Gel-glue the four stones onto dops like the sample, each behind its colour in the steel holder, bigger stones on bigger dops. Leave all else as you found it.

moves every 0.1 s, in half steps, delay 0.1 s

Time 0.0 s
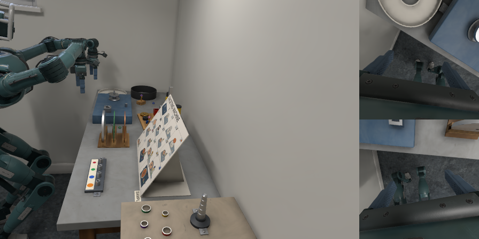C523 R384609568500600500549500413110e388567493 L368622673499600500549500413110e295579683

hold
E490509
E465531
E432559
E406582
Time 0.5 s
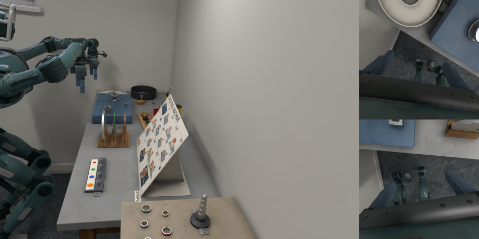C523 R384609568501600500549500413110e388567493 L368622673499600500549500413110e295579683

E398590
E411578
E442551
hold
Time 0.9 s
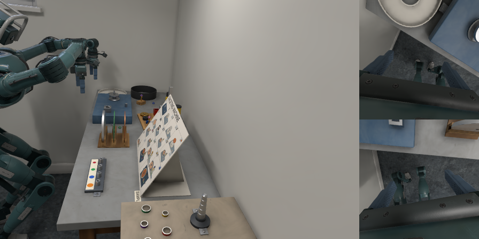C523 R384609568501600500549500413110e388567493 L368622673499600500549500413110e295579683

hold
hold
hold
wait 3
R500490500e500490500 L500490500e500490500
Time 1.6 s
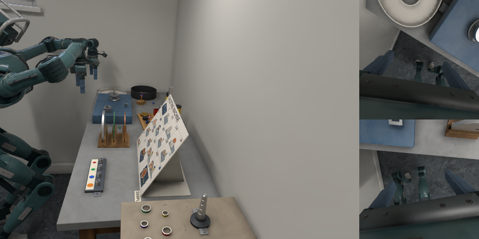C523 R384609568501600500549500413110e388567493 L368622673499600500549500413110e295579683

R500474500e500474500 L500474500e500474500
R500458500e500460500 L500456500e500460500
R500448500e500454500 L500448500e500454498
R500448500e498454502 L500448500e500454498
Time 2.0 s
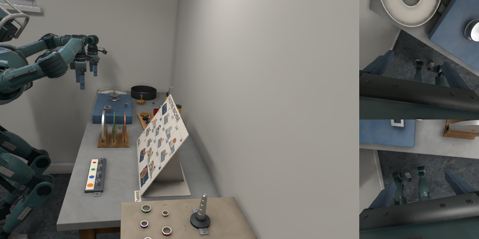C523 R384602568501600500549500413110e388562493 L368615673499600500549500413110e295574683

R500456500e500458500 L500458500e500458500
R500462500e500460500 L500464500e500460500
R500472500e502464500 L500472500e500464502
R500486500e502478498 Le500478502
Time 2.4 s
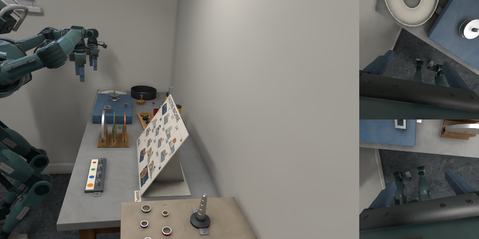C523 R385593568501600500549500413110e388552494 L368606673499600500549500413110e295565683

R500498500 L500498500
hold
hold
hold
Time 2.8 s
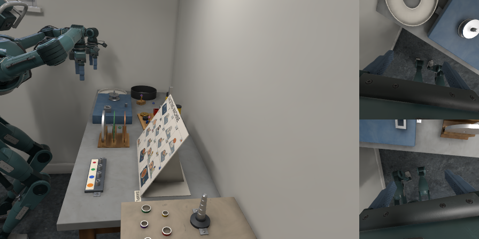C523 R385592568500600500549500413110e388550493 L368605673499600500549500413110e294562683

hold
B503500494
B509500483
B516500470
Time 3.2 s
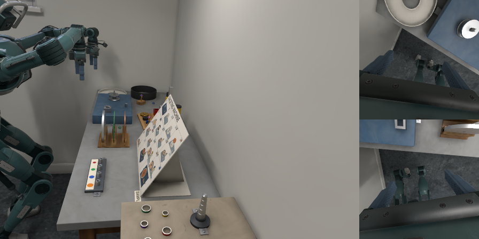C523 R385592568501600500548500412110e388550493 L369605672499600500548500412110e295562683

B523500459
B529500448
B534500439
B537499431
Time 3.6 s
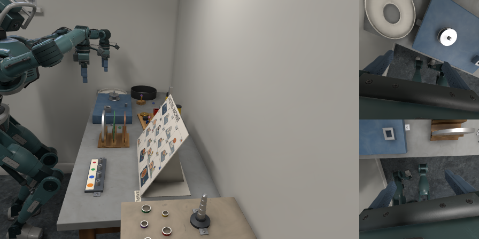C523 R394592559501600500537500407110e388550486 L393605665499600500536500407110e317562685

B540499426
B542498422
B543498421
B542498422
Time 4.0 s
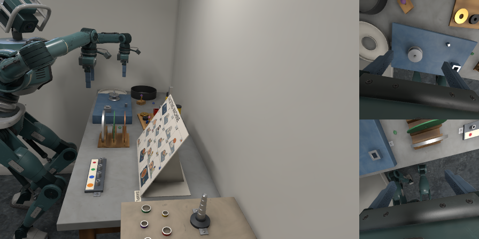C523 R407592541501600500515500401110e385550472 L429605645499600500515500401110e358562682

B541499424
B539499428
B535499435
B531499443
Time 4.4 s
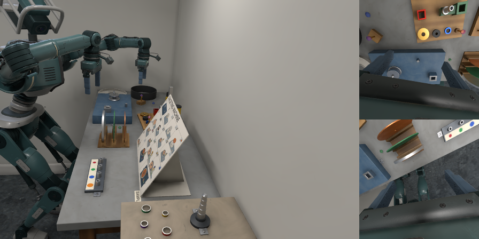C523 R416592521501600500493500400110e379550458 L460605618499600500493500400110e400562669

B525500453
B519500464
B513500476
B507500488
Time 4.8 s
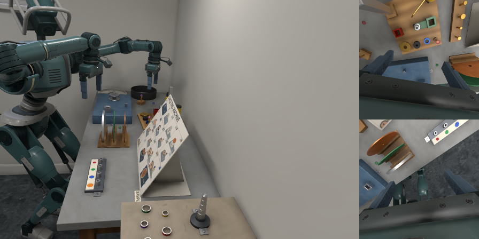C523 R419592509501600500480500402110e373550450 L475605599499600501480500402110e424562655

hold
hold
hold
hold
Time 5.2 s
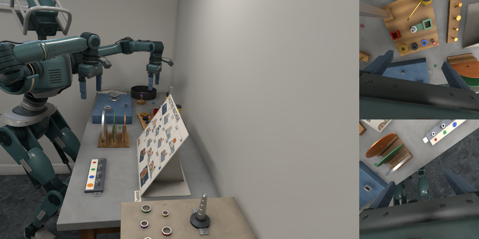C523 R419592508501600500479500402110e372550449 L476605597499600500479500402110e428562653

hold
E510500
E534499
E567497
E601495
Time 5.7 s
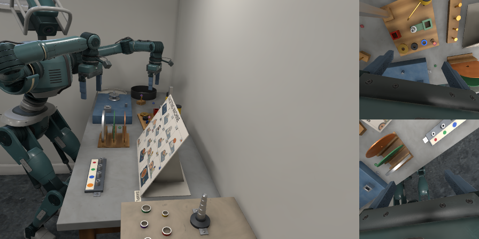C523 R419592508501600500479500402110e372550449 L476605597499600500479500402110e428562653

E628494
E644494
E646494
E635494
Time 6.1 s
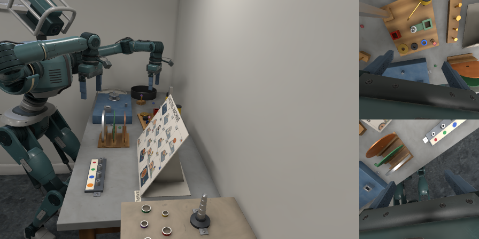C523 R419592508501600500479500402110e372550449 L476605597499600500479500402110e428562653

E612495
E578496
hold
hold
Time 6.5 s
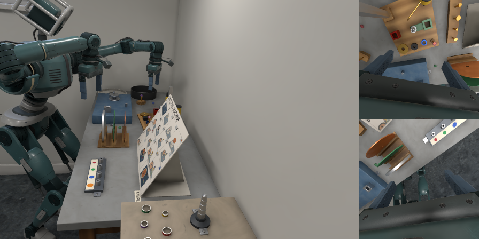C523 R419592508501600500479500402110e372550449 L476605597499600500479500402110e428562653

hold
hold
hold
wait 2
L503504516500498500460
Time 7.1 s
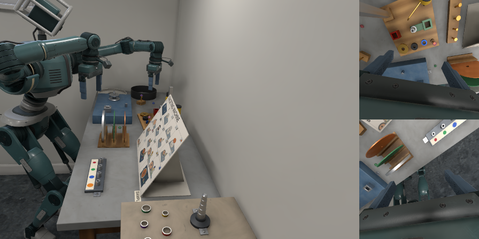C523 R419592508501600500479500402110e372550449 L476605597499600500479500402110e428562653

L507510534501496498460
L512520562501492496460
L516526580501490496460
L518530593499488496460
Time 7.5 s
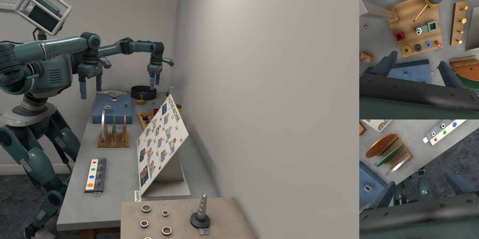C523 R419592508501600500479500402110e372550449 L477607604501600501482501402089e426564658

L521532597499488496460e469516553
L521532597501488496461
L519528596502488494500
L519530596502488494500
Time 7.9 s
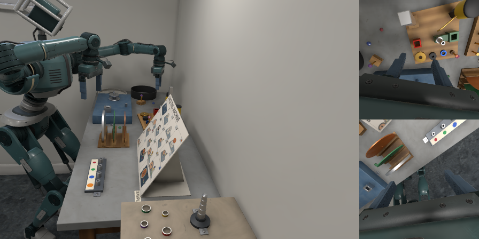C523 R419592508501600500479500402110e372550449 L482614624503600501491501400053e420567668

L520530598500488494500
L521530597499488496500
L519530596499488496500e476508526
L519532596501488496500
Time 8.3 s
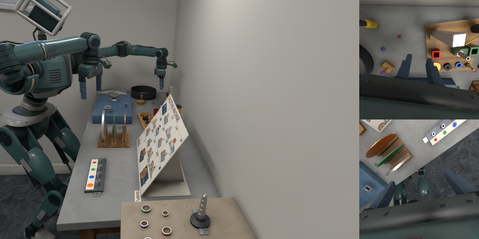C523 R419592508501600500479500402110e372550449 L486620644507600501500501400032e414572676

L519530596502488494500
L519530596500488494500
L520530598500488494500
L520530598500488494500
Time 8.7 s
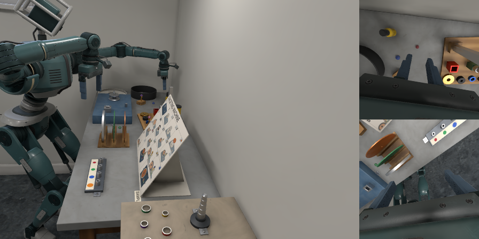C523 R419592508501600500479500402110e372550449 L490627664510599502509501400032e411574680

L520528594499488496500
L517526584499490496500
L515522567501492496500
L509512541501494496500
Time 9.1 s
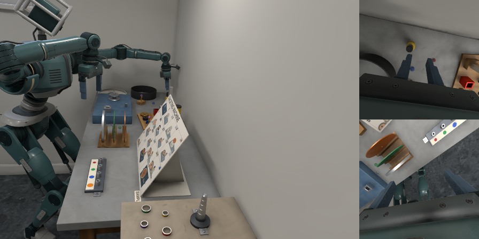C523 R419592508501600500479500402110e372550449 L494633684513599502517500401032e412578679

L505504517
hold
L500500500
hold
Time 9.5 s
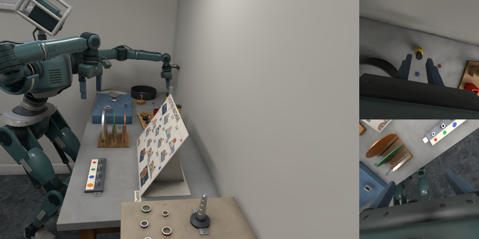C523 R419592508501600500479500402110e372550449 L495634689515599503520500402032e413579679

hold
L500510500
L503522499
L503538499e506508494
L503544499e506508494
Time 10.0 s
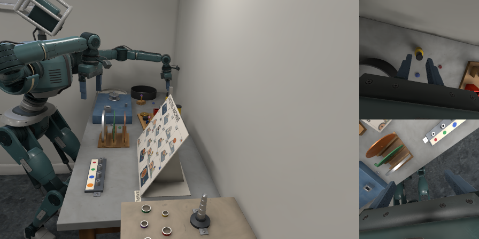C523 R419592508501600500479500402110e372550449 L495637690515599503520500402032e413579679

L502544501
L500540500
L501528498
L501514498
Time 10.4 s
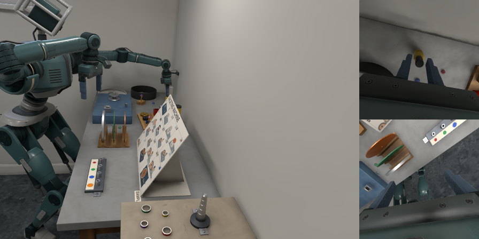C523 R419592508501600500479500402110e372550449 L496646690515599503520500402032e414582678

hold
hold
hold
R500500500500500500460 L499500502500500500476
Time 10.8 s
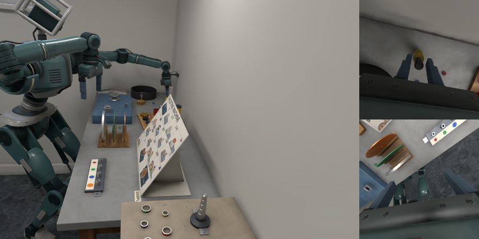C523 R419592508501600500479500402110e372550449 L496648689515599503520500402032e414583677

R500500500500500500460
R500500500500500500460
R500500500500500500460
R500500500500500500460
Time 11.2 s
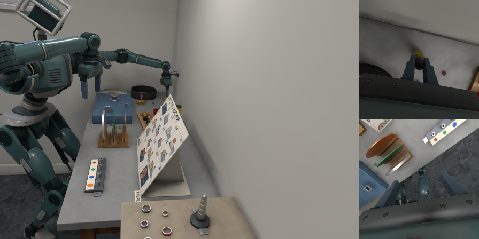C523 R419592508501600500479500402087e372550449 L496647689515599503520500402017e414583677

R500500500500500500466
hold
hold
hold
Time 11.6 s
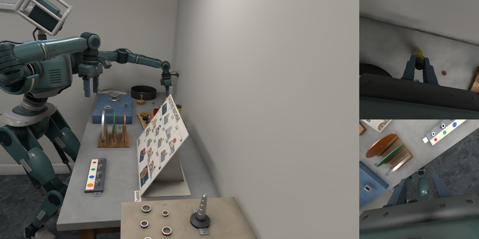C523 R419592508501600500479500402051e372550449 L496647689515599503520500402017e414583677

hold
R502500501504500499500 L501490498
R505502504510502501500 L501472498496500501500
R509504505518506502500 L496450482490498499500
R514508507529508502500 L486432455480496497500
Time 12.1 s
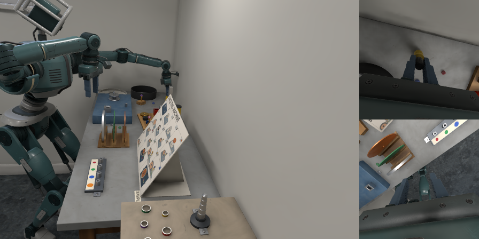C523 R420592508500600503479503402049e372551448 L496645689515599502520499402017e414582677

R516508510535510502500 L475434427473494497500
R516508510537510503500 L468450406470494496500
R518506510539510503500 L463468394469494498500
R518504510538508505500 L462474391468494499500e462496525
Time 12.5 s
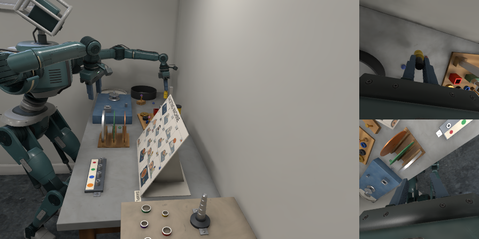C523 R423593510499596526472525407049e370557444 L491632676518597486523482404017e406579684

R518504510538508505500 L461476389466494499500
R518504510538508505500 L462474387466494499500
R518504509538508507500 L461474389466494499500
R518504509538508507500 L463474389466494501500
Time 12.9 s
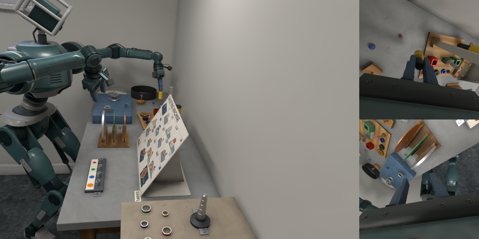C523 R427594512498585553466549420049e367565441 L483627653520592466527461412017e399579689

R518504509538508507500 L463474389468496501500
R518502509537508509500e494526494 L461472389468496501500
R519500507537508509500e499522497 L461472389468496501500
R519500507537506509500 L460472390466496501500e493500502
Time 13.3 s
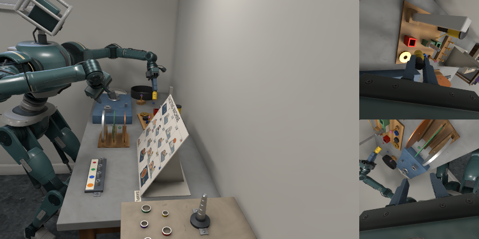C523 R431595514497567574458567438049e366571439 L475621629522582447530442424017e395580691

R517502506537506509500 L462472391467496503500e498496499
R517502506537504509500 L462470391467498503500e505496498
R518502504539504510500 L462472391467498503500
R519498507538504511500 L461470393467498503500
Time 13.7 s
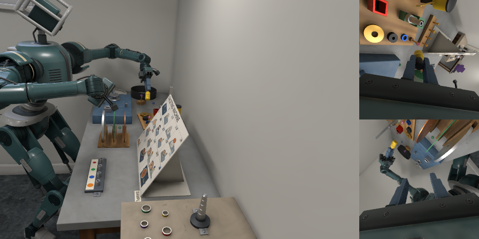C523 R435595515497544590451577460049e366577439 L467615606522568430534427440017e395580691

R518498504536504511500 L461470393467498503500
R518500504536502511500 L461468393469498504500
R516500502535502510500 L461468395469500504500
R514500503529500508500 L459468394469500504500e541500474
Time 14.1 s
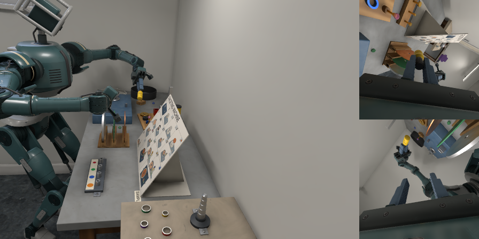C523 R438595516496518598444581483049e368585440 L459609584522550416537416459017e399581689

R510498501521500505500 L461470395466500505500e547496468
R506500502514500503500 L461468395466502505500e553492459
L465472407471502505500
L469476425478502503500
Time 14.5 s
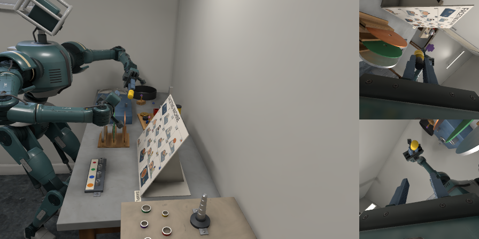C523 R441595516496501600440580497049e370589441 L450602561520530407540411480017e409580681

L471478437480502503500
L476480441482502504500e539412437
L477480439482500504500e539428431
L478480437482500502500e538462435
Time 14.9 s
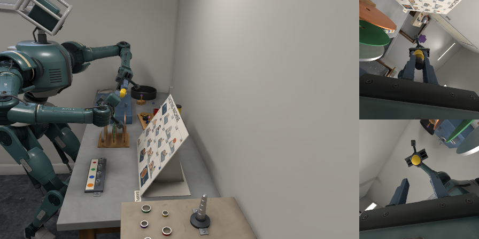C523 R441595516496500600440580497049e370590441 L444598546518516403542410493017e419568670

L484486454487500502500e528484451
L493494478e512496477
L498498495497500501500e503502497
R500498500 Le501500498
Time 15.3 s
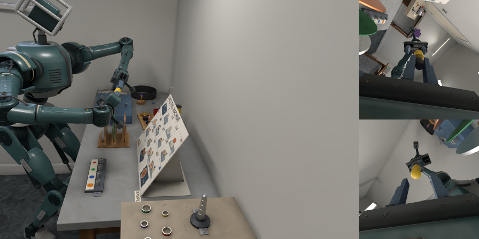C523 R441595516496500600440580497049e370590441 L441595537518507402544410501017e424562660

hold
hold
R503496516
R505492534
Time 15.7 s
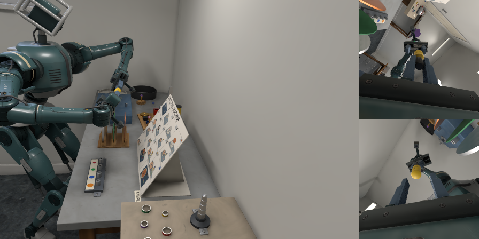C523 R441595516496500600440580497049e370590441 L440595537518507402544410502017e424562660

R504490548
R503490556
R502494556
R500498549
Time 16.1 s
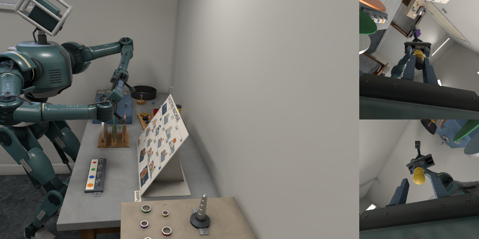C523 R442593525496500600440580497049e373590443 L440595537518507402544410502017e424562660

R498502531
R499500515
R501500504
hold
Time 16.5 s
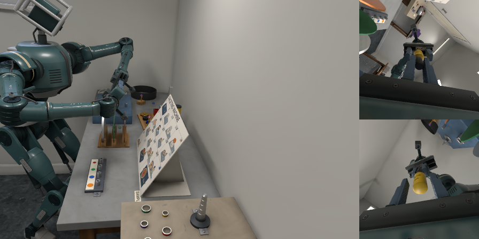C523 R441593532496500600440580497049e375591444 L440595537518507402544410502017e424562660

hold
R500500500500500500469
hold
hold
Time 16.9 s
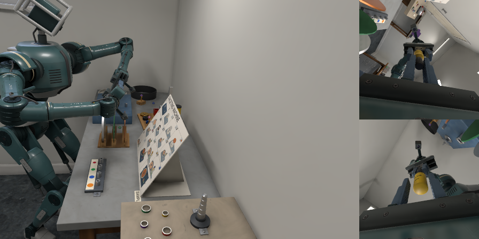C523 R442593533496500600440580497038e376591444 L441595537518507402544410502017e424562660

hold
hold
L498502499500502500500
hold
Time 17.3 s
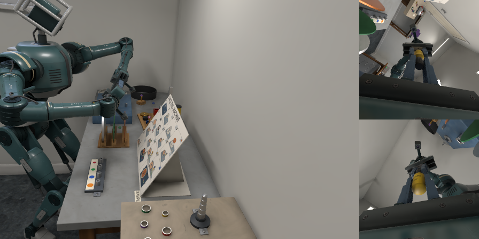C523 R441593533496500600440580497026e376591444 L441595537518506402544410502017e424562660

L500502506
L497502514
L497502520
L498502525
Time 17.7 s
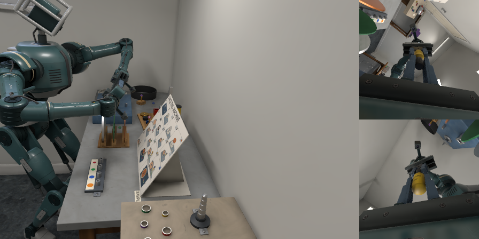C523 R441593534496501600440580497026e376591444 L441595538517506402544410502017e424563661

L499502527
L500498525
L498500529
L499500534
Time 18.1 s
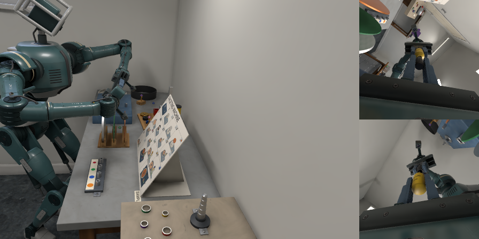C523 R442592533496500600440580497026e376591444 L440595543517507402544410502017e421566667

L500498525
L500500513
L499500504
hold
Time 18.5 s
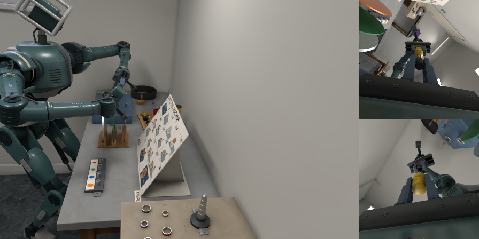C523 R442593533496500600440580497026e376591444 L440595548517507402544410502017e417570673

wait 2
B500499500
B501496499
B503492498
B505488497
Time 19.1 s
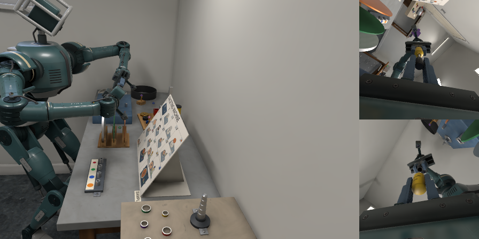C523 R442593532496500600440580497026e375591444 L440595548517506402544410502017e417570673

B506484496
B507480494
B508477493
L501500498 B510473493
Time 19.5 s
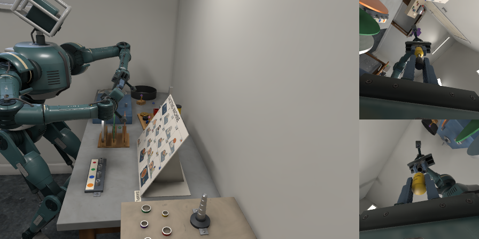C523 R442593524497500600440580498026e375591436 L441595540516506402544410501017e419570665

B511470492
B512468491
B513466490
B513463490
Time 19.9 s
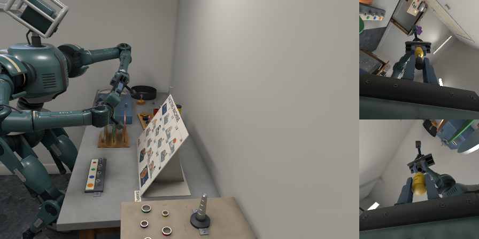C523 R443593508499500600440580500026e374591423 L442595524514507401544410500017e423570650

B514462490
B514461490
B515461489
B514461489
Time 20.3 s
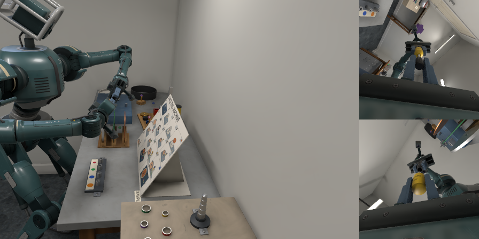C523 R443593488502500600440580501026e372591405 L443595504511507401544410499017e428570630

B514461489
B514461490
B514463490
B513464490
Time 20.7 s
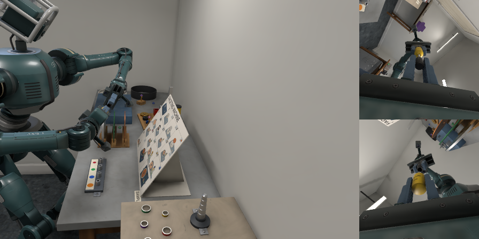C523 R443593467506500600440580503026e369591386 L443595483508507400544410497017e432570610

B512467491
B511469492
B510472492
B509475493
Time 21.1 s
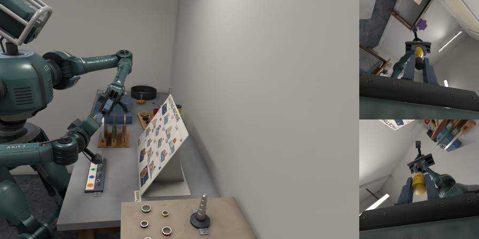C523 R442593449508500600440580505026e366591370 L443595465505507400544410496017e435570592

B508479494
B507483495
B505486496
B504490497
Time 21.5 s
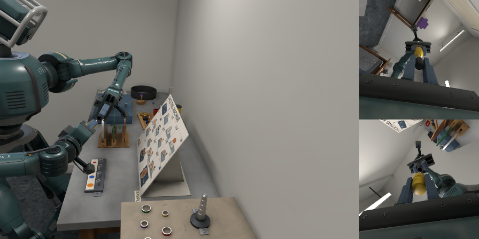C523 R442593438510500599441580506026e364591360 L442595453503507400544410495017e437570580

B502494499
hold
hold
hold
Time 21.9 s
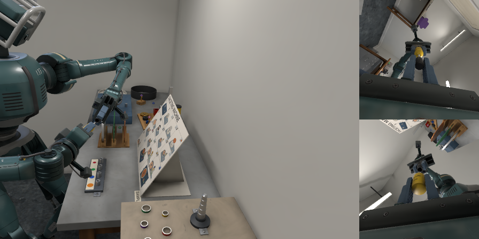C523 R441593434511500599441580506026e363591356 L442595449503507400544410495017e438570577

hold
R498502487494500499507 L502502511505500497500
R497504475487502495500 L503504525511498494500
R499512463477504493500 L505512540521498488500e472508541
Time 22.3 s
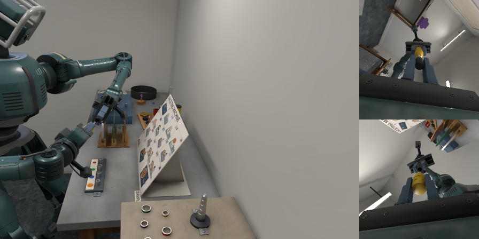C523 R441593433511502599441580505026e363590356 L442595450503508400543410494017e437570578

R500520457469504490500 L509524547528500483500e468540549
R502528458463502489500 L514536545532500480500e472544541
R503532464461502488500 L515546538534500480500e484522521
R505538464461500490500 L517554530536502481500
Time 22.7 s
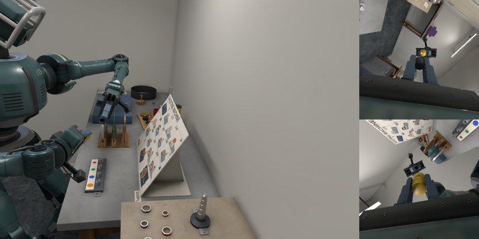C523 R441597425514521597446584489026e359586355 L444600459505525403533408478017e431576586

R504544466461500490500 L517560526536502482500
R506544471461498490500 L516558521534504482500
R505538473461498490500 L513552517534506482500
R505538473461498490500 L511550514536506484500
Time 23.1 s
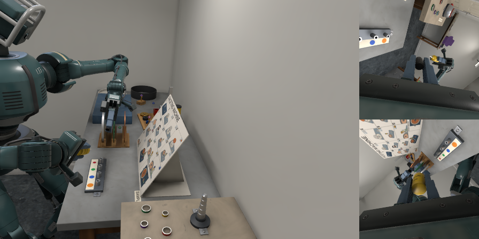C523 R442605418517546587453581466026e359581354 L448611465509548413520413454017e431575587

R505540473461496492500 L513550515536506484500e517480475
R506540471463496493500e506482503 L515552515536508484500
R506538469463496493500e504478503 L515552517536510484500
R504536468461494492500e506478503 L513552519535510486500
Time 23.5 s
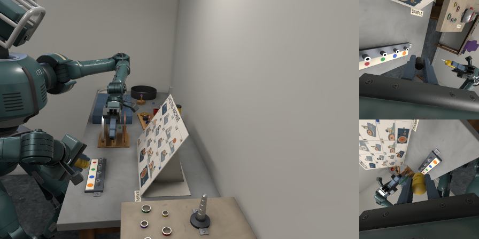C523 R443614412518568571458571443026e360577355 L451622468511568427507426433017e434572582

R504540470460494496500e513480507 L513554519535510486500
R505532473466494497500 L513552517535510488500
R502526478474494497500 L513550519536512491500
R501516486484496499500 L513548519536514491500
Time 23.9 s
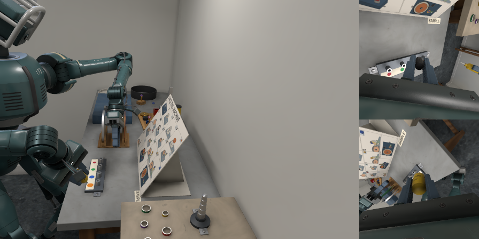C523 R445621406519584551464554424026e362573356 L453634472514583446495446416017e439569575

R501508494492498498500 L513550519536514491500
R500502498496500499500 L511554518536512493500
L509554516534514494500
L508552514534514494500
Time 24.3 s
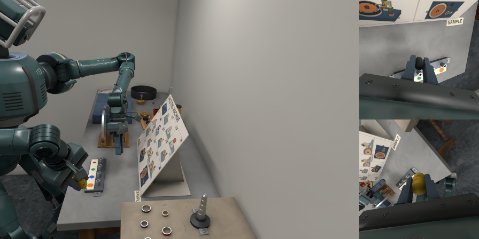C523 R445624404519588544466548419026e362572356 L456644476515594468483470406017e444568565

R500500500 L506550513531514496500
L502544509525510497500
L501536506518508499500
L501532504514506501500
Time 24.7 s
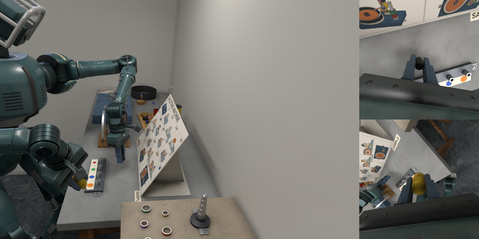C523 R445624404519588544466548419026e362572356 L457655479515598488473492404017e448569554

L502528502510504500500e507506475
L500520502506502499500e504502480
L498510500
L500504500
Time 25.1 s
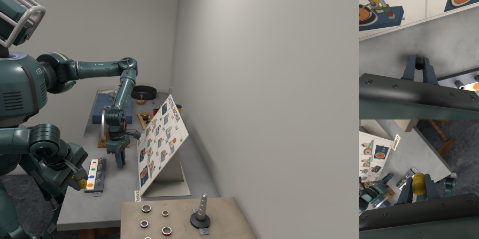C523 R445624404519588544466548419026e362572356 L457660479515599495470500405017e449571549

hold
hold
hold
L500500500500500500517
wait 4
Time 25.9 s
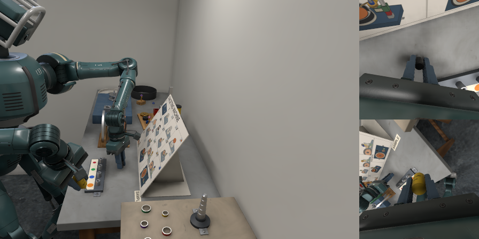C523 R445624404519588544466548419026e362572356 L457661479515599495470500405017e449571548

hold
hold
hold
hold
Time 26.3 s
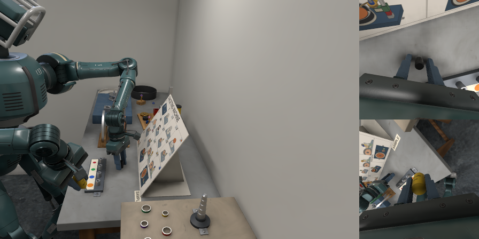C523 R445624404519588544466548419026e362572356 L457661479515599495470500405034e449571548

hold
L500482500500500500492
L500460502500502500500
L504434511502510500500
L510418524502520500500
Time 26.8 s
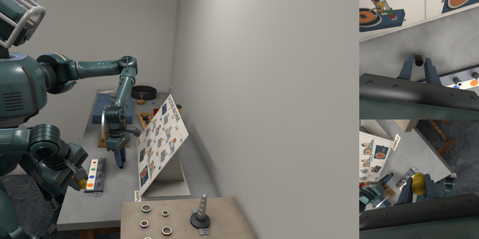C523 R445624404519588544466548419026e362572356 L457655480515599495469500405026e448569550

L519422550502528502500e473464568
L525438572502532502500e466476583
L529452581502532502500
L527460583504534503500
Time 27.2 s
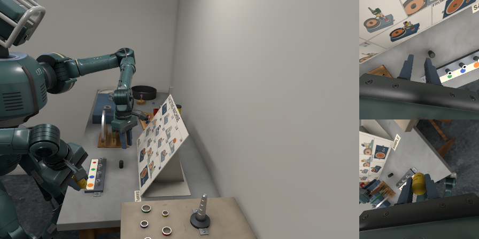C523 R445624404519588544466548419026e362572356 L462640491513599493450501413026e443562563

L522466588504534501500
L516468597502534500500
L506474605502534500500
L498480606502534500500e432524580
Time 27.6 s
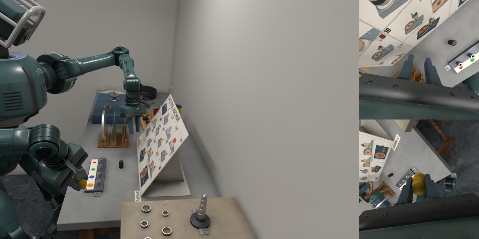C523 R445624404519588544466548419026e362572356 L466633511510599492430501428026e433564581

L492488606502530500500
L486492603502528500500
L485496591502532500500
L487498579502536500500
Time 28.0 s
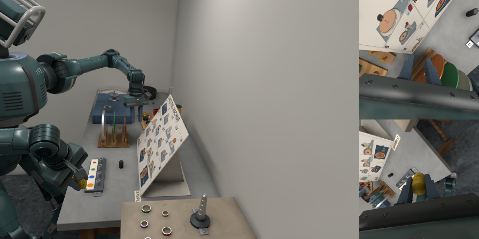C523 R445624404519588544466548419026e362572356 L463630533507599490416500445026e417572598

L496506585502534500500
L510514594502532500500
L537530581502532500500
L564540559502530500500
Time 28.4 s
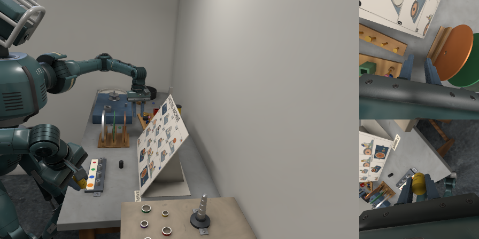C523 R445624404519588544466548419026e362572356 L464632551504599489405500468026e405580606

L573544532502524500500
L567538513500518500500
L543524500
L521510498
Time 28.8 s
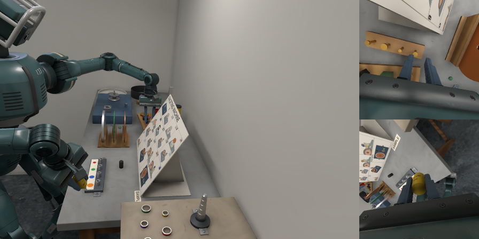C523 R445624404519588544466548419026e362572356 L478640557501599488401499483026e411578602

L506502499500500498500
hold
hold
hold
L500512498
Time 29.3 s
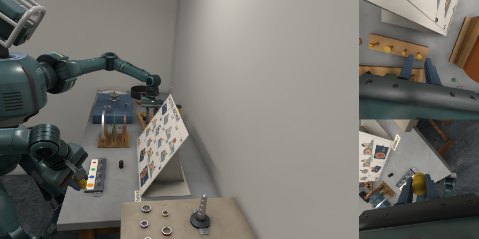C523 R445624404519588544466548419026e362572356 L479641557502599488401500483026e413577601

L500526500
L500538500
L500540500
L500530500
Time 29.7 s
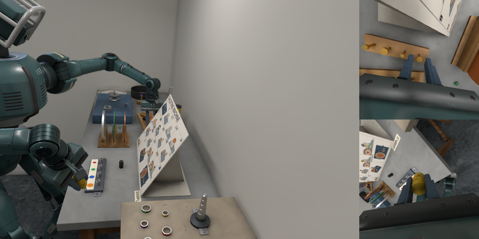C523 R445624404519588544466548419026e362572356 L479647557502599488401500483026e414577601

L500514500
L500504500
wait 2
L500500500500500500483
hold
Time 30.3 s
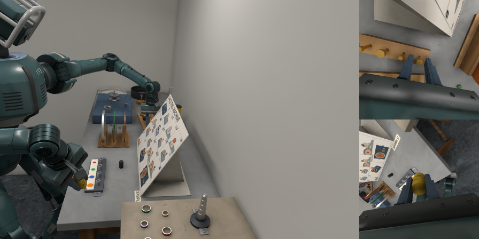C523 R445624404519588544466548419026e362572356 L479650557502599488401500483026e415578600

hold
hold
hold
hold
L498490500
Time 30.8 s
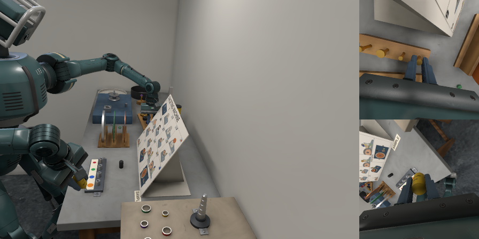C523 R445624404519588544466548419026e362572356 L479650557502599488401500483013e415578600

L498474500
L494456499
L482442497500496500500
L465438493502490500500
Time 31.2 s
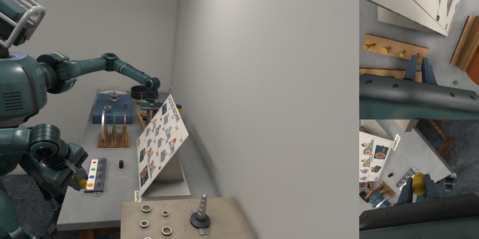C523 R445624404519588544466548419026e362572356 L478643557502599488401500483013e413578601

L443446491502484500500
L432456475500478502500
L432466450500476502500
L452478423500476502500
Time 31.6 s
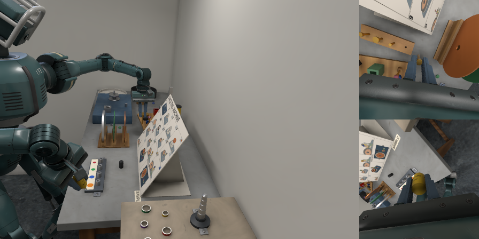C523 R445624404519588544466548419026e362572356 L466632553504599489405500470013e406580605

L478490404500478502500
L500500396500478502500
L511506398500474502500e575458451
L515508403500472500500e575458441
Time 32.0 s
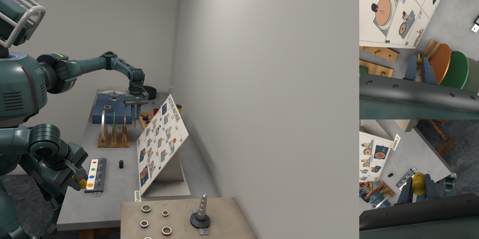C523 R445624404519588544466548419026e362572356 L462631533505599491411500455013e414576601

L513510403498474500500e572464432
L504512397498476500500e569470428
L494512395498476500500e564472423
L483512397500476500500
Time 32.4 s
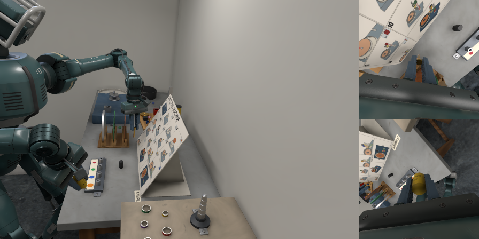C523 R445624404519588544466548419026e362572356 L464633512506599492421500439013e429568587

L473514399500476500500
L464514399498478500500
L460514403498478500500e539486412
L457512406498478500500e534486411
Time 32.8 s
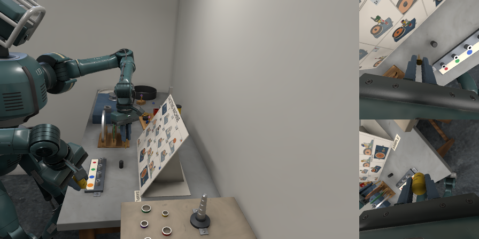C523 R445624404519588544466548419026e362572356 L458636490508599493432501426013e441564569

L456512410498474500500e528488408
L454512410498470500500e522492405
L452514409498470500500e516496397
L455512414498476500500e509500400
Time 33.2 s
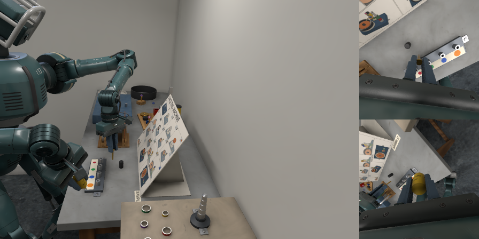C523 R445624404519588544466548419026e362572356 L448639471510599495448501415013e447562548

L462510423498480500500e504502415
L472508446498484500500
L485504473
L496500491
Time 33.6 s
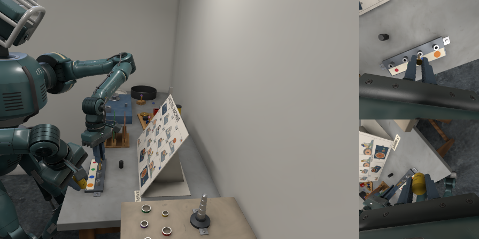C523 R445624404519588544466548419026e362572356 L441641457511599496460500408013e448562530

hold
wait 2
L500502500
L500506502
L500510502
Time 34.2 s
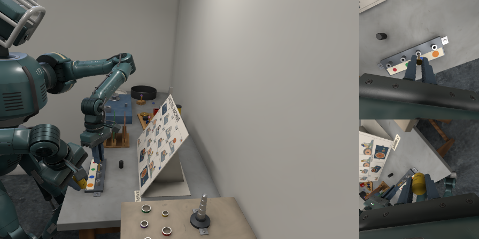C523 R445624404519588544466548419026e362572356 L441641456511599495460500408013e448562529

L500510502
L500510502
L500512500
L500512500
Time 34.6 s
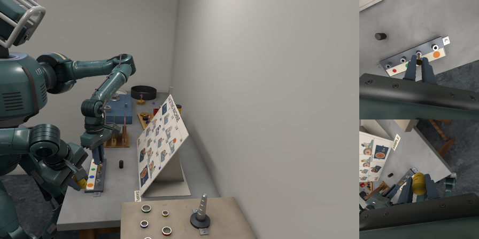C523 R445624404519588544466548419026e362572356 L441643457511599495460500408013e449563529

L500510500
L500510500
L500510500
L500510500
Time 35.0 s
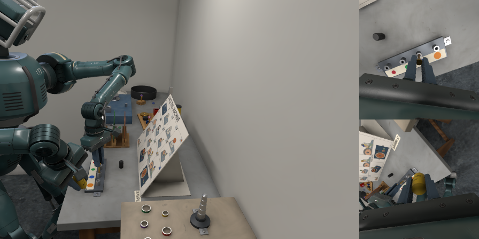C523 R445624404519588544466548419026e362572356 L441645457511599495460500408013e449565529

L500510500
L500510500
L500510500
L500508500
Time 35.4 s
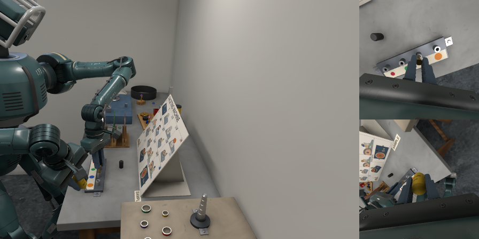C523 R445624404519588544466548419026e362572356 L441648457511599495460500408013e449566528

hold
L500502500
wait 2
L500502500500498500513
hold
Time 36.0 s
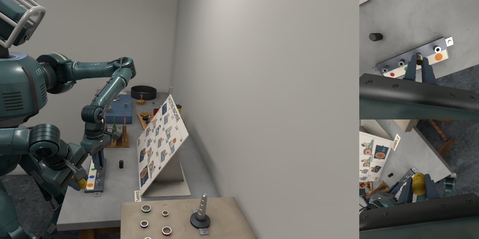C523 R445624404519588544466548419026e362572356 L441648457511599495460500408013e449566528

L500502500
hold
hold
hold
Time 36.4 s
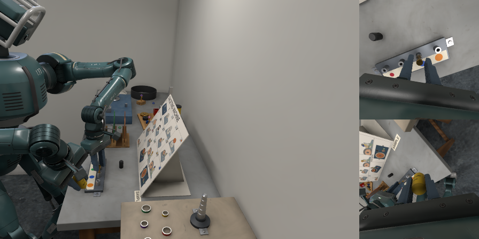C523 R445624404519588544466548419026e362572356 L441649457511599495461500408026e449567528

hold
hold
hold
hold
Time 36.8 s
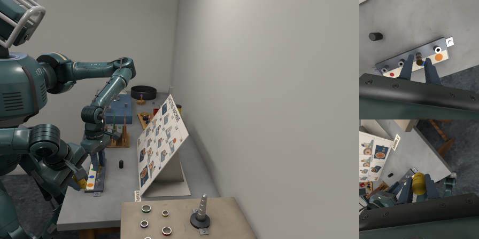C523 R445624404519588544466548419026e362572356 L441649457511599495461500408026e449567528

L500482500500502500495
L503462505500506500500
L515448529500512500500e496468544
L529448559502520502500e494470574
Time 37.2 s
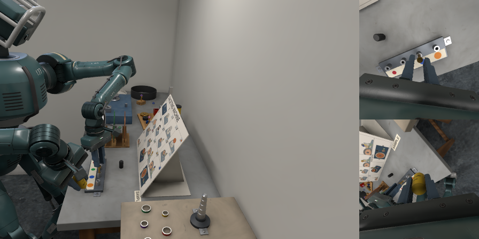C523 R445624404519588544466548419026e362572356 L441644457511599495458500409021e449565529

L541460581502524502500e491484598
L547476593502526500500e487500608
L549484595502526500500e481504608
L549486595502526500500e474506601
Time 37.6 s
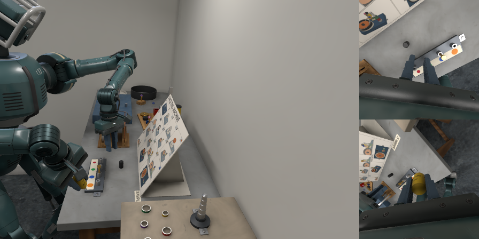C523 R445624404519588544466548419026e362572356 L450636475509599494443500418021e447561548

L549486595500528500500e467506596
L547488595500530500500
L545488596502528500500
L540486599502524498500
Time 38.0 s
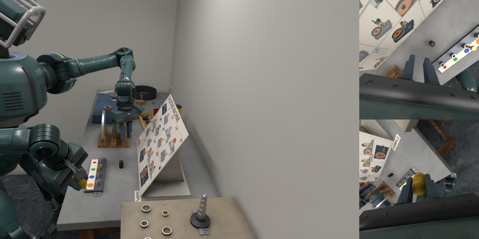C523 R445624404519588544466548419026e362572356 L460633495507599492427499431021e440563569

L529488603502522498500
R500500500 L516490607500524500500
L504494607500524500500
L494494607502524498500
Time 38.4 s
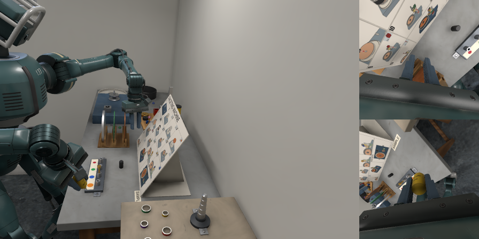C523 R445624404519588544466548419026e362572356 L465631517505599490417499445021e429568587

L484496605502528498500
L482498604500530500500
L488502606500528500500
L503508602500526500500
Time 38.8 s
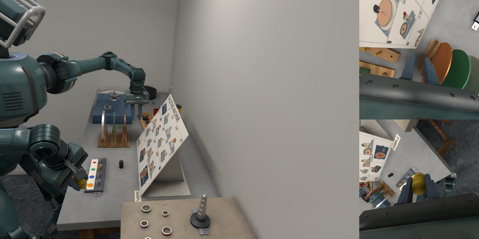C523 R445624404519588544466548419026e362572356 L462630539504599489407500462021e413576601

L532520588502524500500
L562532569502524498500
L583540543500520498500
L594544522500514500500e562474465
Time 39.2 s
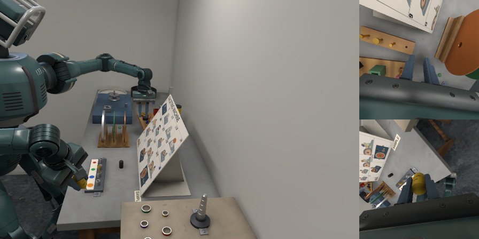C523 R445624404519588544466548419026e362572356 L471635556502599488402500479021e406580605

L588540509502508500500e570470456
L577532505
L549518501
L520508500500500498500
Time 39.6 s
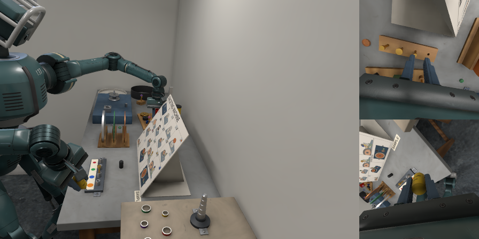C523 R445624404519588544466548419026e362572356 L488642559501599489401499484021e419576598

hold
hold
hold
L500510498
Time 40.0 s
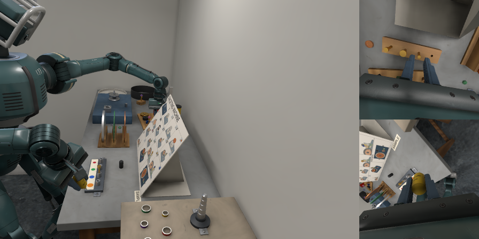C523 R445624404519588544466548419026e362572356 L489643559502599488401500484021e420575596

L501520496
L501528496
L502532498
L500526500
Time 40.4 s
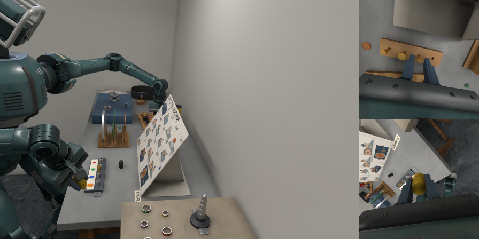C523 R445624404519588544466548419026e362572356 L489647558502599489401500484021e421576596

L500512500
L500504500
hold
L500500500
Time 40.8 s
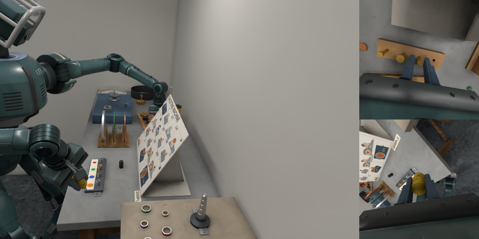C523 R445624404519588544466548419026e362572356 L489650558502599489401500484021e422577595

hold
L500498500500500500486
hold
L500500500
hold
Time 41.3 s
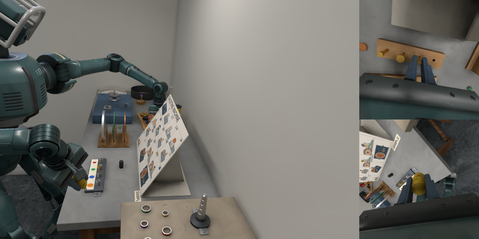C523 R445624404519588544466548419026e362572356 L489650558502599489401500484008e422577595

L500498500
L500484500
L498466500500500500497
L486448497
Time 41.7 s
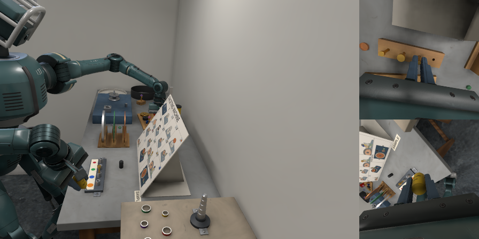C523 R445624404519588544466548419026e362572356 L489648558502599489401500484008e422576595

L469438494
L441444489500494500500
L419456484500490500500
L409464476500482500500
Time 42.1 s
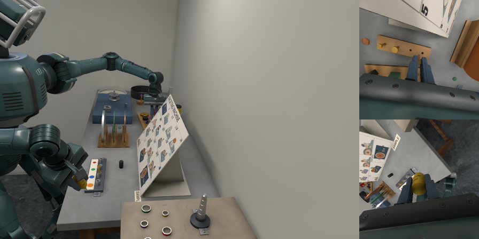C523 R445624404519588544466548419026e362572356 L480636556502599489402500481007e416576600

L410468462500476502500
L429478437500470502500
L452488413500468502500
L479498398500472502500e553466467
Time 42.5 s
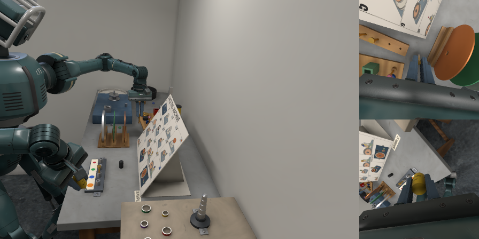C523 R445624404519588544466548419026e362572356 L464630547505599490407501464007e406580605

L500504396499474504500
L512506405500472502500
L513510413500468502500
L507512410500468500500
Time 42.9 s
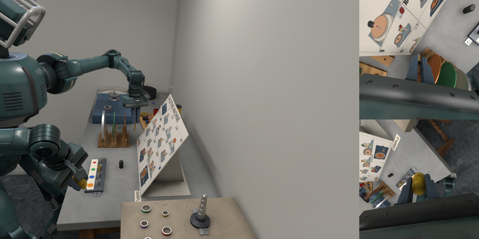C523 R445624404519588544466548419026e362572356 L464631526506600492416500445007e420572596

L497514400498470500500
L477516398498472500500e559474426
L457518406498470500500e549474428
L440518419498470500500
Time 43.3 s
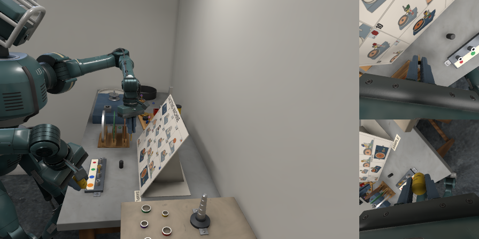C523 R445624404519588544466548419026e362572356 L461634505507599493430500428007e433566582

L430518428498470500500
L426518431498468500500
L421520434498468500500
L428518439498472500500e528486420
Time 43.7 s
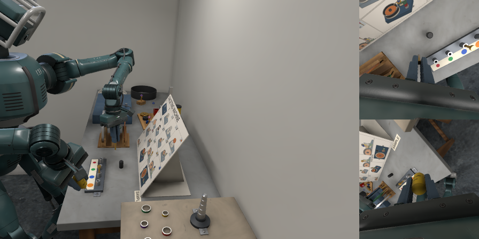C523 R445624404519588544466548419026e362572356 L446638490510599495448501415007e441563567

L440516450498476502500e521490431
L465508471500484502500
L486504489
L496500497
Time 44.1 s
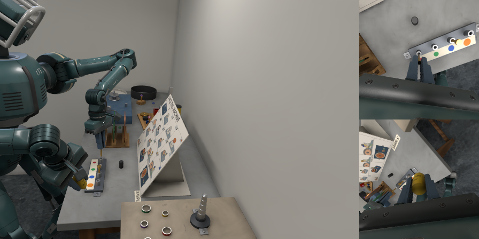C523 R445624404519588544466548419026e362572356 L436641481511599496461500408007e446561553

L500500500498500500500
L500500500
hold
hold
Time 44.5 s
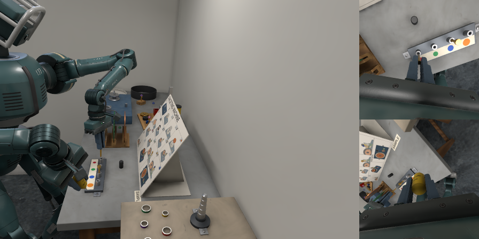C523 R445624404519588544466548419026e362572356 L436641481511599495461500408007e446562553

L502504500
L504508501
L504510501
L502510500
L500510500
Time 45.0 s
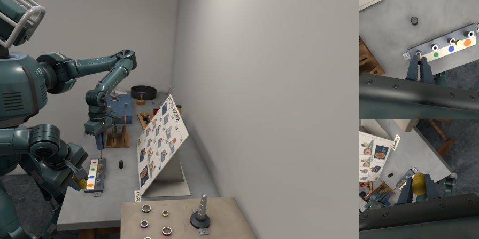C523 R445624404519588544466548419026e362572356 L436642481511599495461500408007e446562553

L500510500
L500512500
L500512500
L500510500
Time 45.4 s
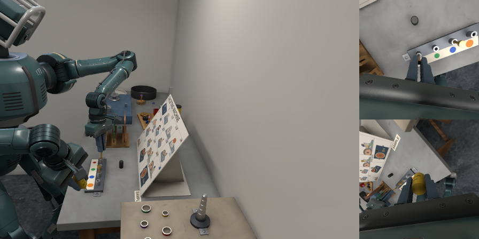C523 R445624404519588544466548419026e362572356 L436645481511599495461500408007e447564552

L500510500
L500510500
L500510500
L500510500
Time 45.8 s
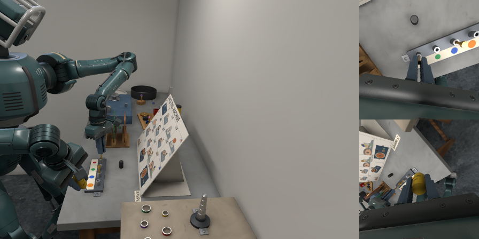C523 R445624404519588544466548419026e362572356 L436647481511599495461500408007e447565552

L500510500
L500508500
hold
L500500500
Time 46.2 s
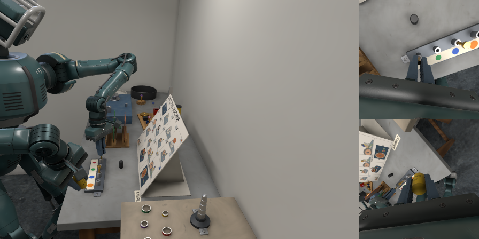C523 R445624404519588544466548419026e362572356 L436648481511599495461500408007e448566552

hold
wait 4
L500500502500500500513
hold
hold
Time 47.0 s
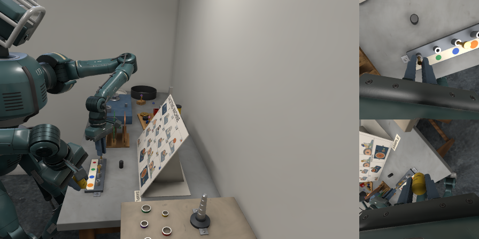C523 R445624404519588544466548419026e362572356 L436649481511599495461500408018e448566552

hold
hold
hold
hold
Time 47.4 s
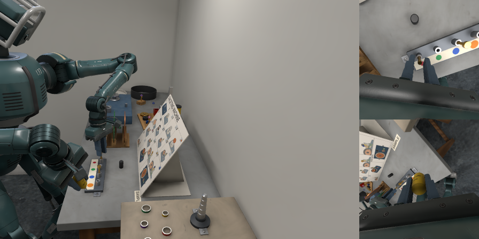C523 R445624404519588544466548419026e362572356 L436648481511599495461500408020e448566552

hold
hold
hold
hold
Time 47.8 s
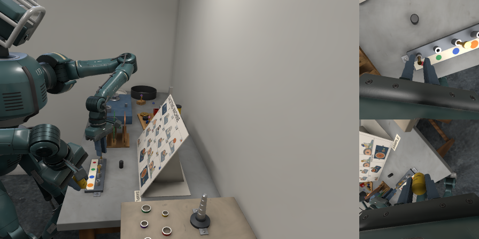C523 R445624404519588544466548419026e362572356 L436648481511599495461500408020e447566552

hold
L500482500500502500508
L505460505500506500500
L528446524502516500500
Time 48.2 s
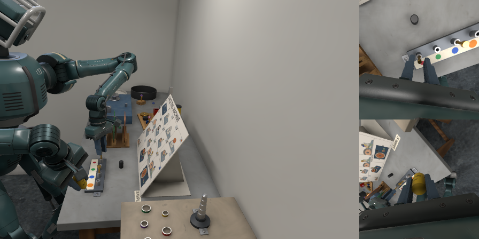C523 R445624404519588544466548419026e362572356 L436646481511599495460500408026e447565552

L552444545502524500500
L571456563500530500500
L578472570500532500500
L578480572502532500500e464508572
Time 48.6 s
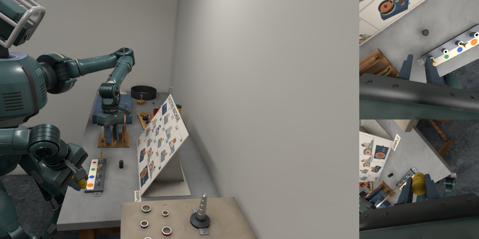C523 R445624404519588544466548419026e362572356 L446636489510599494447500415028e442563566

L573482573502534500500e463506564
L563482584502534498500
L550484597502532498500
L531488606500530498500
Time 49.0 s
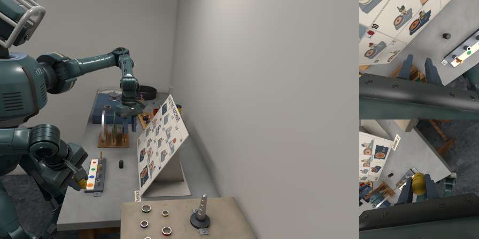C523 R445624404519588544466548419026e362572356 L462632508507599492426500433028e434565581

L514492609500530500500
L498494606500530500500
L489496600502530498500
L485498599502530498500
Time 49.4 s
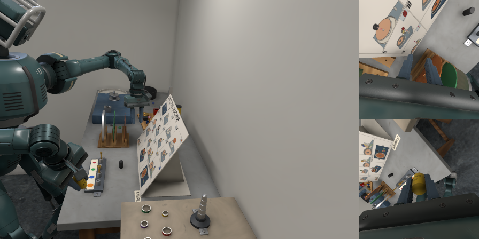C523 R445624404519588544466548419026e362572356 L464630531505599490413499450028e420572596

L491502598500530500500
L516510597500530500500
L542520588500530498500
L573528563500528498500
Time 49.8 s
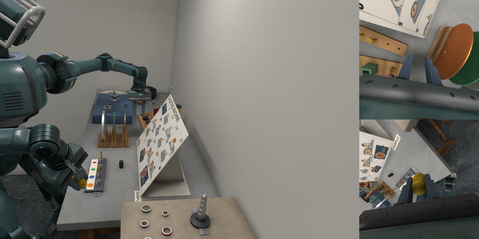C523 R445624404519588544466548419026e362572356 L465631551503599489405500470028e406580605

L593534536502522498500
L604536518502514500500e574466455
L606536510e580466446
L598530507
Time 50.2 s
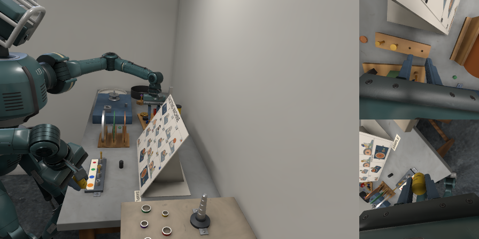C523 R445624404519588544466548419026e362572356 L484638559501599488401499483028e414577600

L580528505
L551516502
L523506498
L507502497
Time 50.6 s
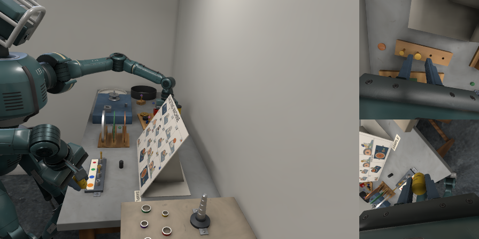C523 R445624404519588544466548419026e362572356 L498643560501599488401499484028e427574590

L503500496500500498500
hold
hold
L500508500
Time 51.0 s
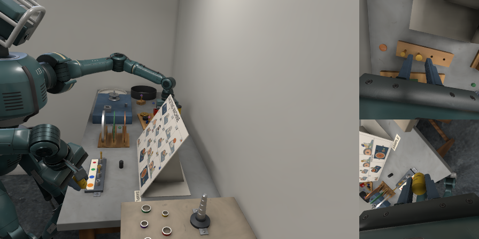C523 R445624404519588544466548419026e362572356 L499643560502599488401500483028e428574590

L500518500
L500528498
L500532498
L500526498
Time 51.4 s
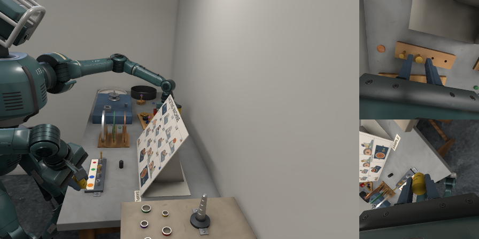C523 R445624404519588544466548419026e362572356 L499647559502599488401500483028e428575590

L500514500
hold
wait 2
L500500500500500500483
hold
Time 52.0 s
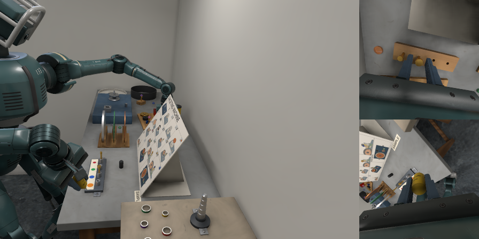C523 R445624404519588544466548419026e362572356 L499650559502599488401500483028e429576589

hold
hold
hold
hold
L500490500500500500495
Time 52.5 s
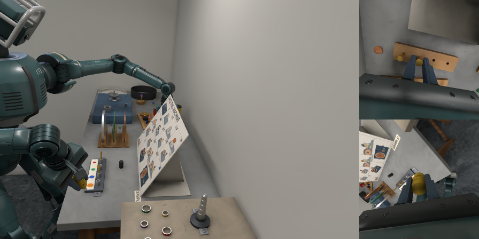C523 R445624404519588544466548419026e362572356 L499650559502599488401500483016e429576589

L500474500
L492456498
L478444496e478482518
L453442491
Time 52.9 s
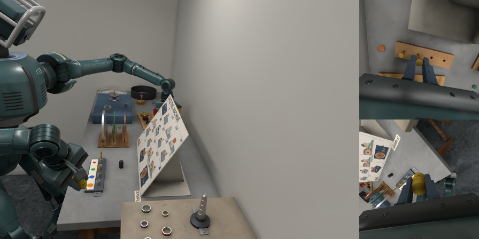C523 R445624404519588544466548419026e362572356 L498643559502599488401500483016e427575590

L425454486
L405466484500496502500
L398472482500492502500
L399476472500486502500
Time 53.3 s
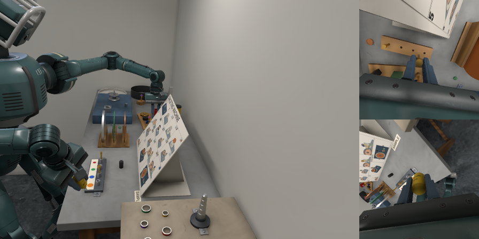C523 R445624404519588544466548419026e362572356 L482634556503599489402501481016e417575599

L406478457500482502500
L425484437500478502500
L449490415500476502500
L477500400500476502500
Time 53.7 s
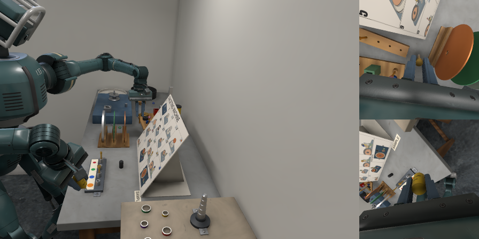C523 R445624404519588544466548419026e362572356 L464630546504599489405501468016e407580605

L500506396500478502500e573454451
L512510396500478502500
L515508399500474500500
L509512398500474500500
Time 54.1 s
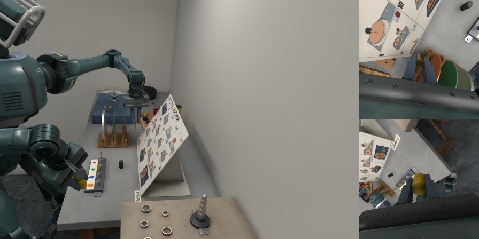C523 R445624404519588544466548419026e362572356 L464631525505600491412500453016e420571596

L504512395498476500500
L494512395498476500500e561472414
L484510395498476500500e554472413
L477510396498478500500e548478409
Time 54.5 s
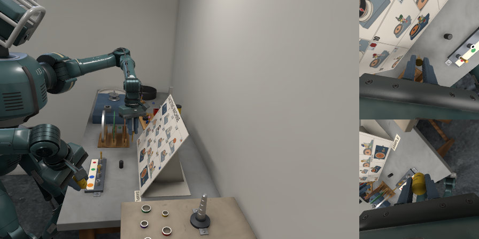C523 R445624404519588544466548419026e362572356 L464634502507599493422501437016e435565579

L471512397500480500500e543484406
L469512398500478500500e537488403
L466512402498474500500e529490404
L465510406498474500500
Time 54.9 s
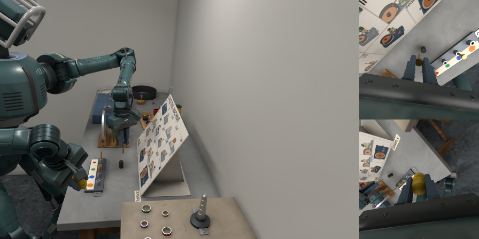C523 R445624404519588544466548419026e362572356 L458636480508599494433501426016e444561559

L463512405498474500500
L462512401498474500500
L462512399498476500500e502502393
L465512406498478500500e495500399
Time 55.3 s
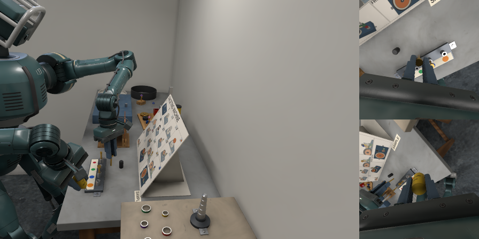C523 R445624404519588544466548419026e362572356 L450639460510599495449501414016e448561537

L471510417498480500500
L479506441498484500500
L488504469
hold
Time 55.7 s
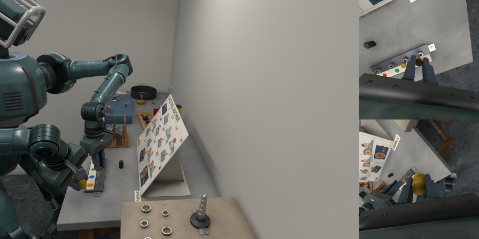C523 R445624404519588544466548419026e362572356 L444641445511599496460500408016e447562519

hold
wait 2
L500500500
L500504500
L498508500
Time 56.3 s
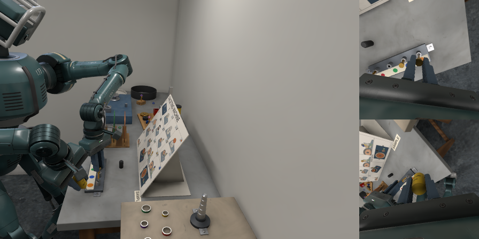C523 R445624404519588544466548419026e362572356 L444641444511599495460500408016e447562518

L498510502
L498510502
L498510500
L498510500
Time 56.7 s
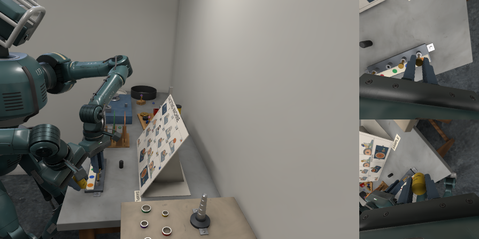C523 R445624404519588544466548419026e362572356 L443643444511599495460500408016e447563517

L500510500
L500510500
L500510500
L500510500
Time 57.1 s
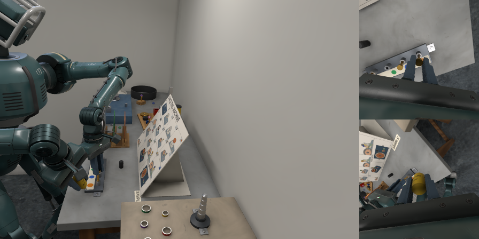C523 R445624404519588544466548419026e362572356 L443645444511599495460500408016e447564517

L500510500
L500512500
L500512500
L500510500
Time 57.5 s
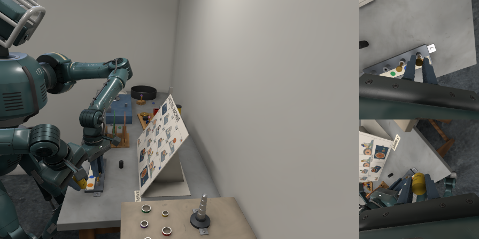C523 R445624404519588544466548419026e362572356 L443647444511599495460500408016e447566517

hold
hold
L500502502500500500513
hold
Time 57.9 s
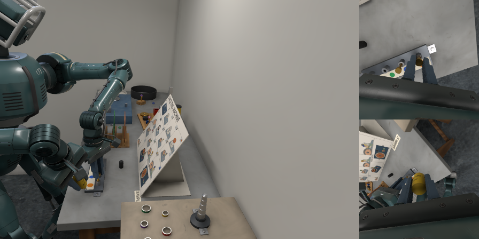C523 R445624404519588544466548419026e362572356 L443648444511599495460500408016e447566516

hold
hold
hold
hold
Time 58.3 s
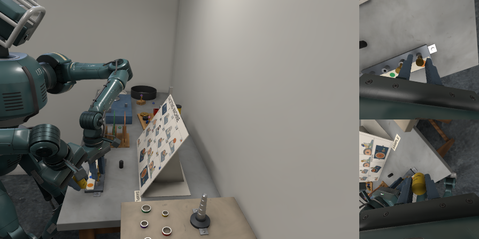C523 R445624404519588544466548419026e362572356 L443649444511599495460500408029e447566516

L502480500500502500494
L503460505500504500500
L512448533500510500500e500466541
L524450564502518500500e504466574
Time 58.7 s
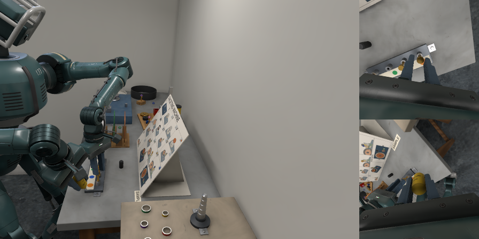C523 R445624404519588544466548419026e362572356 L444643445511599495458500409023e447564518

L534462588502524500500e505478599
L536478599500526500500e502490608
L539486603500526500500e494498613
L539488603502524502500e487502610
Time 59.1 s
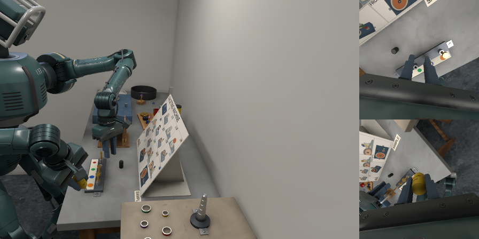C523 R445624404519588544466548419026e362572356 L451636464510599493443500418023e448559537

L539488605502524500500
L539488603502524500500
L539488603502526500500
L537488603502526500500e462514592
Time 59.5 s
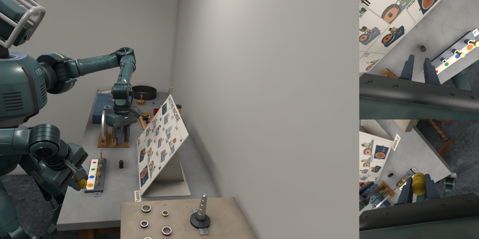C523 R445624404519588544466548419026e362572356 L459634486508599492429500429023e444561560

L531488604500526500500e454512589
L524488607500524500500
L516490609500524498500
L505494611502524498500
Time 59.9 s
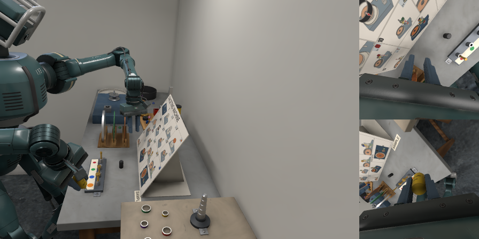C523 R445624404519588544466548419026e362572356 L465631509506599491418499443023e434565580

L493496609502524500500
L485496609500524500500
L483498609500526498500
L487500608500526498500
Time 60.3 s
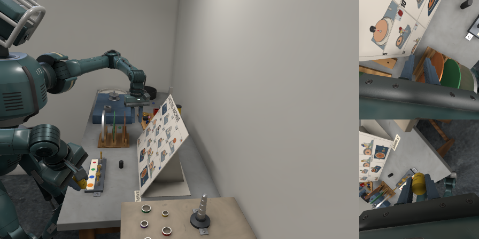C523 R445624404519588544466548419026e362572356 L464630532505599489409500459023e419573597

L509506603502526500500
L537512595502524500500
L567520574502520500500
L590526552500516500500
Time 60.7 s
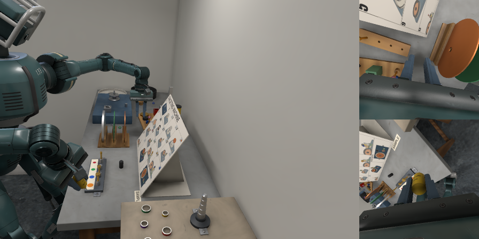C523 R445624404519588544466548419026e362572356 L468632553503599488403500476023e406580605

L602530532500512498500e560468463
L606530518502506498500e575468451
L611526513502502498500e581472438
L608530509
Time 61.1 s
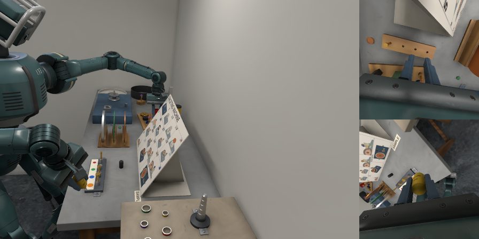C523 R445624404519588544466548419026e362572356 L489637559501599488402499483023e417575598

L598524507
L581520503
L553514500
L525506497
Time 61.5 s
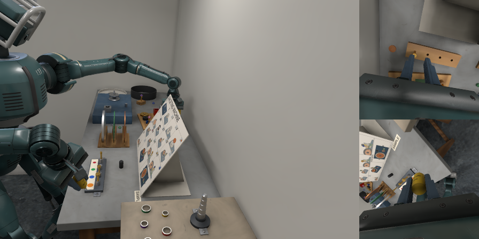C523 R445624404519588544466548419026e362572356 L507642561501599488401499483023e433574584

L509502498
L502500498500500498500
hold
hold
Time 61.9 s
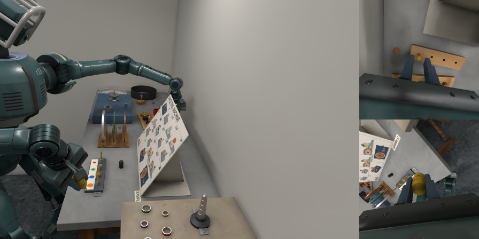C523 R445624404519588544466548419026e362572356 L509643561502599488401500483023e435575581

L500508500
L500518502
L500528502
L500532500
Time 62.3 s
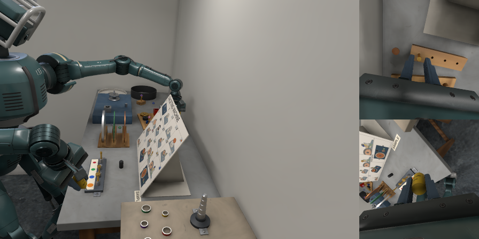C523 R445624404519588544466548419026e362572356 L509645561502599488401500483023e435575581

L500526500
L500514500
hold
hold
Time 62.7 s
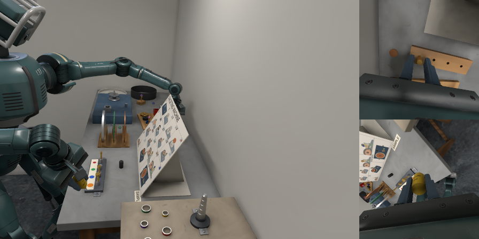C523 R445624404519588544466548419026e362572356 L509650561502599488401500483023e436577581

hold
L500500500500500500485
hold
hold
hold
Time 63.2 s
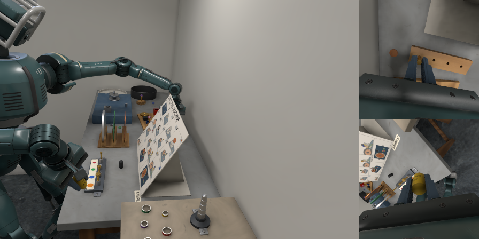C523 R445624404519588544466548419026e362572356 L509650561502599488401500483011e436577581

hold
L500500500500500500497
L500490500
L500474500
L490456498e489476512
L474444495
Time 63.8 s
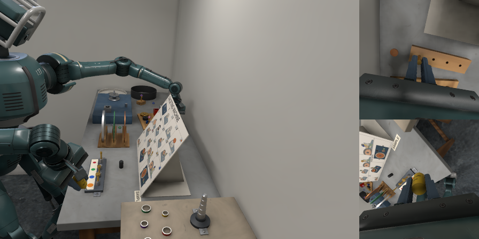C523 R445624404519588544466548419026e362572356 L509648561502599488401500483010e435577581

L449444490
L421458487
L401472483
L394478482
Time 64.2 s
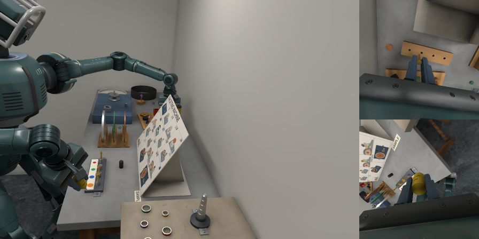C523 R445624404519588544466548419026e362572356 L499637559503599488401501483010e427572590

L394478480500496502500
L394478480500488502500
L398480470500480502500
L406484451500476502500
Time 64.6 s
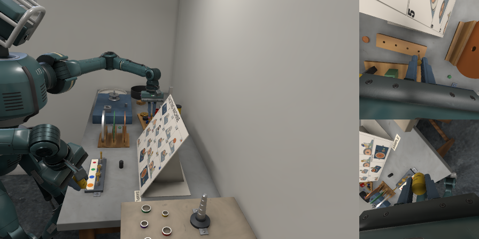C523 R445624404519588544466548419026e362572356 L477632555503599489402501479010e411577602

L430490428499474504500
L463498407499474504500
L489504396500472502500e565458460
L508510396500468502500e578448446
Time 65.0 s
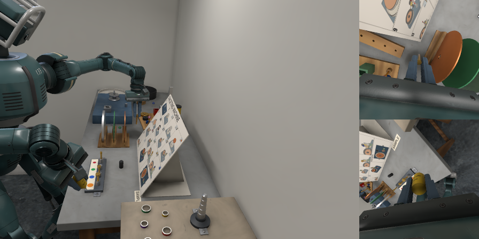C523 R445624404519588544466548419026e362572356 L462630542505599490408500462010e409578603

L516510397500466502500
L512512396500470502500
L500512394500472500500
L486514393498472500500
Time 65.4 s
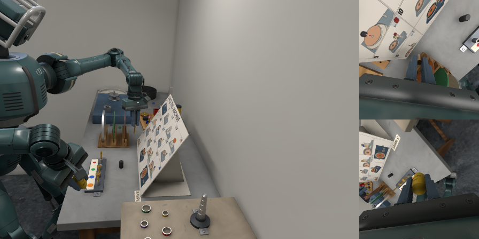C523 R445624404519588544466548419026e362572356 L464632520506600492419500442010e426568590

L471516397498472500500e557474417
L458516400498472500500e548474418
L449516407498474500500e543480417
L443516414498476500500e536486417
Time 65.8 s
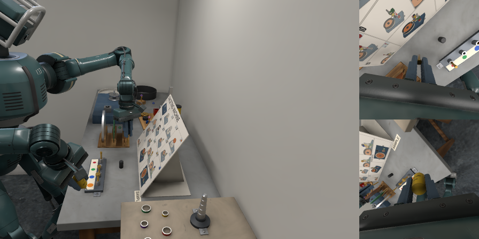C523 R445624404519588544466548419026e362572356 L458635498508599493432501426010e438562573

L443516418498474500500e531486412
L440516419498470500500
L441514424498470500500
L446514433498474500500
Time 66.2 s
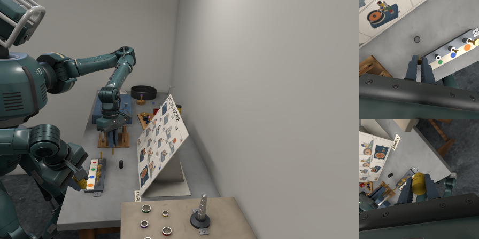C523 R445624404519588544466548419026e362572356 L446639480510599495448501415010e445559554

L461510450498482500500
L481506474500490502500
L494500491
hold
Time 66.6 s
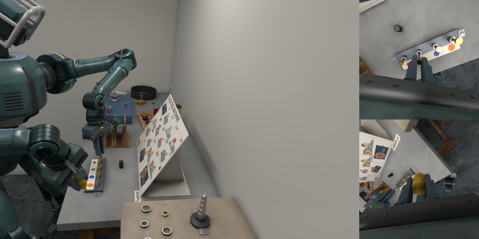C523 R445624404519588544466548419026e362572356 L438641469511599496460501408010e448560540

L500500500498500500500
hold
hold
L502502500
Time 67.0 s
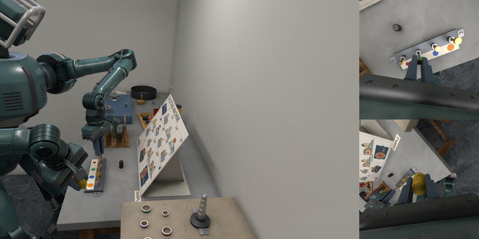C523 R445624404519588544466548419026e362572356 L438641469511599495461500408010e448560540

L504506501
L504508503
L504510503
L502510500
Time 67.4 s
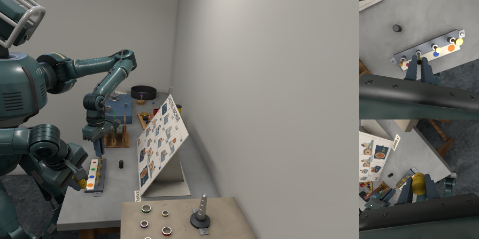C523 R445624404519588544466548419026e362572356 L438642469511599495460500408010e448560540

L502510500e499498494
L500510500
L500510500
L500512500
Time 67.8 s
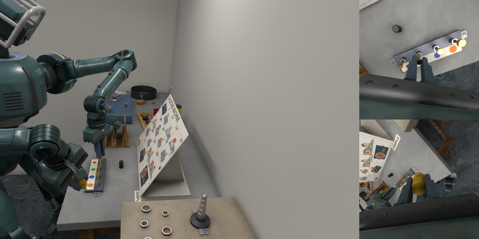C523 R445624404519588544466548419026e362572356 L438644469511599495460500408010e448561540

L500512500
L500510500
L500510500
L500510500
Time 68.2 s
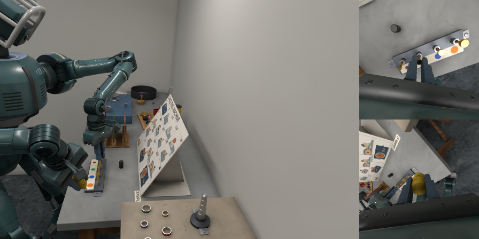C523 R445624404519588544466548419026e362572356 L438646469511599495460500408010e448562539

L500512500
L500510502
hold
hold
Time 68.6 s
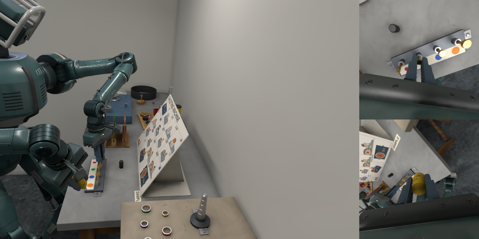C523 R445624404519588544466548419026e362572356 L438648469511599495460500408010e449563539

L502502502502500500513
hold
hold
hold
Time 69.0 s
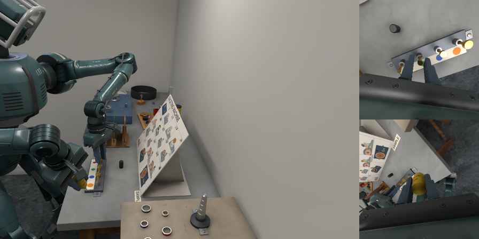C523 R445624404519588544466548419026e362572356 L439649469511599496460500408023e449563539

hold
hold
hold
hold
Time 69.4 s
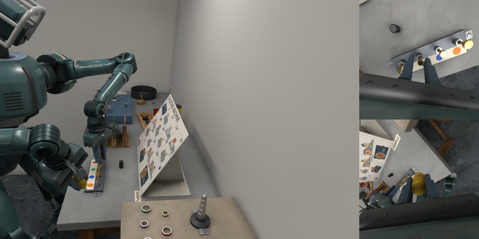C523 R445624404519588544466548419026e362572356 L439649469511599496460500408023e449563539

hold
hold
hold
hold
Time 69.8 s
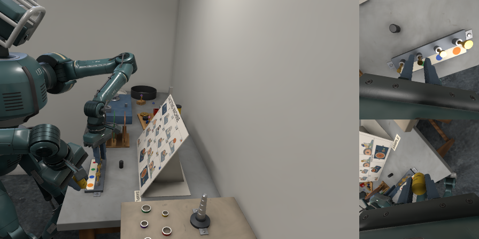C523 R445624404519588544466548419026e362572356 L439649469511599496460500408023e449563539

R499502518 L500482500500498498512
R497504538 L501462504
R493506568 L514440525500492498500
R488508591 L529430548500488498500
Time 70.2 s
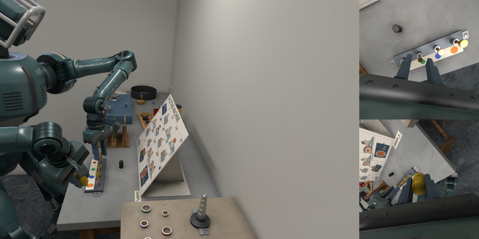C523 R444624409519588544465548419026e363572356 L439643470512599496462501408035e448561539

R488508604e535488519 L541436571500486498500e475470587
R488508604e541484522 L547448582500484498500e469480596
R490508592e540486524 L548456589500484498500e465492597
R491508576 L547462593501484496500e461500596
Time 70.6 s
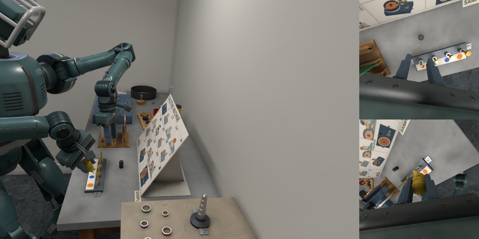C523 R442626430519588544465548419026e370570360 L448630485514599497472501404035e443556557

R495502548 L545472596501484496500e457510594
R498500520 L542482600501484496500e452518591
R499500504 L539492603501486496500
R500500500 L535500604501486496500
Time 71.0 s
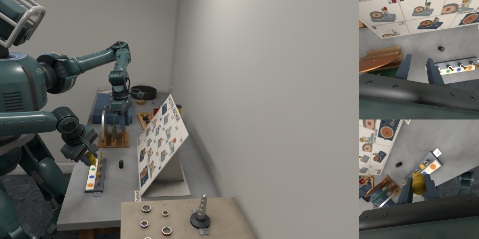C523 R441627439519588544465548419026e375568363 L457625506517599498483501401035e434557577

L531508606501488496500
L529514605502488498500
L527516605501484496500
L527518605501482496500
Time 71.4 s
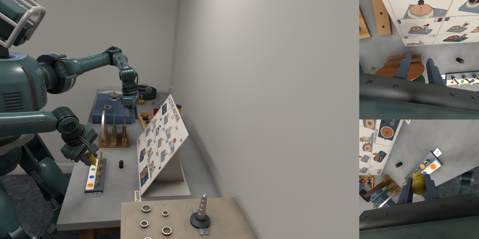C523 R441627439519588544465548419026e375569363 L463627528518598500492502400035e422567594

L524520607501482494500
L528520607501482494500
L537520603501484496500
L549522597501486496500
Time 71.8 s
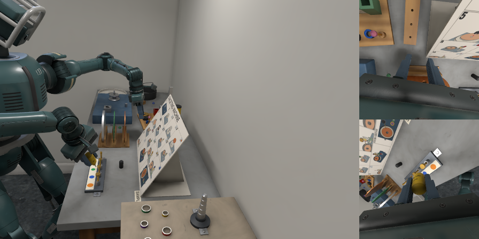C523 R441627439519588544465548419026e375569363 L469631551522598502506501400035e408579604

L566522582501486496500
L580520568501486496500
L594518551499488496500
L601516536499490496500
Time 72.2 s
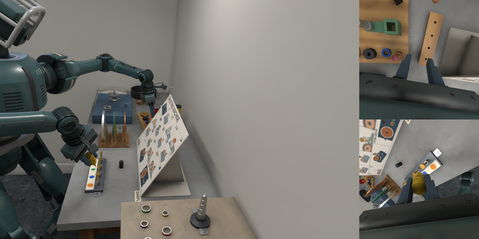C523 R441627439519588544465548419026e375569363 L484636567523597504516500401035e406581605

L605514524501492496500
L604516518
L597514506
L587512494
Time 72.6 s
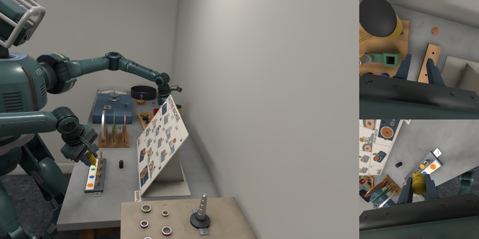C523 R441627439519588544465548419026e375568363 L505639573524597505520500402035e420575597

L574510484
L565512478
L552524475
L539538477
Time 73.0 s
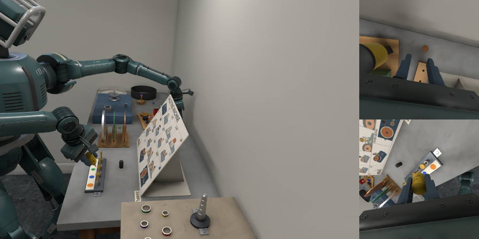C523 R441627439519588544465548419026e375568363 L520642570524597505520500402035e433574584

L520550481
L504552489
L497536493e503508494
L498516498
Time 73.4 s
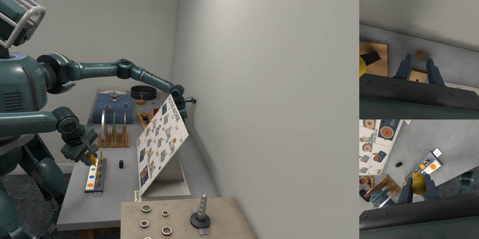C523 R441627439519588544466548419026e375568363 L523652567525597505520500402035e438579577

hold
hold
R500514500 L506510501
R502528500 L514522503
R504534503 L516534501
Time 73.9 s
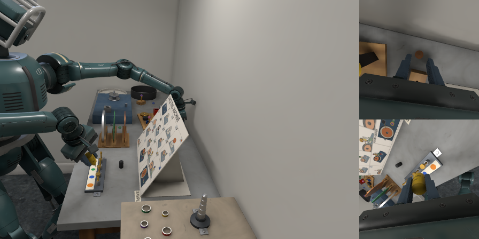C523 R441628439519588544465548419026e375569363 L524654567525597505520500402035e439579576

R503530505 L512538500
R503520505 L506528501
R502510502 L502514500
R500504502
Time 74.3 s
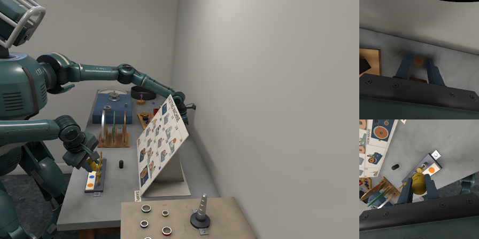C523 R442634440519588544465548419026e377572364 L526661567525597505520500402035e441584572

hold
hold
hold
L500500500502500500482
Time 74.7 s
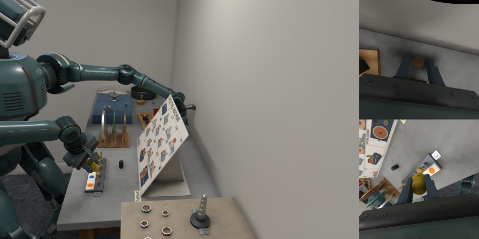C523 R442635440519588544465548419026e377572364 L526661567525597505520500402035e441584572

hold
hold
hold
hold
L500500500498500500496
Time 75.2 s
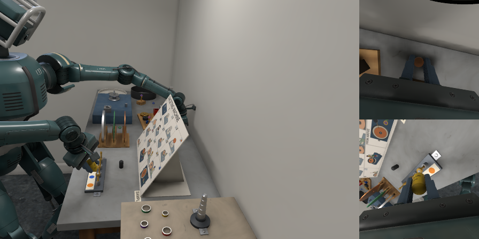C523 R442635440519588544465548419026e377572364 L526661567525597505520500402021e441584572

R500490498 L500490500
R501472496 L500472502500500500500
R503460472 L498452500
R509460434 L496438499
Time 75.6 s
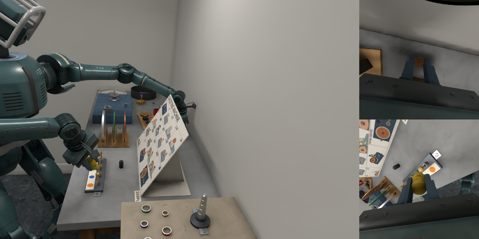C523 R442631439519588544466548419026e377571364 L526657567525597505520500402021e441583573

R512470405 L494440501e489466516
R513482392 L494456501
R512492396 L489468506
R510494408e474504487 L475464512
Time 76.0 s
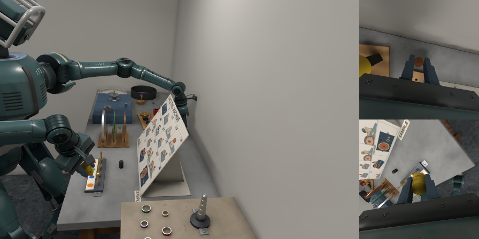C523 R444625419519588544466548419026e368571359 L525646567525597505520500402021e439577576

R507496434 L468462516
R503496466 L466476518
R502500490 L464488516
L456492516
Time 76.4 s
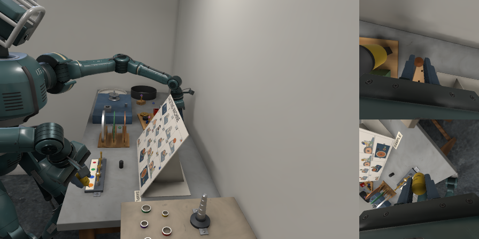C523 R445624408519588544466548419026e364572357 L519640570525597505520500402021e433574583

R500500500 L439490511
L418490501
L405488488498500502500
L396486478
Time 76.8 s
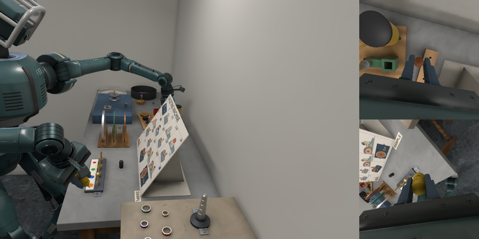C523 R445625408519588544466548419026e364572357 L504638572525597505520500402021e423574594

L396486470500502502500
L398488460500504502500
L407488445500506502500
L421488426500510502500
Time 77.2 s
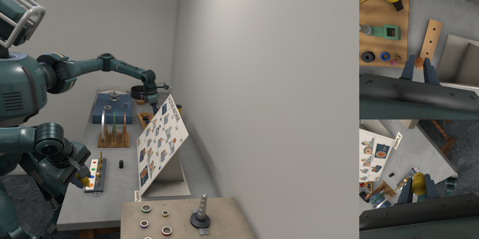C523 R445624408519588544466548419026e364572357 L483635565525597505518500402021e408580604

L436490410500512502500
L450492399499514504500
L464494393499514504500e550468471
L473494389500514502500e565456460
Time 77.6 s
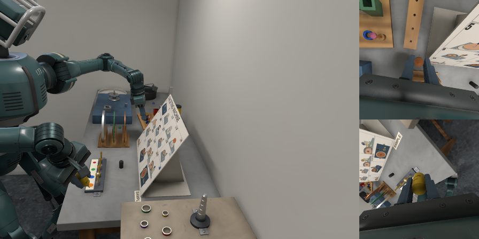C523 R445624408519588544466548419026e364572357 L470633546525597503509500400021e408579604

L479492388498516500500
L479494388498518502500
L478496390500516502500
L474498391500514502500
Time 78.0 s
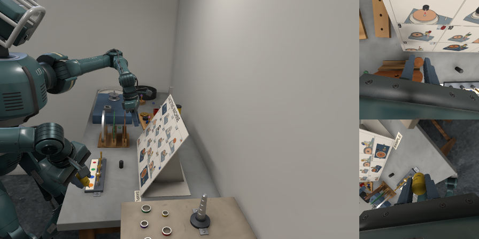C523 R445624408519588544466548419026e364572357 L465631523524597500498500400021e422571594

L470500390498514500500e563466418
L468504392498514500500e557468413
L466504394500514500500e554476409
L461506395498514500500e547482403
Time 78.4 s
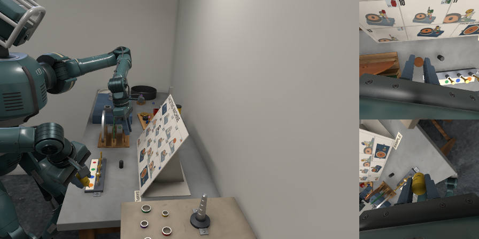C523 R445624408519588544466548419026e364572357 L459632500524597498488500401021e436563577

L459508396498514500500e540484400
L459508396498516500500e534492399
L457510396500516500500e528496395
L457510396500516500500e521498392
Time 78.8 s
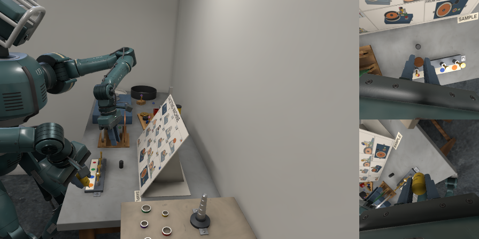C523 R445624408519588544466548419026e364572357 L450634477524597495477500403021e445560555

L457510398500516500500e513502392
L459508398498514500500e504504395
L465514406498514500500e498510404
L479522417498512500500e496516418
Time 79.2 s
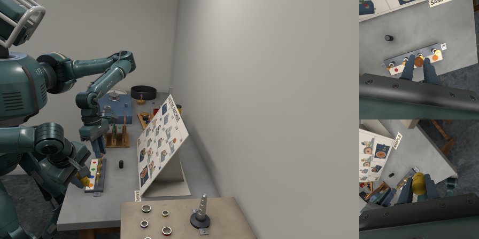C523 R445625408519588544466548419026e364572357 L441636456523597492467500406021e448560532

L498530438498510500500
L515532466498508500500
L521526488
L515514497
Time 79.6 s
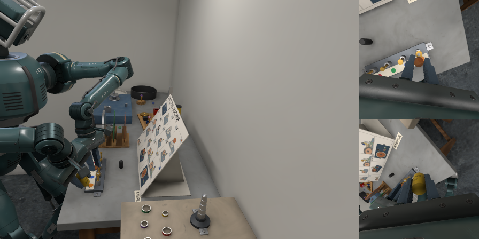C523 R445625408519588544466548419026e364572357 L441642445523597490461500408021e448564519

L506506499
hold
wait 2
L502500500
L502504498
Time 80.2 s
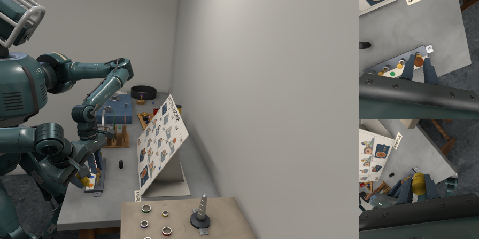C523 R445624408519588544466548419026e364572357 L442643444523597490461499408021e448566519

L504506499
L504506499
L504504499
hold
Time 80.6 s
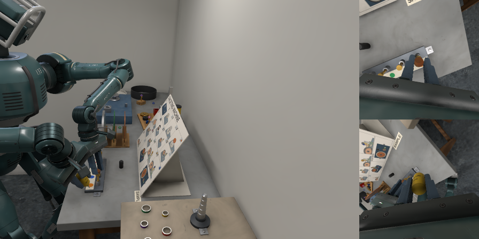C523 R445625408519588544466548419026e364572357 L443644444523597490461500408021e448567519

L500502500
L500502500
hold
L502502500
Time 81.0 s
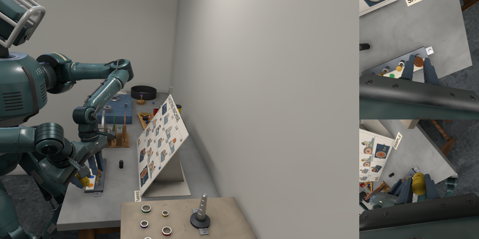C523 R445624408519588544466548419026e364572357 L443645444523597490461500408021e448567519

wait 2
L502500500
hold
L500500500
hold
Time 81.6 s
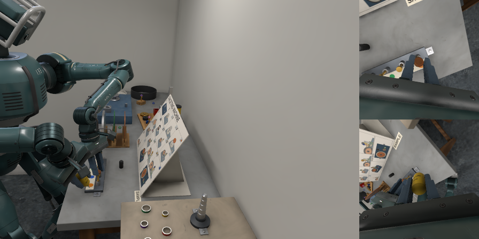C523 R445624408519588544466548419026e364572357 L444645444523597490461499408021e448567519

hold
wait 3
L500500500500500500514
hold
hold
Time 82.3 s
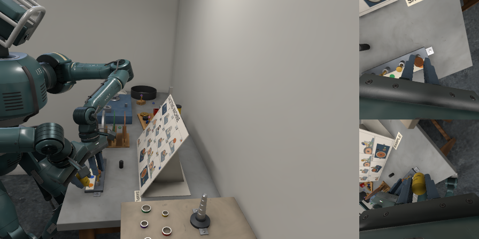C523 R445624408519588544466548419026e364572357 L444645444523597490461500408021e448567519

hold
hold
hold
hold
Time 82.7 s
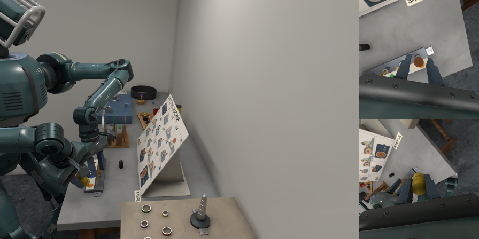C523 R445624408519588544466548419026e364572357 L444645444523597490461500408035e448567519

hold
L500482500500502500494
L500458500502504500500
L499428504504508501500
R499500504 L498408512506514501500
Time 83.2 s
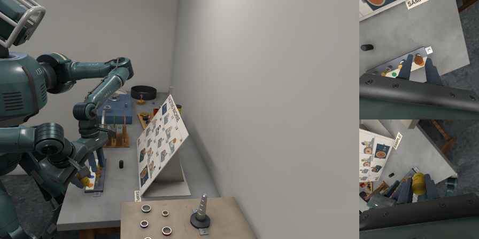C523 R445624408519588544466548419026e364572357 L444639444522597490459500409029e448565520

R496500520 L497406538506518501500
R494498540 L496418564506518503500e493454568
R490496571 L496440587506516503500
R486496595 L493458598506516503500
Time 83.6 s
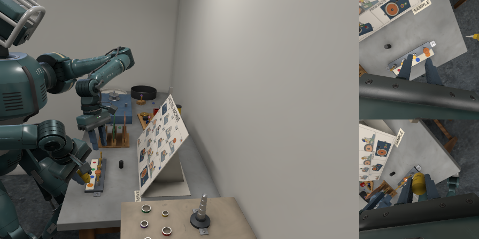C523 R445624413519588544465548419026e365572357 L443620454520598491448503415029e447556529

R485496609 L494476607506516503500
R485496611e545478529 L493486609506518503500
R483496611e550474536 L493492611506518503500
R483498611e553478541 L493494611506518503500
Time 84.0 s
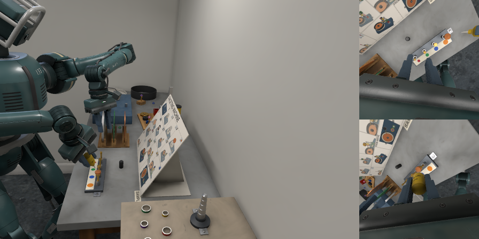C523 R441624436519588544465548419026e372569362 L442615476517598492437505422029e444555552

R483502611e556478547 L493494611506518503500
R486506605 L494494613506518503500
R488524585 L493494613506518503500
R491538559 L493494611506518503500
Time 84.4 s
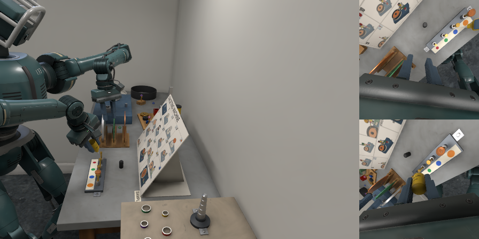C523 R438625459519588544466547419026e384564371 L440614500514599493427506431029e436560576

R494532529 L493494609507518503500
R498516510 L495494611506518503500
L495494611506520503500
R500502498 L495494611506522503500
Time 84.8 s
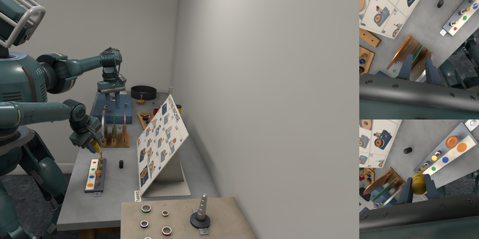C523 R437631465519588544465548419026e389565376 L439612523511599494419506442029e419570596

L495498609506520503500
L495504611506516503500
L495516609506514503500e409562529
L496528607506514503500
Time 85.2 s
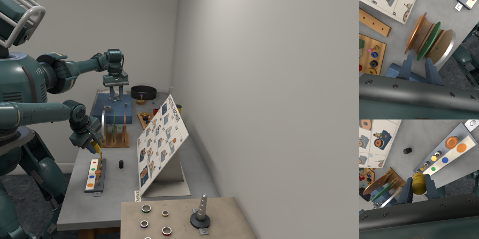C523 R437631464519588544465548419026e389566376 L437612546508600496411505454029e399582608

L496550597506516503500e410544513
L495568587505518505500e410516511
L497586569506518503500
L498596551506516503500
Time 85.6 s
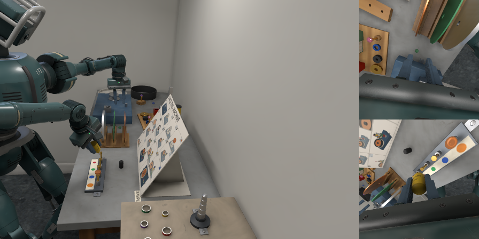C523 R437631464519588544465548419026e389565376 L436624565504600497406503466029e380591611

L498604530504514503500
L499606516504514503500e479498502
L498594508504516503500e500498500
L500576502502516502500e510496500
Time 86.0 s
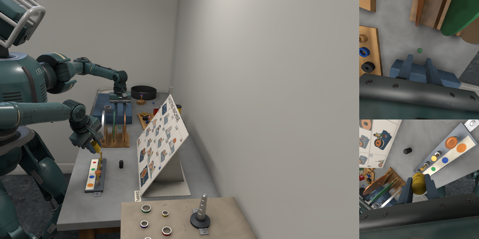C523 R437631464519588544465548419026e389565376 L436646571502600499403501477029e371591612

L500548500502512502500
L500520500
L500504500
hold
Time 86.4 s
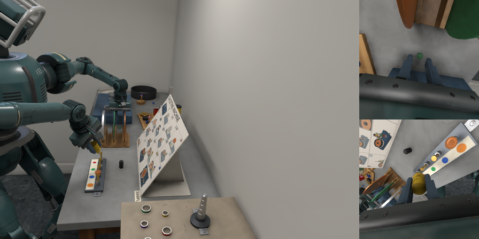C523 R437631464519588544465548419026e389566376 L436654571500600500401500484029e373590612

hold
R498506498 L500508500
R494512497 L498518500
R496516499 L498528502
R500518502 L498532502
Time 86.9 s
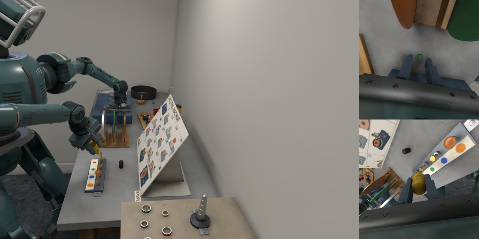C523 R436632464519588544466548419026e389566376 L436657571500600500401500483029e373590612

R501514504 L500524500
R502508502 L500512500
hold
hold
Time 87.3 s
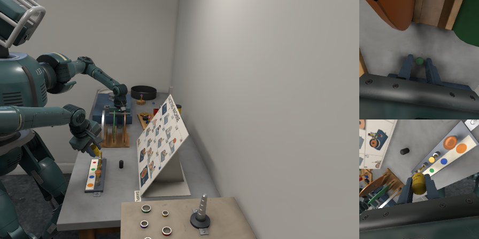C523 R436635464519588544465548419026e390567376 L436661571500600500401500483029e375589612

hold
L500500498500500500482
hold
L500500500
hold
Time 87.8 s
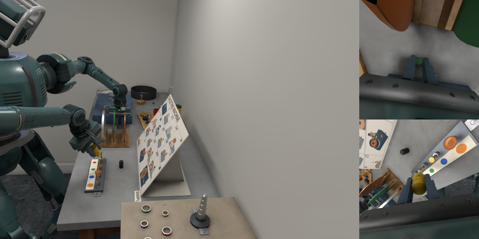C523 R436635464519588544465548419026e390568376 L436661571500600500401500483015e375589612

hold
hold
R500490500 L500490500
R501472496 L500472500500498500500
R503460474 L500444498500492500500e486512499
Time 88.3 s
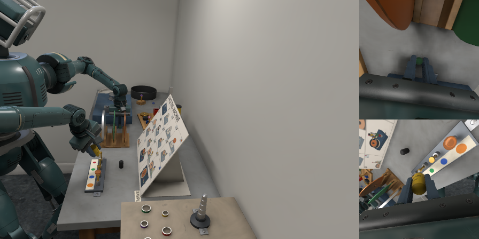C523 R436634464519588544465548419026e390567376 L436661571500600500401500483015e374589612

R506462436 L500416498500484500500
R510470406 L505398493500480500500
R513482392e439510447 L509392485500480500500
R512492396e442510454 L519396475500482502500
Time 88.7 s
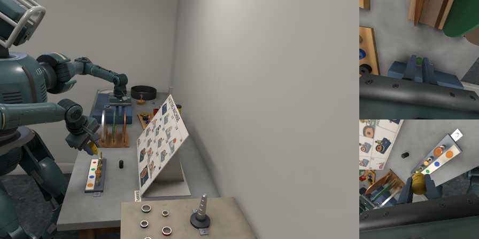C523 R438626453519588544466548419026e382566369 L436644571501600500403501474015e372590612

R512494409500500500500e450510464 L528402463500482502500
R509496434 L531416445500480502500
R504500466 L528436430500476500500
R502500488 L521456414498476500500
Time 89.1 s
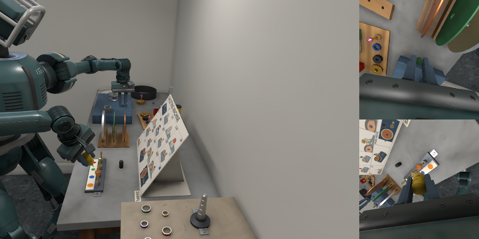C523 R440625434519588545466548419026e372568361 L441624563500600500408500461015e386587611

L509470402498478500500
L498480392500480502500
L493486389500480502500
L489492390498482500500
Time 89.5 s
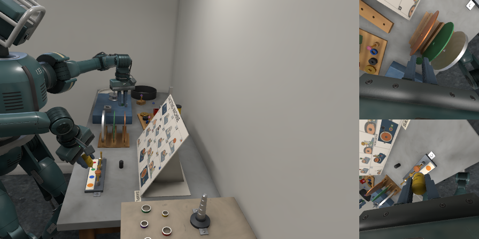C523 R440625432519588544466548419026e371569361 L443616543500600501416501446015e405579605

L485496389498484500500e585454439
L483498389498482500500
L484498391498478500500
L482502391498476502500
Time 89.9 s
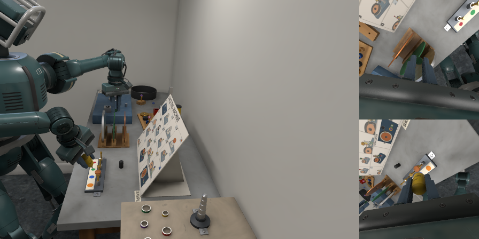C523 R440625432519588544466548419026e371569361 L440615520501600501423501436015e424569592

L482502391498476502500
L482504391498476500500e559466395
L482504391498476500500e549468391
L483508397498480500500e540478398
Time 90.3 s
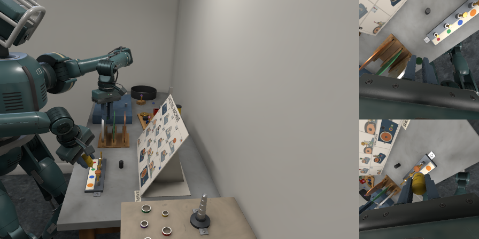C523 R440625432519588544466548419026e371569361 L436616497500600501435501424015e439562571

L488518406498482502500e531490402
L494532424500484500500e524502419
L499544441500486500500e517510434
L504548456498488500500
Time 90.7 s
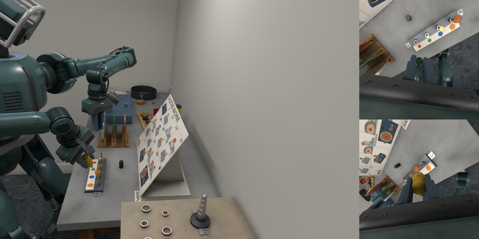C523 R440625432519588544466548419026e371569361 L433619477500600501446501416015e446559550

L508550471498488500500
L507548483498490500500
L508546491500494500500
L509542496500494500500
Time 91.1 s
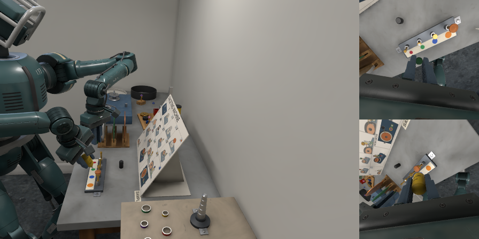C523 R440625432519588544466548419026e371569361 L434630470500600500454500411015e449564543

L509542498500492500500
L509540498500492500500
L508538500500494498500
L506532499500496500500
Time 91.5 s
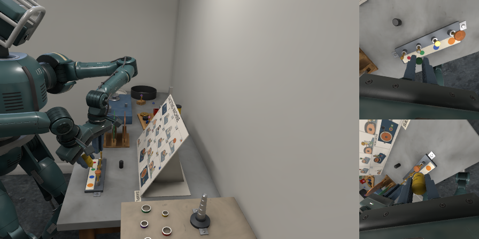C523 R440625432519588544466548419026e371569361 L436639469500600501458500409015e450569541

L504520499
L502508500498498500500
hold
hold
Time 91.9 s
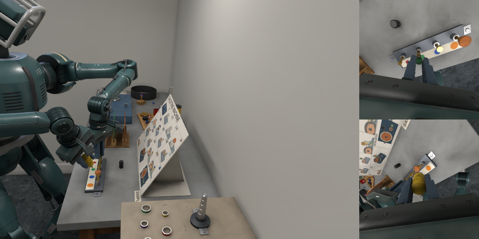C523 R440625432519588544466548419026e371569361 L437644469500600500460500408015e450571541

hold
L500500500
L502504500
L504508499
hold
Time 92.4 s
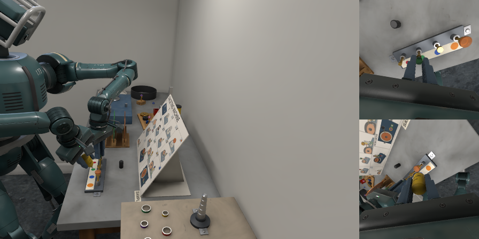C523 R440625432519588544466548419026e371569361 L437644469500600500461500408015e450571541

hold
L500502500
hold
L502502500
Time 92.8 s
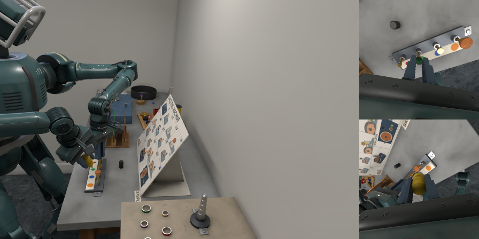C523 R440625432519588544466548419026e371569361 L438645469500600500461500408015e450572541

hold
hold
L500502500
hold
L500500500
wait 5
L500500500500500500514
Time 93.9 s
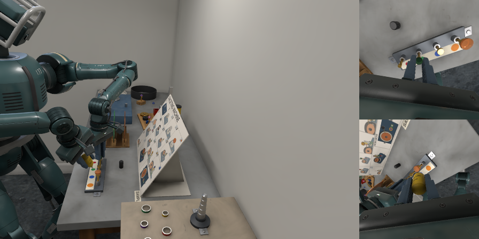C523 R440625432519588544466548419026e371569361 L438645469500600500461500408015e450572541

hold
hold
hold
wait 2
L500486500
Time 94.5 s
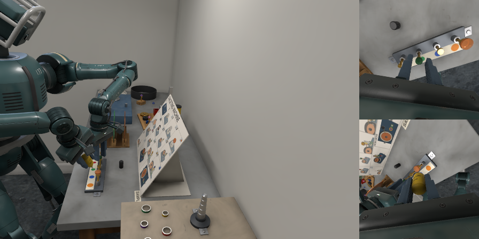C523 R440625432519588544466548419026e371569361 L438645469500600500461500408029e450572541

L500468500
L500450500
L500446500
L500462500
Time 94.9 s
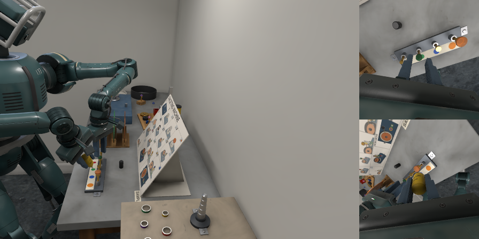C523 R440625432519588544466548419026e371569361 L438639469500600500461500408029e450569542

L500482500
hold
hold
hold
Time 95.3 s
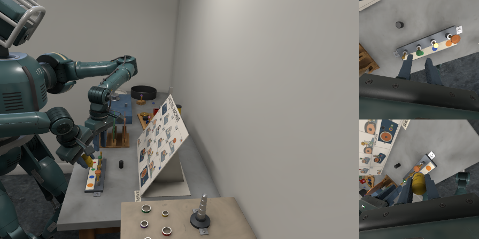C523 R440625432519588544466548419026e371569361 L438634469500600500461500408029e449567542

B499501499
B497505496
B494511491
B490516485
B487521481
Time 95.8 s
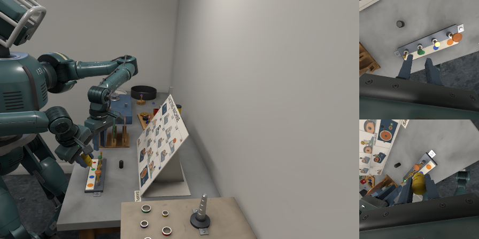C523 R439625434520588544464548420026e369569363 L437634470500600500459500409029e450567543

B485526477
B483531474
B480534471
B479536468
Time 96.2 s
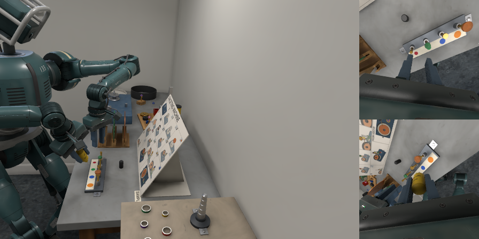C523 R433625440523588542459548423026e359569373 L434634477500600500453500412029e451567548

B478537467
B478537467
B479537467
B479537468
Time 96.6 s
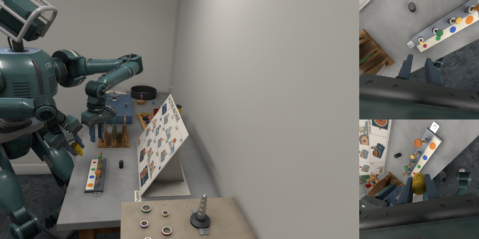C523 R425625450527588540451548427026e345569390 L429634486500600500444500417029e454567555

L500500500 B480535470
B482531472
B484527475
B486523479
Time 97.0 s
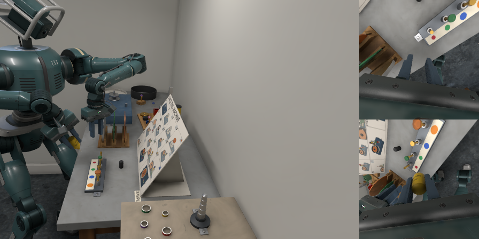C523 R419625459530588537445548432026e334569407 L427634495500600500437500422029e457567562

B489519484
B492514488
B496508493
hold
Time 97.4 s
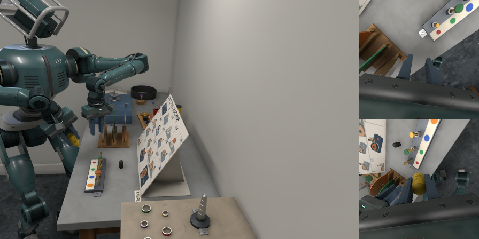C523 R417625464532588536442548434026e329569417 L426634499500600500434500425029e459567565

hold
hold
hold
R515502492 L500482500500500500503
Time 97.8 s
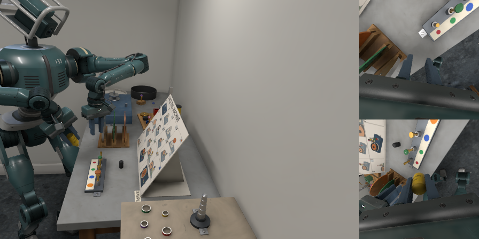C523 R417625464532588536442548434026e328569417 L426634499500600500434500425029e460567565

R534506482 L500460502500498500500
R559512470500498500500 L503432508500496500500
R578514462 L505414520500496500500
R579514459 L512418547500496500500
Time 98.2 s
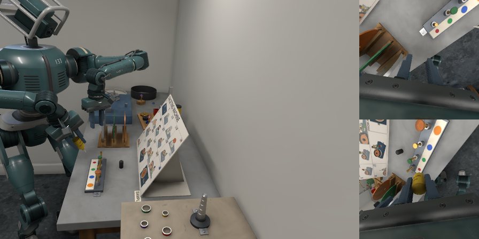C523 R426626459531588537443548434026e334571418 L426623500500600500435500424032e459564567

R566512465 L520438574500496500500
R542506478 L524464594500494500500e501490603
R519502491498498500500 L525486602e498504613
L526504606502496502500e493520616
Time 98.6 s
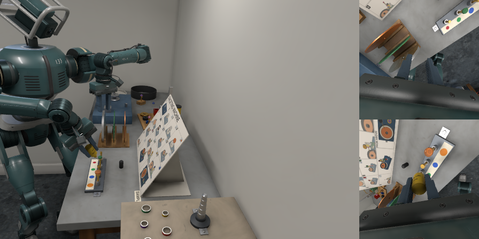C523 R438628453531588537443548434026e345574422 L430612516501600499438500422032e459559583

R500500500500500500500 L528514605502496502500
L528518605502494500500
L528518605500494500500
R500500500 L527520603500494500500
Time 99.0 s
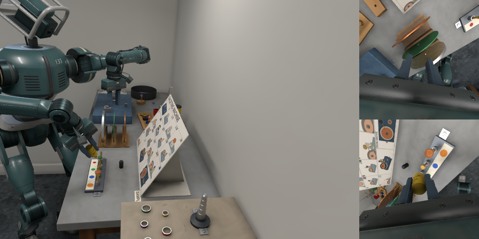C523 R438628453531588537443548433026e346574422 L436615539500600499441500420032e456565608

L527520603502496500500
L525520604502496500500
L527520603502496500500
L528520605502494500500
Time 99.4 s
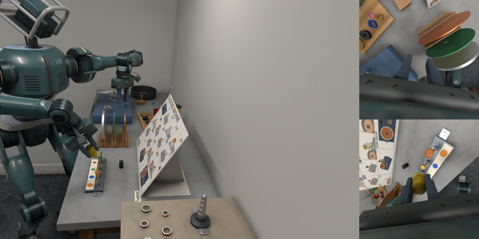C523 R438628453531588537443548433026e346574422 L442619561500600499443499418032e444576633

L528518605
L528518605502496498500e401554563
L529518603502494498500e405548549
L529520603500494500500e404526541
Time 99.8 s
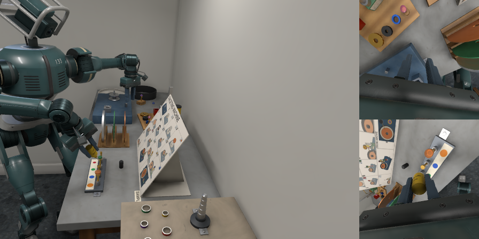C523 R438628453531588537443548433026e346574422 L447623583500600499446500416032e423586649

L530520605e406492536
L528518605502496500500e411476532
L528518605504494498500
L530518605502494498500
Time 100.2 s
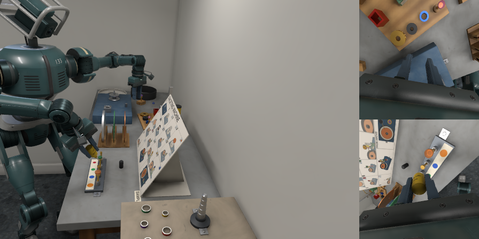C523 R438628453531588537443548433026e346574422 L453627605499600499449499414032e403588657

L530518605502496500500
L528520605502496500500e462502505
Re500494500 L527520603502494500500e472506504
L527518603e484506500
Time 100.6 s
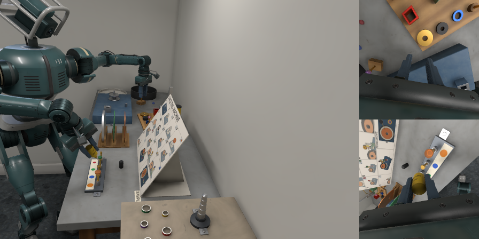C523 R438628453531588537443548433026e346574422 L459631627500600500452500412032e393587659

L527518603500496500500e492500501
L527520603500496500500e498502500
L527518603502494500500
L529518603502494498500
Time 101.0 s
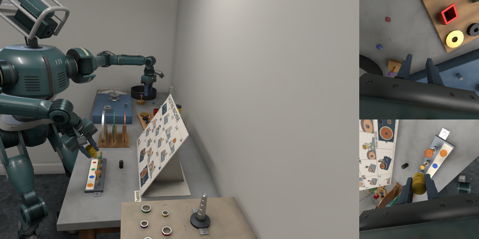C523 R438628453531588537443548433026e346574423 L465635649499600499455499411032e390588659

L527522603
L527524601502496500500
L527528597502496500500e542504495
L524540576502496500500
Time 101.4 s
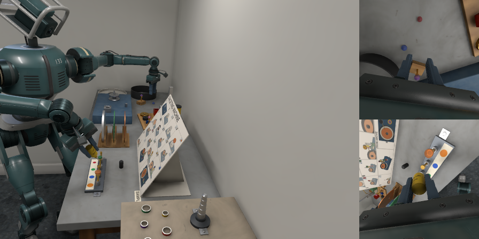C523 R438628453531588537443548433026e346574423 L470639671499600499458499409032e395587659

L517550550
L509538523502498500500
L505518507
hold
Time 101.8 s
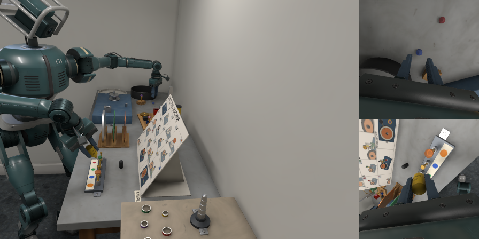C523 R438628453531588537443548433026e346574423 L473648680499600500460499408032e401588658

hold
L502500498
hold
hold
hold
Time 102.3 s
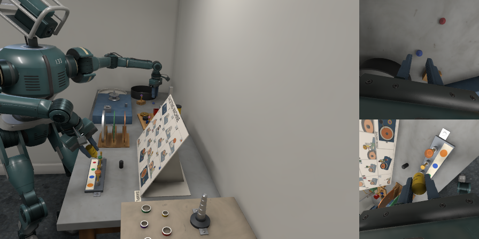C523 R438628453531588537443548433026e346574423 L473648680500600500460500408032e401588658

R498512498 L498510500
R497522494 L498524500
R499528496 L496538499
R502524502 L496548499
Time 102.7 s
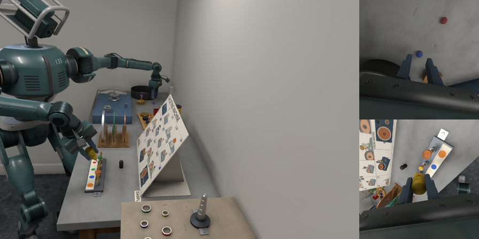C523 R437631452531588537443548433026e345575422 L473651680500600500460500408032e401589657

R502518504 L496548501
R502510502 L498542500
L500526500
L500514500
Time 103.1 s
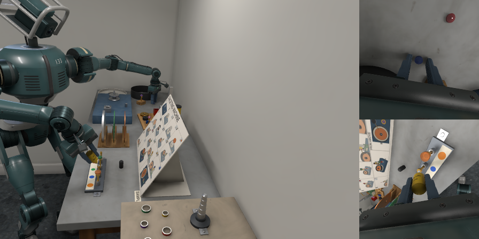C523 R438635453531588537443548433026e346577423 L472661680499600500460500408032e402591657

hold
hold
L500500500500500500482
hold
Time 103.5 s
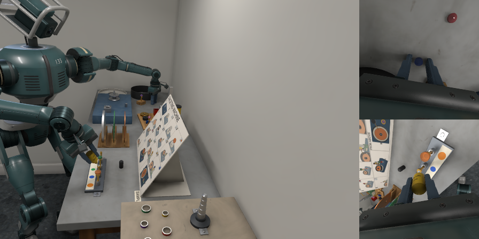C523 R438635453531588537443548433026e346577423 L472662680500600500460500408032e402592657

hold
hold
R500496500 L500498500
R502480498 L500482500
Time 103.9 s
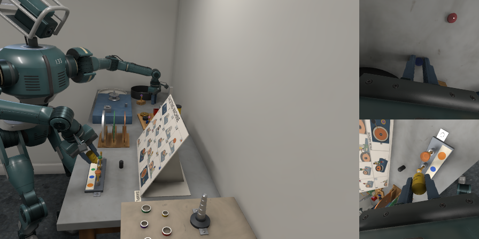C523 R438635453531588537443548433026e346577423 L472662680500600500460500408018e402592657

R503464490 L500462498
R506460455 L500434488e486490504
R510464418 L502416469
R511478396 L505418445500498500500
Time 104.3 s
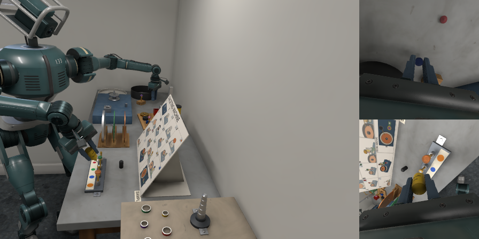C523 R439628447531588537443548433026e346575423 L472651678500600500460500408018e400590658

R512488394 L508432422
R512494404 L512450406
R512494420 L511464398
R508498451 L510470394
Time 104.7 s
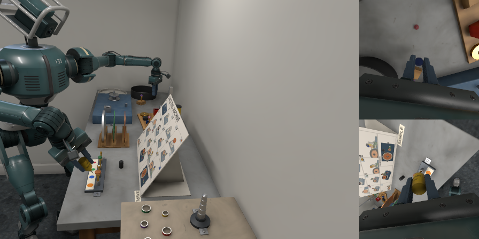C523 R441625426531587537443548433026e350576425 L474638661500600501461501408018e398587658

R503500477 L510472394
L512474394e528500494
L510474394498500500500e535504491
L511474396
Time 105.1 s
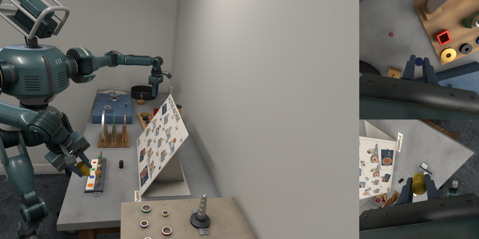C523 R442625421531588537443548433026e354577427 L476632639500600501461501408018e403586658

R500498500 L511472396
L507476394
L502478393
L498480391498500500500
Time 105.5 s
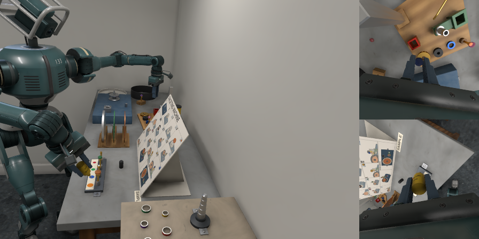C523 R442625421531588537443548433026e354577427 L478627617500600501461501408018e412585655

L496482392
L490486392
L488488393
L484490393
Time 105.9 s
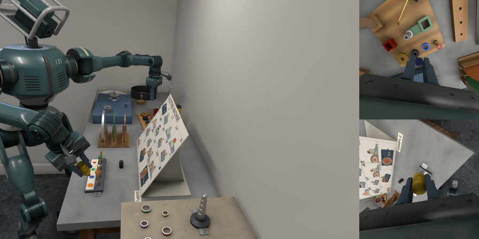C523 R442625421531588537443548433026e354577427 L476623594500600501461501408018e424582649

L482492393
L480492392498500500500
L478494392
L476496394e558484436
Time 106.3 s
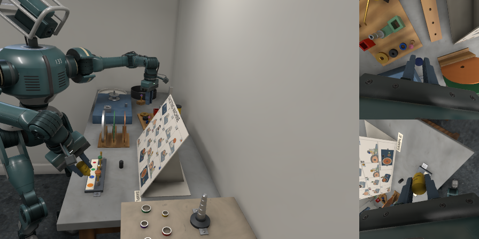C523 R442624421531588537443548433026e354577427 L472621571500600500461500408018e438580639

L474498394e557482428
L472498395e555482422
L473498397e550486419
L472496395e546486415
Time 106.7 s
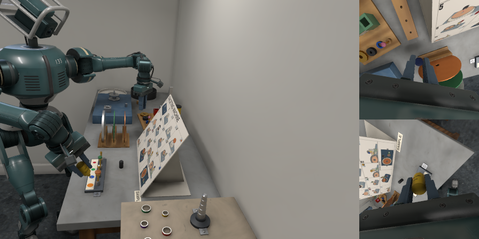C523 R442625421531588537443548433026e354577427 L467621549500600501461501408018e450577624

L470498395e541486408
L470500395e534484403
L472500395
L472498395
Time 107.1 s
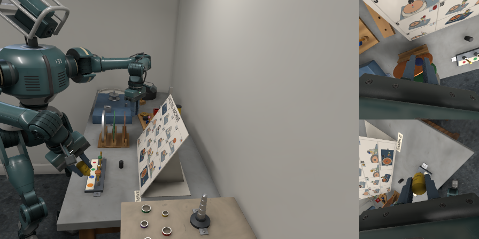C523 R442625421531588537443548433026e354577427 L461621526500600501461501408018e459573604

L473498397
L473500397
L472500395
L470498395e489488397
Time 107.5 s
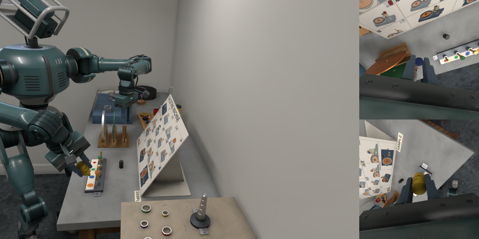C523 R442624421531588537443548433026e354577427 L455621504500600501461501408018e462572582

L470498395
L472498395
L472500395
L473504397
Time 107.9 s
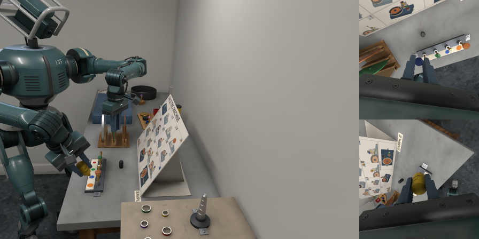C523 R442624421531588537443548433026e354577427 L448620482500600501461501408018e458570559

L473512399
L476536408
L482558422e454528427
L489572449e468528454
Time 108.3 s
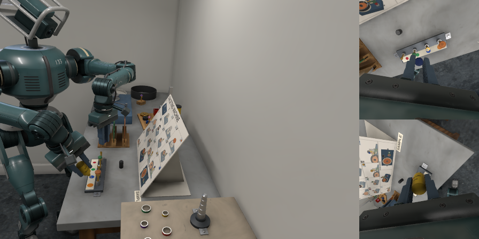C523 R442624421531588537443548433026e354577427 L442626461500600501461501408018e449573538

L497570474e485534480
L501550494e498528496
L502522500
hold
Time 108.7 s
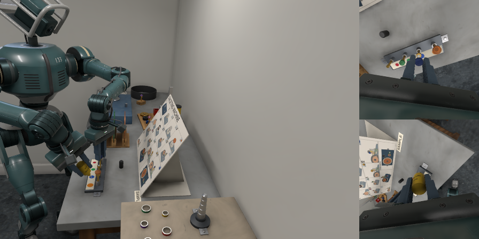C523 R442624421531588537443548433026e354576426 L441637456500600500461500408018e444579531

L500500500
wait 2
L492506501
L486514502
L486524502
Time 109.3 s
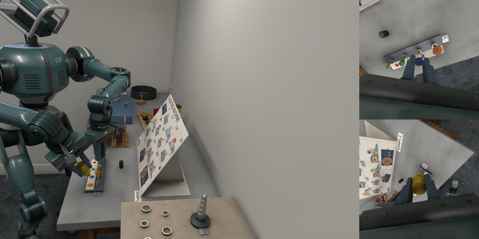C523 R442625421531588537443548433026e354576426 L441638456500600500461500408018e444580532

L490528501
L496522501
L500512500
L502504500
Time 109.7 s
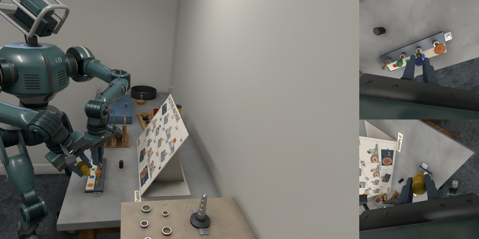C523 R442625421531588537443548433026e354576426 L439643457500600500461500408018e444582532

hold
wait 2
L502502500
L504504499
L504506499
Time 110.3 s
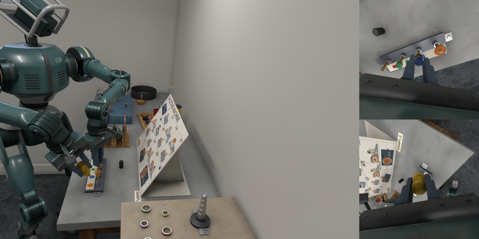C523 R442624421531588537443548433026e354576426 L439644457500600500461500408018e444583532

L502506500
L502504500
hold
hold
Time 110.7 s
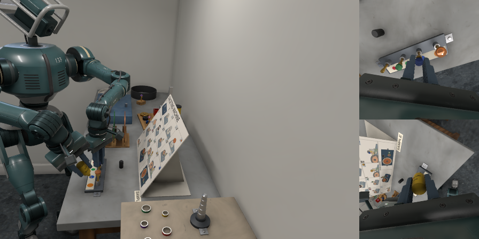C523 R442624421531588537443548433026e354576426 L440645457500600500461500408018e444583531

L500502500
hold
L502502500
hold
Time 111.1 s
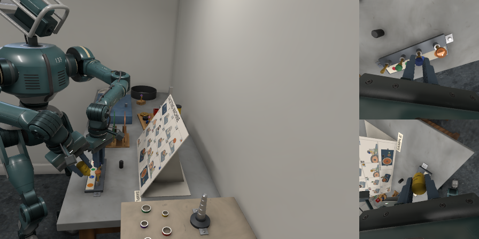C523 R442625421531588537443548433026e354576426 L440645456500600500461500408018e444583531

hold
L500502500
hold
L502502500
hold
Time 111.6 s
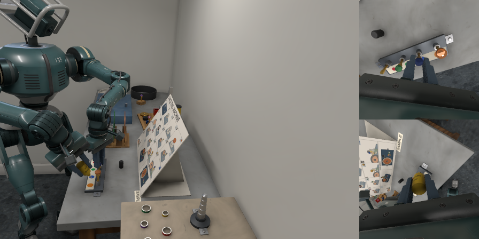C523 R442624421531588537443548433026e354576426 L440646456500600500461500408018e444584531

hold
L500502500
hold
hold
L500500500
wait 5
L500500500500500500514
hold
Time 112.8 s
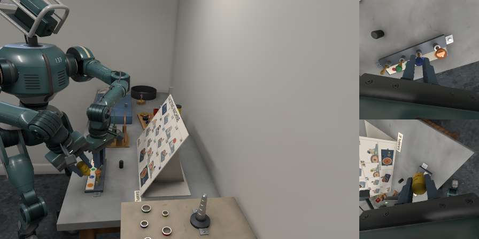C523 R442624421531588537443548433026e354576426 L440646456500600500461500408018e444584531

hold
hold
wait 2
L500482500500500500495
R500500502 L501460506
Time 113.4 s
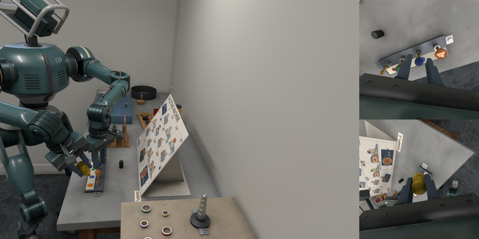C523 R442624421531588537443548433026e354576426 L440646456500600500461500408032e444584531

R496500519 L510442531
R493498541 L518440560
R489496572 L527458587
R486496597 L531480601
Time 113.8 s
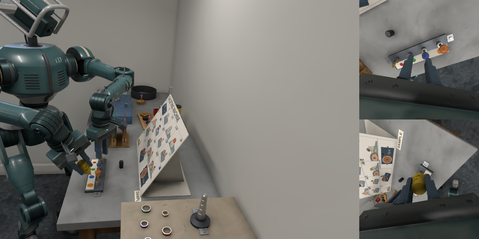C523 R441625425531588537443548433026e351576425 L442635463500600500461500408027e449579538

R484498609 L532494607
R482496611 L532498609
R482496611 L532500609e530496609
R484496611e498486502 L534500609e522494608
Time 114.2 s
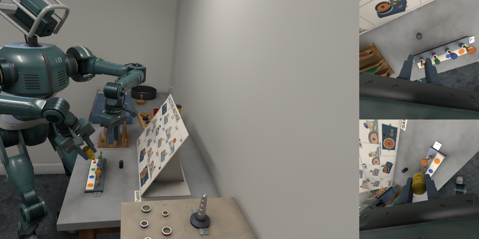C523 R438624446531588536443548433026e345573422 L449632484501600500461500408027e459578559

R484500611e509480507 L534498609
R486502607e517480510 L534496609
R485526587e515494508 L532500609
R490540560e515508506 L532498607
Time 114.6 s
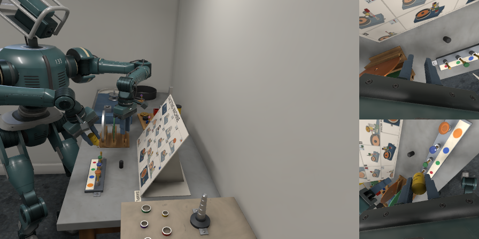C523 R435624470531588536443548433026e346570423 L456632507500600499461500408027e463577583

R496534531e508510503 L532496607
R499518510 L534496607
L534498607
L534498607
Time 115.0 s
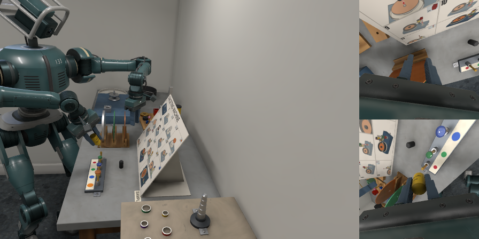C523 R433630478531588537443548433026e349571424 L463631530500600500461500408027e459578605

L534498607
L532498607
L530498607
L530496607
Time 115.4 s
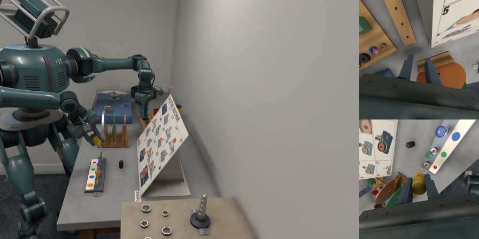C523 R433631478531588537443548433026e349571424 L470631553500600500461500408027e450580625

L528496609
L526498610
L524498610
L522496610
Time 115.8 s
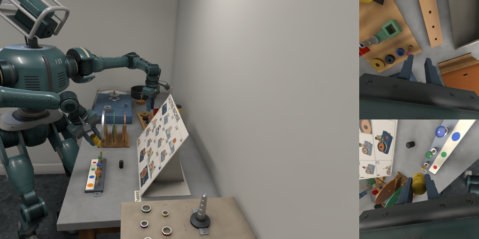C523 R433631478531588537443548433026e349571424 L476630576500600499461499408027e437581640

L520496610e443508540
Re502504500 L518496611e446512535
L518496611
L516496611
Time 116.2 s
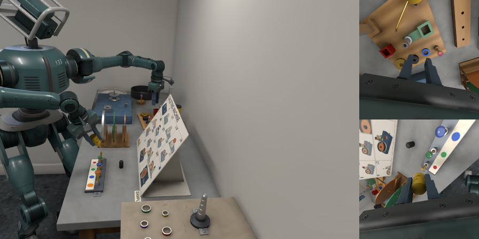C523 R433631478531588536443548433026e349572424 L481629599500600499461499408027e424582649

L514498611502500500500
L514496611
L514496611
L514496611e479504509
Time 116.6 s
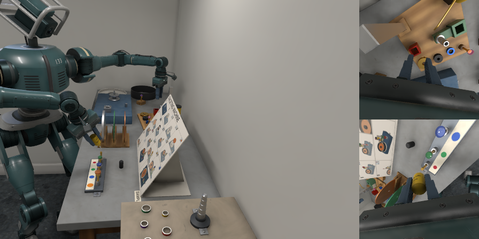C523 R433631478531588537443548433026e349572424 L484629622500600499461499408027e416582653

L516502611e488508504
L516508609502500500500
L515528603
L512550595
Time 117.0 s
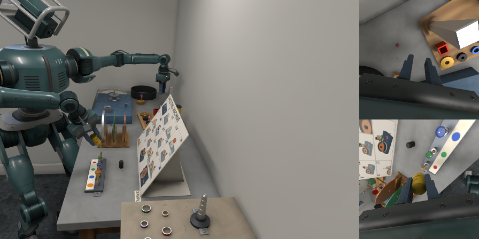C523 R433630478531588536443548433026e349572424 L487629646500600499461499408027e413583654

L509574573
L509590551
L506592528
L504580512
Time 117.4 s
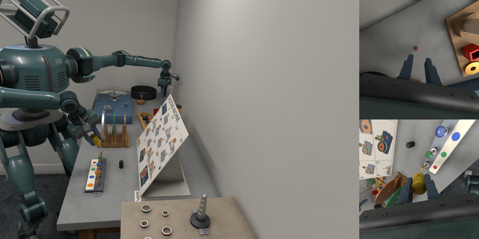C523 R433631478531588536443548433026e349572424 L489643662499600499461499408027e415583654

L500550502
L500520500
hold
hold
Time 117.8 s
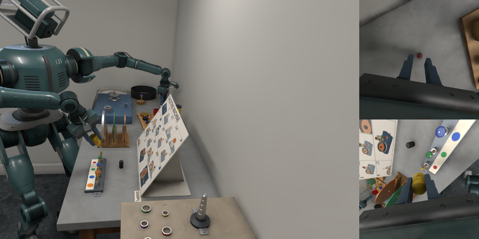C523 R433631478531588536443548433026e349572424 L489655663500600499461499408027e417584653

R496506499 L500508500
R493514495 L500518498
R496518497 L500528498
R500518502 L500530498e508510497
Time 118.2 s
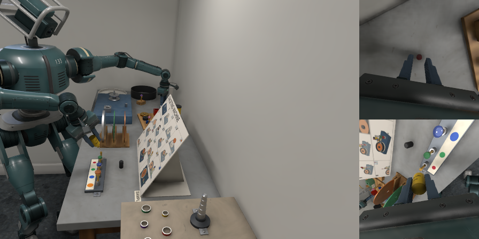C523 R433632477531588537443548433026e348573424 L489657663500600499461499408027e417584653

R502514504 L500524500
R502508502 L500512500
L500504500
hold
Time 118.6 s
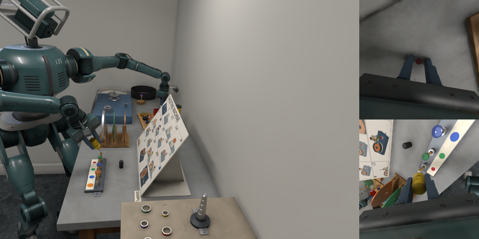C523 R433635478531588536443548433026e349574424 L490661663500600499461499408027e418585652

hold
L500500500502502500483
hold
L498500500500500500500
hold
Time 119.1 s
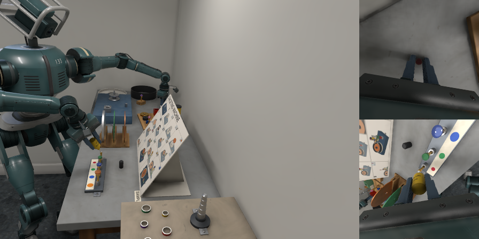C523 R433635478531588536443548433026e349574424 L490661663500600500460500408013e418585652

R500496500 L500496500
R500482498 L500482500500500500497
R502464488 L500462500500500500497
R506458455 L498432496500500500497
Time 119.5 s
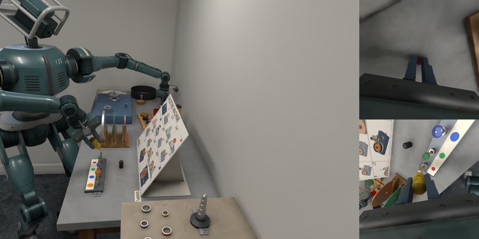C523 R433633477531588537443548433026e349574424 L490660663500600500460500408012e418585652

R510464418 L496410488500500500497
R511478396e476502489 L488404471500500500497
R512488392e483506492 L479412450500500500497
R511494402e496508497 L469428431500500500497
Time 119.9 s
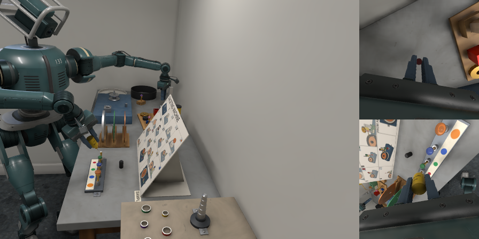C523 R435626463531588537443548433026e345573422 L488643660500600500460500408012e413583654

R510496418e498506498 L463444416500500500497e471502512
R506496451 L460460406498500502497e477506507
R503498479 L457472403498500502497e484508504
L455482401498500502497
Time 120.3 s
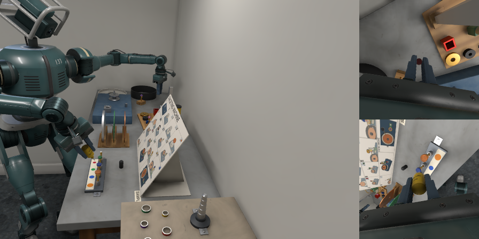C523 R437625446531588537443548433026e344574422 L481630644501600500460501408012e407583657

R502500498 L455486399498500500497
L454486397498500500497
L454486397498500502497
L454488397498500502497e523502493
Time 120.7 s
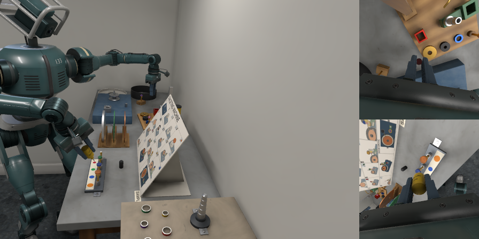C523 R437625445531588537443548433026e344574422 L472626624501600500460501408012e405583657

L454488397498500502505e531504490
L454486397e537502489
L455484399e545496486
L455486399e556494479
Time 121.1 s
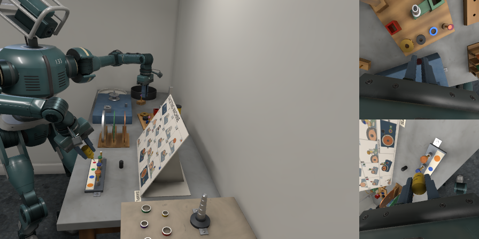C523 R437624445531588537443548433026e344574422 L462623603500600501460501408012e411583655

L455486399e565492471
L455486399e574490462
L455486399
L457486399
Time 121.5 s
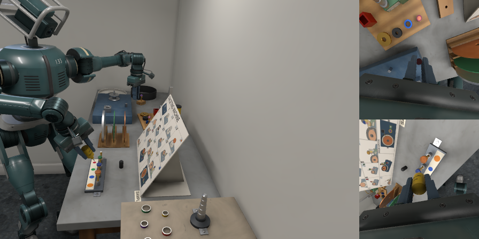C523 R437625445531588537443548433026e344574422 L453620582500600501460501408012e424582649

L457486401
L459488400
L461490398
L464490396
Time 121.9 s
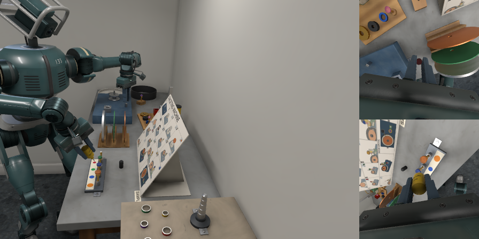C523 R437625445531588537443548433026e344574422 L444617561500600501460501408012e443578634

L468492395e566480389
L472494395e554478386
L474496394498500500500e541480384
L478498394e529484383
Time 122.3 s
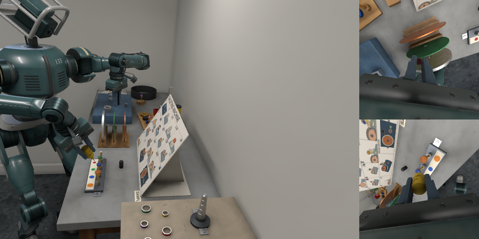C523 R437625445531588537443548433026e344574422 L437616538500600501460501408012e457574609

L482498391e519486385
L484500393
L486502393
L488506393
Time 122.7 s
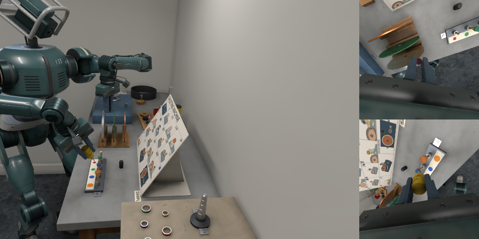C523 R437625445531588537443548433026e344574422 L433615516500600501460501408012e462571584

L491508396
L494516408
L498528420
L502540437
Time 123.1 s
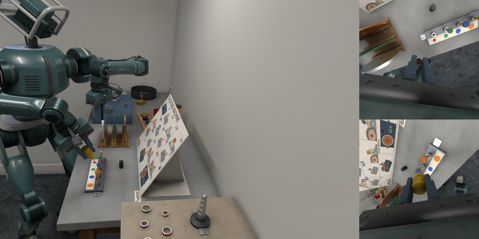C523 R437625445531588537443548433026e344574422 L430617494500600501460501408012e460571563

L506548453e489518463
L508550469e493518477
L509548479
L511546489
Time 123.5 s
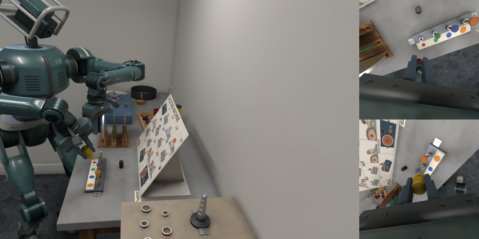C523 R437625445531588537443548433026e344574422 L431627483500600501460500408012e457575554

L509544495
L508540497
L508540497
L508538499
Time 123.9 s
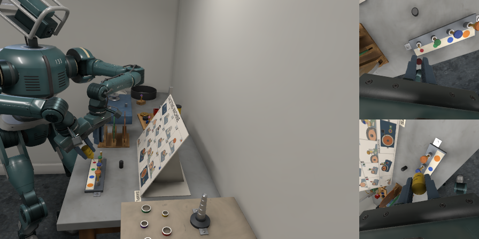C523 R437625445531588537443548433026e344574422 L433636481500600500460500408012e457580553

L508538499
L506526499
L502512500
L500502500
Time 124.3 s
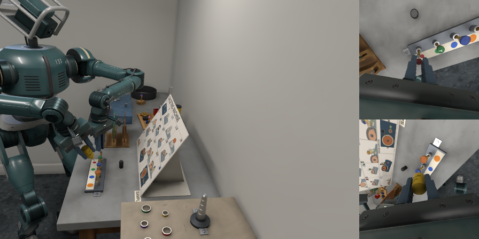C523 R437625445531588537443548433026e344574422 L434643481500600500460500408012e457584553

hold
hold
L502502500
L504504499
L506506499
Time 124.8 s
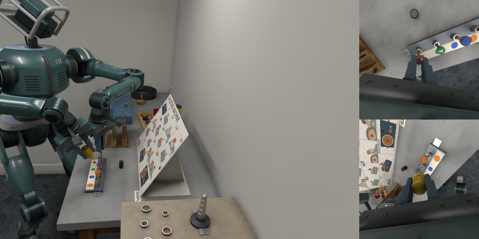C523 R437625445531588537443548433026e344574422 L434644481500600500460500408012e457584553

L506506499
L504504499
L502502500
L502502500
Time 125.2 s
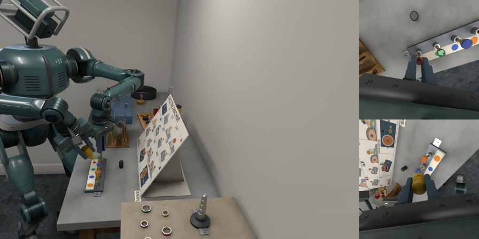C523 R437625445531588537443548433026e344574422 L435645481500600500460500408012e457585553

hold
hold
L500502500
hold
L500500500
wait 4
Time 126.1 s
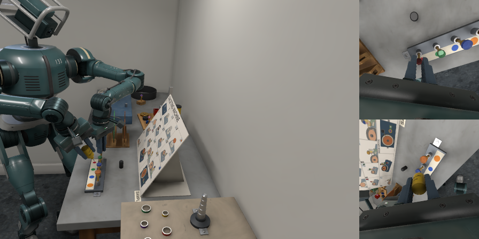C523 R437625445531588537443548433026e344574422 L436645481500600500460500408012e457585553

hold
L500500500500500500514
hold
hold
hold
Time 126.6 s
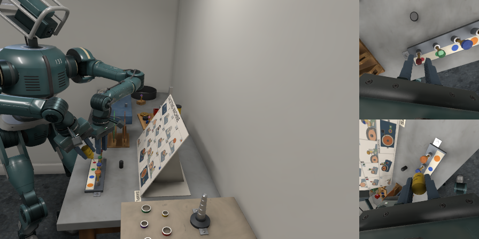C523 R437625445531588537443548433026e344574422 L436645481500600500460500408026e457585553

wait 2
L500486500500500500508
L504476499500500498500
L528480498497496494500
L556494497497492490500
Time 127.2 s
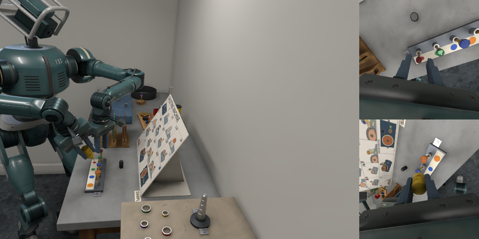C523 R437625445531588537443548433026e344574422 L436643481500600500460500408034e457584553

L578516496494490487500
L582532495494490485500
L574536496496492486500
L560528498497494490500
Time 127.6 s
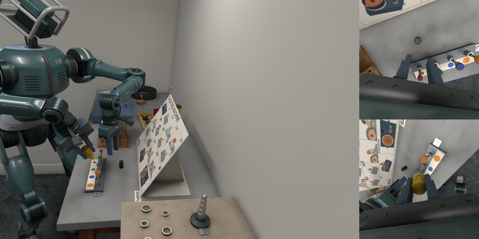C523 R437625445531588537443548433026e344574422 L450645480509600497466500406034e458584556

L536518499497496494500
L516508500
hold
L500500500500500498500
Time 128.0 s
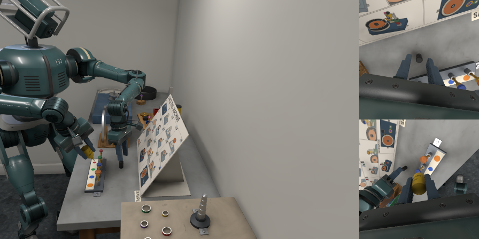C523 R437625445531588537443548433026e344574422 L459649480514599496469500405034e458586557

hold
hold
L496516499
L492536497e497508492
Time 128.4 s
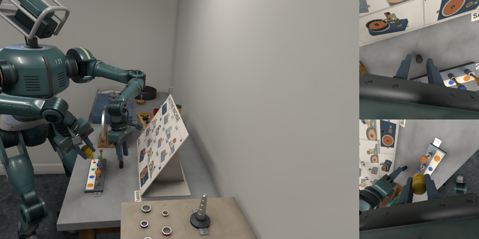C523 R437625445531588537443548433026e344574422 L459649480515599495469500405034e458586557

L492552497e495520493
L496552499e495524495
L498538500
L500518502
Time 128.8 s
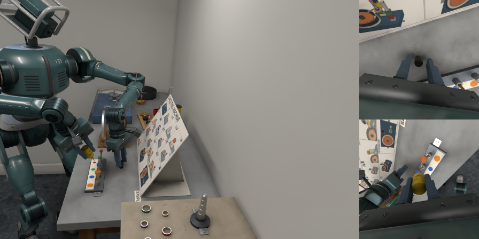C523 R437625445531588537443548433026e344574422 L457659479515599495469500405034e457590555

hold
hold
hold
R500500500500500500490 L500500500500500500475
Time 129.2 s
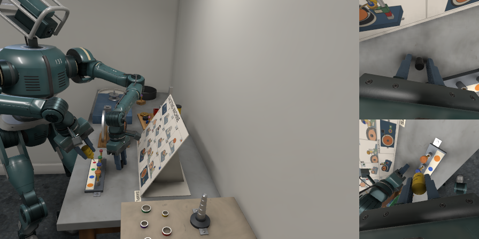C523 R437625445531588537443548433026e344574422 L457661479515599495469500405034e457591555

hold
hold
hold
hold
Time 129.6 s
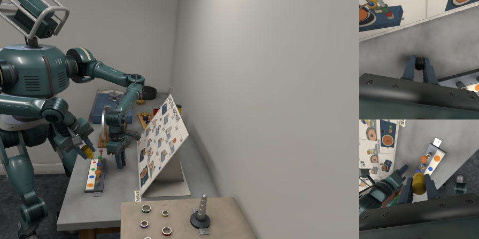C523 R437625445531588537443548433026e344574422 L457661479515599495469500405017e457591555

hold
R498496502504500499500 L500494498496500502500
R495490507510502497500 L500482498492498503500
R489484511518504496500 L496464499485496506500
R484474520529506494500 L492448497475494509500
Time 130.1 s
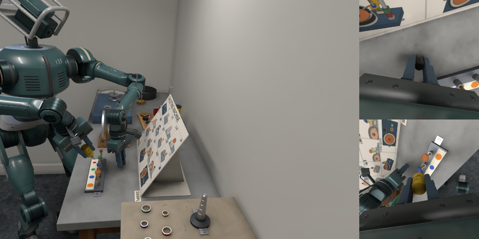C523 R436623446533586540443552436026e343574421 L457658479513599492470496405017e458591557

R481468525535508493500 L488440498467492512500
R479466527537508493500 L482440500466490515500
R479464527540506495500 L476440503466492515500
R479464525540504495500 L472440506468492514500e508494563
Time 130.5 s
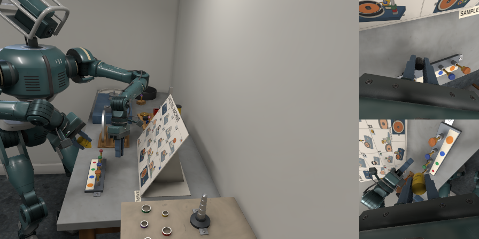C523 R432617451539571558443568454026e336578418 L454646479506595470478472407017e461589569

R479464525540504495500 L471442508468492516500e506492562
R479464523540504495500 L471448506466494518500
R479464523540502497500 L472452506466494518500
R479460523540502497500 L473452508468494518500
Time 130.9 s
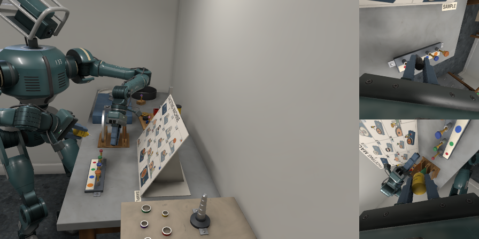C523 R428609456543550575444580478026e329585417 L448634480497585447487447416017e462588582

R477462525538500499500e473518497 L471448508468494520500
R477462523538500499500 L471448508468496520500
R479462521540498499500 L471446510468496520500
R479462521540498499500 L471446510469496522500
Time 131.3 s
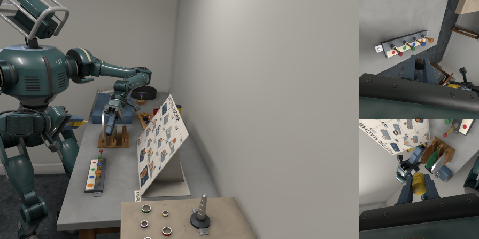C523 R423601461543527586445584502026e324589416 L442623482489570429499429430017e461590594

R478466519536498497500 L471446510469496522500
R482470516532498498500 L471446512469498522500
R487478512524498499500 L471446512469500522500
R493488507512498500500 L471446510471500522500
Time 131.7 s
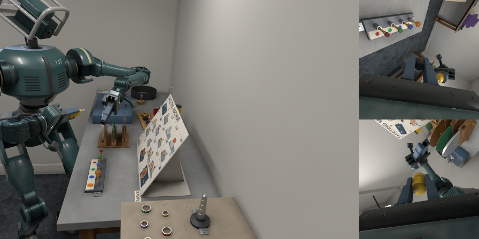C523 R419594465542503591446581522026e320595417 L436612484481549415514415448017e459592604

R496494502504498499500 L469446508471500522500e488502530
L468444502471500524500e491504521
L467450492471502524500e497510504
L467462476473502522500e504520483
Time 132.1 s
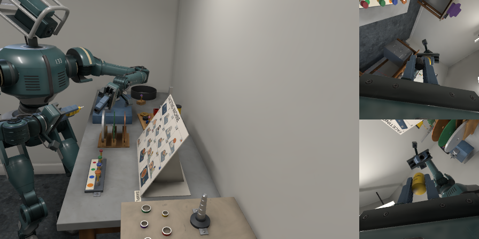C523 R418593465541500591446581524026e319596417 L430600485475526407529410467017e456593610

L472476469478502517500
L478486471483504512500
L487496477489502509500
L494500487495500505500
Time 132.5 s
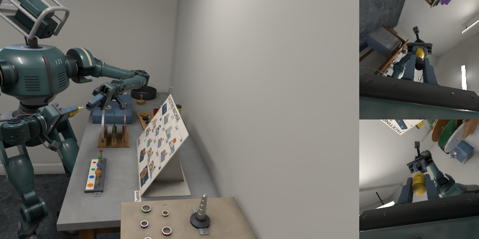C523 R418593465541500591446580524026e319596417 L424595480471509405539410480017e457598606

L497500494498500502500
hold
hold
hold
L494498489
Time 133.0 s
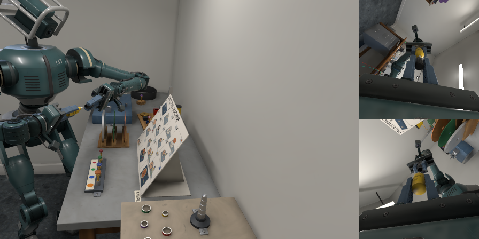C523 R418593465541500591446580524026e319596417 L424595478471507405540411481017e457600604

L491496479
L488496471
L488496471
L491498475
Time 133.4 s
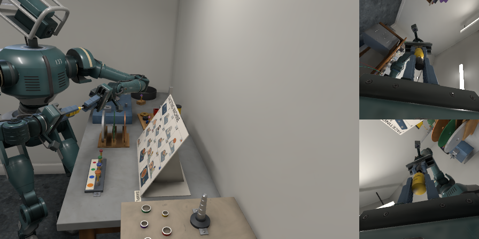C523 R418593465541500591446580524026e319596417 L422595475471507405540410481017e457604599

L491500481
L492500485
L494500485
L492500483
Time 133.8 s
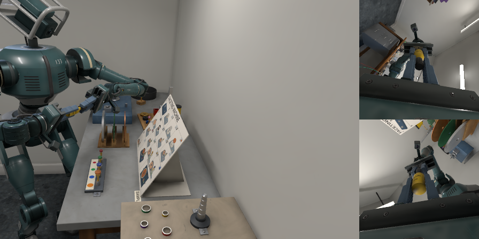C523 R418593465541500591446580524026e319596417 L420595470471507405540410481017e457608593

L491500481
L487500479
L487500479
L488500481
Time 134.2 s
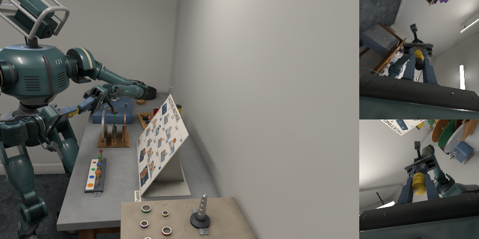C523 R417593463542501591446580524026e319596417 L419594467472507404540410481017e457610589

L488500483
hold
hold
hold
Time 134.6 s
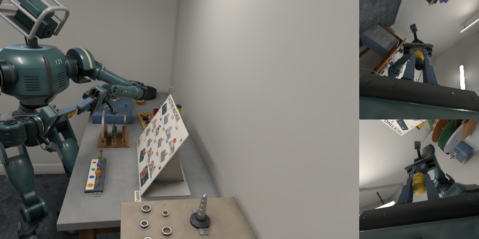C523 R417593462542500591446580524026e318596417 L419594466472507404540410482017e457611588

L491500493
L496500501
L499500508
L502500514e504482518
L502500512
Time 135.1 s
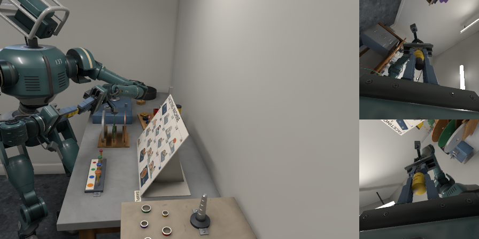C523 R418593464541500591446581524026e319596417 L419594468472507404541410482017e457610590

L501500508
hold
hold
R500500498500500500520 L500500502
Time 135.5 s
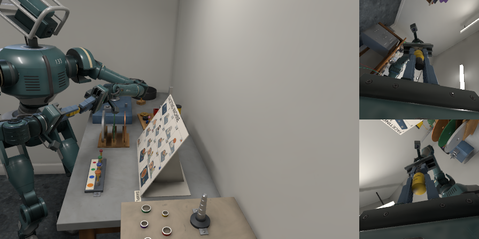C523 R418593465541500591446580524026e319596417 L420595469471507404541410482017e457608592

hold
hold
hold
hold
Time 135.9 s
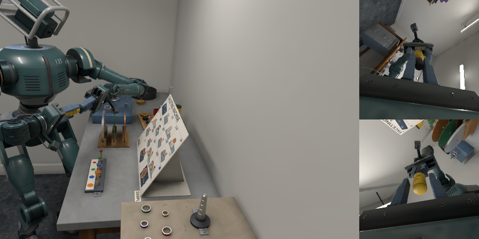C523 R418593465541500591446580524046e319596417 L420595470471507405540411481017e457607592

hold
R492500483
R481500462 L501498504
R469500435 L506492515
R463500418 L514484532504500498500
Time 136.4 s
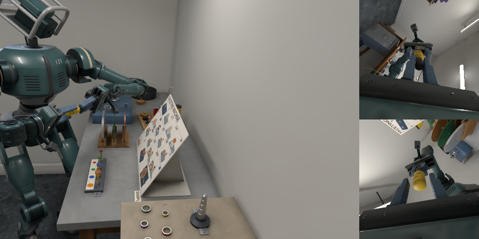C523 R416593461541500591446581524046e318596417 L420595470471507405541411481017e457607593

R463498416e479486497 L528482559510498497500
R467500430 L535482582513498494500
R478500456 L541490598515498494500
R491500481 L539500602517498494500
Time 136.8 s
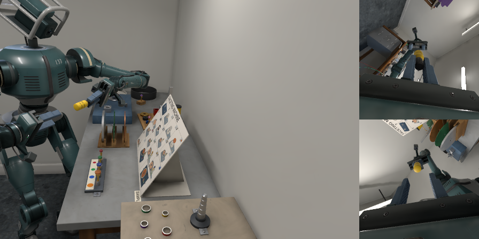C523 R409593445541500591446581524046e313594416 L425591481472513405538411476017e457596606

L539512602519498493500
L537522602521498491500
L535526602521498491500
L535528602521498491500
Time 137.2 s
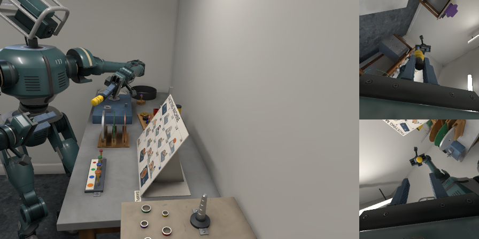C523 R408593442541500591446581524046e313594416 L433593503475527407534413465017e447587629

L536528604521498493500
L536528604521498493500
L536528604521498491500
L536528606521498491500
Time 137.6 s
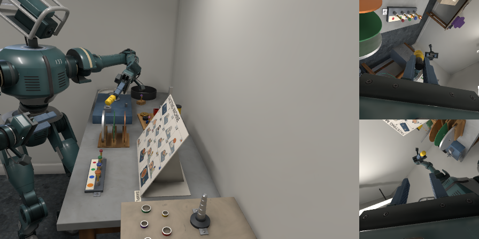C523 R408593442541500591446581524046e313594416 L441598525478542412531417453017e430575645

L536528606521498493500e428470534
L538528606523498493500
L538530606523498493500
L538530606523498493500
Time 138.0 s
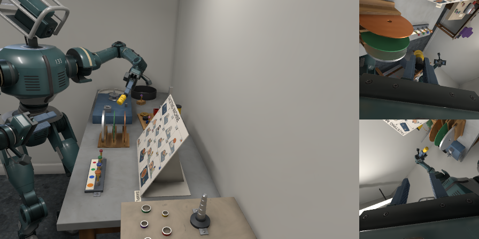C523 R408593442541500591446581524046e313593416 L448603547483555418527423442017e414568653

L538528606521498493500
L538528608523500491500
L536528608523500493500
L536526608523498493500
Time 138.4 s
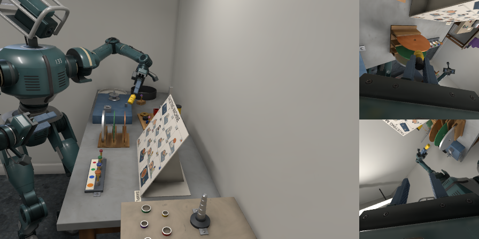C523 R408593442541500591446581524046e313593416 L456609569487568428523431431017e404564655

L538526608521498493500
L538526608521498493500
L536526606521498493500
L536526606523498493500
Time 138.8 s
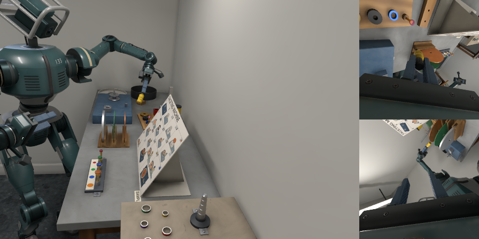C523 R408593442541500591446581524046e313593416 L464614592492578438521441422017e400561656

L536526606523498493500
L536526606521498493500
L536524606521498491500
L538522608521498491500
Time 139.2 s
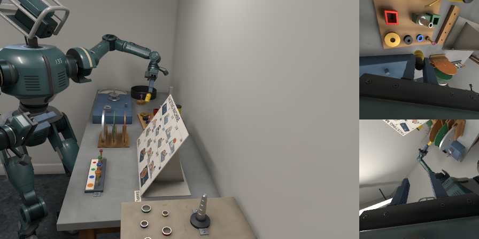C523 R408593442541500591446581524046e313593416 L471620614497587451520453414017e400560655

L536524606521498493500
L536524606521498493500
L536522606523498493500
L536522606523498493500
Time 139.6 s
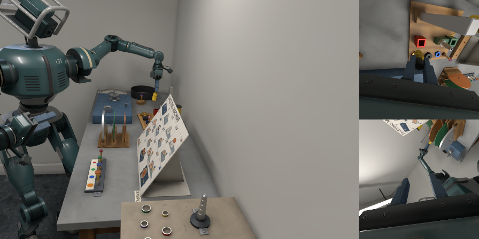C523 R408593442541500591446581524046e313593416 L479625637502593465518465408017e403561655

L538522608523498493500
L538522608521498493500
L538522606521498493500
L538522606521498493500
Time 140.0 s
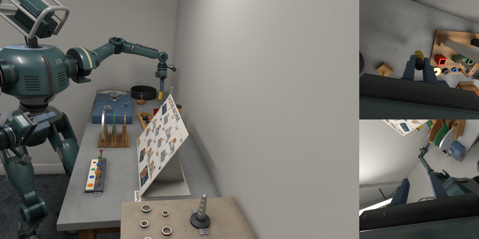C523 R408593442541500591446581524046e313593416 L487629660507598479518479404017e410564653

L538524604521498493500
L535526596521500493500
L526534575519500493500
L519542550515498494500
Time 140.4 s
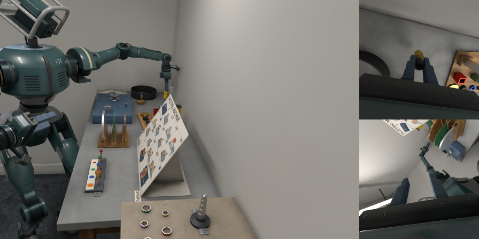C523 R408593442541500591446581524046e313593416 L494634681511599494518492402017e422571650

L512542527509498495500
L507538511506500497500
L502534504504500499500
L502530502504500499500
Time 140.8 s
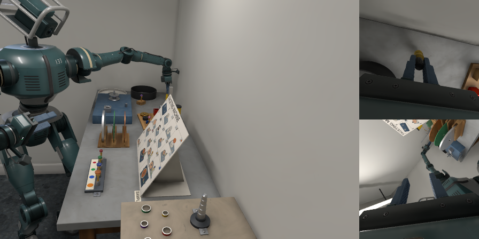C523 R408593442541500591446581524046e313593416 L497643689515599502519499402017e426575648

L500522500
L500512498
hold
hold
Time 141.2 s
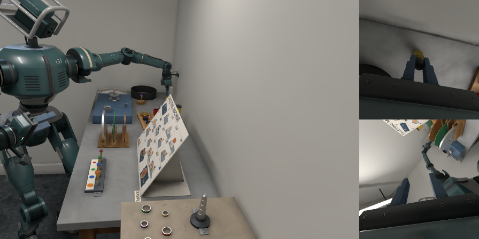C523 R408593442541500591446581524046e313593416 L497648689515599503519500402017e427576647

L500500500500500500519
hold
hold
hold
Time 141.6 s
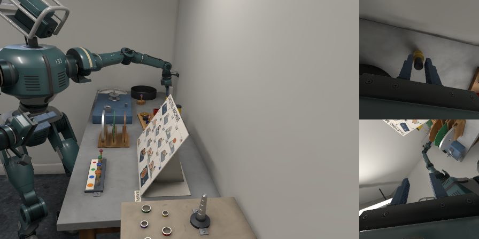C523 R408593442541500591446581524046e313593416 L497648689515599503519500402031e427576647

hold
hold
L500482500
L500458500
L493428507
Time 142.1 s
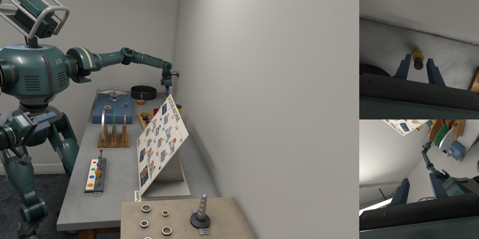C523 R408593442541500591446581524046e313593416 L497646689515599503519500402036e426576648

L483410512
L474412519
L471428522
L480458517
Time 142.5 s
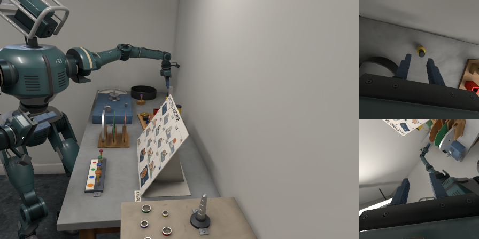C523 R408593442541500591446581524046e313593416 L494630691515599504519501402036e422570650

L491484509
L498498502
L500500500
hold
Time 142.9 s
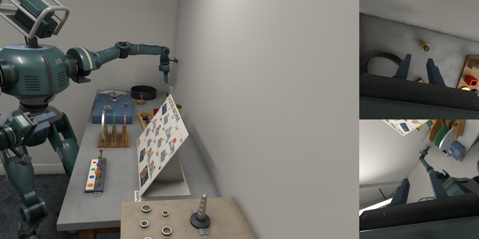C523 R408593442541500591446581524046e313593416 L491624694515599503519501402036e420568650

hold
hold
hold
hold
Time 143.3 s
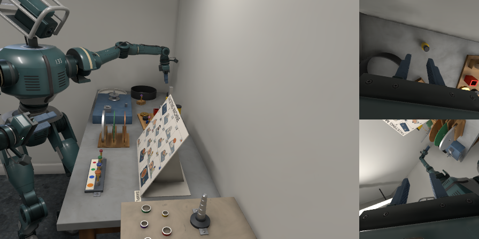C523 R408593442541500591446581524046e313593416 L491624693515599503519500402036e420568650

hold
hold
hold
hold
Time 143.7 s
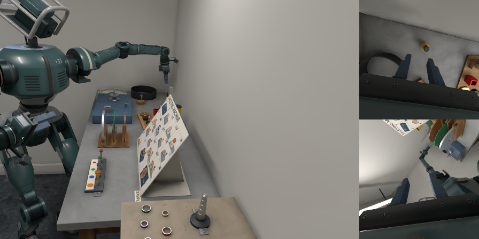C523 R408593442541500591446581524046e313593416 L491624693515599503519500402036e420568650

done
